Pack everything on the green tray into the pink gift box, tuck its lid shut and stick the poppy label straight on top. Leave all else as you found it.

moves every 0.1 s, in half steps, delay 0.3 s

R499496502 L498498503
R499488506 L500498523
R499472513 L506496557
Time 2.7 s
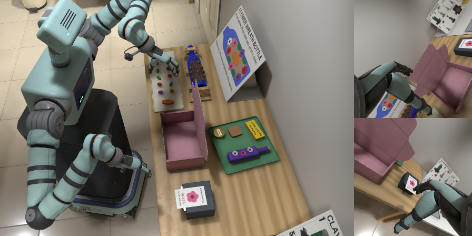C554 R451749376500600500599500484081t513490603i518589604m503589605e378739335 L477703454500600500401500516081t513510603i518411604m503410605e456664533

R500462521 L512496583
R500458523 L514498596
R502456524e527452493 L513498598
R503454523e530450496 L513496598
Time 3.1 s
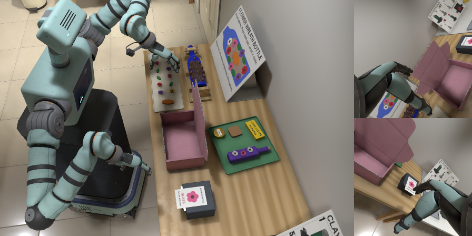C554 R451745377500600500599500484081t513490603i518589604m503589605e380735334 L478703462500600500401500516081t513510603i518411604m503410605e455665539

R503452523e527444497 L515496597
R500452523e525442501 L514496596
R500452523e525452501 L513498598
R502452524 L513498598
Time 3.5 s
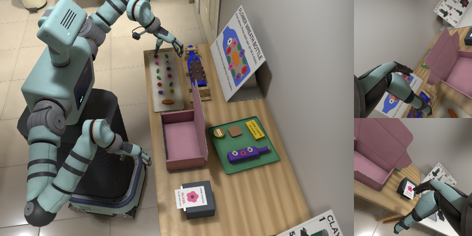C554 R452736382500600500599500484081t513490603i518589604m503589605e385723332 L482703484500600499401500516081t513510603i518411604m503410605e450670559

R501456522 L514496599
R501460519 L514496599
R500466516 L511498585
R499470513 L508498570
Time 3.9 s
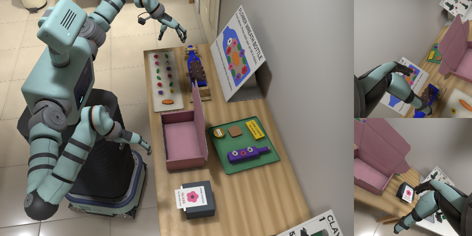C554 R452726387500600500599500484081t513490603i518589604m503589605e391710332 L485703506500600499401500516081t513510603i518411604m503410605e438677576

R499478509 L506496545
L502496517
hold
hold
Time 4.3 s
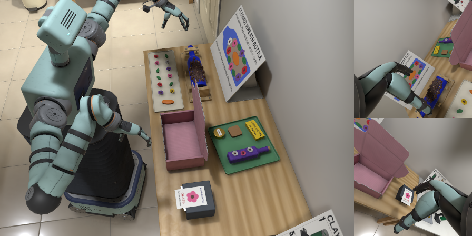C554 R453719391500600500599500484081t513490603i518589604m503589605e395703334 L488703523500600499401500516081t513510603i518411604m503410605e426682586

hold
hold
R497496501 L496496502
R496494500 L495494501
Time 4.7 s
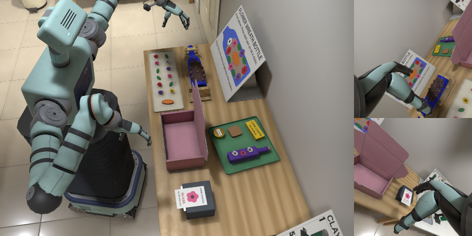C554 R453719391500600500599500484081t513490603i518589604m503589605e395702334 L488703524500600500401500516081t513510603i518411604m503410605e425682587

hold
R497496501
hold
R497498501
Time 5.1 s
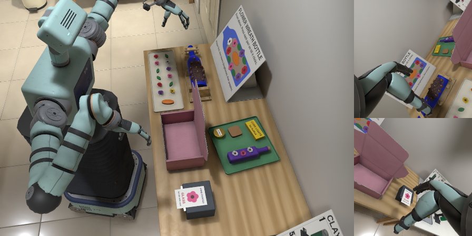C554 R453718391500600500599500484081t513490603i518589604m503589605e395702334 L488703524500600500401500516081t513510603i518411604m503410605e424682587

hold
B500495505
B499487514
B498479522
B498471530
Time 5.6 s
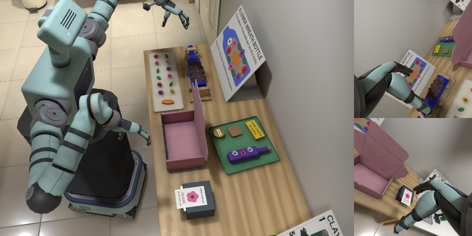C554 R453718391500600500599500484081t513490603i518589604m503589605e395702334 L488703524500600500401500516081t513510603i518411604m503410605e424682587

B498464538
B498457546
B499450553
B499445559
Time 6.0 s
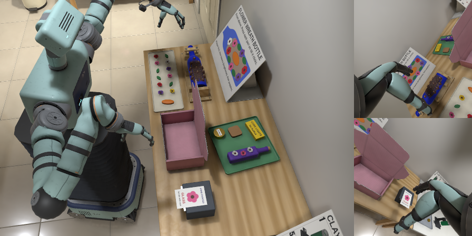C554 R456718389500600500600500491081t513490603i518589604m503589605e402702327 L482703524500600500400500509081t513510603i518411604m503410605e415682581

B498441563
B498437567
B499433570
B499432571
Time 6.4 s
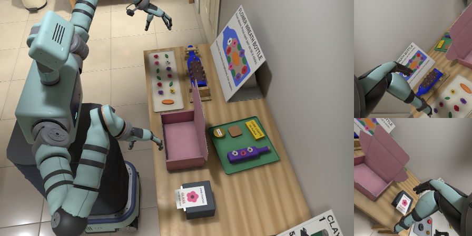C554 R464718382500600500600500507081t513490603i518589604m503589605e421702314 L468703520500600500400500493081t513510603i518411604m503410605e393682567

B498432572
B498431573
B499433571
B499436568
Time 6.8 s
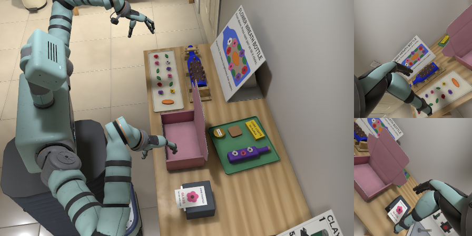C554 R476718376500600500596500528081t513490603i518589604m503589605e449702300 L450703512500600500404500472081t513510603i518411604m503410605e367682541

B499439565
B499443560
B498448555
B498454549
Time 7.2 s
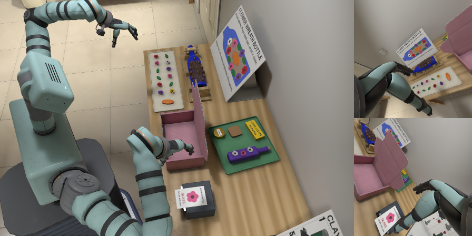C554 R490718372500600500588500548081t513490603i518589604m503589605e480702293 L435703499500600500413500451081t513510603i518411604m503410605e347682510

B498462541
B498469533
B499476525
B499484517
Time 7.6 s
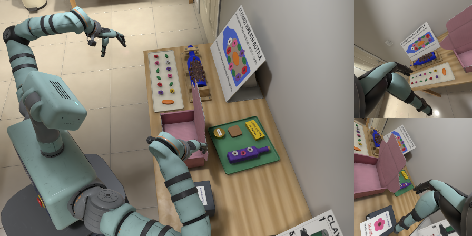C554 R501718372500600500578500563081t513490603i518589604m503589605e505702292 L425703487500600500422500437081t513510603i518411604m503410605e336682483

B499492508
hold
hold
hold
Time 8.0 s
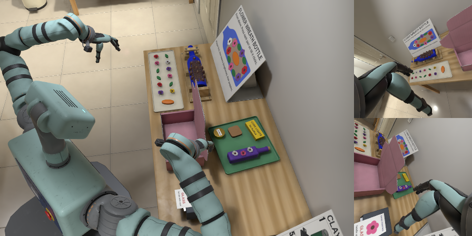C554 R506718372500600500572500569081t513490603i518589604m503589605e516702293 L421703481500600500428500431081t513510603i518411604m503410605e333682469

hold
hold
hold
hold
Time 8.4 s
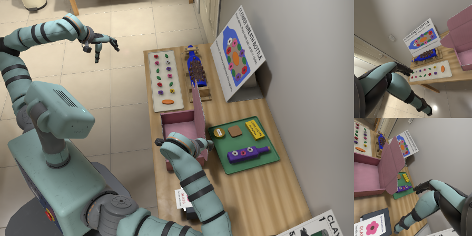C554 R506718373500600500572500569081t513490603i518589604m503589605e517702292 L420703481500600500428500431081t513510603i518411604m503410605e333682469

hold
hold
R500498500
R501498505500500504500
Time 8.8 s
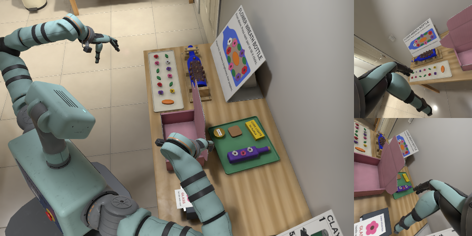C554 R506718373500600500572500569081t513490603i518589604m503589605e517702292 L421703481500600500428500431081t513510603i518411604m503410605e333682469

R504498516499498509500e505494515
R506500529497498512500e509488521
R512502539498498515500e510486527
R517502547499498518500e510482531
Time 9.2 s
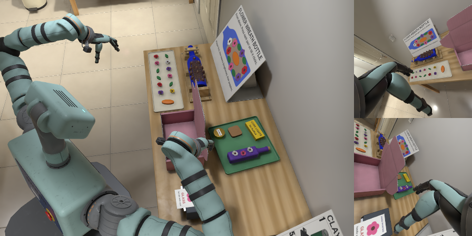C554 R506718374497600500572502569081t513490603i518589604m503589605e517702293 L421703481500600500428500431081t513510603i518411604m503410605e333682469

R523502553499498518500e507476536 Le502500501
R531502558498500515500e505468540 Le503502502
R540502558499504513500e502462540
R551500555500508507500e498458538
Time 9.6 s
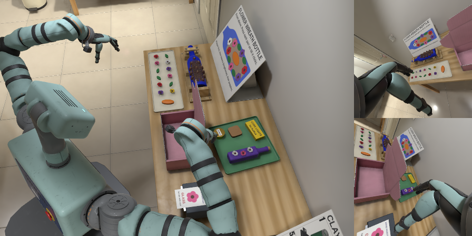C554 R509719384485599497570513570081t513490603i518589604m503589605e519698299 L421703481500600500428500431081t513510603i518411604m503410605e333682469

R561498547502510501500e493452535
R571492537502512497500e490452529
R577486526504514493500e488454525
R579480516504514489500e484454519
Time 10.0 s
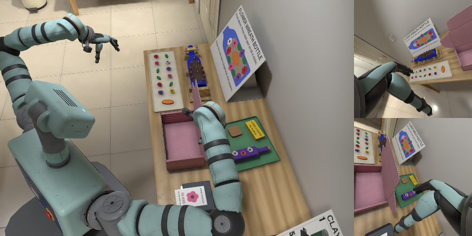C554 R519720396476597496571521567081t513490603i518589604m503589605e519690308 L421703481500600500428500431081t513510603i518411604m503410605e333682469

R575476507505512484500e484458516
R566472499505512484500e485466510
R552474493505510487500e489474507
R535480492503506490500e493484505
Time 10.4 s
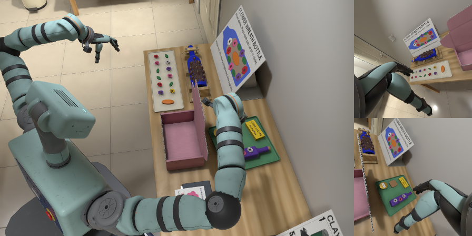C554 R537717402480598499578516560081t513490603i518589604m503590605e516679314 L421703481500600500428500431081t513510603i518411604m503410605e333682469

R516490496e497492505
R504496498499502497500
hold
hold
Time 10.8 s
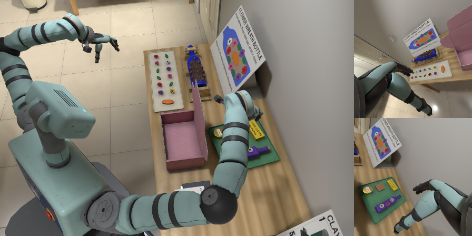C554 R547713401488599502583509556081t513490603i518589604m503590605e513673315 L421703481500600500428500431081t513510603i518411604m503410605e333682469

hold
R499500497 L499500497
R500512500e511528504 L501510498e508518507
R502528501e520554505 L502526501e511538513
R503540502499500502500e520562505 L503538502499500502500e511548513
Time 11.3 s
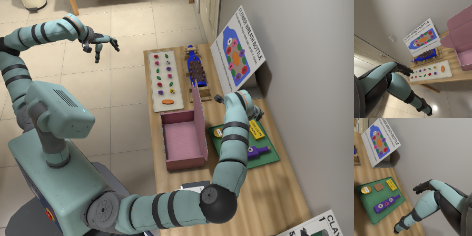C554 R548713401489599502583508555081t513490603i518589604m503590605e513672315 L421703481500600500428500431081t513510603i518411604m503410605e333682469

R502548501e521566503 L502546501e507552511
R498546499e520566502 L500546500e507554511
R499540497e517562503 L498540499e507552511
R498538496e517560503 L497538498e509552512
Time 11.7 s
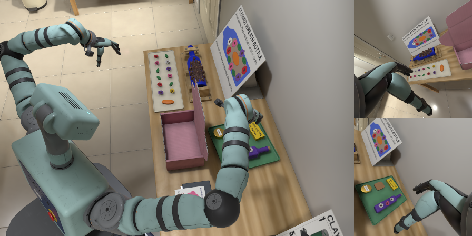C554 R548720402488599502583509555081t513490603i518589604m503589605e517681315 L421709482499600499428499431081t513510603i518411604m503410605e334688470

R497534498e516554505 L497532498e508548509
R498534499e515554506 L498534499e510548510
R498536499499500502500e517558507 L499536497e512550511
R501534498e517558507 L499534497497500501500e510548510
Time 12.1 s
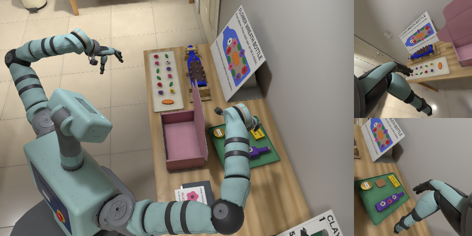C554 R548731402488599502583509555081t513490603i518589604m503589605e521696315 L422720482499600499428499431081t513510603i518411604m503410605e335700472

R499534497e518558506 L498536499e510550510
R497532498e515558506 L498534496500500500500e510552510
R497532498e517560507 L497534498e510554510
R498532496e518566508 L496534495e512556511
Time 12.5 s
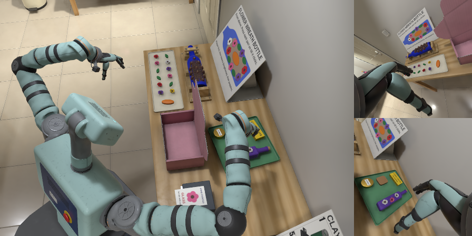C554 R549739402488599501583509555081t513490603i518589604m503589605e524708315 L422728482499600499428498431081t513510603i518411604m503410605e336711474

R496524495501500498500e518564508 L496526495e515556514
R494512494e514550508 L496512495501500498500e515546514
R494498494e508526507 L494498494e509524508
R496492495e504508505
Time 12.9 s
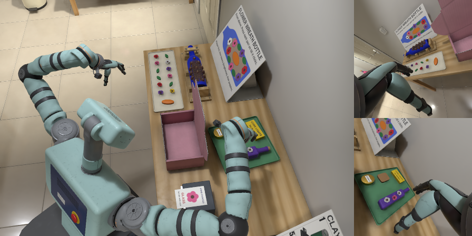C554 R548748402488599502583509555081t513490603i518589604m503590605e527722316 L421737482499600499428499431081t513510603i518411604m503410605e337723475

hold
R498502499500500500500
hold
R504502505t500502501i500498501m500498500
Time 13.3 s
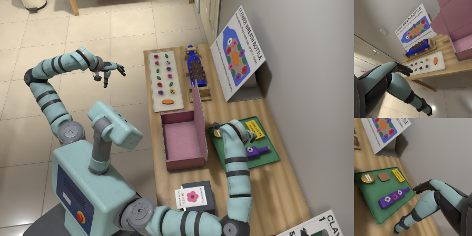C554 R548748401489599502583508555081t513490603i518589604m503590605e529728316 L421738481500600500428500431081t513510603i518411604m503410605e338729477

R519512527500502500500t500507501i500493501m500492500
R537526556500506500500t500511501i500489501m500488500
R549538575500508500500t500513500i500488500m500488500
R555542581499510497500t500504501i500499500m500499500
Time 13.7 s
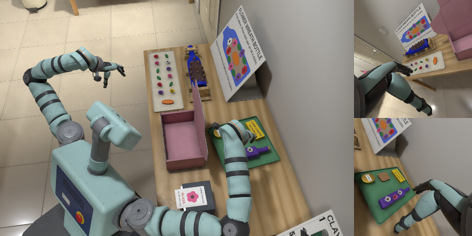C554 R548749402489599502583508555081t513490603i518589604m503589605e529728317 L421739481500600499428499430081t513510603i518411604m503410605e338728477

R552546581499510497500t500515500i500491500m500496500
R548548581502510497500t500503500i500497500m500496500
R543552581502510492500t500512499i500492500
R539558580500510488500t500496499i500501500m500499500
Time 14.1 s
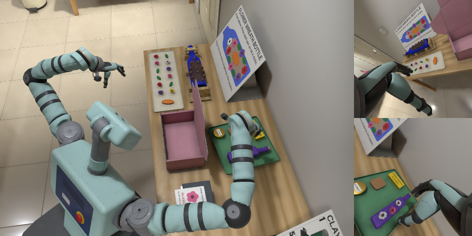C554 R558757417489599502586509550062t513502605i518577605m503577605e533732333 L421739481500600499428499430081t513510603i518411604m503410605e338728477

R537562579498510487500m500499500
R536564577498510487500t500494500
R529564561498508487500
R519560543499506490500
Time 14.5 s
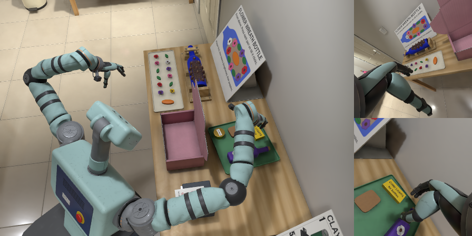C554 R569768435492600502590507544049t513511605i518571606m504574605e532738353 L421739481500600499428500430081t513510603i518411604m503410605e338728476

R510538522
hold
hold
hold
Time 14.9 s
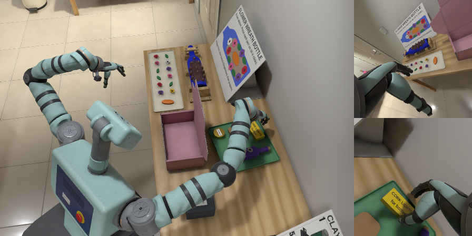C554 R576783449498600499592502538056t513505605i518573606m504573605e527746370 L421739481500600499428499430081t513510603i518411604m503410605e338728476

R497512494501502498500
R499526490
R499528490
R499526495
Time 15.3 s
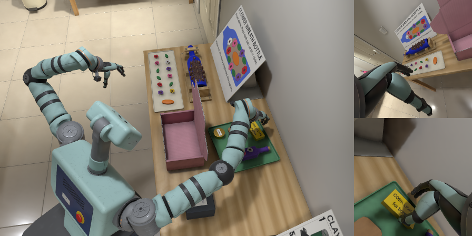C554 R576784450500600500593500538056t513505605i518573606m504573605e526747372 L420739481500600499428500430081t513510603i518411604m503410605e338728476

R498524496e497510505
R498522496
R499510497
hold
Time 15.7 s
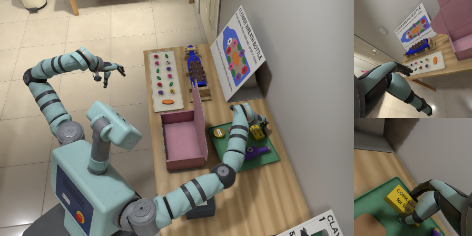C554 R576791449500600500593500537056t513505605i518573606m504573605e528750370 L421739481500600499428499430081t513510603i518411604m503410605e338728476

hold
Rt500503500i500499500m500497500
Rt500505500i500496500m500495500
Rm500495500
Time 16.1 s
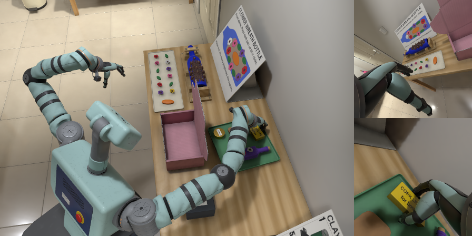C554 R576794449501600500593499537055t513505605i518573606m504572605e528750370 L420739481500600499428499430081t513510603i518411604m503410605e338728476

Rt500505500m500495500
Rt500504500i500496500m500495500
Rt500504500i500496500m500495500
Rt500499500i500496500m500501500
Ri500495500m500501500
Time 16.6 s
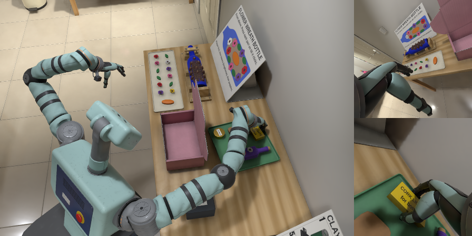C554 R576794449500600500593500537047t513509605i518570606m504567605e528750370 L421739481500600499428499431081t513510603i518411604m503410605e338728476

Ri500495500
Rt500501500i500499500m500499500
Rt500509499i500497499m500497499
R498494496t501515498i500493498m500495499
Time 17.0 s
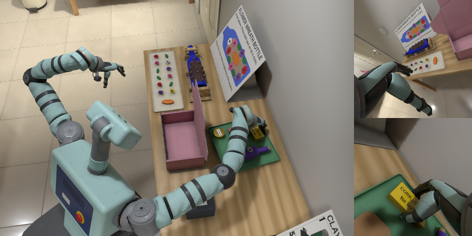C554 R576794449500600500593500537044t513509605i518565606m504566605e528750370 L421739481500600499428499431081t513510603i518411604m503410605e338728476

R498476496t501518498i500489498m500495499
R498456496t501516498m500495499
R498452496t501517497i499488498m500493499
R498458496
R499474497
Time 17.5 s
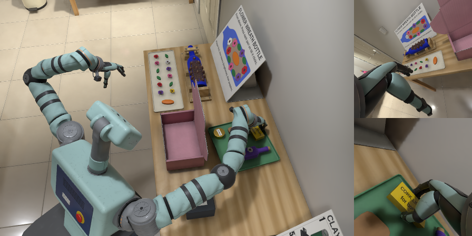C554 R576792449500600500593500537040t513512604i518564605m504565605e528749370 L421739481500600499428499430081t513510603i518411604m503410605e338728476

R499490497
hold
hold
hold
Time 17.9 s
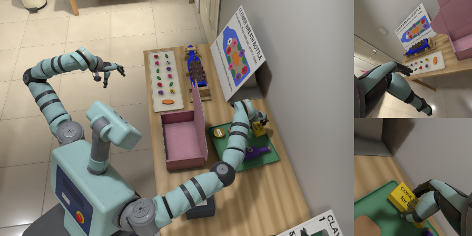C554 R576784449500600500593500537040t513512604i517564605m503564605e527746370 L420739481500600499428499430081t513510603i518411604m503410605e338728476

hold
hold
R499496495
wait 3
R486468480
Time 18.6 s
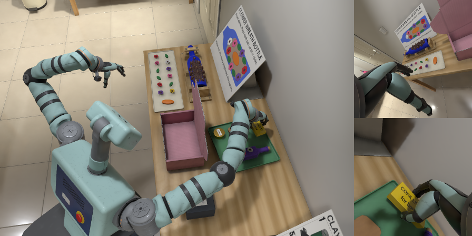C554 R576784449500600500593500537040t513512604i517564605m503564605e527746370 L421739481500600499428499430081t513510603i518411604m503410605e338728476

R472438461501498503500
R461426443501496503500
R456428433500496504500e516458433
R453430429500496504500
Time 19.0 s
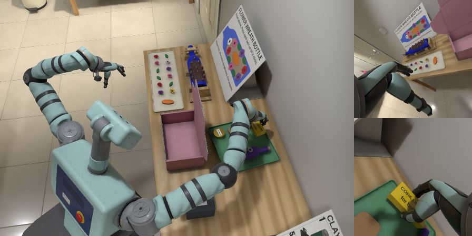C554 R574780447500600500593500537040t513512604i517564605m503564605e528745368 L421739482500600499428499431081t513510603i518411604m503410605e338728476

R452434428499496506500
R452436428499496506500
R450438427499496506500
R448438426499494506500
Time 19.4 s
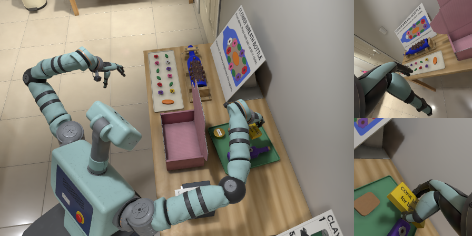C554 R564765432498600501592501540040t513512604i517564605m503564605e532736351 L421739481500600499428499431081t513510603i518411604m503410605e338728476

R447438428499494506500
R445440427499496506500
R443442427497496505500
R439444430497494505500
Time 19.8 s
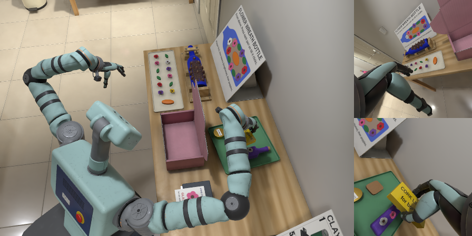C554 R553752417495600501590504544040t513512604i517564605m503564605e532729335 L421739481500600499428499431081t513510603i518411604m503410605e338728476

R433448433499494506500
R426454436498494508500
R420462442498494508500
R411478458497494505500
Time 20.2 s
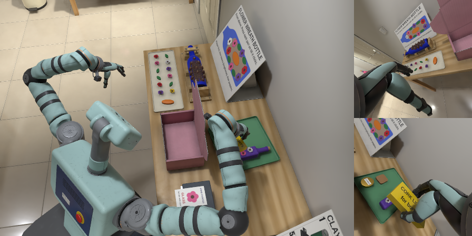C554 R540740402492600501588506547040t513512604i517564605m503564605e528723322 L421739481500600499428499431081t513510603i518411604m503410605e338728476

R402494473497494505500
R402512494
R404528514
R410540531498506499500
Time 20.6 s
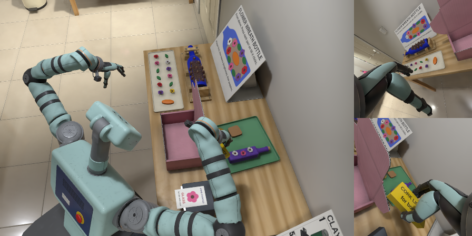C554 R522734391489599500586509551040t513512604i517564605m503564605e524719313 L421739481500600499428499431081t513510603i518411604m503410605e338728476

R420544546499512497500
R433548560499520495500
R445552567500526493500
R454556571501528491500
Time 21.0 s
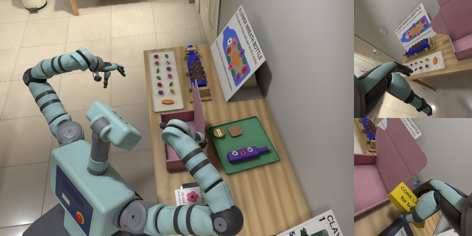C554 R502742396490599499587509548040t513512604i517564605m503564605e523714319 L421739481500600499428499430081t513510603i518411604m503410605e338728477

R462562570501530491500
R469572561501526494500
R476582549503520495500
R484592532503514495500e467504576 L500496496
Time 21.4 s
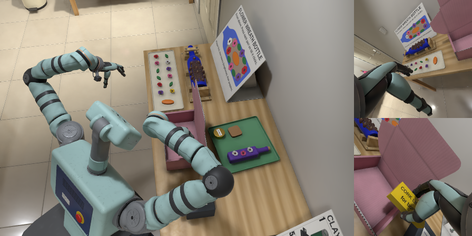C554 R490755411496600499595504530040t513512604i517564605m503564605e518704343 L421739481500600499428499430081t513510603i518411604m503410605e338728477

R491594520502510497500e456490560
R495584509e458492548
R499572502e466496538
R501556498e473500531
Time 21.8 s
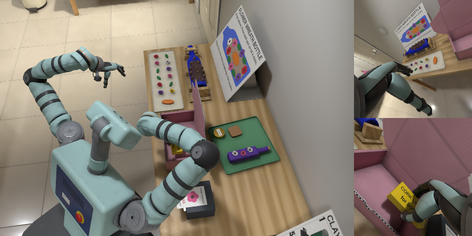C554 R486774421500600500599500516040t513512604i517564605m503564605e510703365 L421739481500600499428499430081t513510603i518411604m503410605e338728477

R499540497e474498524
R499532497e478500522
R499522497e483500518
R499510497e491502511
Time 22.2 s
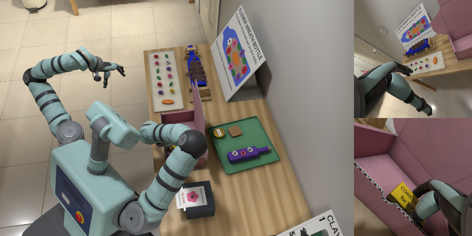C554 R485790422500600500599500514040t513512604i517564605m503564605e501701373 L420739481500600499428499430081t513510603i518411604m503410605e338728477

hold
Rt500517497i501489498m500494498
hold
hold
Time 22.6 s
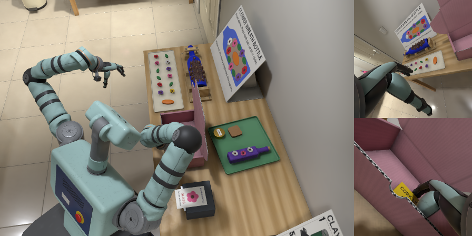C554 R485794422500600500599500515040t513512604i517564605m503564605e497700377 L420739481500600499428499431081t513510603i518411604m503410605e338728476

hold
R501498498
hold
hold
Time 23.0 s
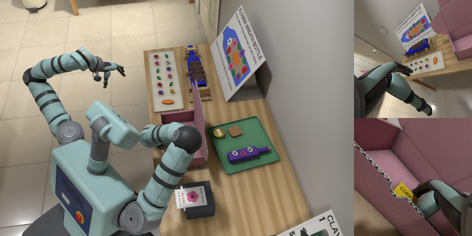C554 R485794422500600500599500515040t512512604i518564605m503564605e497700377 L420739481500600499428499431081t513510603i518411604m503410605e338728476

R501500498t501513499i499492499m500495499
R501502498t500504500i500497500m500498500
Rt500499500i500501500m500501500
Rt500499500i500502500m500502500
Rt500499500i500503500m500502500
R500498496t500498500i500503500m500503500
R500480496t501495500i500507500m500506500
R500458496i500507500m500507500
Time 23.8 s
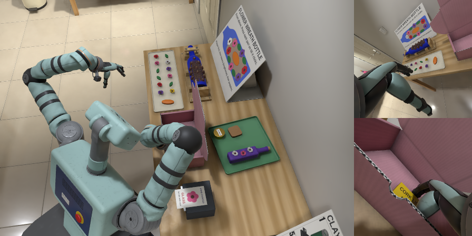C554 R486794423500600501599500515043t512510604i518565605m503565605e497701377 L420739481500600499428499431081t513510603i518411604m503410605e338728476

R502434492500494500500t501498500i500504500m500504500
R505422484499484502500
R508428475500474504500t500501500e550498425
R513442470500468504500e571520421
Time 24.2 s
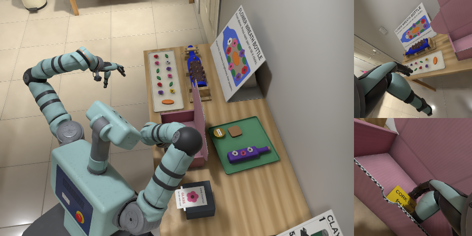C554 R486789422500600500599500515053t512506604i518571605m503572605e497698374 L421739482500600499428499431081t513510603i518411604m503410605e338728476

R515452470500464504500e574536425
R515456470500462504500e568540424
R514456469500464504500e560546424
R512458468500464504500e549548427
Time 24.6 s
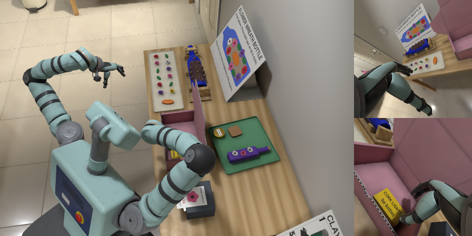C554 R488774417497600500593502536053t513506604i518572605m503572605e506696357 L421739481500600499428499431081t513510603i518411604m503410605e338728477

R515460467499464506500
R514458469499464506500
R514460469500464504500
R514462469500464504500
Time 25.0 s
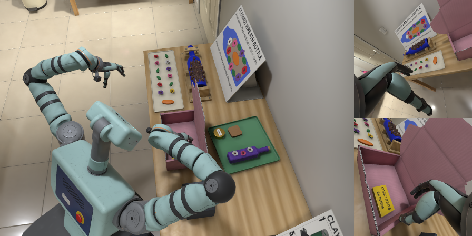C554 R491765410494600499579505561053t513507604i518572605m503572605e519705340 L420739481500600499428500431081t513510603i518411604m503410605e338729477

R514460469500462504500
R515460470500462504500
R518460469500464504500
R521460468500464504500
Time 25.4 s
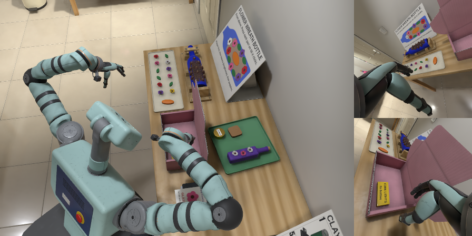C554 R494756404491600497558508581053t513507604i518572605m503572605e523712323 L421739481500600499428499431081t513510603i518411604m503410605e338729477

R525458468501462503500
R530458469502462501500
R541456469504464500500
R557456470506466497500
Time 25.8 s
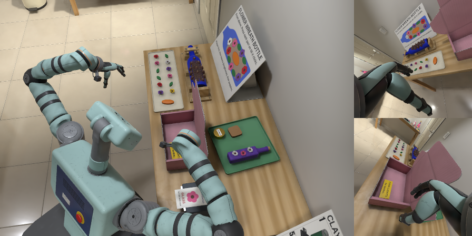C554 R499748397489599494533509594053t513507604i518572605m503572605e523718311 L421739481500600499428499431081t513510603i518411604m503410605e338729477

R577466480510480490500
R592480493515494483500
R599500509515504479500
R598518522515508479500
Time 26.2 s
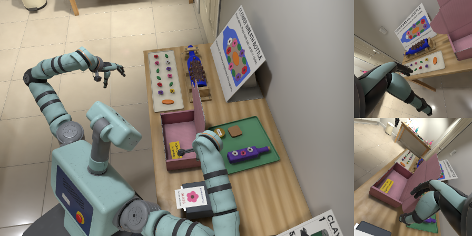C554 R510739391492600497507504600053t513507604i518572605m503572605e521723303 L421739481500600499428499431081t513510603i518411604m503410605e338729477

R588536532510504478500
R579550539505496480500e513502521
R569562545501488482500
R560570549498484483500
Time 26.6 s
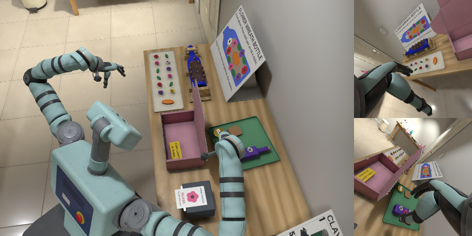C554 R532741394506600507509492599053t513507604i518572605m503572605e521726300 L421739481500600499428499431081t513510603i518411604m503410605e338729477

R552578549495480485500
R548582549494476487500
R544584548494478487500
R538586545494480487500
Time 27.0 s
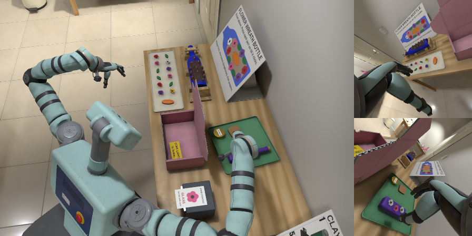C554 R548755404517598508498492600053t513507604i518572605m503572605e525728306 L421739481500600499428499430081t513510603i518411604m503410605e338728477

R528582532496484491500
R517570522497488494500
R507540511
hold
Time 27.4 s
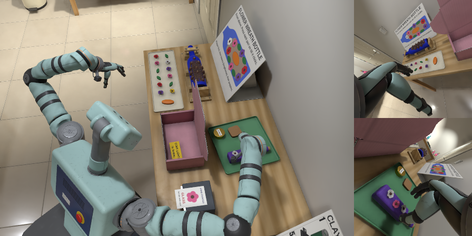C554 R558774414523597506481499598053t513507604i518572605m503572605e531733318 L421739481500600499428499430081t513510603i518411604m503410605e338728477

R496498500501500498500
hold
R498502499t500497500i500503500m500503500
R497518501t500496500i500504500m500504500
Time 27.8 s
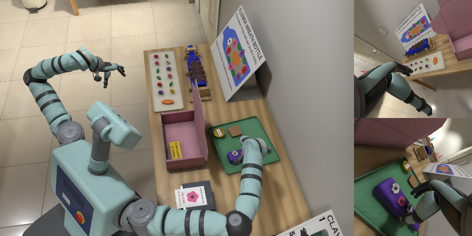C554 R560782416525597506477500597053t513507604i518572605m503572605e533737322 L421739481500600499428499431081t513510603i518411604m503410605e338728476

R496536502e504508509
R497540501
R498532499
R497516498
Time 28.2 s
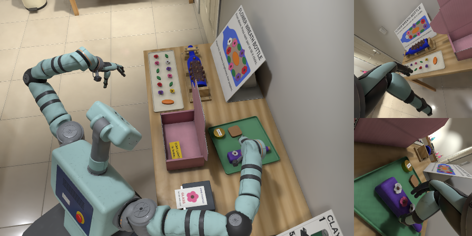C554 R560785416525597506477500597058t513504604i518575605m503575605e533737322 L421739481500600499428499430081t513510603i518411604m503410605e338728476

R497502498
hold
hold
Rt500506500i499495500m500495500
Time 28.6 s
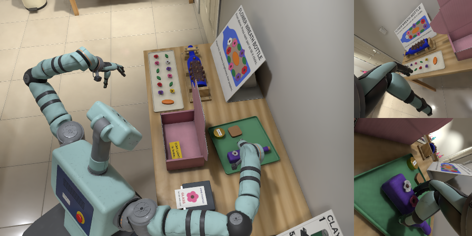C554 R559791417526596506477500597060t513503604i518576605m503576605e533739323 L421739481500600499428499430081t513510603i518411604m503410605e338728477

hold
Ri500495500m500495500
Rt500505500i500495500m500495500
Rt500505500i500495500m500495500
Ri500495500m500495500
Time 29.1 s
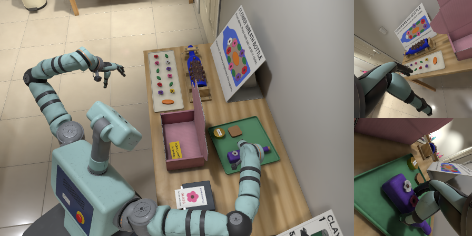C554 R559791417526596506477500597052t513507604i517571605m503572605e533739323 L421739481500600499428499430081t513510603i518411604m503410605e338728477

Rt500504500i500495500m500495500
Rt500500501i501500500m500501500
Rt501509499i500495499m500498499
Rt501520496i500488498m500495499
Rt502528492i499483496m500491498
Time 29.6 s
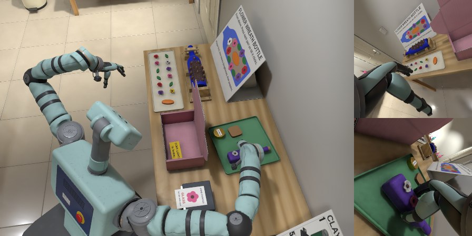C554 R559791417526596506477500597042t513512605i518566605m503566605e533739323 L421739481500600499428499430081t513510603i518411604m503410605e338728477

Rt502526493
Rt502527493i499480496m500489498
hold
hold
R498496499t502527492
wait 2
R498476499
R498454499
R497448498
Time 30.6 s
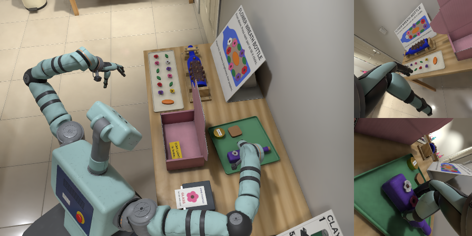C554 R559791417526596506477500597038t513514605i518565605m503565605e533739323 L421739481500600499428499430081t513510603i518411604m503410605e338728477

R497454498
R498472499
hold
hold
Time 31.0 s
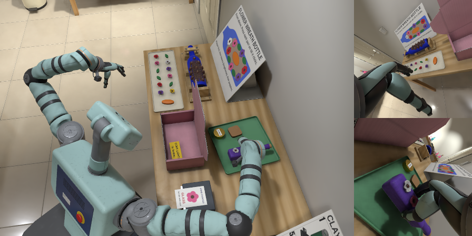C554 R559784417526596506477500597038t513514604i518565605m503565605e533737322 L421739481500600499428499430081t513510603i518411604m503410605e338728477

R498494499
R496488495
R492460482502504501500
R485430466503512502500
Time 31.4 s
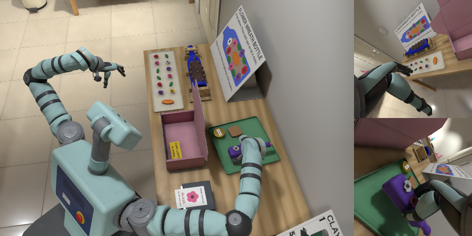C554 R559781417525597506477500597038t513514604i518565605m503565605e533736322 L421739481500600499428499430081t513510603i518411604m503410605e338728477

R479414448505518503500
R476412438505520503500
R475414432505522503500
R473416431506524506500
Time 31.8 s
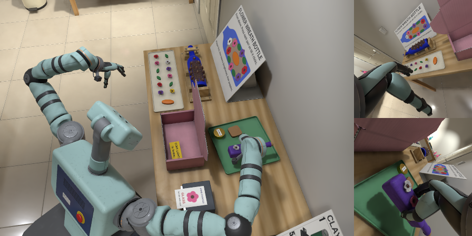C554 R558774413525597506481498598038t513514604i518565605m503565605e531733318 L421739481500600499428499431081t513510603i518411604m503410605e338728477

R470418429506524506500
R465420429504526505500
R451426432502528508500
R436434439498528511500
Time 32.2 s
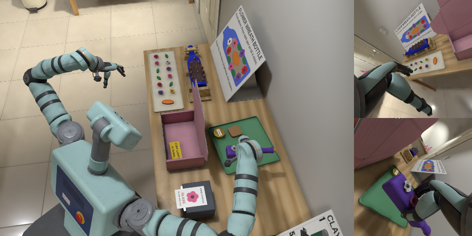C554 R553755399524597507498493600038t513514604i518565605m503565605e525729304 L421739481500600499428499431081t513510603i518411604m503410605e338728477

R419452453496528511500
R405472468493528512500
R398492485487526514500
R395510501485522514500
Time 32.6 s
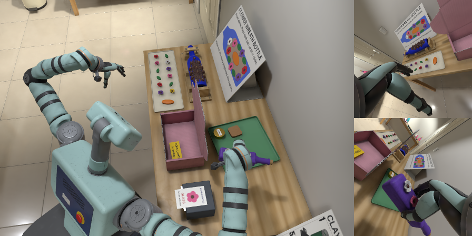C554 R542740384520598505519491598038t513514604i518564605m503565605e518729293 L421739481500600499428499430081t513510603i518411604m503410605e338728477

R396524516485520514500e518468545
R401532528486522513500e519458559
R409536542488526509500
R419540555489530507500
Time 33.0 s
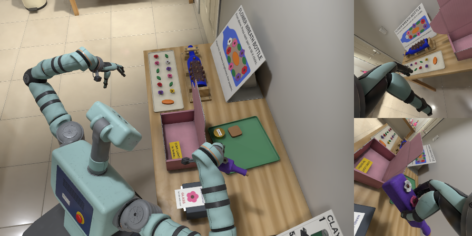C554 R520739380511599494538501592038t513514604i518564605m503565605e518726295 L421739481500600499428499430081t513510603i518411604m503410605e338728477

R437542568491532504500
R452540574494534499500
R467538576496536495500
R480536578498536492500
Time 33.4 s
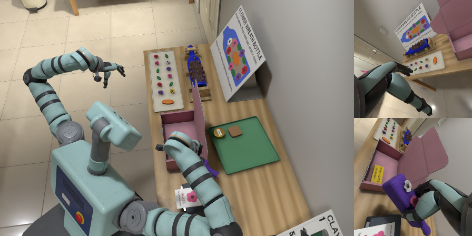C554 R500748389502599483556513582038t513514604i518564605m503565605e522716313 L421739481500600499428499430081t513510603i518411604m503410605e338728477

R492534581499534490500
R499532581499534490500
R503532583500536488500
R506532582501536487500
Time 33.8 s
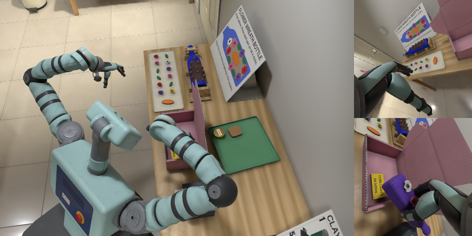C554 R493757406500598478576514563038t513514604i518564605m503565605e519706341 L421739481500600499428499430081t513510603i518411604m503410605e338728477

R508536581501534487500
R508540581502534489500
R508550578502532489500
R506560569502528489500
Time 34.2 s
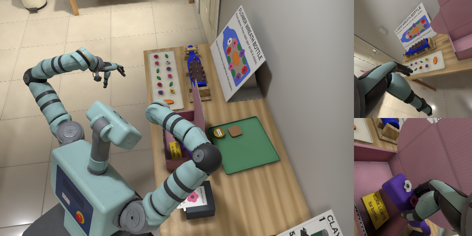C554 R493765425502597476592508539038t513514604i518564605m503565605e510703364 L421739481500600499428499430081t513510603i518411604m503410605e338728477

R505562540501518494500e482552559
R501554510e506544529
R502530497t501527492m501490497
hold
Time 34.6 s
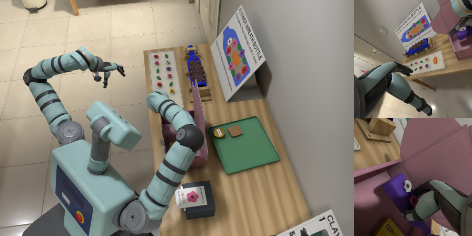C554 R495777443504596474599500515038t513514604i518564605m503565605e498709385 L420739482500600499428499430081t513510603i518411604m503410605e338728477

R499496497
hold
hold
R501504498
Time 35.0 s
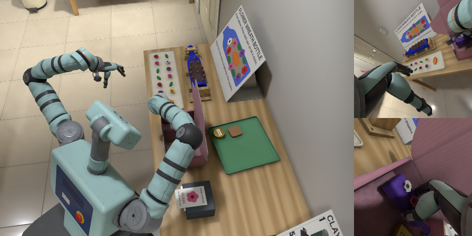C554 R495785444504597474599499513038t513514604i518564605m504565605e499715388 L421739481500600499428499431081t513510603i518411604m503410605e338728476

R499512497
R499516497
R499516497
R499514497
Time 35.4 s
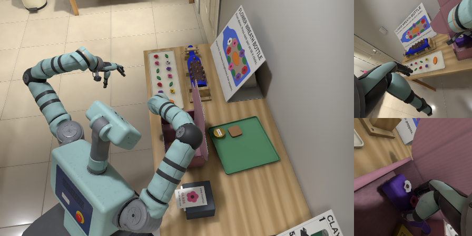C554 R495786444504597474599499513038t512514604i518564605m504565605e499715389 L420739481500600499428499430081t513510603i518411604m503410605e338728476

R500512496
R500506496
hold
hold
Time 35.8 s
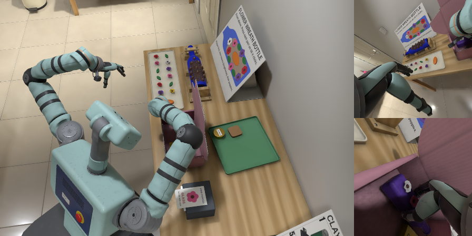C554 R495790444504597474599499513038t512514604i518564605m504565605e499717390 L421739481500600499428499431081t513510603i518411604m503410605e338728476

hold
hold
R501496498
R502496497
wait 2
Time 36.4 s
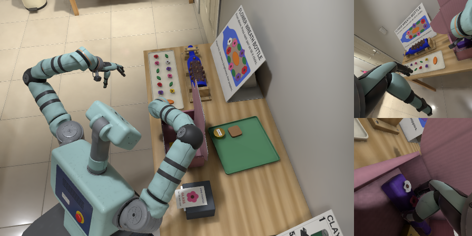C554 R495791444504597474599500513038t512514604i518564605m504565605e499718390 L420739481500600499428499430081t513510603i518411604m503410605e338728476

hold
R499498497t501515498i500491499m500495499
R499500497t501500500i500499500m500499500
Rt500499500i500501500m500501500
Rt500499500i500502500m500502500
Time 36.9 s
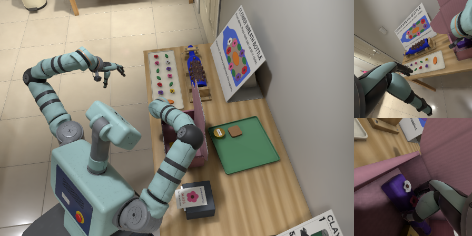C554 R495791444504597474599500513038t512514604i518564605m504565605e500718390 L420739481500600499428499430081t513510603i518411604m503410605e338728476

Rt500499500i500502500m500502500
R499494497t500498500i500503500m500503500
R499476497t500495500i500505500m500505500
R500454496502498501500t500497500i500503500m500503500
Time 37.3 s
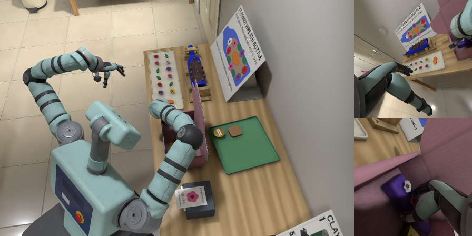C554 R495792444504597474599499513042t512511605i518566606m504567605e500718390 L420739481500600499428499431081t513510603i518411604m503410605e338728476

R499432486503494502500m500501500
R496420475505486503500
R494426462508476507500e534468441
R495440449509470508500t500501500e551482428
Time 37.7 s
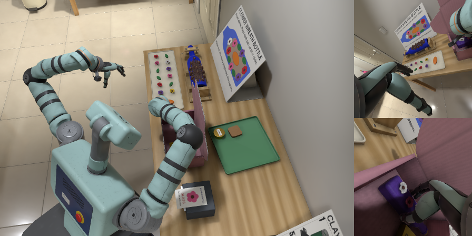C554 R495787444504597475599500514050t512508605i518570606m504571605e499715388 L421739481500600499428499431081t513510603i518411604m503410605e338728476

R495450444508468509500
R494452446510466510500
R494454446511466509500
R494458443508466509500
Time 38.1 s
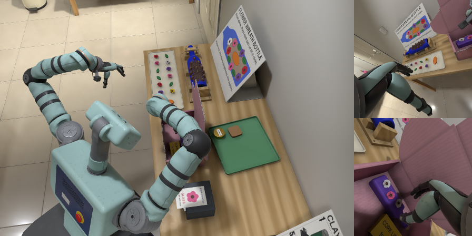C554 R494772436504598481595502530050t512508605i518570606m504571605e506707375 L420739481500600499428499430081t513510603i518411604m503410605e338728477

R494460443508466509500
R494460446510466510500
R497460445510466510500
R500460444508466509500
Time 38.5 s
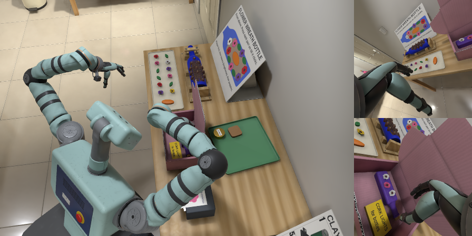C554 R493762425500600490584505555049t512509605i518570606m504570605e517707356 L420739481500600499428499431081t513510603i518411604m503410605e338729477

R504460442507464508500
R508458442507464508500
R516456440508464507500
R525456438504464505500
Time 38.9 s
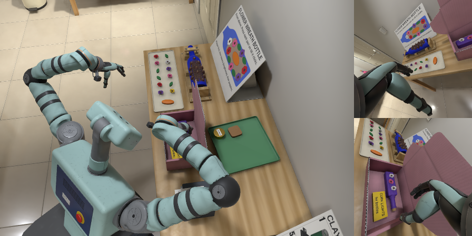C554 R492754413495600498566505575049t512509605i518570606m504570605e523711336 L421739481500600499428499431081t513510603i518411604m503410605e338729477

R543454437501464503500
R562456441497468498500
R580466449493476492500
R593476464489484487500
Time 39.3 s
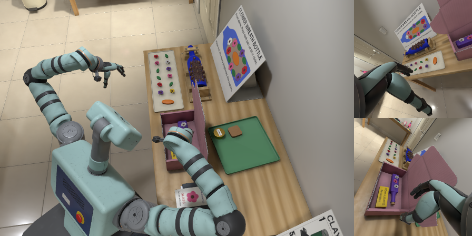C554 R495745400491600502542502591049t512509605i518570606m504570605e525719315 L421739481500600499428499431081t513510603i518411604m503410605e338729477

R600488487487488483500
R603504506488488481500
R593522531491484483500
R581536552495480485500
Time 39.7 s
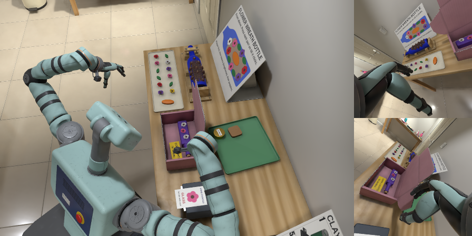C554 R512738389497600496524504597049t512509605i518570606m504570605e522724303 L421739481500600499428499430081t513510603i518411604m503410605e338729477

R566546566500478488500
R551552576502478492500e525514561
R541554581503478495500e525520568
R534556585505478496500e525528572
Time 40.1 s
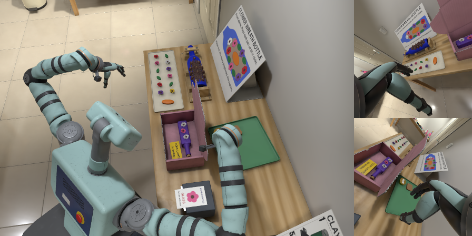C554 R533742395509599490513509599049t512509605i518570606m504570605e526726310 L421739481500600499428499430081t513510603i518411604m503410605e338729477

R529560586505478499500
R526560587507476500500
R524562586507476500500
R522564585507478500500
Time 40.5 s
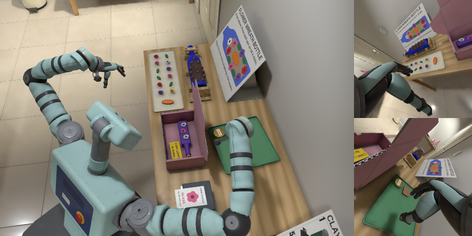C554 R543754413514599494496507600049t512509605i518570606m504570605e531731324 L421739481500600499428499431081t513510603i518411604m503410605e338728476

R522564582505478499500
R522566578505480499500
R517568566505484499500
R512562546505488499500
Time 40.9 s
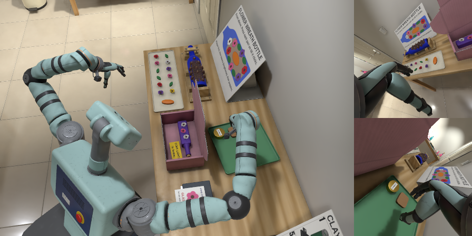C554 R549768433513599500478503597049t512509605i518570606m504570605e534740341 L421739481500600499428499430081t513510603i518411604m503410605e338728476

R505536524503494499500
hold
R498500499501500498500
hold
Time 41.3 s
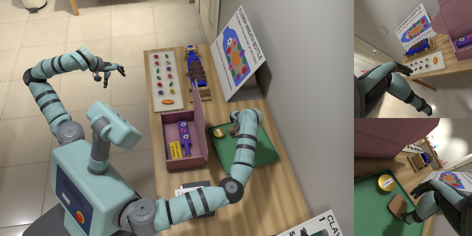C554 R553782448513599505465500594049t512509605i518570606m504570605e533749357 L421739481500600499428499430081t513510603i518411604m503410605e338728476

R499504497t500497500i500503500m500503500
R500522496t500491500i500508500m500508500
R500540496t500489500i500510500m500510500
R499542497m500508500
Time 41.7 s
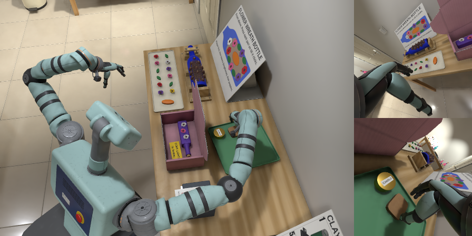C554 R554783449513599505464500593049t512509605i518570606m504570605e532750358 L420739481500600499428499430081t513510603i518411604m503410605e338728476

R498536496
R498520496
hold
hold
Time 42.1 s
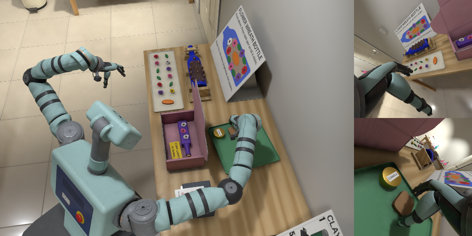C554 R554791448513599505465500594068t512499605i518580606m503580605e533754357 L421739481500600499428499430081t513510603i518411604m503410605e338728476

R498496499
Rt501502500i500499500m500497500
Rt501505500i500496500m500495500
hold
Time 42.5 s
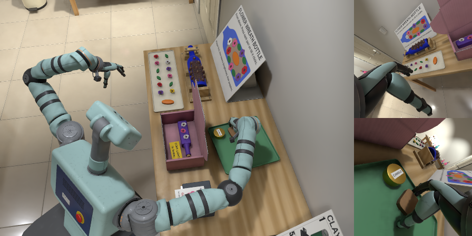C554 R554794448513599505465500594071t512497605i518581606m503581605e533756357 L421739481500600499428499430081t513510603i518411604m503410605e338728476

Rt500504500i500497500m500495500
Rt500504500i500496500m500495500
Rt500505500m500495500
Ri500496500m500495500
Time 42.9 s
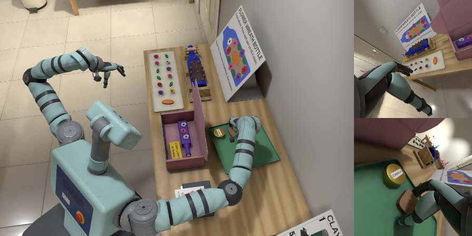C554 R554794448513599505465500594063t513502605i518577606m504577605e533756357 L421739481500600499428499431081t513510603i518411604m503410605e338728476

Rt500504500i500496500m500495500
Rt500504500i500496500m500495500
Rt500499500i500496500m500499500
Ri500496500
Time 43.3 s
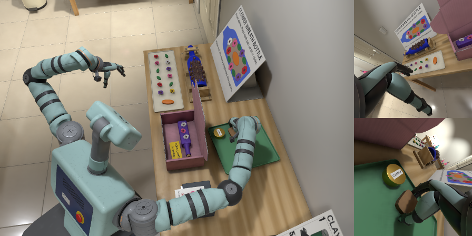C554 R554794448513599505465500594054t513506605i518574606m504571605e533756357 L421739481500600499428499430081t513510603i518411604m503410605e338728476

Ri500496500m500501500
Ri500496500
Ri500496500
Rt500505500i500498500m500498500
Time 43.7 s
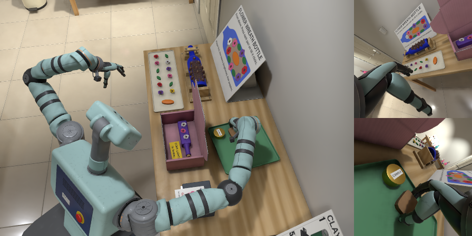C554 R554794448513599505465500594052t513505605i518570606m504570606e533756357 L421739481500600499428499430081t513510603i518411604m503410605e338728476

R499494497t500511499i500495499m500496499
R499476497t500516499i500492499m500494499e498486508
R499458497e498476508
R498452496t501515499i500490499m500494499
R498456496
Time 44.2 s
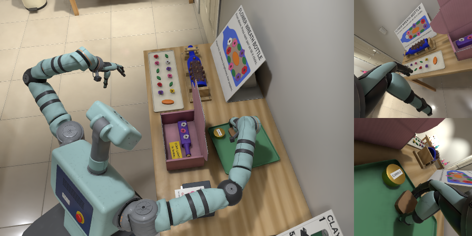C554 R554793448513599505465500593049t513507604i518569605m504569605e533756357 L421739481500600499428499431081t513510603i518411604m503410605e338728476

R498472499
hold
hold
hold
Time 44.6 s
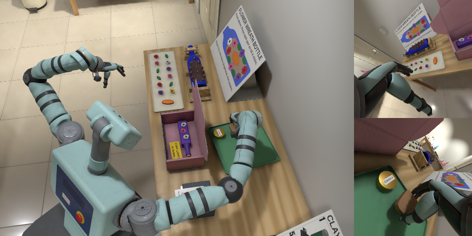C554 R554784448514599505465500594048t513508604i518568605m503568605e533750357 L421739481500600499428499430081t513510603i518411604m503410605e338728476

hold
Re497484505
Re496468502
R498496496e495464504
Re493466508
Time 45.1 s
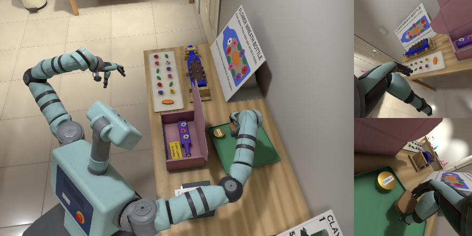C554 R554784449513599505464500593048t513507604i518568605m503568605e532750358 L421739481500600499428499431081t513510603i518411604m503410605e338728476

Re491464511
Re492470514
hold
hold
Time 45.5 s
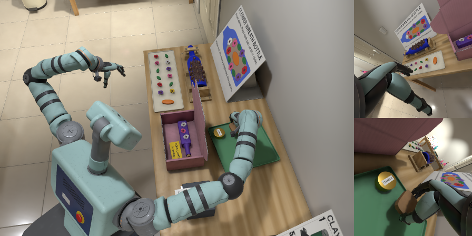C554 R554784449513599505465500593048t513507604i518568605m503568605e532742357 L421739481500600499428499430081t513510603i518411604m503410605e338728476

hold
hold
R491466476
R483436453501502498500
R478426434505504496500
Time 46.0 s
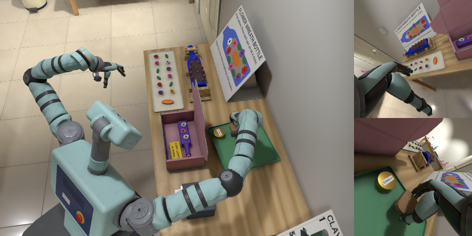C554 R554784448513599505465500594048t513507604i518568605m503568605e531737357 L421739481500600499428499431081t513510603i518411604m503410605e338728476

R474428422505504496500
R472430417502504497500
R473434415502504497500
R471438414504504498500
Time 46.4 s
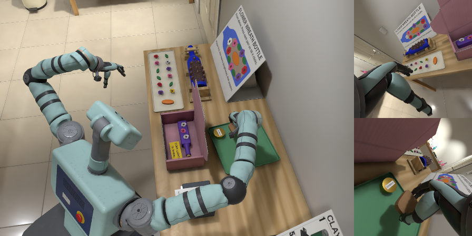C554 R551774440515599507466499594048t513507604i518568605m503568605e532731346 L421739481500600499428499431081t513510603i518411604m503410605e338728476

R470440413504502498500t502515499i499490499
R468438412502502497500
R465438413502504497500
R461440415504502498500
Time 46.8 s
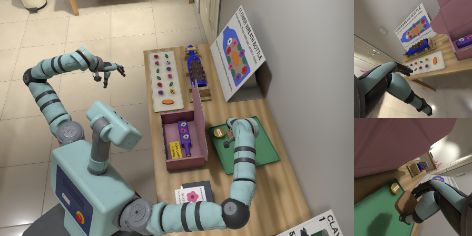C554 R545759422519598510469497595048t513507604i518568605m503568605e530725325 L421739481500600499428499431081t513510603i518411604m503410605e338728476

R455440418504502498500
R446442425504500498500
R436448435504496498500
R418462462504492498500
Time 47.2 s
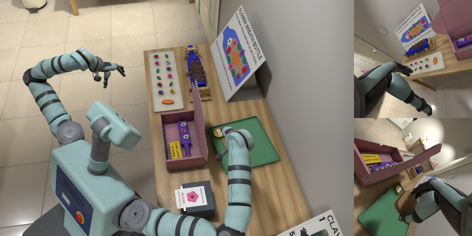C554 R537747403523597513471494596048t514507605i517568605m503568605e524725307 L421739481500600499428499431081t513510603i518411604m503410605e338728476

R407476492503490499500
R409496526501488503500
R414516552500490504500
R422530566498496503500e518466561
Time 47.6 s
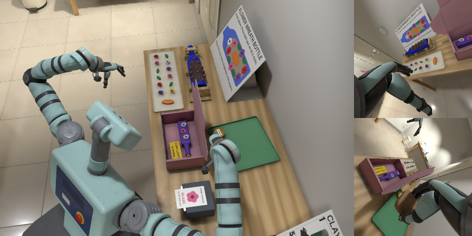C554 R523736390525595517469491595048t514507605i517568605m503568605e519726295 L421739481500600499428499431081t513510603i518411604m503410605e338728477

R432534574497500505500e517460575
R440538576497504505500
R447546580497508505500t499515498
R453548581496510507500
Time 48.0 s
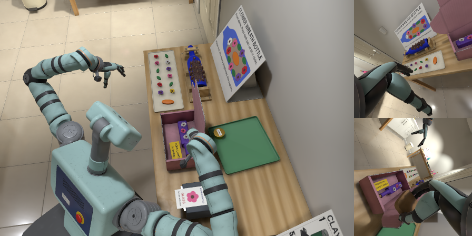C554 R505740400523596518464491593048t514507605i517568605m503568605e521721304 L421739481500600499428499430081t513510603i518411604m503410605e338728477

R458550584494512506500
R461554584495512504500
R463556580497512505500
R465560577497514505500e485498605
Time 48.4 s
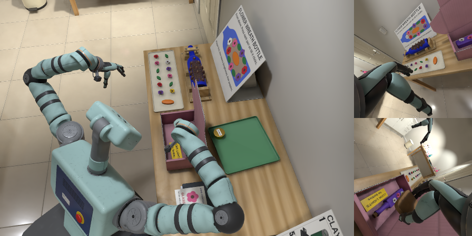C554 R493750418519597513469494595048t513507604i517568605m503568605e524714325 L421739481500600499428499430081t513510603i518411604m503410605e338728477

R467566573495512504500
R472576565497510505500
R477584551498510503500
R486582529
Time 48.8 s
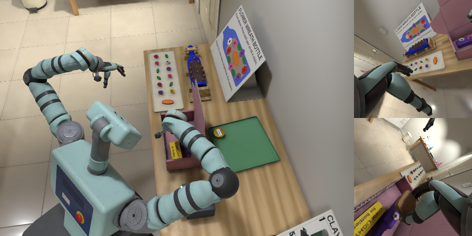C554 R485763436516598506479498598048t513507604i517568605m503568605e522712349 L421739481500600499428499430081t513510603i518411604m503410605e338728477

R494574510
R497560501
R499544497502500501500
R499532497
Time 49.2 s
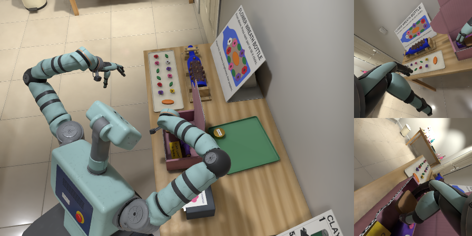C554 R480781448515599501486501599048t513507604i517568605m503568605e520718366 L420739482500600499428499430081t513510603i518411604m503410605e338728477

R499524497
R499512497
hold
hold
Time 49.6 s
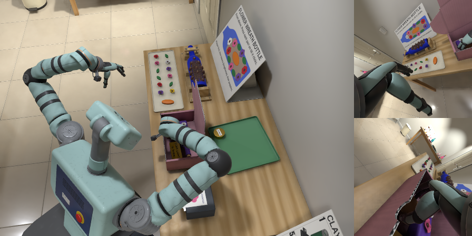C554 R480792448514599502486500599048t513507604i517568605m503568605e522724369 L420739481500600499428499431081t513510603i518411604m503410605e338728476

R501500498t501511499i500493499m500496499
Rt500504500i500498500m500499500
Rt500499500i500501500m500501500
Rt500499500i500502500m500502500
Rt500499500i500503500m500502500
R499498497t500498500i500503500m500503500
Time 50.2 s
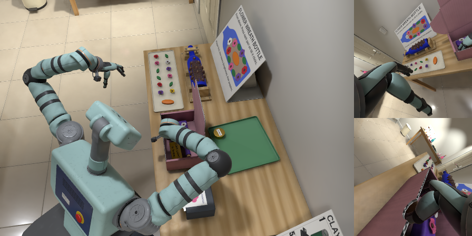C554 R480794448514599502486500599049t512506604i517568605m503568605e522726370 L420739481500600499428499430081t513510603i518411604m503410605e338728476

R499480497t500495500i500508500m500506500e496488500
R501456498i500509500m500506500e491472492
R501428494t500498500i500505500e491460479
R505406484e493452464
R514406464503500499500t500501500
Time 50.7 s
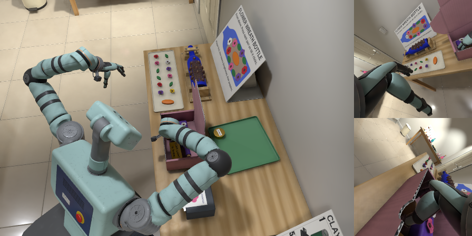C554 R480792448514599502486500599059t512502604i517574605m503573605e522725369 L421739482500600499428499430081t513510603i518411604m503410605e338728477

R522410446504498498500
R530422432504496498500
R535430423504496498500
R538438415504498498500
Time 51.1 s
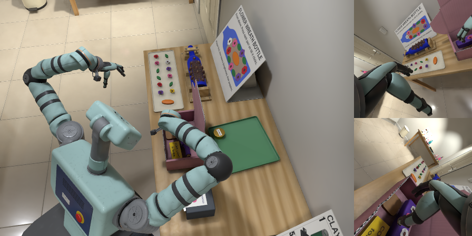C554 R482773443515599504486498599063t512501604i517577605m503576605e520714360 L420739481500600499428499431081t513510603i518411604m503410605e338728476

R537442413504498498500
R540446412505496496500
R541450410505496496500
R543452410504496498500
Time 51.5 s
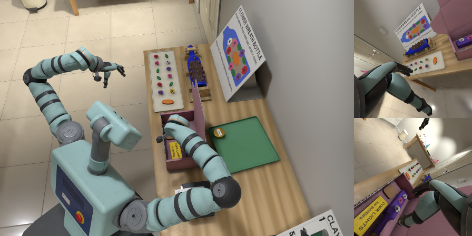C554 R490758426516598508483494598063t512502604i517577605m503576605e524712338 L421739481500600499428499431081t513510603i518411604m503410605e338728476

R547454412504496498500
R550456414504496498500
R559458419502496497500
R572464431500494496500
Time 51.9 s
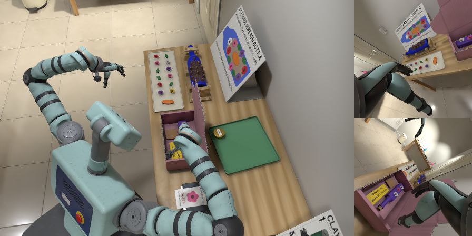C554 R499747407518597514480490597063t512502604i517577605m503576605e523717313 L421739481500600499428499431081t513510603i518411604m503410605e338728476

R585474453496492495500
R588496496491492495500
R585520538490490497500
R572536563490490497500e527476564
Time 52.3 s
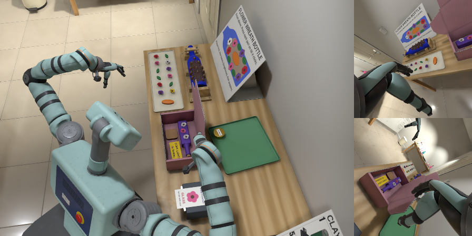C554 R514739391520596517475488596063t512502604i517577605m503576605e518726295 L421739481500600499428499431081t513510603i518411604m503410605e338728477

R558544575490492497500
R541550581491492495500
R530556584493490496500
R518560584497490498500
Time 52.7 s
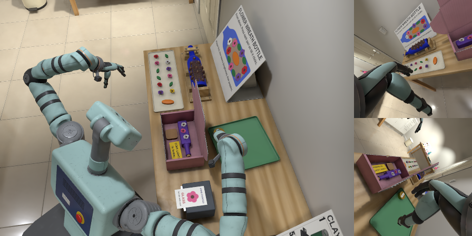C554 R531744400520597512467495594063t512502604i517577605m503576605e522724302 L421739481500600499428499430081t513510603i518411604m503410605e338728477

R508564586498490499500
R498566582500490500500e518514584
R492568581500490500500e513518581
R490570580501490498500e511526585
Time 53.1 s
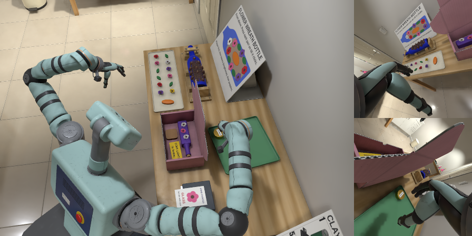C554 R537757418520598509460500592063t512502604i517577605m503576605e528723320 L421739481500600499428499430081t513510603i518411604m503410605e338728477

R490572577501490498500
R491570564502492501500
R492564546
R496538523501498498500
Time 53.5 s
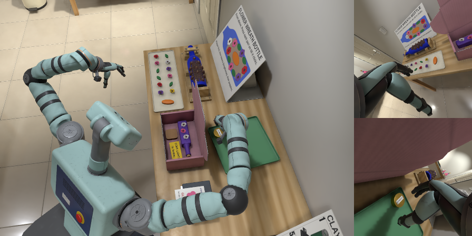C554 R536772437519598510452501588063t512502604i517577605m503576605e531726338 L421739481500600499428499430081t513510603i518411604m503410605e338728477

hold
hold
hold
hold
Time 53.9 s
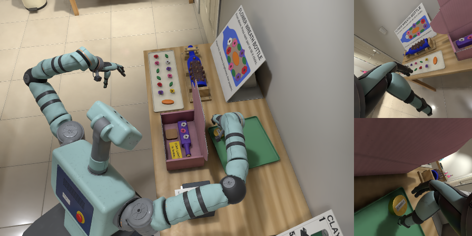C554 R535783446518598510450500586063t512502604i517577605m503576605e532733349 L421739481500600499428499431081t513510603i518411604m503410605e338728477

hold
R498498499
R498498499
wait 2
R499518497m500501500
R499538497502500501500
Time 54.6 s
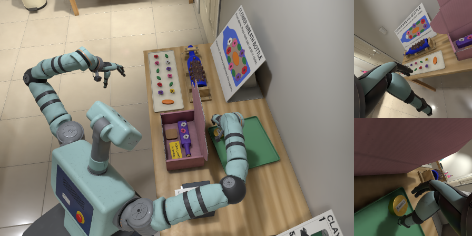C554 R535783446518598510450500586063t512502604i517577605m503576605e532733350 L421739481500600499428499430081t513510603i518411604m503410605e338728477

R499540497
R499534497
R499518497
hold
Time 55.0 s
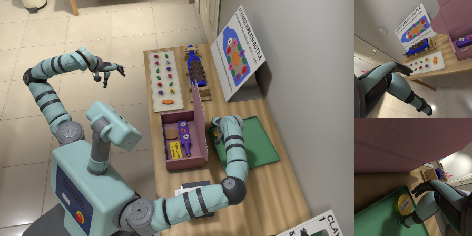C554 R535789446518598511450500586063t512502604i517577605m503577605e532735350 L421739481500600499428499430081t513510603i518411604m503410605e338728477

hold
hold
hold
Rt500506500i500494500m500495500
hold
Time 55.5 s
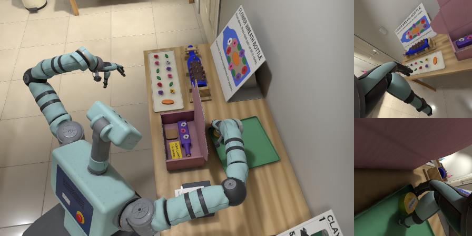C554 R535793446518598511450499586063t512502604i517577605m503577605e533738350 L421739481500600499428499430081t513510603i518411604m503410605e338728477

Rt500506500i500494500m500495500
Rt500506500i500494500m500495500
Rt500505500i500495500m500495500
Rt500505500i500495500m500495500
Rt500499500i501500500m500495500
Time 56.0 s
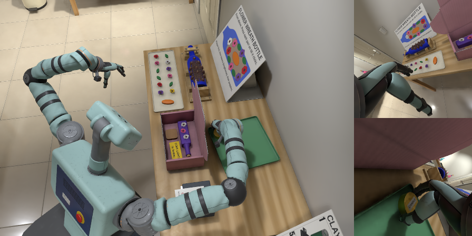C554 R535793446518598511450499586052t512507604i517571605m503572605e533738350 L421739481500600499428499430081t513510603i518411604m503410605e338728477

Rt500504500i500498500m500499500
Rt501511500i500494500m500498500
Rt501518498i499490499m500497499
Rt501518498i500489499m500495499
Rt501518497i500488498m500494498
hold
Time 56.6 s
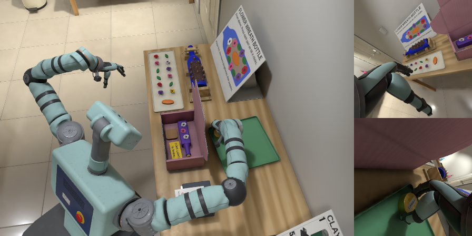C554 R535793446518598511450499586046t513510605i518568605m503568605e533738350 L421739481500600499428499430081t513510603i518411604m503410605e338728477

hold
Rm501494499
hold
R499496497
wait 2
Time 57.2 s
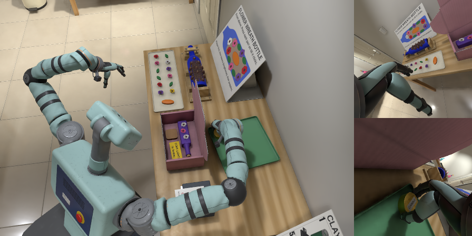C554 R535793446518598511450499586045t513510604i518568605m503568605e533738350 L421739481500600499428499430081t513510603i518411604m503410605e338728477

R498474496e497490505
R498454496e494478506
R499450497
R499458497
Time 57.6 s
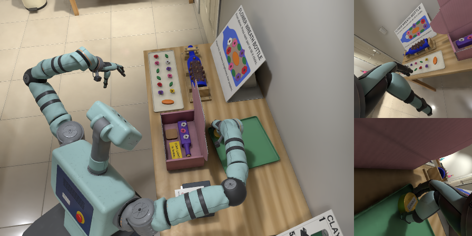C554 R535793446518598511450499586045t513510604i518568605m504568605e533738350 L421739481500600499428499430081t513510603i518411604m503410605e338728477

R498474499
hold
hold
hold
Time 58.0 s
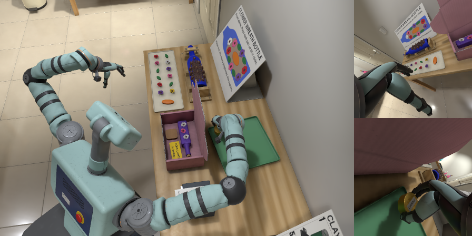C554 R535784445518598511450499586045t513510604i518568605m504568605e532733349 L420739481500600499428499430081t513510603i518411604m503410605e338728476

R500466472504502498500
R502436448506504497500
R502426429511506497500
R503428419512508495500
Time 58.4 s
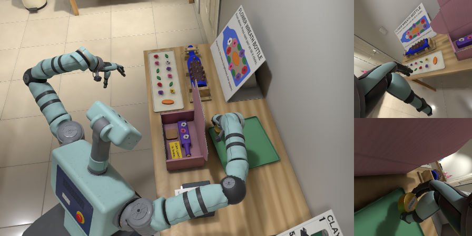C554 R535782445518598511450499586045t513510604i518568605m504568605e532733349 L421739481500600499428499430081t513510603i518411604m503410605e338728476

R505430415513508494500e487480407
R504432414512508495500e483488407
R502434413512508495500e479496409
R497434413512508495500
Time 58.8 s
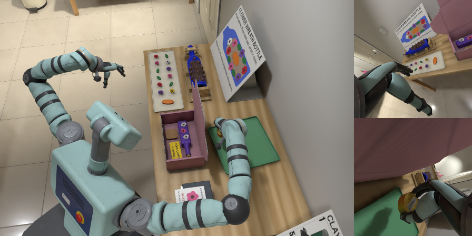C554 R536766429523595519454494589045t513510604i518568605m504568605e531727332 L421739481500600499428499431081t513510603i518411604m503410605e338728476

R488434412508508498500t502518498i498489499
R480436415505510499500
R466438420499512502500
R451442430494512503500
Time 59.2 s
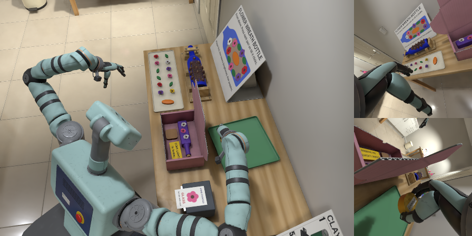C554 R536752411528592527460486590045t513510604i518568605m504568605e526726310 L421739481500600499428499431081t513510603i518411604m503410605e338728476

R430450445487512506500
R414462461481512512500
R406482491479512513500
R405502521480512511500
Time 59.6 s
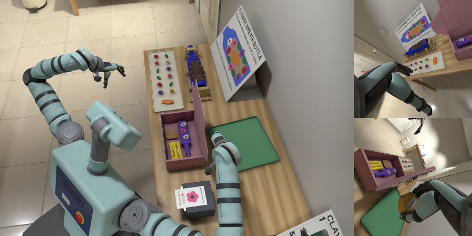C554 R527740394530593523468487594045t513511605i517568605m503568605e519727296 L421739481500600499428499431081t513510603i518411604m503410605e338728476

R414520545485510510500e515456566
R427534562491508508500
R439540573495506504500
R449544579499504502500
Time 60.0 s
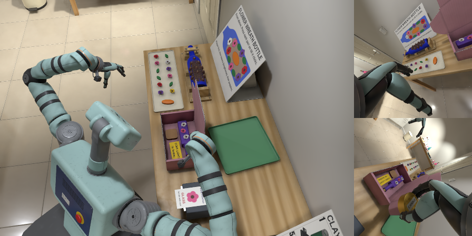C554 R507738394523597507478499597045t514511605i517568605m503568605e520722301 L421739481500600499428499430081t513510603i518411604m503410605e338728476

R457548582501504503500
R462550582t500517497
R464550581504502500500e499490597
R466552582504504500500
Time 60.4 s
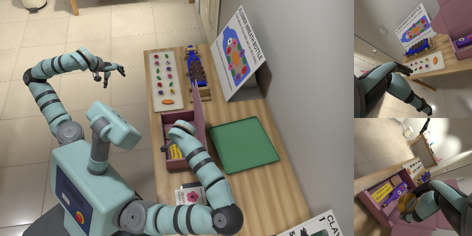C554 R494748411521598501482502598045t514511605i517568605m503568605e523713320 L421739481500600499428499430081t513510603i518411604m503410605e338728477

R467554580504504500500
R468556579
R470562575504502500500
R474568568504504500500
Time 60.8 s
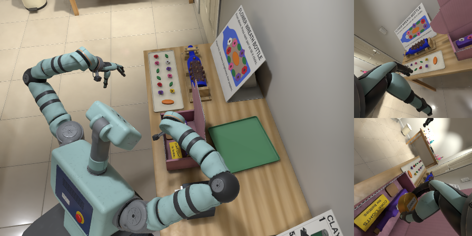C554 R486760430520598501485502599045t513511605i517568605m503568605e523710342 L421739481500600499428499430081t513510603i518411604m503410605e338728476

R483570546
R491566520
R498556503
R501542498
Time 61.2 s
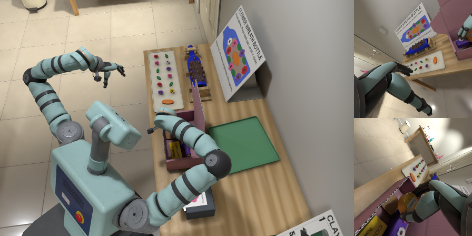C554 R480775446521598502488501599045t513511605i517568605m503568605e520715363 L420739482500600499428499430081t513510603i518411604m503410605e338728476

R499532497e503520511
R499524497e502514508
R499512497t499517497i500488498
hold
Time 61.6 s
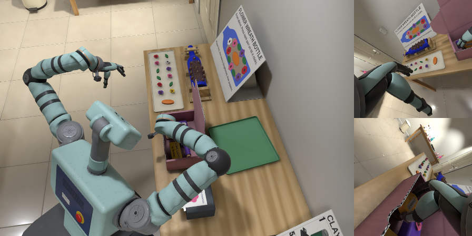C554 R480787448520598503488500599045t513511605i517568605m503568605e521722369 L421739481500600499428499431081t513510603i518411604m503410605e338728476

hold
hold
hold
hold
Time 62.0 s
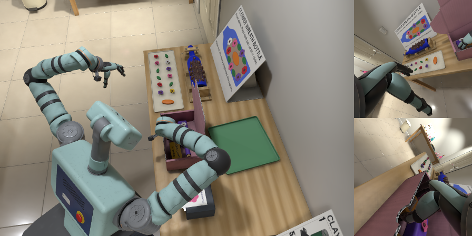C554 R479790448520598503488500599045t512510604i518568605m503568605e521724370 L420739481500600499428499430081t513510603i518411604m503410605e338729477

R501498498
Rt502518497i500489499
R501496498
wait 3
R499498497t501509500i499494500m500497500
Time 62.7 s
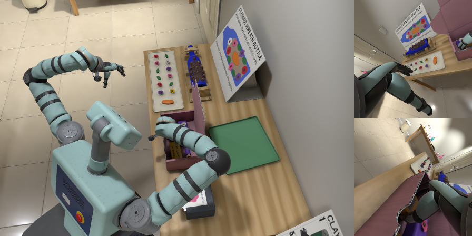C554 R480790448520598503488500599045t511510604i518568605m504568605e521724370 L420739481500600499428499430081t513510603i518411604m503410605e338729477

R499500497t499500500i500499500m500499500
Rt500499500i500501500m500501500
Rt500499500i500502500m500502500
Rt500499500i500502500m500503500
Rt500498500i500503500m500503500
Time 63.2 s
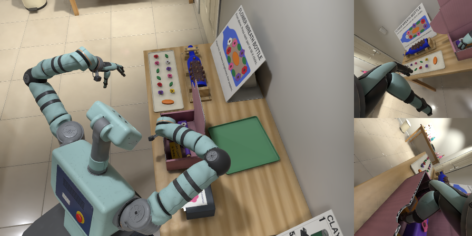C554 R480790448520598503488500599047t511509605i518568605m504568605e521724370 L420739481500600499428499430081t513510603i518411604m503410605e338729477

R499484497t501494500i500506500m500506500
R502470497t501495500m500504500
R500460496m500503500
R499452497
R499452497
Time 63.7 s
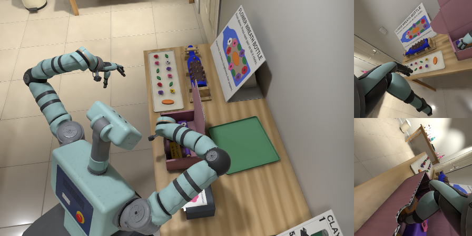C554 R480789448520598503488500599054t512506605i518572606m504573605e521723370 L421739481500600499428499430081t513510603i518411604m503410605e338729477

R499460497i499500500
R499476497
hold
hold
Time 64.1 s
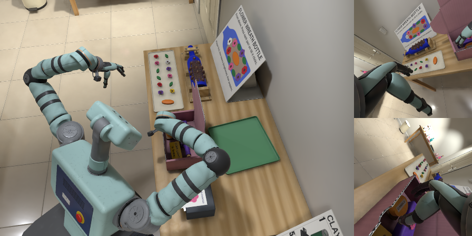C554 R480780448521598503488499599060t512503605i518576605m503575605e520718367 L420739481500600499428499430081t513510603i518411604m503410605e338729477

hold
R499494497 L499492497
R499484497e500496500 L499484495503500499500e498486499
R499474497501500498500e497486498 L497474494e496472495
R497464494e493476496 L495462493e496462495
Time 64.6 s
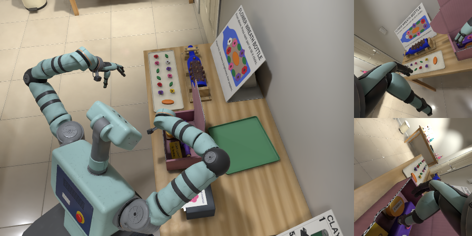C554 R480777448520598503488500599060t512503604i517576605m503575605e519717366 L421739481500600499428499430081t513510603i518411604m503410605e338729477

R497458494e494474494 L497456494e499458497
R499450497e492470491 L500452496501500498500e502456501
R501448498e491466492 L499448497e505458503
R499452497e489464491 L499450497e502454501
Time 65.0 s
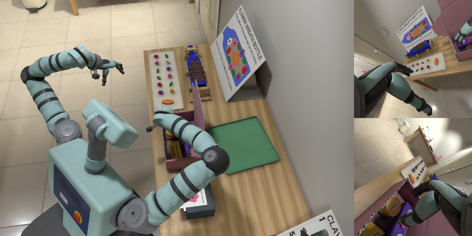C554 R480772447521598503488499599060t512503605i517576605m503575605e518713365 L420733481500600500428501431081t513510603i518411604m503410605e337723475

R499454497503500499500e488462493 L500454496e499450497
R499454497e488462493 L499452497e499450497
R499456497e488464493 L501454498e501452498
R501458498e488464493 L502456497e499454497
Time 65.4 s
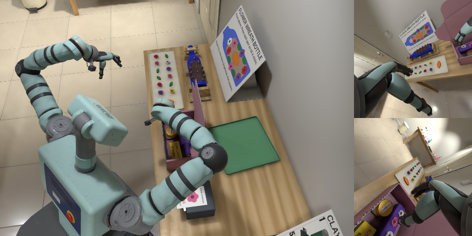C554 R479761447521598503488500599060t512503605i517576605m503575605e516704363 L420723481501600500428501431081t513510603i518411604m503410605e337713475

R501456498e488464493 L502456497e502456497
R500462496e491472495 L499462497e501464498
R502460497500500500500e491472495 L499460497e503464499
R501460498e489468496 L501458498e501460498
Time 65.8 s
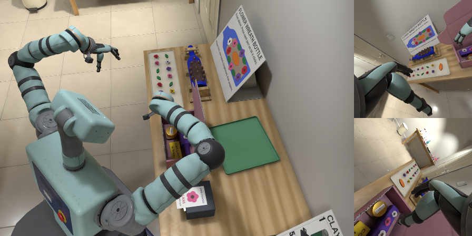C554 R479751447522598504488499599060t512503605i517576605m503575605e513695361 L420713480501600500428501431081t513510603i518411604m503410605e336701473

R499460497e489468496 L500458496e502458497
R499460497e490470497 L500460496e504460498
R499460497e491470495 L501460498e503462499
R501458498e489466496 L501458498500500500500e502458497
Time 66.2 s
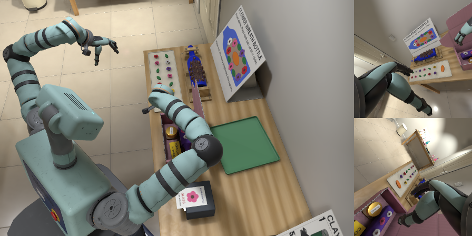C554 R480743447521598504488499599060t512503605i517576605m503575605e510687359 L420704481501600500428501431081t513510603i518411604m503410605e335692472

R501462498e490470497 L501460498e502460497
R500464496e492474498 L502462497e504464498
R502464497500500500500e493474496 L502464497e503466499
R501462498e492474498 L501460498e503462499
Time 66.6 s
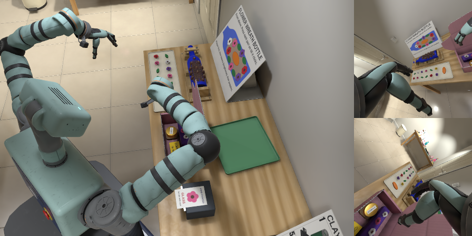C554 R480734448522598504488499599060t512503605i517576605m503575605e508679358 L420696481501600500428501430081t513510603i518411604m503410605e335683471

R499456497e490470497 L499456497e502458497
R498458496e492470498 L499458497500500500500e504458498
R499460497499500502500e492472498 L501460498e504458498
R501466498e494476499 L502466497e502458497
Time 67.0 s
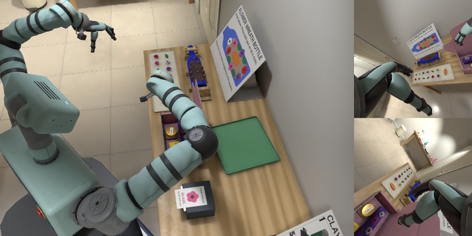C554 R480726448521598503488499599060t512503604i517576605m503575605e506673357 L420688481501600500428501431081t513510603i518411604m503410605e335674471

R501476498e496484500 L502474497e501466498
R502484497 L501482498499500502500e501478498
R502492497
L501496498
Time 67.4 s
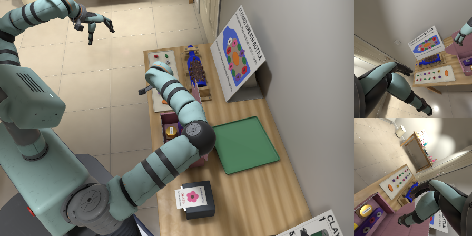C554 R480718448521598503487500599060t512503604i517576605m503575605e504666356 L420679481501600500428500431081t513510603i518411604m503410605e335665469

hold
hold
hold
hold
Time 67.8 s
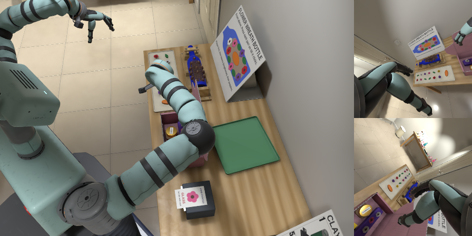C554 R480717448521598503487500599060t512503605i517576605m503575605e504665356 L420678481500600499428499431081t513510603i518411604m503410605e335662469

B500504494
B501513483
B501524470
B502533459
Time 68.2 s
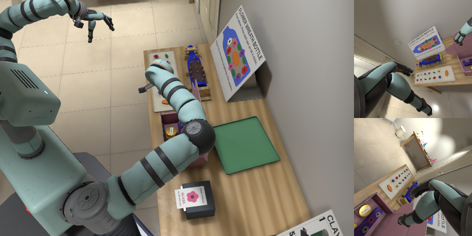C554 R480716448521598503487500599060t512503605i517576605m503575605e504665356 L420678481500600499428499431081t513510603i518411604m503410605e335662469

B503541448
B504547439
B505552433
B505556429
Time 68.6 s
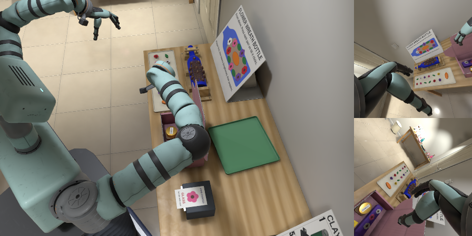C554 R483716446521598501496499600060t512503604i517576605m503575605e498665354 L426677485499600500422499437081t513510603i518411604m503410605e339662481

B505557426
B505556427
B505554431
B505551435
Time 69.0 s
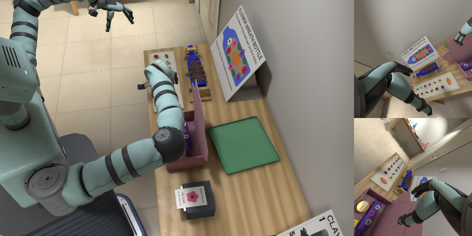C554 R486716445521598497516500599060t512503605i517576605m503575605e483665351 L439678495500600499411499454081t513510603i518411604m503410605e353662508

B504545443
B503537452
B502529463
B501519475
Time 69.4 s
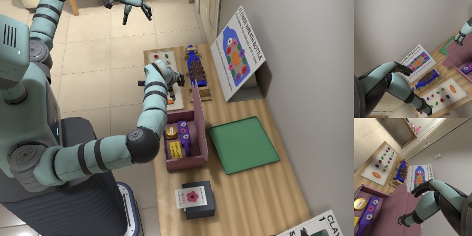C554 R490716443520598492537500593060t512503604i517576605m503575605e467665351 L454678501500600499403499474081t513510603i518411604m503410605e374662532

B500509488
hold
hold
hold
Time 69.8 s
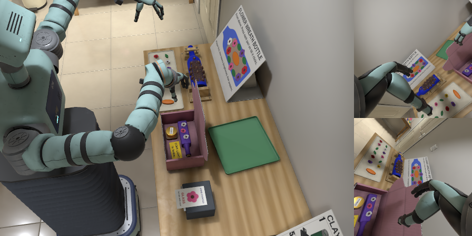C554 R492716441518598490548500588060t512503604i517576605m503575605e458665351 L464678504499600499401499486081t513510603i518411604m503410605e388662543

hold
hold
hold
hold
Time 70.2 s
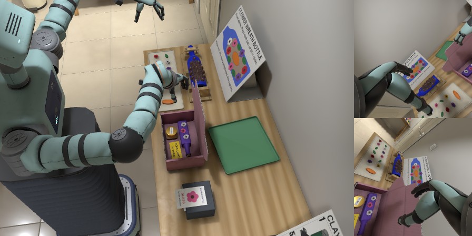C554 R492716440518598490549500587060t512503604i517576605m503575605e457665352 L464677502500600500401500487081t513510603i518411604m503410605e388662544

hold
hold
R494504474513506505500t500501500m500499500 L506518506494500490500t500499500i500501500m500501500
R490512453524512510500t500507500i500494500m500493500 L515540518490498478500t500494501i500506501m500507500
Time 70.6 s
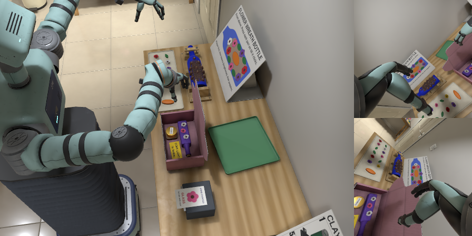C554 R492716441518598490549500587060t512503604i517576605m503575605e457665352 L464678503500600499401499486081t513510603i518411604m503410605e388662544

R489514443528514512500t500511500i500489500m500489500 L517548519487498474500t500489501i500511501m500512500
R490516441530516513500t500504500i500498500m500499500 L517550519486498473500t500485501i500514501m500512500
R489518443531516514500i501500500m500499500 L518552520486498473500t500487500i500512500m500512500
R489518443530514513500t500503500i500497500m500497500 L521552519486498473500t500489500i500511500m500512500
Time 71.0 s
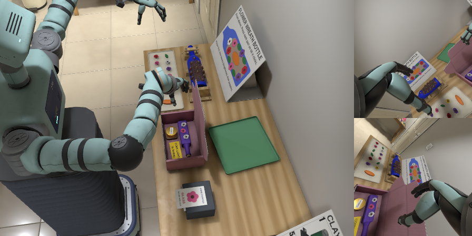C554 R491718436515599499553493585058t512504605i517575606m504574605e457667344 L466683505507600496401507486081t513508604i518413605m503412605e383664545

R492522442530514513500m500497500 L523554520483498474500t500498500i500506500m500508500
R496522442530516513500t501511499i500492499m500496499 L526556520483500474500t500490500i500505500m500503500
R498522443529516514500t500503500i500498500m500498500 L530558515482500476500t500498500i500502500m500502500
R500524444529514514500t500504500i500496500m500497500 L532558512479502481500t500496500i500503500m500504500
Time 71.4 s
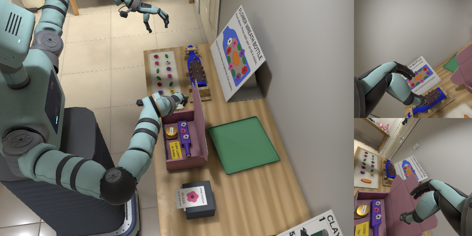C554 R489722424506598520563480575047t512509605i518570606m503569605e452675326 L472695509527595485405524482052t513493605i518429605m503428605e372665547

R503524444529514514500t500497500i500501500m500499500 L538556506475504483500t500494499i500506499
R507526444528516516500t500498500 L545552503473506487500t501481496i500514497m500507498
R512526444528516516500 L548548498475508492500t500498500i500502500m500501500
R513526445526514515500 L546542492474508497500t500505501i500496501
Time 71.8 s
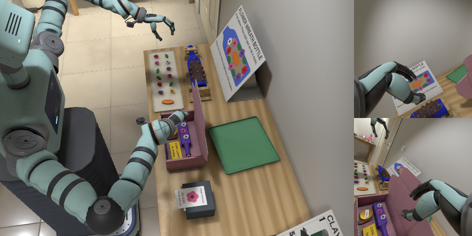C554 R489727412500591541574472561036t513516604i518564605m504565605e444684312 L479708513542586471410537478042t513488605i518433606m504433605e371670548

R512522456521512515500 L537530492478506499500
R510518467516510512500 L527520493484504500500
R510514471514508508500e502474501 L522518490486504501500e542478492
R512514472516508509500e510456506 L525518489484504500500e553454485
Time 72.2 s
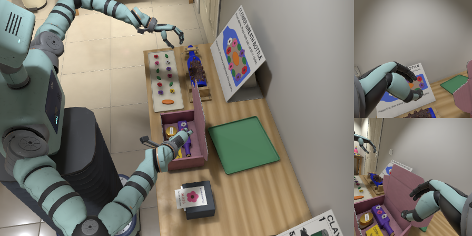C554 R491733400496580560584470546037t513514604i518564605m504564605e436689302 L490719512545575452411538476031t513481604i518439605m504436605e380682549

R519522460520512514500e516454516 L530524492479504500500e566458478
R525528452522516518500 L531534490476504502500
R526528455525516517500 L528538484475504504500
R526526460526518515500 L523540481472502505500
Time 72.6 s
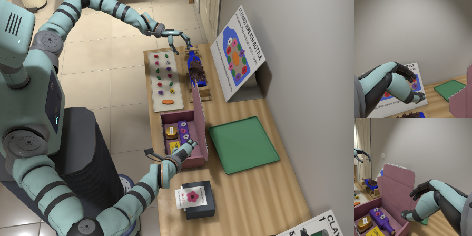C554 R494737394494571570589472536038t513514604i518564605m504564605e435684301 L496724509543568441410535475038t513486605i518436606m503436605e390678546

R526526464524520514500 L514542480470496504500
R523526472524522514500 L507540481470492504500
R523522481525522512500 L499540481473492503500
R526520487524524510500 L495540481473490503500
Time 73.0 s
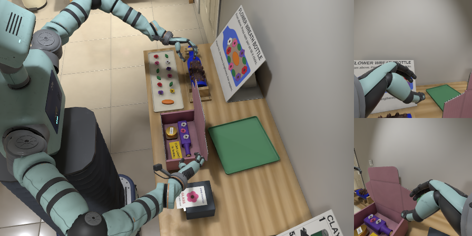C554 R500743384495556583596479520038t513514604i518564605m504564605e437682303 L503732506539555427408527471038t513486605i518436606m503436605e402679541

R526518494523526509500 L494540478473488503500
R525516501523526509500 L492540477475488504500
R525516505523526509500 L493538475475488504500e509540489
R525516512521526508500 L494536471475488504500
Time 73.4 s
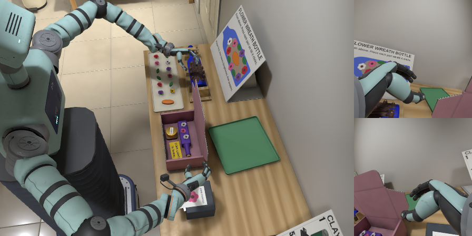C554 R507749380505539592599487500038t513514604i518565605m504564605e437691304 L504741501543539419410517461038t513486605i518436606m503436605e405689540

R526514522519526507500e517536531 L499532467477490503500
R523510527516520505500 L503524467483492502500
R512504519510512503500 L502514480490496501500
hold
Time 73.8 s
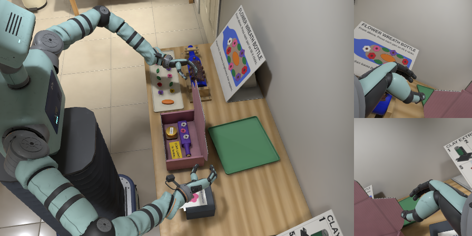C554 R514752381521524595598495479038t513514604i518565605m504564605e438700307 L503750495550524417413505450038t513486605i518436606m503436605e406699538

hold
hold
hold
hold
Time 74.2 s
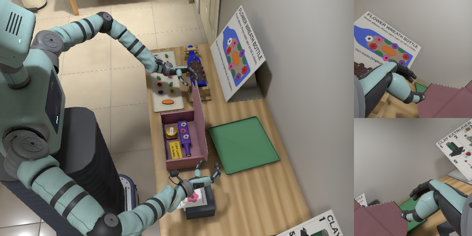C554 R517754385530517594595500469038t513514604i518565605m504564605e440704311 L504754491552517416415500447038t513486605i518436606m503436605e408704536

R499496502 L500496500
hold
L498496499
R497496501
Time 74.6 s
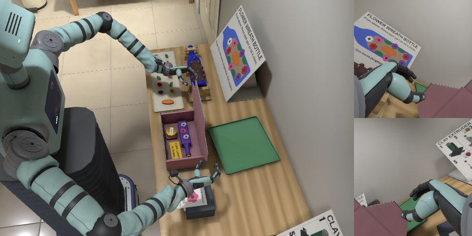C554 R517754385530517594595500469038t513514604i518565605m504564605e440704311 L504754491552517416415500447038t513486605i518436606m503436605e408704536

hold
R497496501t500501500 Lt500498500i500501500m500501500
R495496513t500505500i500496500m500495500 L499496486t500493500i500505500m500505500
R494496531 L501496466
R494496543498498499500t500505500i500495500 L502498457t500494500i500506500m500505500
R493496544t500504500i500496500m500495500 L502498457t500495500i500506500m500505500
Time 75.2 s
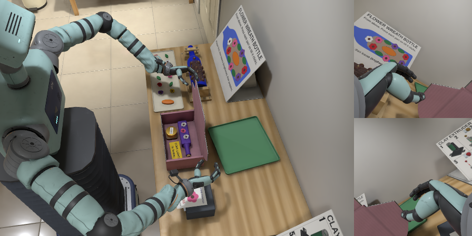C554 R517754385530517594595500469037t513515604i518564605m504564605e441704311 L504754491552517417415500447037t513485605i518436606m503436605e408704536

R494496531t500504500i500496500 L501496470501498498500t500495500i500506500m500505500
R495496513t500504500i500496500m500496500 L498496487t500495500i500506500m500505500
Rt500504500i500496500m500495500 Lt500495500i500506500m500505500
Rt500504500i500496500 Lt500495500i500506500m500505500
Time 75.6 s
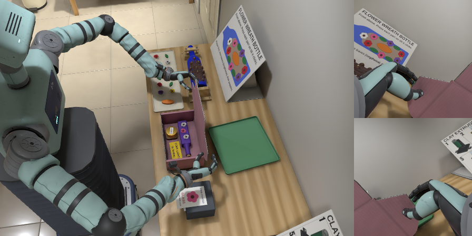C554 R516754394530518594595500470026t513520604i518559605m504558605e443706315 L505754482552517417415500447022t513478605i518444606m504443605e410706534

Rt500504500i500496500m500495500 L498496499t499495500i500506500m500505500
Rt500504500i500496500m500495500 Lt499495500i500506500m500505500
Rt500504500i500495500m500495500 Lt500494500i500507500m500505500
Rt500504500i500495500m500495500 Lt500494500m500505500
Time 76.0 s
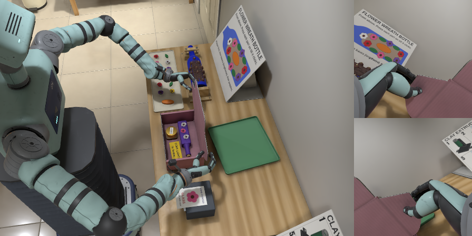C554 R516754395530518594595500470016t513525605i518554605m504553605e443706315 L505754481553517417416501446010t513472605i518451606m504449605e410706533

Rt500505500i500495500m500495500 Lt500499499i500502499m500506499
Rt500505500i500495500m500495500 Lt501494498i499505498m500501499
Rt500505500i500495500m500497500 Lt501488495i499508497m500501498
Rt500501499m500499499 Lt502483494i499510497m500502498
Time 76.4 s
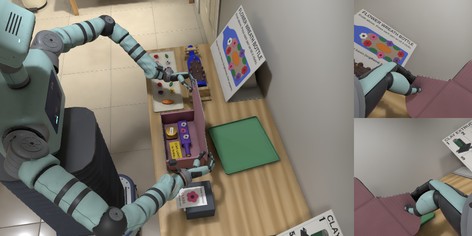C554 R516754395530518594595500470006t513529605i518549605m504547605e443706315 L505754481553517417416501446002t512469606i518454606m504454606e410706533

Rt500506497i500497498m500497498 Li499510496m500504498
Rt501511496i499494497m500496498
Rt501514495i499493497m500495498 Lm500503499
R493496500500504500500 L494496499498496499500
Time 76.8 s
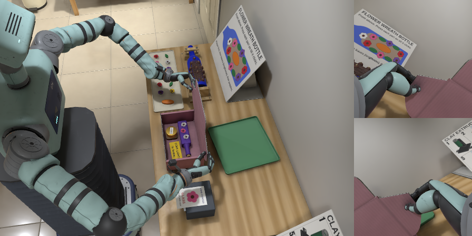C554 R516754395530518594595500470002t513531605i518545606m504545606e443706315 L505754481553517417416500446000t512468605i518456606m503455605e410706533

R478496501500516500500i500493497m500494497 L481496493498486499500
R466496503500526500500 L468496488500476500500
R461496507501528498500m501494497 L463496483500472500500
R460498514501528498500 L465496477500470500500
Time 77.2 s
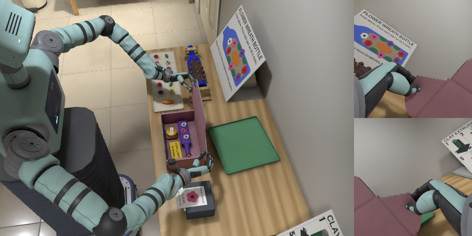C554 R515754395533518593594500467000t513533604i517544605m503545606e443706315 L504754481555517418417500444000t512467605i517456606m503455605e410706533

R463498520502528501500e509520524 L469496470500470500500e514516485
R466498527502528501500 L473498463500470500500t503487495m501505497
R470498531500530500500 L479498460501472498500
R471496534500530500500 L482498459501472498500
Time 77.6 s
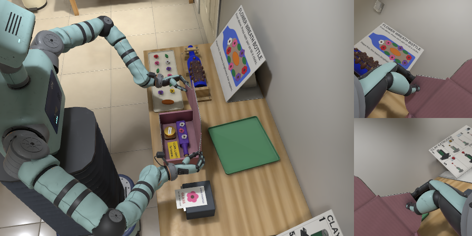C554 R508754396552517584585499447000t513535603i518545605m504546606e442708315 L497753478572517432431500427000t512465604i517455606m503454605e408708534

R476498537500528500500 L486498460500472500500
R478500538501528498500 L489500459500472500500
R481502537501526498500 L490502457499474497500t500487495m500503499
R478506534502520497500e506530557 L488506461500480496500
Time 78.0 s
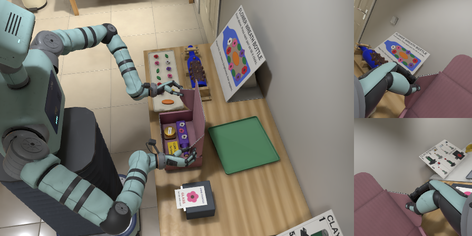C554 R502753401569518570571500430000t513534604i518545605m504544605e444715323 L493753472585517450449500414000t513466604i517455606m504455604e411714529

R474514522501510494500 L480514470501490494500
R470520512501502491500 L474520480501498491500e499524481
R470526508501498491500 L473526487501502491500
R473528503502496492500 L474528489501504491500
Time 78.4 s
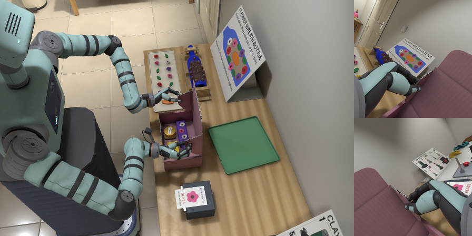C554 R498755407581516557558499418001t514532604i518546605m504546606e446722335 L491755465593515466465501406001t513468605i517454606m504454605e416723519

R474530501502496492500 L477530491501504491500
R478532499501496491500 L480534495501504491500
R480534498501496491500 L481534496502504492500
R483534497502496492500e487520511 L483534497502504492500
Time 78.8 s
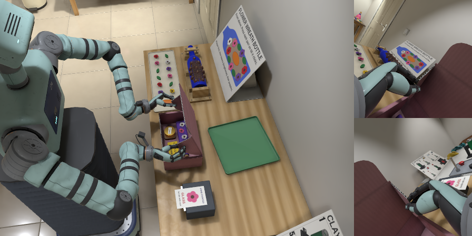C554 R492760407582509556557496418002t512532604i519547605m504547606e443728337 L485760463594509467466504406002t511468605i517453606m504453605e414728517

R485536494501496491500t503512496i498490496m500491496e488516509 L486536501502504492500
R490530494500496493500 L490530501501504494500t504486495i499513495
R494516499 L495516497
hold
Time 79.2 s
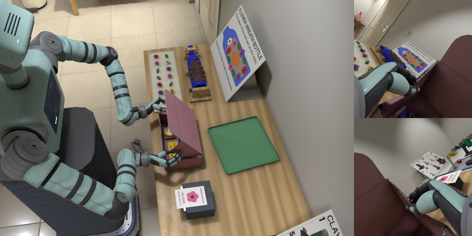C554 R488767406582503557557492418001t512533604i519546605m504547606e439734339 L481767464594502466466508406001t510467604i517454606m504454605e410734514

hold
Lt503488496i500511496m500504499
Lt501495499i500505499m500502500
Lt500501500i499500500m500499500
Lt500501500i499499500
Lt500501499i499498499m500498499
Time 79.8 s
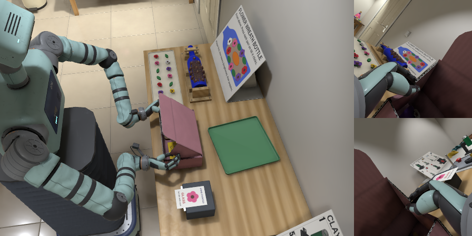C554 R487771405582501557557490419001t512532604i517546605m503546606e437736340 L480771464594500466466509406001t511467604i517454606m504454605e409736513

L499498497t500501500i500495501m500497500
Lt500503499i500492500m500495500
Lt501510499i500486497m500490500
Lt501514500i501481495m500486500
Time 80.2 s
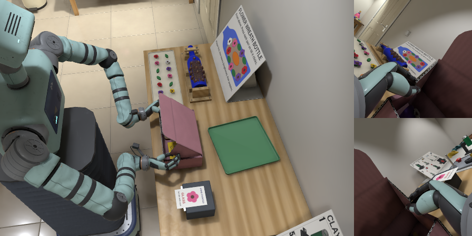C554 R487771405582501557557490419001t512532604i517545605m503546606e437736340 L480771464594500465465509407004t511470605i517453607m504453605e409736513

Lt501514500i501484495m500487500
Li501491499
Rt504513496i500492497 Li500499502
Lt501502500i500502502
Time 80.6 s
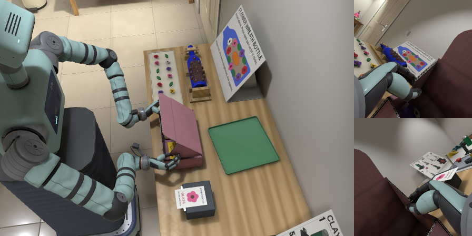C554 R487771405582501558557490419001t513532604i517545605m503546606e437736339 L480771464594501465465509407022t512478604i517442605m504443605e409736513

hold
hold
L488492500501502498500
L476486498503502499500
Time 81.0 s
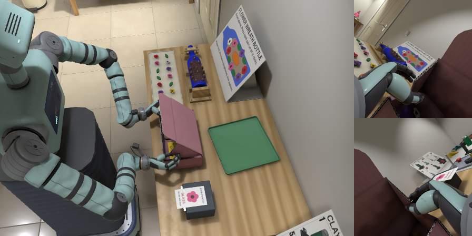C554 R487771405582501558557490419001t513532605i518545605m503546606e437736339 L480771464594501465465509407040t512486604i518434605m504435605e409736513

L463478497507506500500
L453470498511512497500e484484535
L447460499515520497500
L447450499523526497500
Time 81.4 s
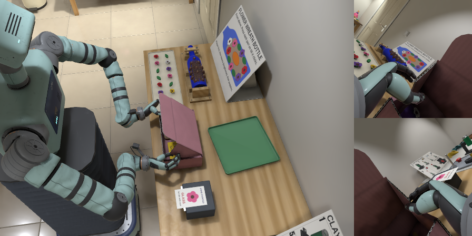C554 R487771405582501558557490419001t514532605i518545605m503546606e437736339 L477769463593501464464510407040t513487604i518435605m504435605e407736515

L452446495524528495500
L460444489524528495500
L468442479524530495500
L477438473524530495500e513438529
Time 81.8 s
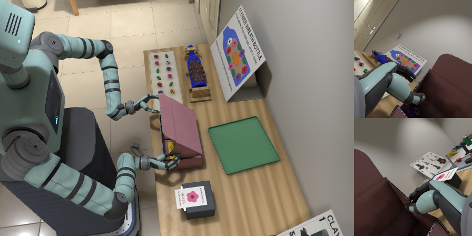C554 R487771405582501558557490419001t514532605i518545605m503546606e437736339 L466761463587506452452521415040t513487604i518435605m504435605e403730524

L485436466524530495500
L492432458524530495500
Rt502513495m501492496 L501436454525530496500
L512442451526530499500
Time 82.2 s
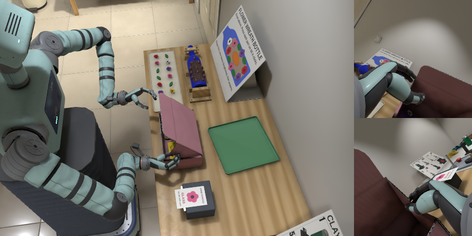C554 R487771405582501558557490419001t514532605i518545605m503546606e437736339 L459749458575514436436536432040t513487604i518435605m504435605e403718533

L520450449525528501500
L528456447528526500500
L537462445530524501500
L544468445530522504500e553424464
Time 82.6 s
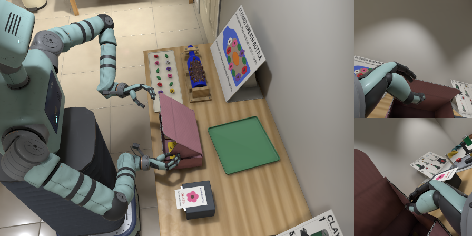C554 R487771405582501558557490419001t514532604i518545605m504546606e437736340 L459736448560526424424548457040t513487604i518435605m504435605e409704535

L548474445530520504500e553424457
L554478443531520502500
L555482444531520502500
L555484444532520505500
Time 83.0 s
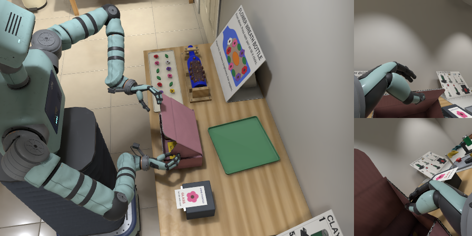C554 R487771405582501557557490419001t514532604i518545605m504546606e437736339 L467729436545544422418554483040t513487604i518435605m504435605e420689529

L548494449528518504500
L537506457524514502500
L513522473516508500500
Rt500513495 L490532490505500499500
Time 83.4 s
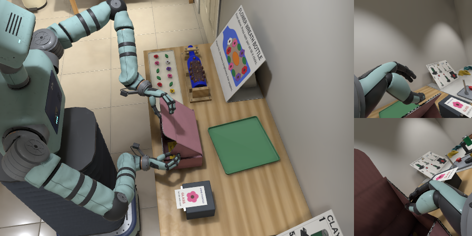C554 R487771405582501558557491419001t514532604i518545605m504546606e437736339 L479726423532562429416553509040t513487604i518435605m504435605e430674517

L475530499499494495500
L469524501497490489500
L470526499497486485500
L475530499498486483500
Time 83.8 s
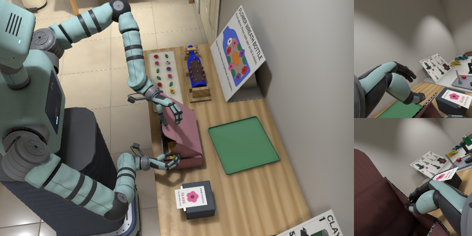C554 R487771405582501558557491419001t514532604i518545605m504546606e437736339 L483731417527571434416551520040t513487604i518435605m504435605e434672509

L482534499497486485500
L488536500497484489500t498503500
L495538501500484493500t497505501
L502536501499484495500t497507501
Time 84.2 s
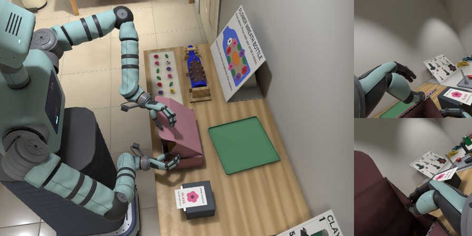C554 R487771405582501558557491419001t513531604i518545605m504545606e437736339 L478737417540566436420559512037t514484604i518435605m504435605e436681508

L506534501500484493500t496508501e505544475
L512532503500484488500t495508501e503544474
L514526504500486479500t495507500e500552477
Rt503514495i499493497m500492495 L512520503501488470500t495506500
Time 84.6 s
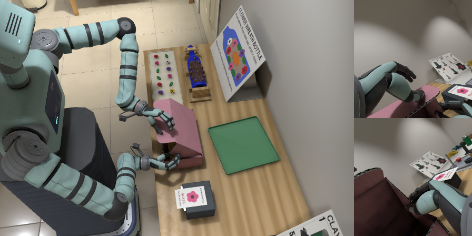C554 R487771405582501558557491419001t513531604i518545605m504545606e437736340 L477745418550563441423564503035t515483604i518435605m504435605e437692505

L512516503500490479500t495504500
L512512503500492496500t494503500
L514508504498494515500t495502500
L516506505497496529500t495502499
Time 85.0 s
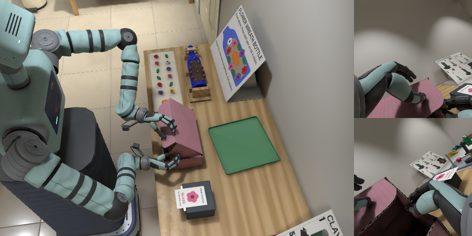C554 R487771405582501558557491419001t513531604i518545605m504545606e437736340 L480750418565555447433574495041t514489605i518435605m504435605e437702501

L516506505496498535500t495500499
L517506503497498537500t495499499
L517506503497498533500t496498500
L514506504497500526500t496496500e504474500
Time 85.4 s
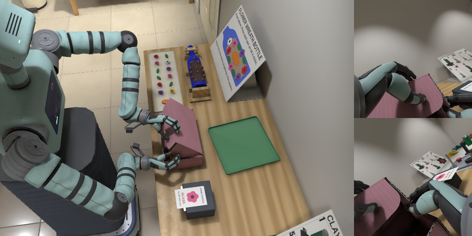C554 R487771405582501558557491419001t513531604i518545605m504545605e437736340 L483753419561560449427568492043t513490605i518435605m504435605e437701500

L510502503498500515500t497495500e503482499
hold
L501498503t498494499
hold
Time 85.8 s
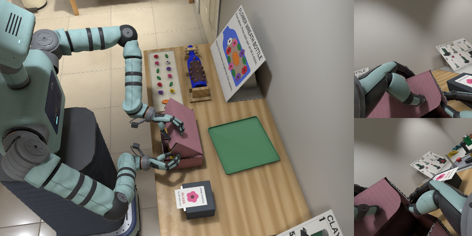C554 R487771405582501558557491419001t513531604i518545605m504545605e437736339 L486755419545572447413547489044t511491605i518435605m504435605e438695501

Rt502512496i499494498m500493497 Lt499493499
Rt501505499i500498499m500497499
Rt500499500i500501500m500501500 Lt499493500
Rt500499500 L502498501500500500500t499493500
Rt500498500i500501500m500502500 Lt499493500
Rt500498500i500502500m500502500
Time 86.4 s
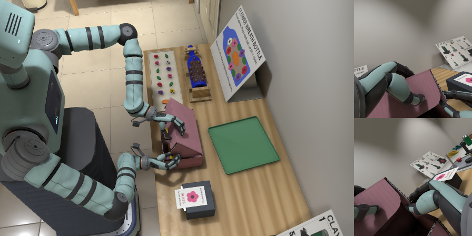C554 R487771405582501558557491419002t514531605i518546605m504545605e437736340 L487755419543573447411545489041t512489604i518435605m504435605e438694501

Rt500495500i500505500m500505500 Lm500501500
Rt499490500i500511500m500511500 Lt499495499
Rt499492500 Lm500502500
Rm499507500 Lt500496499m500503500
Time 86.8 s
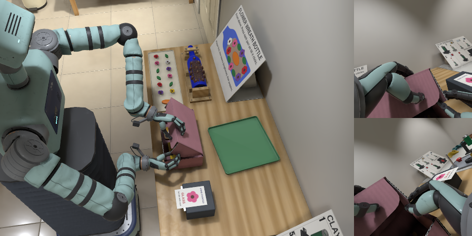C554 R487771405581501558558491419007t514529605i518548605m504548605e437736339 L487755419543573447411545490039t512486605i518435605m504433605e438694501

hold
Li500501500
Lt499496500m500504500
R481496496
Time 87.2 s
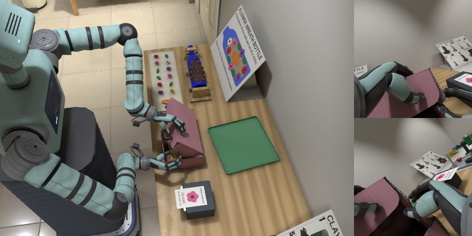C554 R487771405581501558558491419025t513520605i518558605m504558605e437736339 L487755419543573447411545489039t512486604i518434605m504433606e438694501

R458494489 Lm500504499
R444494477 Lt499497500i500501500
R441492461e476508458 Lm500504499
R453492442e478496446
R466492427e479486437 L497500501501500498500m499505499
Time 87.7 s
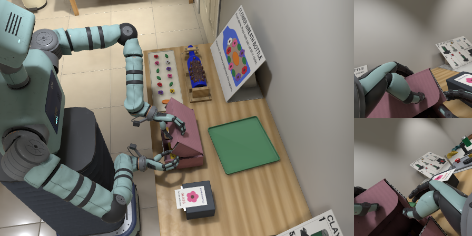C554 R483770404581501558558491419026t513520605i518559605m503559605e435737337 L487755419543573447411545489039t513486604i518435605m504434606e438694501

R479494425494500499500e484476440 L491508499502500489500i500501500
R487496430486500496500e487474446 L484520500502500480500
R494498446475500495500e489478459 L479526500502500476500m500505499
R498500464468502495500e493486473 L480528498503500474500i500501500
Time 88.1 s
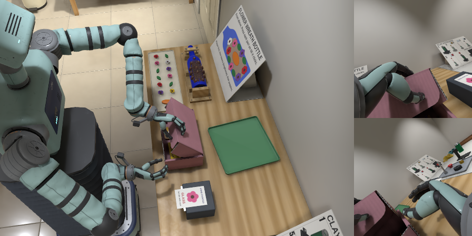C554 R472769392581502558558491419026t513520605i518559605m503559605e430736325 L487755419544573447412545490039t513486605i518435605m503434606e438694501

R501500475464502495500 L482528499504500472500
R500502479464502495500 L482530499503498471500
R499502478464500495500 L484530500502498473500
R499502474464500495500 L484532500503500474500
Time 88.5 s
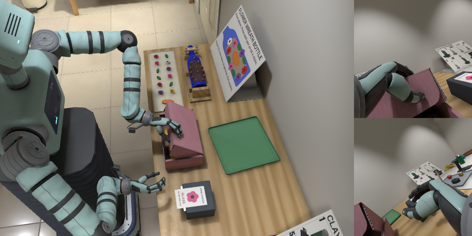C554 R471769379581510557558475422026t513520605i518559605m503559605e428731315 L484760419555566449420560491039t513486605i518435605m503434605e437703499

R500504472463502497500 L485528498504498481500m501504499
R501508470463502497500 L485520498503496490500t499497499
R502508473464500495500 L485510498503494506500e501504491
R504508477464500495500 L485502498504490525500m500505499
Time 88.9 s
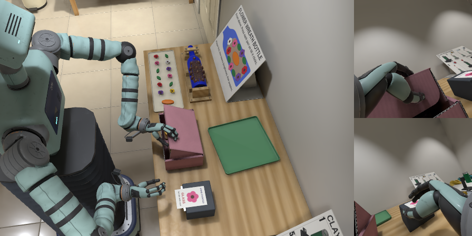C554 R471771374582523552556452432026t513520605i518559605m503559605e425729311 L480766418568555451434575493039t513486605i518435605m503435605e434715496

R504506481465502496500e503488495 L482502499502492532500m500506499
R502504485465502496500 L479508500499496530500
R504504489463500497500 L482514499498498524500m500507499
R505504491463500497500 L484518500498498520500t500501501i500499500
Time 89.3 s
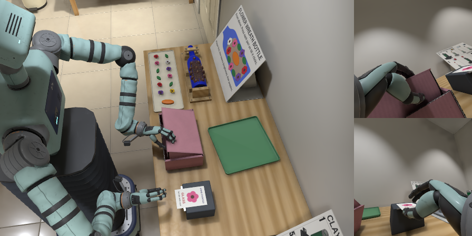C554 R472774367584534543554433449026t513520605i518559605m503559605e424727307 L478770418567560456431571491041t512487604i518435605m504433605e434716494

R504502493464500495500 L487518499498500515500t501502501m499506498
R504502493464502495500 L491518499498500511500
R507504492464502495500 L493516500499500509500t501501500
R510504494464500495500 L495514501500500507500t500501500
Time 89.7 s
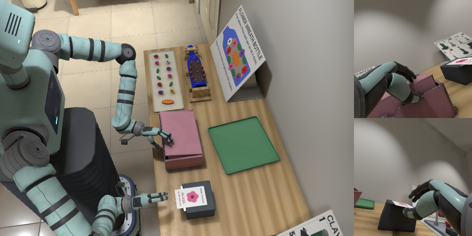C554 R473776364585542532551420469026t513520605i518559605m503559605e424725306 L474773418555571457418557489036t512484604i518436605m504435605e434715495

R515504497465500496500e513492505 L496510502500500504500m500502500
R522506499470500496500 L497500501
R514504499480500498500 L499480502m500501501
R504498500 L500460504
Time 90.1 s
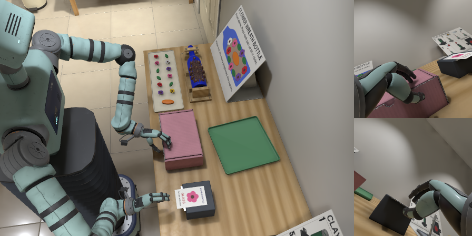C554 R475777362587546518548412493026t513520605i518559605m503559605e423724305 L473778417550575457415551489037t513486605i518435605m503438604e434716495

L514454524501508498500m500497501e508454530
L535460548502518497500m500497500e503442550
L548466565503524495500m500497500e492440565
L555472576501526494500e484446567
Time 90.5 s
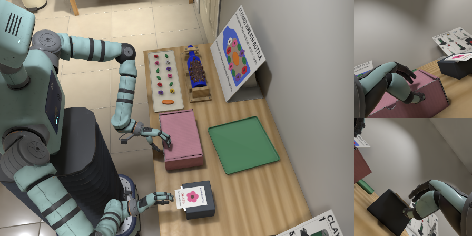C554 R479779361588547511546412506026t513520605i518559605m503559605e425724306 L473774418550575456414550489037t513486605i518435605m503438605e434714496

L559474578501528494500
L558476575503528495500
L556474574503528495500
L554476575504528493500
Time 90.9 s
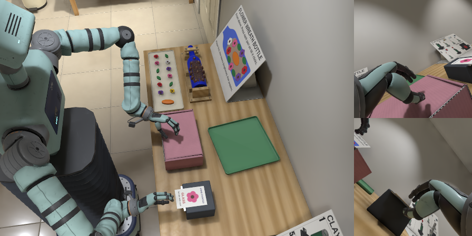C554 R479779361588547511546412506026t513520605i518559605m503559605e425724306 L483767430545574450416554504039t513486605i518435605m503435605e433701509

L549480568503524495500e482494522
L540484555502518497500
L522488534501510498500
L506494510
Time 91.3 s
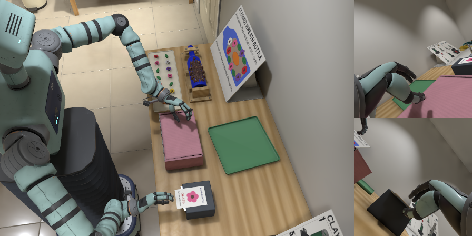C554 R479778361588547511546412506026t513520605i518559605m503559605e425724306 L495762447536574443421557524039t513486605i518435605m503435605e427695520

hold
L497496498500500500500
Rt500503500i500498500m500498500 Lt500498500i500502500m500501500
R512498503499502502500t500506500i500495500m500495500 Lt500494500i500505500m500505500
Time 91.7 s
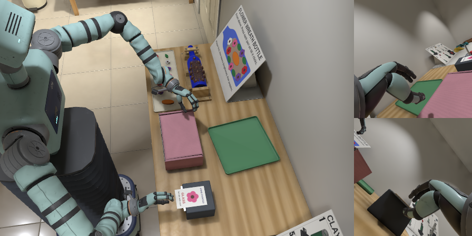C554 R479779361588547511546412506026t513520605i518559605m503559605e425723306 L501760455532574441424558531039t513486605i518435605m503435605e427694521

R529498505t500506500m500495500 Li500505500
R536498505t500505500i500495500m500495500 L498498499t500495500i500505500m500505500
R535496504t500505500i500495500m500495500 Lt500495500i500505500m500505500
R521496503t500505500i500495500m500495500 Lt500496500i500505500m500505500
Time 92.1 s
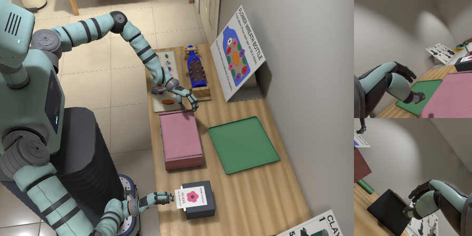C554 R480779361588547511547412506022t513522605i518557605m503557605e426723307 L501760455532574441424558531036t513485605i518437605m503436605e427693521

Rt500505500i500494500m500495500 Lt500495500i500505500m500505500
Rt500505500i500494500m500494500 Lt500495500i500505500m500505500
Rt500505500i500494500m500494500 Lt500495500i500506500m500505500
Rt500505500i500494500m500494500 Lt500495500i500506500m500505500
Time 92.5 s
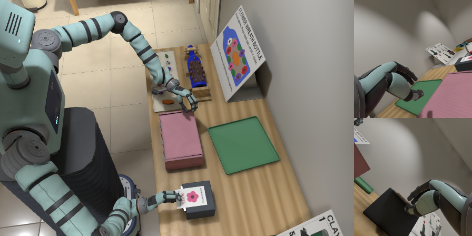C554 R487779362587547510547412506009t513529605i518551606m503550606e429723309 L501760455532574441424558531023t513479605i518443605m503443605e427694521

Rt500504499i499497499m500499499 Lt500495500i500506500m500505500
Rt501509496i499494497m500498497 Lt500495500i500506500m500505500
Rt501514494i499492496m500496497 Lt500495500i500506500m500505500
Ri499491496 Lt500494500i500506500m500505500
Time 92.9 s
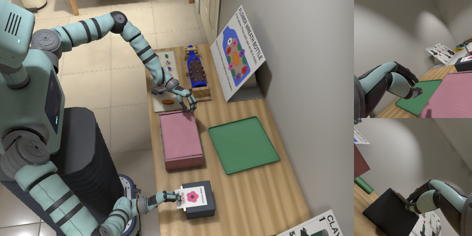C554 R487779362587547510547412506001t513532605i518545606m503545606e429722309 L501760455532574441424558531012t513473605i518449606m503449605e427694521

R497490501t501510496m501495498 Lt500494500m500505500
R497476501 Lt500495498i500505498m500502499
R497464501 Lt500492497i499505498m500503499
R496458500t501510496i499491496m500495498e507472488 Lt501491497i499505498m500503499
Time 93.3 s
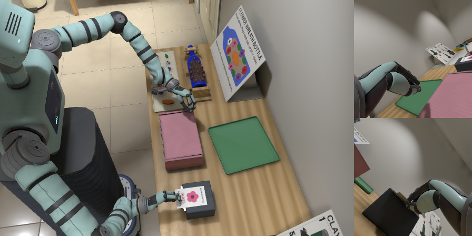C554 R488778362588547510547412506000t513535604i518545605m503546605e429722309 L501760455532574441424558531000t513467605i518456606m503455605e427694521

R496446500e507466483 Lt502484494i499508496m501505498
R497432501e503458479 Lt503485495i499507497
R499430502e502456480 Lt502489496i500505498m500502499
R500434500 Lm500502499
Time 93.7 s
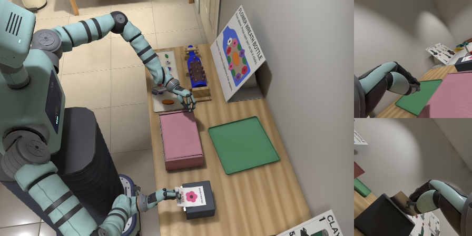C554 R487772362587548510547412506000t513536604i517544605m504545605e430718306 L501760455532574441424558531000t511466605i517460605m503458605e427694521

R500454500 Li500504498
Lt503491497i499502499m500501499
R497494501 Lt502492498m500501500
Lt503489497i499504499m500502499
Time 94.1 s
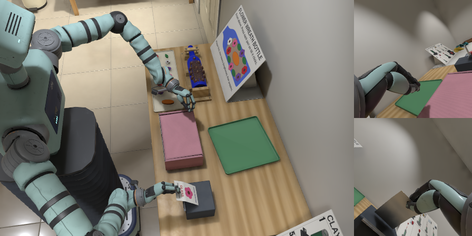C554 R487758362587548510548412506000t513535604i517544605m503544605e430708301 L501760455532574441424558531000t511465605i518461604m503459605e427694521

hold
Lt503492497i500502499m500501499
Lt502494498
R499494518 Lt502491497i500506498m500502499
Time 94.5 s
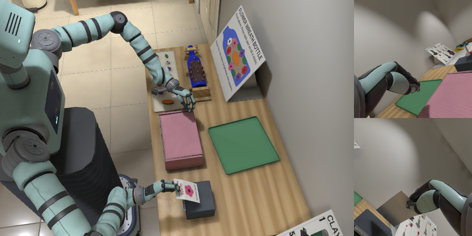C554 R487756362587548510547412506000t513535604i517544605m503544605e429707301 L501760455532574441424558531000t511465605i517460605m503459605e427694521

R499490553 Lt503487495i500509496m501504498
R497488581
R497488593e533540554 Lt502490497i499507498m500503499
R497488597501498498500e536540562 Lt502488495i498507497m500504498
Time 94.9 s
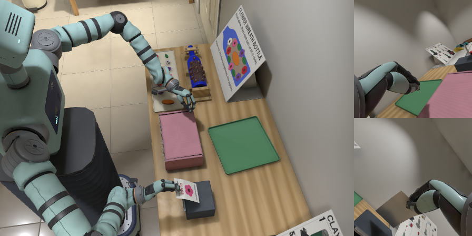C554 R487755364587547510547412506000t513535604i517544605m503544605e430708301 L501760455532574441424558531000t511464604i517458605m503458605e427694521

R496490599e531542566
R495492596e524542570 Lt502492497i498506498m500503499
R493492595e522538573 Lt502491496i499507497
R492492597502498501500e518534577 Li499508497
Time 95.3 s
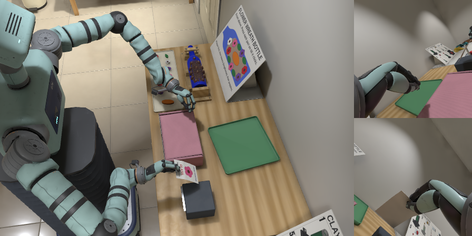C554 R487754383588547511547412506000t513535604i517544605m503544605e436717313 L501760455532574441424558531000t512462604i519458605m503458605e427694521

R490494596e514532580 Lt502493497i499507497
R489498595500498500500e509530584 Lt502490496i498507497m501503498
R486506596e504530588 Lt502490497
R484514590e496528586 Lt503488496i499508497m501504498
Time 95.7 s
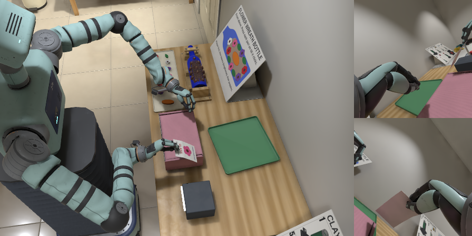C554 R487753405588547511547412505000t513535604i517544605m503544605e441726329 L501760455532574441424558531000t511462604i518458605m503458605e427694521

R482524582e489526582 Lt503487495i500509496
R481530561 Lt503491496i500507497m500503498
R484534528499498502500 Lt502493498i499505498m500502499
R489536503 Lt502490496i498507497m500504498
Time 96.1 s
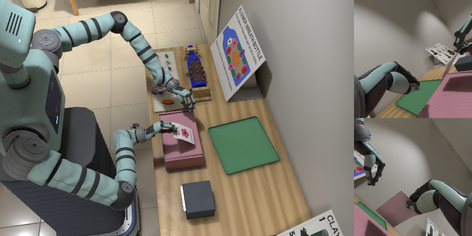C554 R484755427588547511547412506000t513535604i517544605m503544605e441733349 L501760455532574441424558531000t511463604i517458605m504458605e427694521

R491534495 Lt503488495i499509496
R491526495 Lt503490496i500508497
R495512497
Lt503490496i498508497
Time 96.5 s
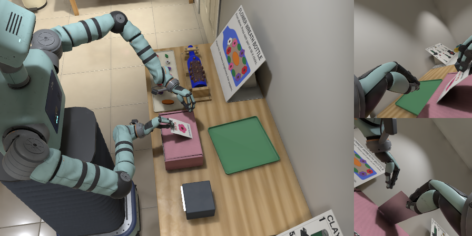C554 R482763435587547511547412506000t513535604i517544605m503544605e438738358 L501760455532574441424558531000t511463604i517458605m503458605e427694521

Li498507497
Lt502492497i498506497m500503498
Rt500510496 Lt502493498i499506498m500503499
Lt503490496i499508497m501503498
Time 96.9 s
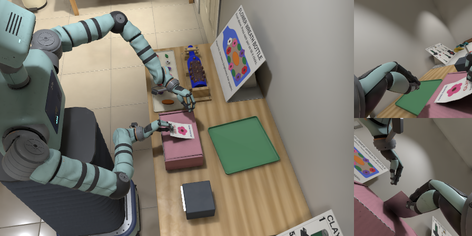C554 R481767435587548512547412507000t513535604i517544605m503544605e436739359 L501760455532574441424558531000t512462604i519458605m503459605e427694521

R498496496 Lt503490496
Lt502495498i499505498m501502499
R499498497 Lt502494498i499505498m500503499
Lt502492497i499507497
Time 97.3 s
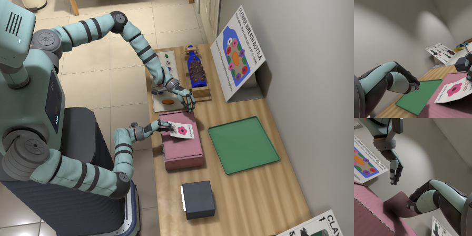C554 R481766435587548512547412507000t512535604i517544605m503544605e437739359 L501760455532574441424558531000t511462604i518458606m503458605e427694521

Lt503489496i499508497m500504498
Lt503490496
hold
Lt502494498i499505498m500502499
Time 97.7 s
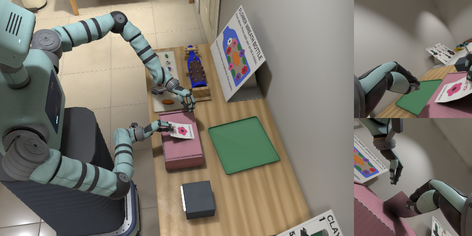C554 R481767435587548512547412507000t512535604i517544605m503544605e437739358 L501760455532574441424558531000t511463604i518458605m504458605e427694521

Lt502493498i500505498
hold
Lt503493498
Lt502497499i499501499m500501499
Lt502499500i499499500
Lt502497499i499500500
Lt503492498i500503499m500502499
Lt503492498i500503499
hold
Lt502496498i499502499
Lt502497499m501501500
Lt502496499
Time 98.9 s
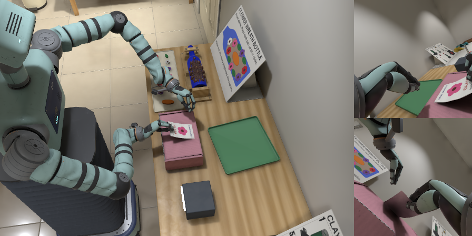C554 R481767435587548512547412507000t512535604i517544605m503544605e437739358 L501760455532574441424558531000t511464604i517459605m503458605e427694521

Lt503493498i500503499m501502499
Lt503494498i500502499m500502499
Lt502495499i500501500
Lt502495498i500502499
hold
Lt502496498i500502499m500501499
Lt502494498m500502499
Lt502493498i499502499
Lt503491498i499503499m500503499
Lt503492498m501502499
Lt503494498i500502499
Lt502497499i500501499m500501499
Lt502496499m500502499
Lt502494498i500502499
hold
Lt502495499i500501500
Lt502496499m500501499
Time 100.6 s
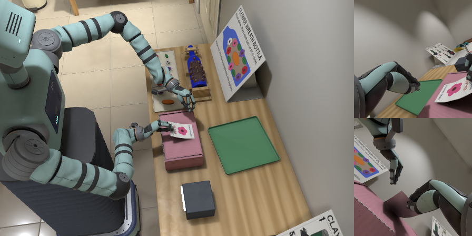C554 R481767435587548512547412507000t512535604i517544605m503544605e437739358 L501760455532574441424558531000t511464604i518460605m503458605e427694521

Lt502497499i499500500
Lt502497499
Lt502494498i499503499m500502499
R497502498 L495506485t503492497i500505498m500503499
R494510499498504499500 L492520463i500505498
R492516498 L490528450t503492497
R490518497e494504510 L489532447t503490496i499507497m501504498
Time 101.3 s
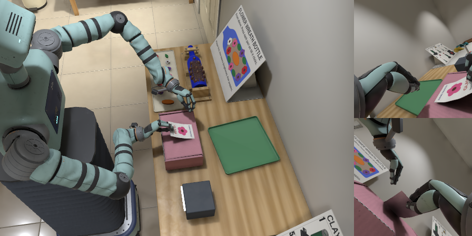C554 R481767435587548512547412507000t512535604i517544605m503544605e437739358 L501760455532574441424558531000t511463604i518458605m503458605e427694521

R493514496e498500508 L490532450t503489496
R497504498e500500504 L490534457
L493532473t503489496i498507497
L497526489
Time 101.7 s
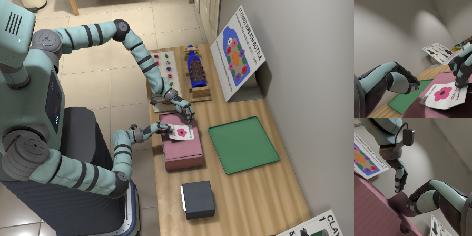C554 R480771435588547510547412506000t512535604i517544605m503544605e435741360 L499768444532574441424558531000t511462604i519459605m503458605e429701517

L498516499t503491497
Li499507497
L498500499502500501500t503491497i499509496
Lt503494498i500507497m500504498
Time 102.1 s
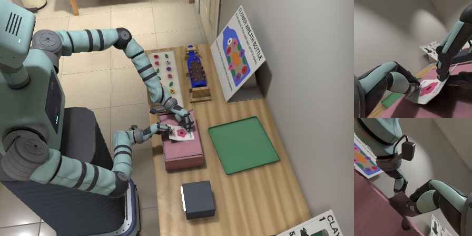C554 R479771434587547510547412506000t512535604i517543605m503544605e435741360 L499775439532574441424558531000t511461604i518459605m504458605e430707512

L498500499
hold
Rt500507497i500495498m500497498 Lm500504499
Rt500502499i500498499m500499499 Li498506498
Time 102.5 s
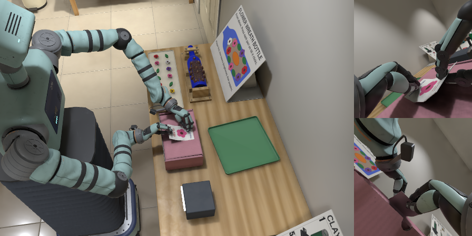C554 R479771434588547510547412507000t512535604i517543605m503544605e435741360 L499775439532574441424557531000t511462604i518459605m503457605e430708511

Rt500499500i500501500m500501500
Rt500499500i500502500m500502500
Rt500498500i500502500m500502500
Rt500497500i500503500m500503500
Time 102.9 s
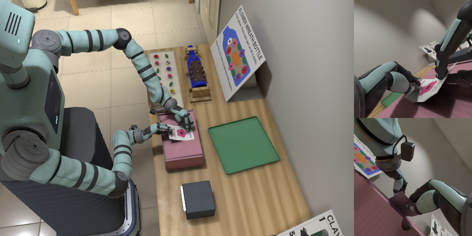C554 R479771434588547510547412507000t512534604i517544605m503544605e435741360 L498775439532574441424557531000t511462604i519459605m503457606e430708511

Rt500495500i500504500m500504500
hold
Rt500497500
Rt500498500
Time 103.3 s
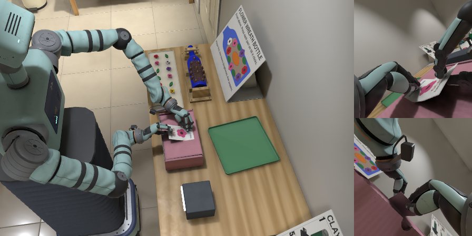C554 R479771434588547510547412507002t512532604i517547605m503547605e435741360 L498775439532574441424557531000t510462604i518460605m503457606e430708511

hold
hold
hold
Rt500501500
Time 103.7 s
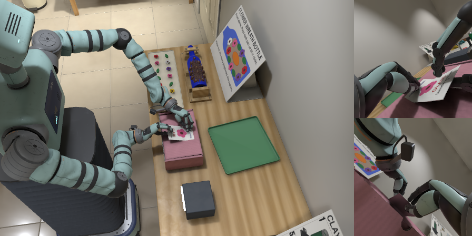C554 R479771434588547510547412507009t512528604i517549605m503550605e435741360 L498775439532574441424557531000t510462604i518460605m503457606e430708511

hold
R498498499
Rt500501500
hold
Rt500501500
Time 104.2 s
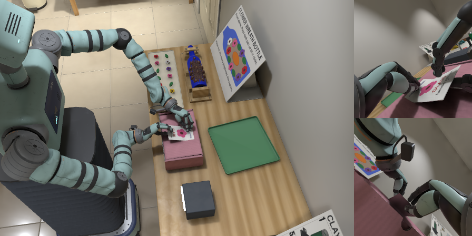C554 R479771434588547510547412507009t512528604i517549605m503550605e435741360 L498775439532574441424557531000t510462604i518460605m503457606e430708511

hold
hold
R491496499
R483494497
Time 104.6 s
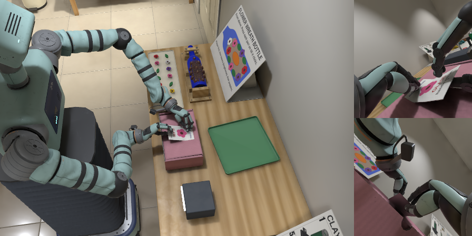C554 R479771434588547510547412507008t512529604i517549605m503550605e435741360 L498775439532574441424557531000t510462604i518460605m503457606e430708511

R477492496t499502499
R472488496
R461484491
R452480479t499502499 L497502498t502499500i500501500m501501500
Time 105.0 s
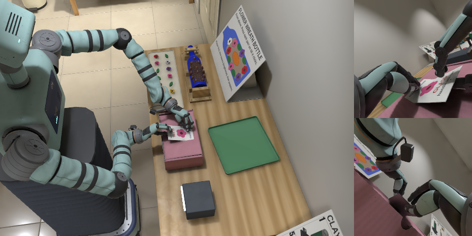C554 R478771434587548510547412507009t513528604i517549605m503550605e434741360 L499775439532574441424557531000t510462604i518460605m503458606e430708511

R454478455e486512453 L484502495t503494498i499506498m501503498
R461476431e489504431 L471502495t503493498
R474476413e491494416 L465500493
R484476405e492484410 L463500492
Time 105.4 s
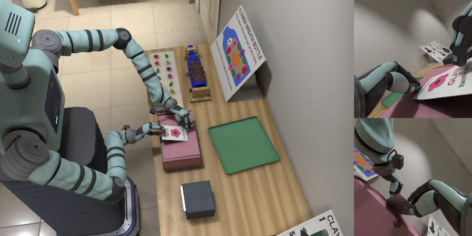C554 R470768432587548510547412507006t512530603i517549605m503550605e431744356 L498775440532574441424557531000t510463604i518460605m503457606e430708512

R488478412t500499500e494478418 L463500492
R493482429e494478434 L462500494
R496488459t501499501e496488463 L461500496
Re499498490 L464500495
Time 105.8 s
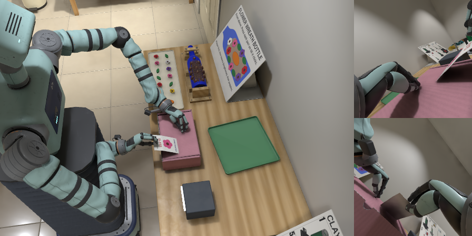C554 R464763414587548510548412507006t512531603i517549605m503550605e429743338 L492775439532574441424557531000t510462604i518460605m504456606e427708515

L465500496
L464500495
L462500494
L464500495
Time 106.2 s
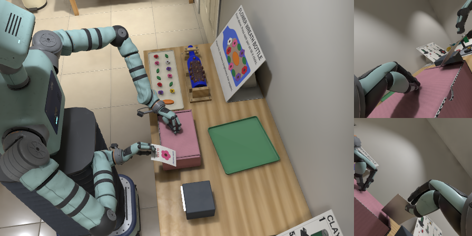C554 R463761405587548510547412507007t512530604i517549605m503550605e428740328 L484776437532574441424557531000t510462604i518460605m504456606e425708518

L477500496
hold
hold
Rt500499500
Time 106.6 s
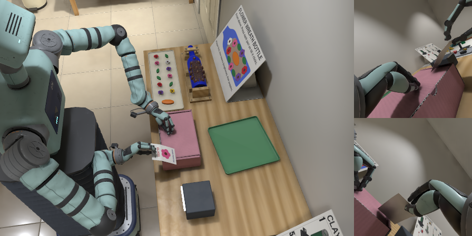C554 R463761405587547510547412507007t512530604i517549605m503550605e428740328 L477776436532574441424557531000t510462604i518460605m504456606e423709520

hold
hold
Rt500500499
hold
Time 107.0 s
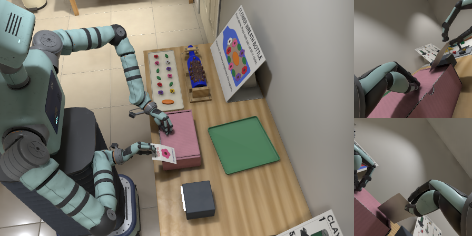C554 R463761405587547510547412507007t512530604i517549605m503550605e428740329 L476776436532574441424557531000t510462604i518460605m504456606e423709520

Rt500499500i501497500m500496500 L497488501e505488499
Rt500497501 L501464503
R498494499i501497500m500496500 L516446512t503498499i500501500m500502499
R497486498i500496500m500495500 L543450534
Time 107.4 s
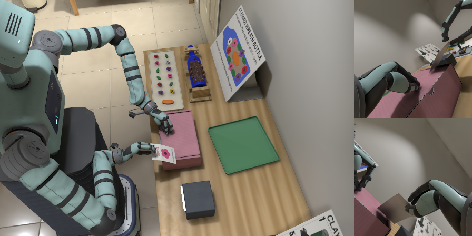C554 R463761405587547510547412507008t512529603i517549605m503550605e428740329 L476776436532574441424557531000t510462604i518460605m504456606e423709520

R499478502 L565462552t503497499m500503499
R506474510i500496500 L574468559500502500500t503493498i499505498m500504498
R513476526t501503500i500500499m501500500 L571470557t503491497i499506498e503478502
R525488549t501508498i500498499m500500499 L560474549t503492497e510476494
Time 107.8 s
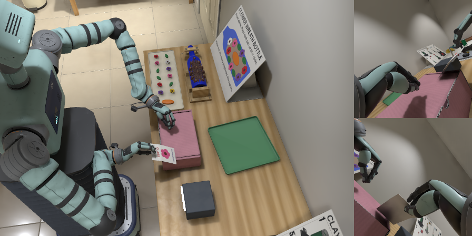C554 R463760404587547510547412506006t512527604i518546605m503545605e428740328 L481767440532574441424557531000t511463604i518459605m504457606e424701523

R535500564t501512496i500496497m500498498 L543480534i499505498e513482489
R536504569t501512496i500495498m500497498 L520490517t502495499i499504499
R536504569i499494498m500497499e529490573 Lt503494498i499504498
R534504568502498501500e528488572
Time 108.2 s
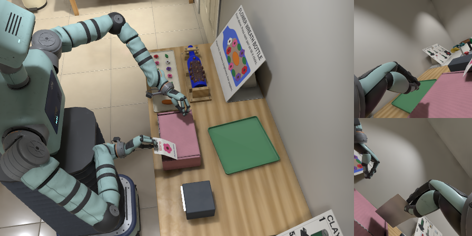C554 R467756411588547510547412506001t513529604i517543604m504543605e431740333 L496761452531574441425557532000t511462604i518459605m503458606e424696524

R529510561m500496498e520490565 Lt503496499i500502499m500502499
R518520545t501509497i500494497e508496551 Lt503495499
R506528529e498502538
R500532516i500494497m501497499e494506526 L498496496t503497499i500499500
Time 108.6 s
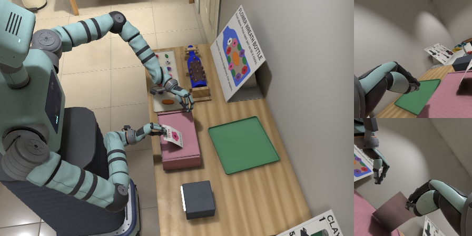C554 R476758427588547510547412506000t513533603i517542604m503542604e437739349 L499760455531574441424557532000t510463604i517460605m503458605e425695523

R496526507e494506518 Lt503498499m501501499
R496512502
Lt503495499i500501500m501502499
Lt503491497i499503498m500504498
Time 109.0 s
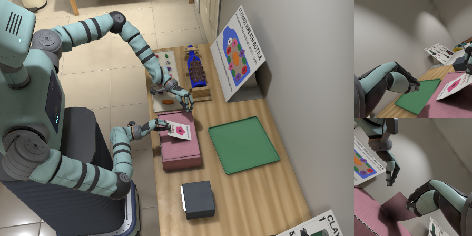C554 R478764434588547510547412506000t513533603i517542604m503541604e437739358 L499760455531574441424557532000t510463605i518461605m503458606e425695523

hold
Li499504498
Lt504488496i499507498m501505498
L498496496t504487495i499508497
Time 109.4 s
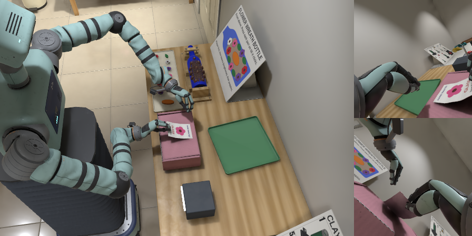C554 R478766435587547510547412506000t513533603i517542604m504542604e436739359 L499760455531574441424557532000t510463604i518459605m504457605e425695523

Lt504489496i500508497
Lt503493498i500505498m500504498
Li500505498
Lt503494498
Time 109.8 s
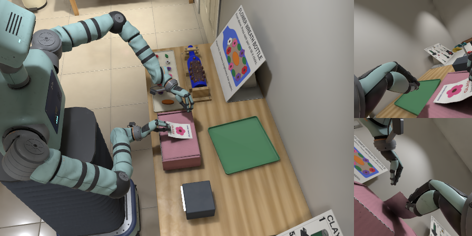C554 R478766435587548510547412506000t513533603i517542604m504542604e436739359 L499760454531574441424557532000t510461604i517459605m504457606e425695523

hold
Lt503494498
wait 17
Rm500496498
hold
hold
hold
hold
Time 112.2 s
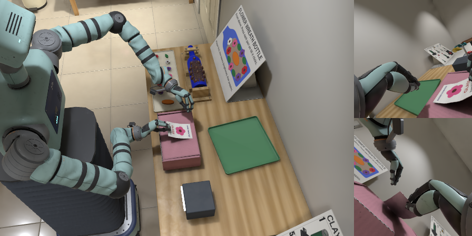C554 R478766435587548510547412506000t513533603i517542604m504541604e436739359 L499760454531574441424557532000t510462604i518459605m503457606e425695523

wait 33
Rt500508498m500496498
hold
hold
R497500494497500498500t500509497i500493498m501495498 L492510477
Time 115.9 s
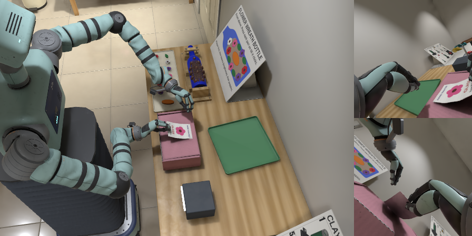C554 R478766435587548510547412506000t513533603i517542604m503541604e436739359 L499760454531574441424557532000t510462604i518459605m503457606e425695523

R497506489494500499500 L486522457
R496512491 L485526450
R494516494 L485526447
R495518497 L485528450
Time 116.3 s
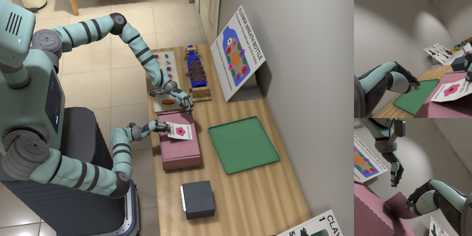C554 R478767434588547510547412508000t513533604i518542604m503541605e436740359 L499762451531574441424557532000t510462604i518459605m503457606e425697522

R494518499t500511496i498494497m500495497 L486528457
L489526471
L495524485
L497522494
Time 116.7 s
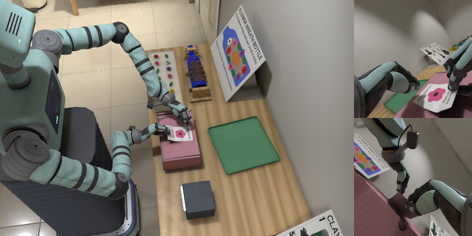C554 R477771434588547509547412509000t513532604i519541605m504541605e435741359 L496769440531574441424557532000t510462604i518459605m503457606e427704518

L498518499e504510489
L497510498
R499498497 Lt503492497i499508497m500505498
Lt503495498i499507497
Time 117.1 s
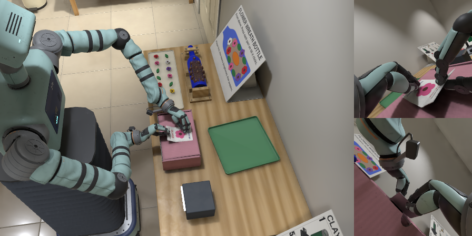C554 R477772434588547509547412509000t512532604i517541604m503541605e434742360 L495775438531574441425557532000t510462604i518459605m503457606e427710514

hold
Lm501505498
hold
Rt500505499i500497499m500498499
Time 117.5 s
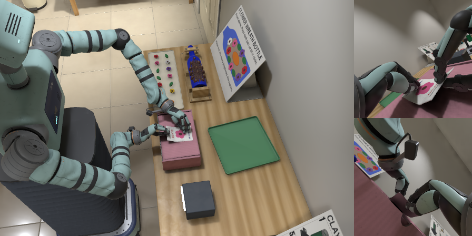C554 R477772434588547509547412509000t513532604i517541604m503541605e434742359 L495775437532574441425558532000t510461604i517461604m503456606e428710513

Rt501500500i500500501m500499500
Rt500499500i500501500m500501500
Rt500498500i500502500m500502500
Rt500498500i500504500m500503500
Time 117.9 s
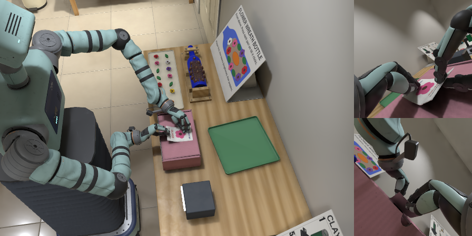C554 R477772434588547509547412509000t513532604i517541605m503541605e434742359 L495775438532574441425558532000t510462604i517462604m504456606e428710513

Rt500497500i500505500m500503500
Rt500496500i500508500m500504500
Rt499496499
hold
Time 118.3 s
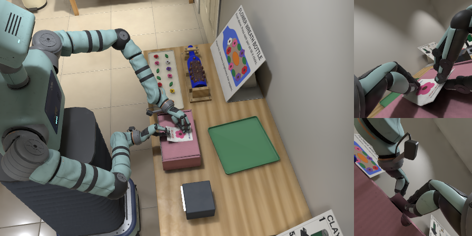C554 R477772433588547509547412509000t513529604i517541605m503543605e434742359 L495775438532574441425558532000t510462604i517462604m504456606e428710513

Ri500501499
L497498498
L492486498
L480480495m500505498
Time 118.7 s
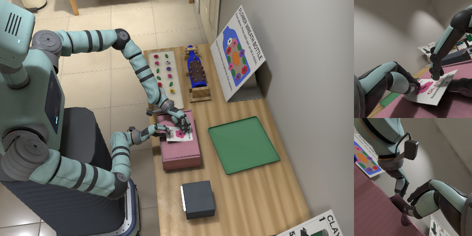C554 R477772434588547509547412509009t513526604i517548605m503546605e434742359 L495775438532574441425558532000t510462604i517462604m504456606e428710513

L465484493t504495499i500499500m500503498
Rt500500501 L461496496
L466504494
Rt500501501 L480510495m500503499
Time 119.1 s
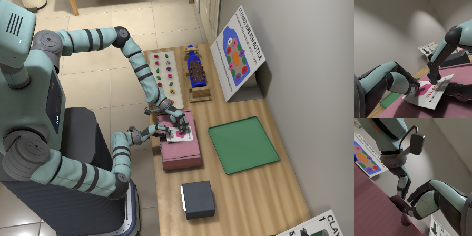C554 R477772433588547509547412509009t512525603i517547604m503546605e434742359 L492773437531575441424557532000t509463604i517462604m503457606e427708515

L492514498t504494498i500501500
L497512498
Rt501501500 Lt504488495i499508496m501506497
Lt504494498i500505498m501505498
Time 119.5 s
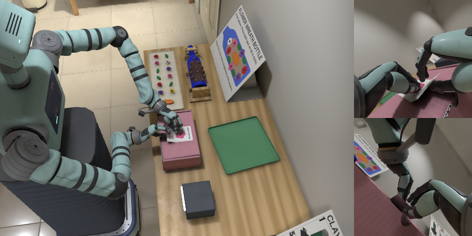C554 R477772433588547509547412509009t512525604i517547604m503546605e434742359 L486775437531574441424557532000t509463604i517461604m503457606e425709517

Rt501502499
hold
hold
hold
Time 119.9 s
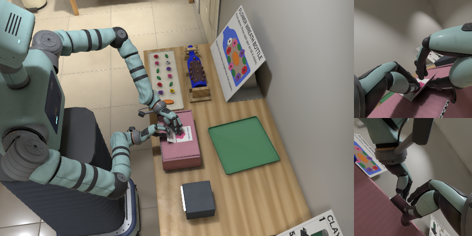C554 R477772433588547509547412509008t512526605i517547604m503546605e434742359 L486775437532574441425558532000t509461603i517461604m503456606e425710517

hold
hold
hold
hold
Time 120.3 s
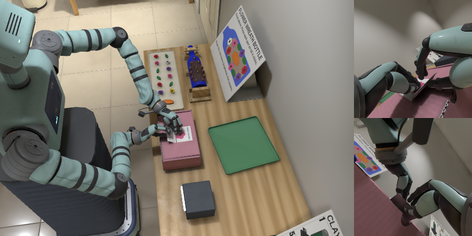C554 R477772433588547509547412509008t513527604i517547604m503546605e434742359 L486775437532574441425558532000t510461604i518461604m504456606e425710517

R492496498
R485496498
R480494498
R479492497t500503499
hold
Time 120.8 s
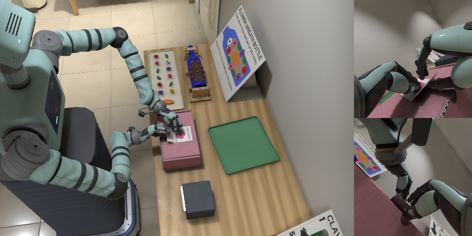C554 R476772433588547509547412509009t513525604i517547604m503546605e434742359 L486775437532574441425558532000t510461604i518461604m504456606e425710517

Rt499502500i500502501m500502500
Ri500503500m500504500
Ri501503501
Rm500503500
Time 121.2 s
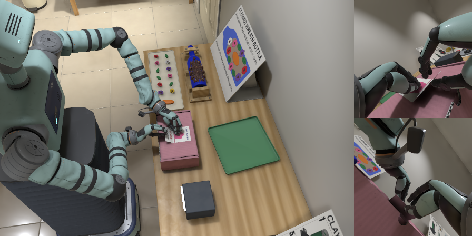C554 R473771433588547509547412509007t513527604i517547604m503546605e433743358 L486775437532574441425558532000t510461604i518461604m504456606e425710517

Ri501502500
Ri500501500
hold
hold
hold
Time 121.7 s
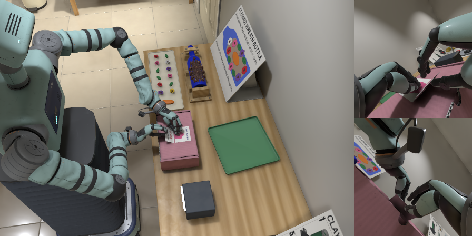C554 R474771433588547509547412509011t513527604i518550605m503551605e433743358 L486775437532574441425558532000t510461604i518461604m504456606e425710517

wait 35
R489496496e501498498
R479496492
R476496490
R477494491
R487496495
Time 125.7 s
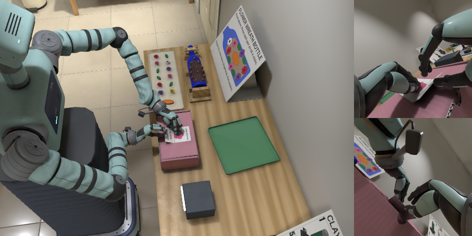C554 R472771433588547509547412509011t512527604i518551605m503551605e433743358 L486775437532574441425558532000t510461604i518461604m504456606e425710517

R497498498
R498498499
hold
hold
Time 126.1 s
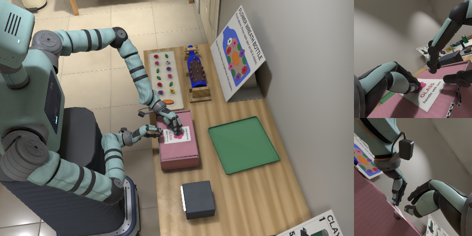C554 R468771431588547509547412509011t512527604i518551605m503551605e431745356 L486775437532574441425558532000t510461604i518461604m504456606e425710517

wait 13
R481486484
R466476467 L497502498
R471472446 L490492497
R480472431e496492431 L482482494
R484472424e498484427 L467482493t503499500i499499500m500503499
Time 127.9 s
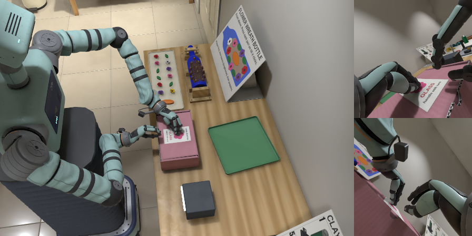C554 R465769429587548509547412509011t512527604i518551605m503551605e430745354 L486775437532574441425558532000t510461604i518461604m504456606e425710517

R485474422499500497500e495482425 L453492489500502500500
R488478433e493482436 L452502491t503495499i499502499m500504498
R492482449e495484453 L463506492t503493498i499504499
R495490472e496490475 L478512494t503492497m500505497
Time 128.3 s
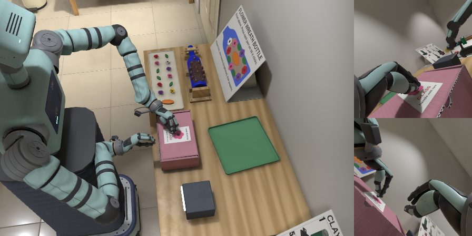C554 R461763414587548510547412509011t512527604i518551605m503551605e428744340 L481773436531575441424557532000t510462604i518460605m504456606e424709519

Re499498495 L492516498t503495498m500504498
R498498499 L497510501t503496499i500503499
Lt504492497i499508497m501505498
Lt503495499i499506498
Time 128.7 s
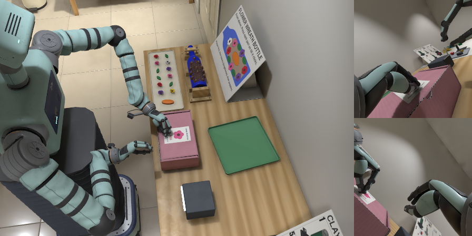C554 R460761405588547510547412509011t512527604i518551605m503551605e427741329 L474776434531574441425557533000t510461604i518460605m503457606e422710520

Lm501506498
hold
Lt504495498
R499494495t500494500i500506500m500506500 L500490500t503499499i501500500m500502499
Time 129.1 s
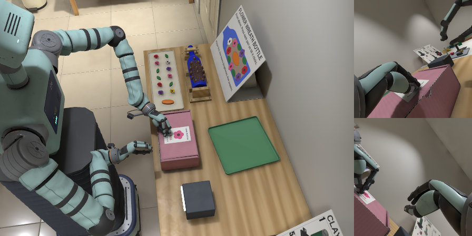C554 R460761405588547509546412509011t512527604i518551605m503551605e427741329 L474776434531574441425558533000t510461604i517461604m503455606e422711520

R497488489t500488500i500512500m500512500 L499464502t503515502i501483503m499487501
R496482484t500484500i500516500m500515500 L493442512t502531502i501468503m500471500
R494480483t500482500i500518500m500517500 L480438535t502536501i501461501m500468499
R493482484t500481500i500518500m500519500 L470440552t501529499i499473499
R494484487t500486500i500514500 L466446563i499483497m500487498e458444552
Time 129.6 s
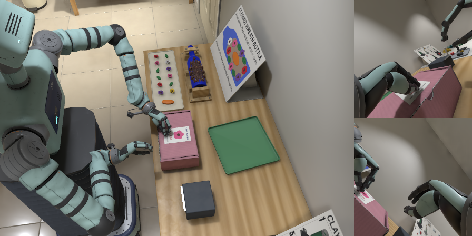C554 R460760404588547509546412509021t512523604i518556605m503556605e427741328 L474773435531574441425557533000t510463604i518460605m503454606e422709522

R495484488 L465448568i499487497e450446550
R496486486 L466450566
R496486486 L468454560
R496486486 L472462548
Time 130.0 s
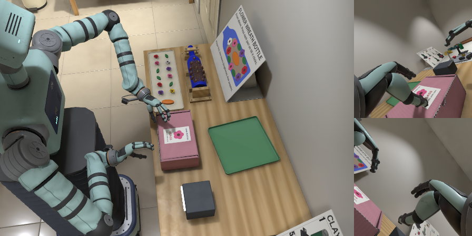C554 R459756401588547509547412509063t512502605i518578606m503577605e426739324 L469760445531575441425557533062t512499605i518427608m503422606e415696532

R496490491 L482474531i501496498
R498494496 L493488512i501496498
hold
Li500496498
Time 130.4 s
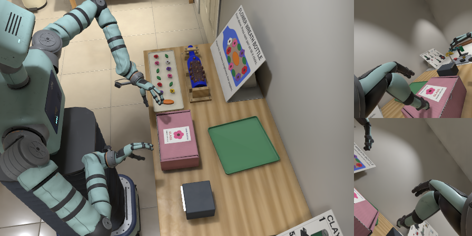C554 R458753398588547509546412509069t512498604i518581606m503580605e426737321 L462750459531575441425557533070t512502605i517420607m503419605e402686542

hold
L506502490t500496500i500497498m500505500
L520510474i500498498
L529518462t500496500i500498498m500505500
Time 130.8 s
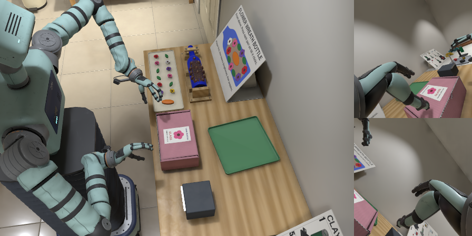C554 R458753398588547509546412509069t512498604i518581606m503580605e426737320 L461749460531574441425557533070t512502605i518420607m503419605e400685543

L534520457t500496500i500497498m500505500
R499498497 L534520457t500496500m500505500
L532520456t500496500i500495498m500505500
L532520456t500496500i500492498m500505500
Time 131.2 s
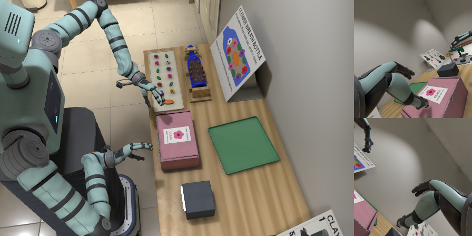C554 R458753398588547509546412509069t512498604i518581606m503580605e426737320 L466752456531574441425557533064t512499605i517421607m503424605e406689539

L533520459501500498500t500496500m500505500
L533520459t500496500m500505500
L533520459t500496500m500505500
L528522463500500500500t500496500m500505500
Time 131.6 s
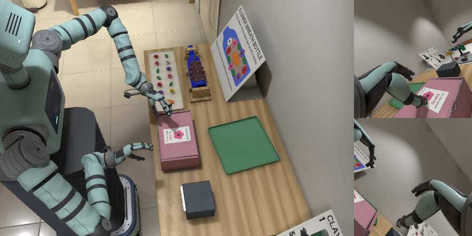C554 R458753398588547509546412509069t512498604i518581606m503580605e426737320 L474757446530574440425557533057t513494605i517419607m503430605e416695532

L522528471t500496500m500505500
L513532482m500505500
L504532493t500497500m500505500
L498524499t500497500m500505500
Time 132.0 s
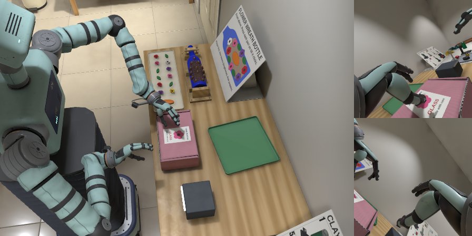C554 R458753398588547509546412509069t512498604i518581606m503580605e426737320 L481763437530574440425557533053t513490605i517413605m503436605e423701523

L497510501t500497500m500505500
Lt500497500m500505500
Lt500497500m500505500
Lt500497500m500505500
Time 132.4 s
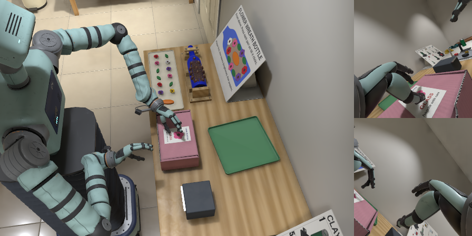C554 R458753398588547509546412509069t512498604i518581606m503580605e426737320 L483770434530574440425557533046t513486605i517413605m503442605e425707519

Lt500497500m500505500
Lt500496500m500505500
L499496502t500496500m500505500
Lt500496500m500505500
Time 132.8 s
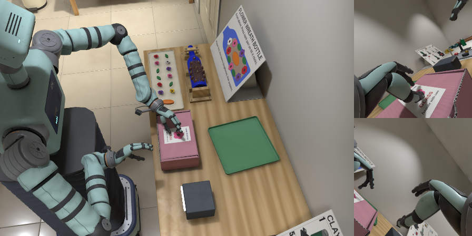C554 R458753397588547509546412509069t512498604i518581606m503580605e426737320 L483771435531574440425557533040t513483605i517413605m503448605e424707519

Lt500496500m500505500
L498498499t500496500m500505500
Lt500496500m500503500
Lt500496500
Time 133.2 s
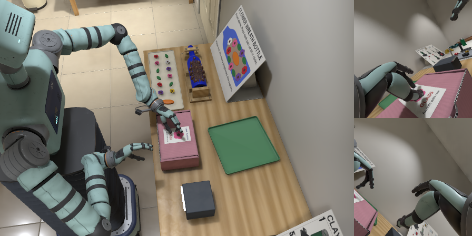C554 R458753398588547509546412509069t512498604i518581606m503580605e426737320 L483770435531574440425557533033t513479605i517413605m503454605e424707519

Lt500496500
Lt500496500
Lt500496500
Lt499495500
Lt499495500
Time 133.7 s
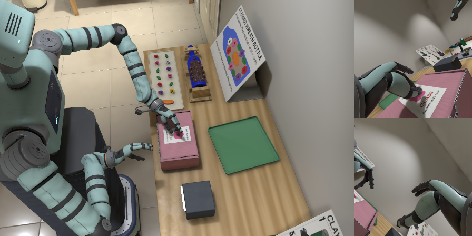C554 R458753398588547509546412509069t512498604i518581606m503580605e426737320 L483771435531574440425557533025t513473605i517413605m503458605e424707519

Lt500495500
Lt500495500
Lt500497498i500503500m500501499
Lt500498500i500501500m500500499
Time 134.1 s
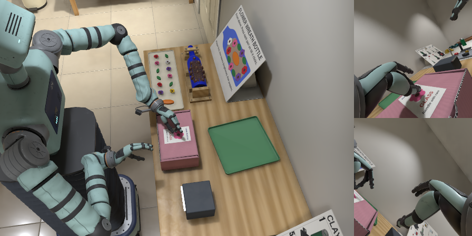C554 R458753398588547509546412509069t512498604i518581606m503580605e426737320 L483771435531574440425557533019t512468605i517413605m503458605e424707519

L503504502t500498500i500504500m500501500
L510514503i500505500m500500501e506508490
L512520503
L515518502i500505500
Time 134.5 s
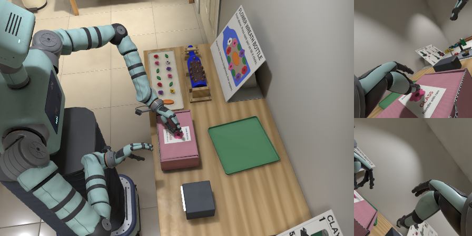C554 R458753397588547509546412509069t512498604i518581606m503580605e426737320 L484771435531574440425557533015t513465605i517415605m503458605e424707519

L518510501i500505500m500501499
L522500501i500505500
L524500502i500505500
L526500503i500505500
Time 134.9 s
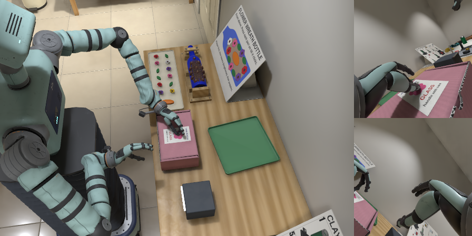C554 R458753397588547509546412509069t512498604i518581606m503580605e426737320 L487775436530574440425557533011t513464605i517422605m503458606e425710517

L526500503i500505500
L526500503i501505500
L526500503i501505500
L524500502i500505500
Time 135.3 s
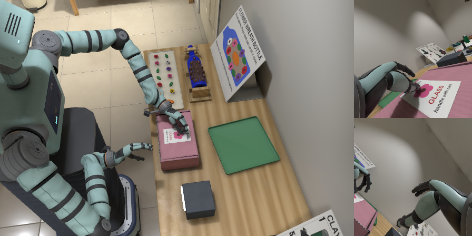C554 R458753397588547509546412509069t512498604i518581606m503580605e426737320 L493775436531574440425558533008t513463605i517428605m503459605e427710515

L516500500i500505500
L509502501i500505500
Li500505500
Li500505500
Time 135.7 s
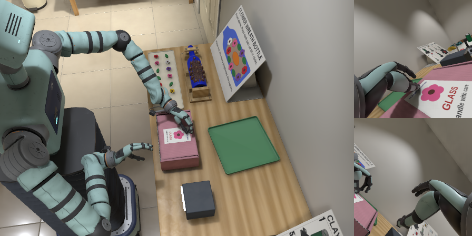C554 R458753397588547509546412509069t512498604i518581606m503580605e426737320 L498775437531574440425557533004t513463605i518434605m503458605e429710512

Li500505500
Li500505500
L499500502t499505500i500510500m500493501
L499476502t499514499i500504500m500486501
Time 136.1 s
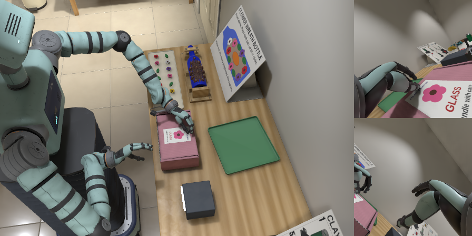C554 R458753397588547509546412509069t512498604i518581606m503580605e426737320 L499775437531574440425558533001t514463605i518440605m503459605e429710511

L494442503t499522498i500496500m500481500
L472428521t499522499i500488500e485448547
L449430540t500519500i500484500m500483500e472440560
L435436552t500517501i500482500m500483500
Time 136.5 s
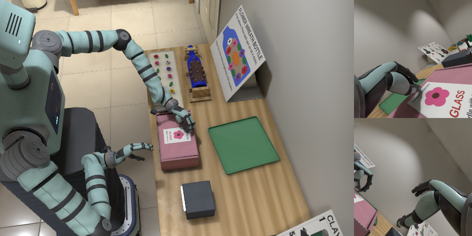C554 R458753397588547509546412509069t512498604i518581606m503580605e426737320 L499771437531574441425557533009t513470605i518447606m503450606e429709512

L429442558t500516501i500483500m500482500
L428444560
L429444558
L436450551
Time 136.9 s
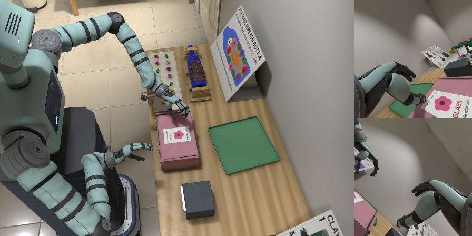C554 R458753397588547509546412509069t512498604i518581606m503580605e426737320 L488757447531575441425557533052t513493605i518428606m503429606e423697525

L445458542
L464474526
hold
L498496499
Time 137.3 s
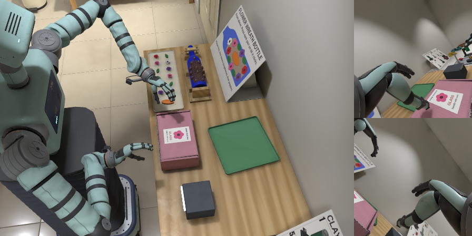C554 R458753398588547509546412509069t512498604i518581606m503580605e426737320 L474746459531574441425557533069t512502605i518420606m503420605e408686538

hold
hold
hold
hold
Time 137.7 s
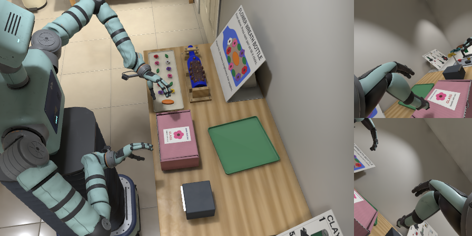C554 R458753398588547509546412509069t512498604i518581606m503580605e426737320 L471744462531574441425557533070t512502605i518420606m503420605e403683541

hold
hold
hold
hold
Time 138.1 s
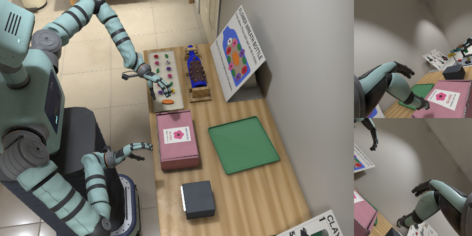C554 R458753398588547509546412509069t512498604i518581606m503580605e426737320 L471744462531574440425557533070t512502605i518420606m503420605e403683541

hold
hold
hold
hold
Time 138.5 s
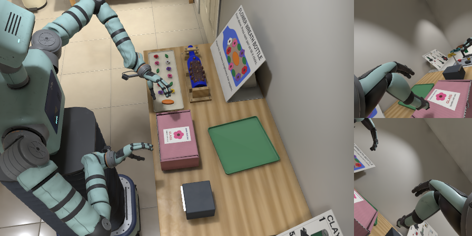C554 R458753398588547509546412509069t512498604i518581606m503580605e426737320 L471744462531574440425557533070t512502605i518420606m503420605e403683541

hold
hold
hold
hold
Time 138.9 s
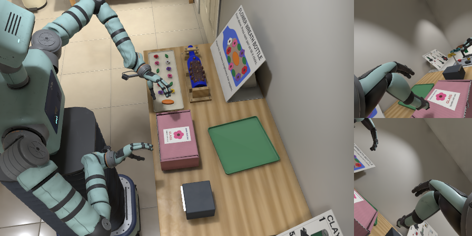C554 R458753398588547509546412509069t512498604i518581606m503580605e426737320 L471744462531574440425557533070t512502605i518420606m503420605e403683541

done
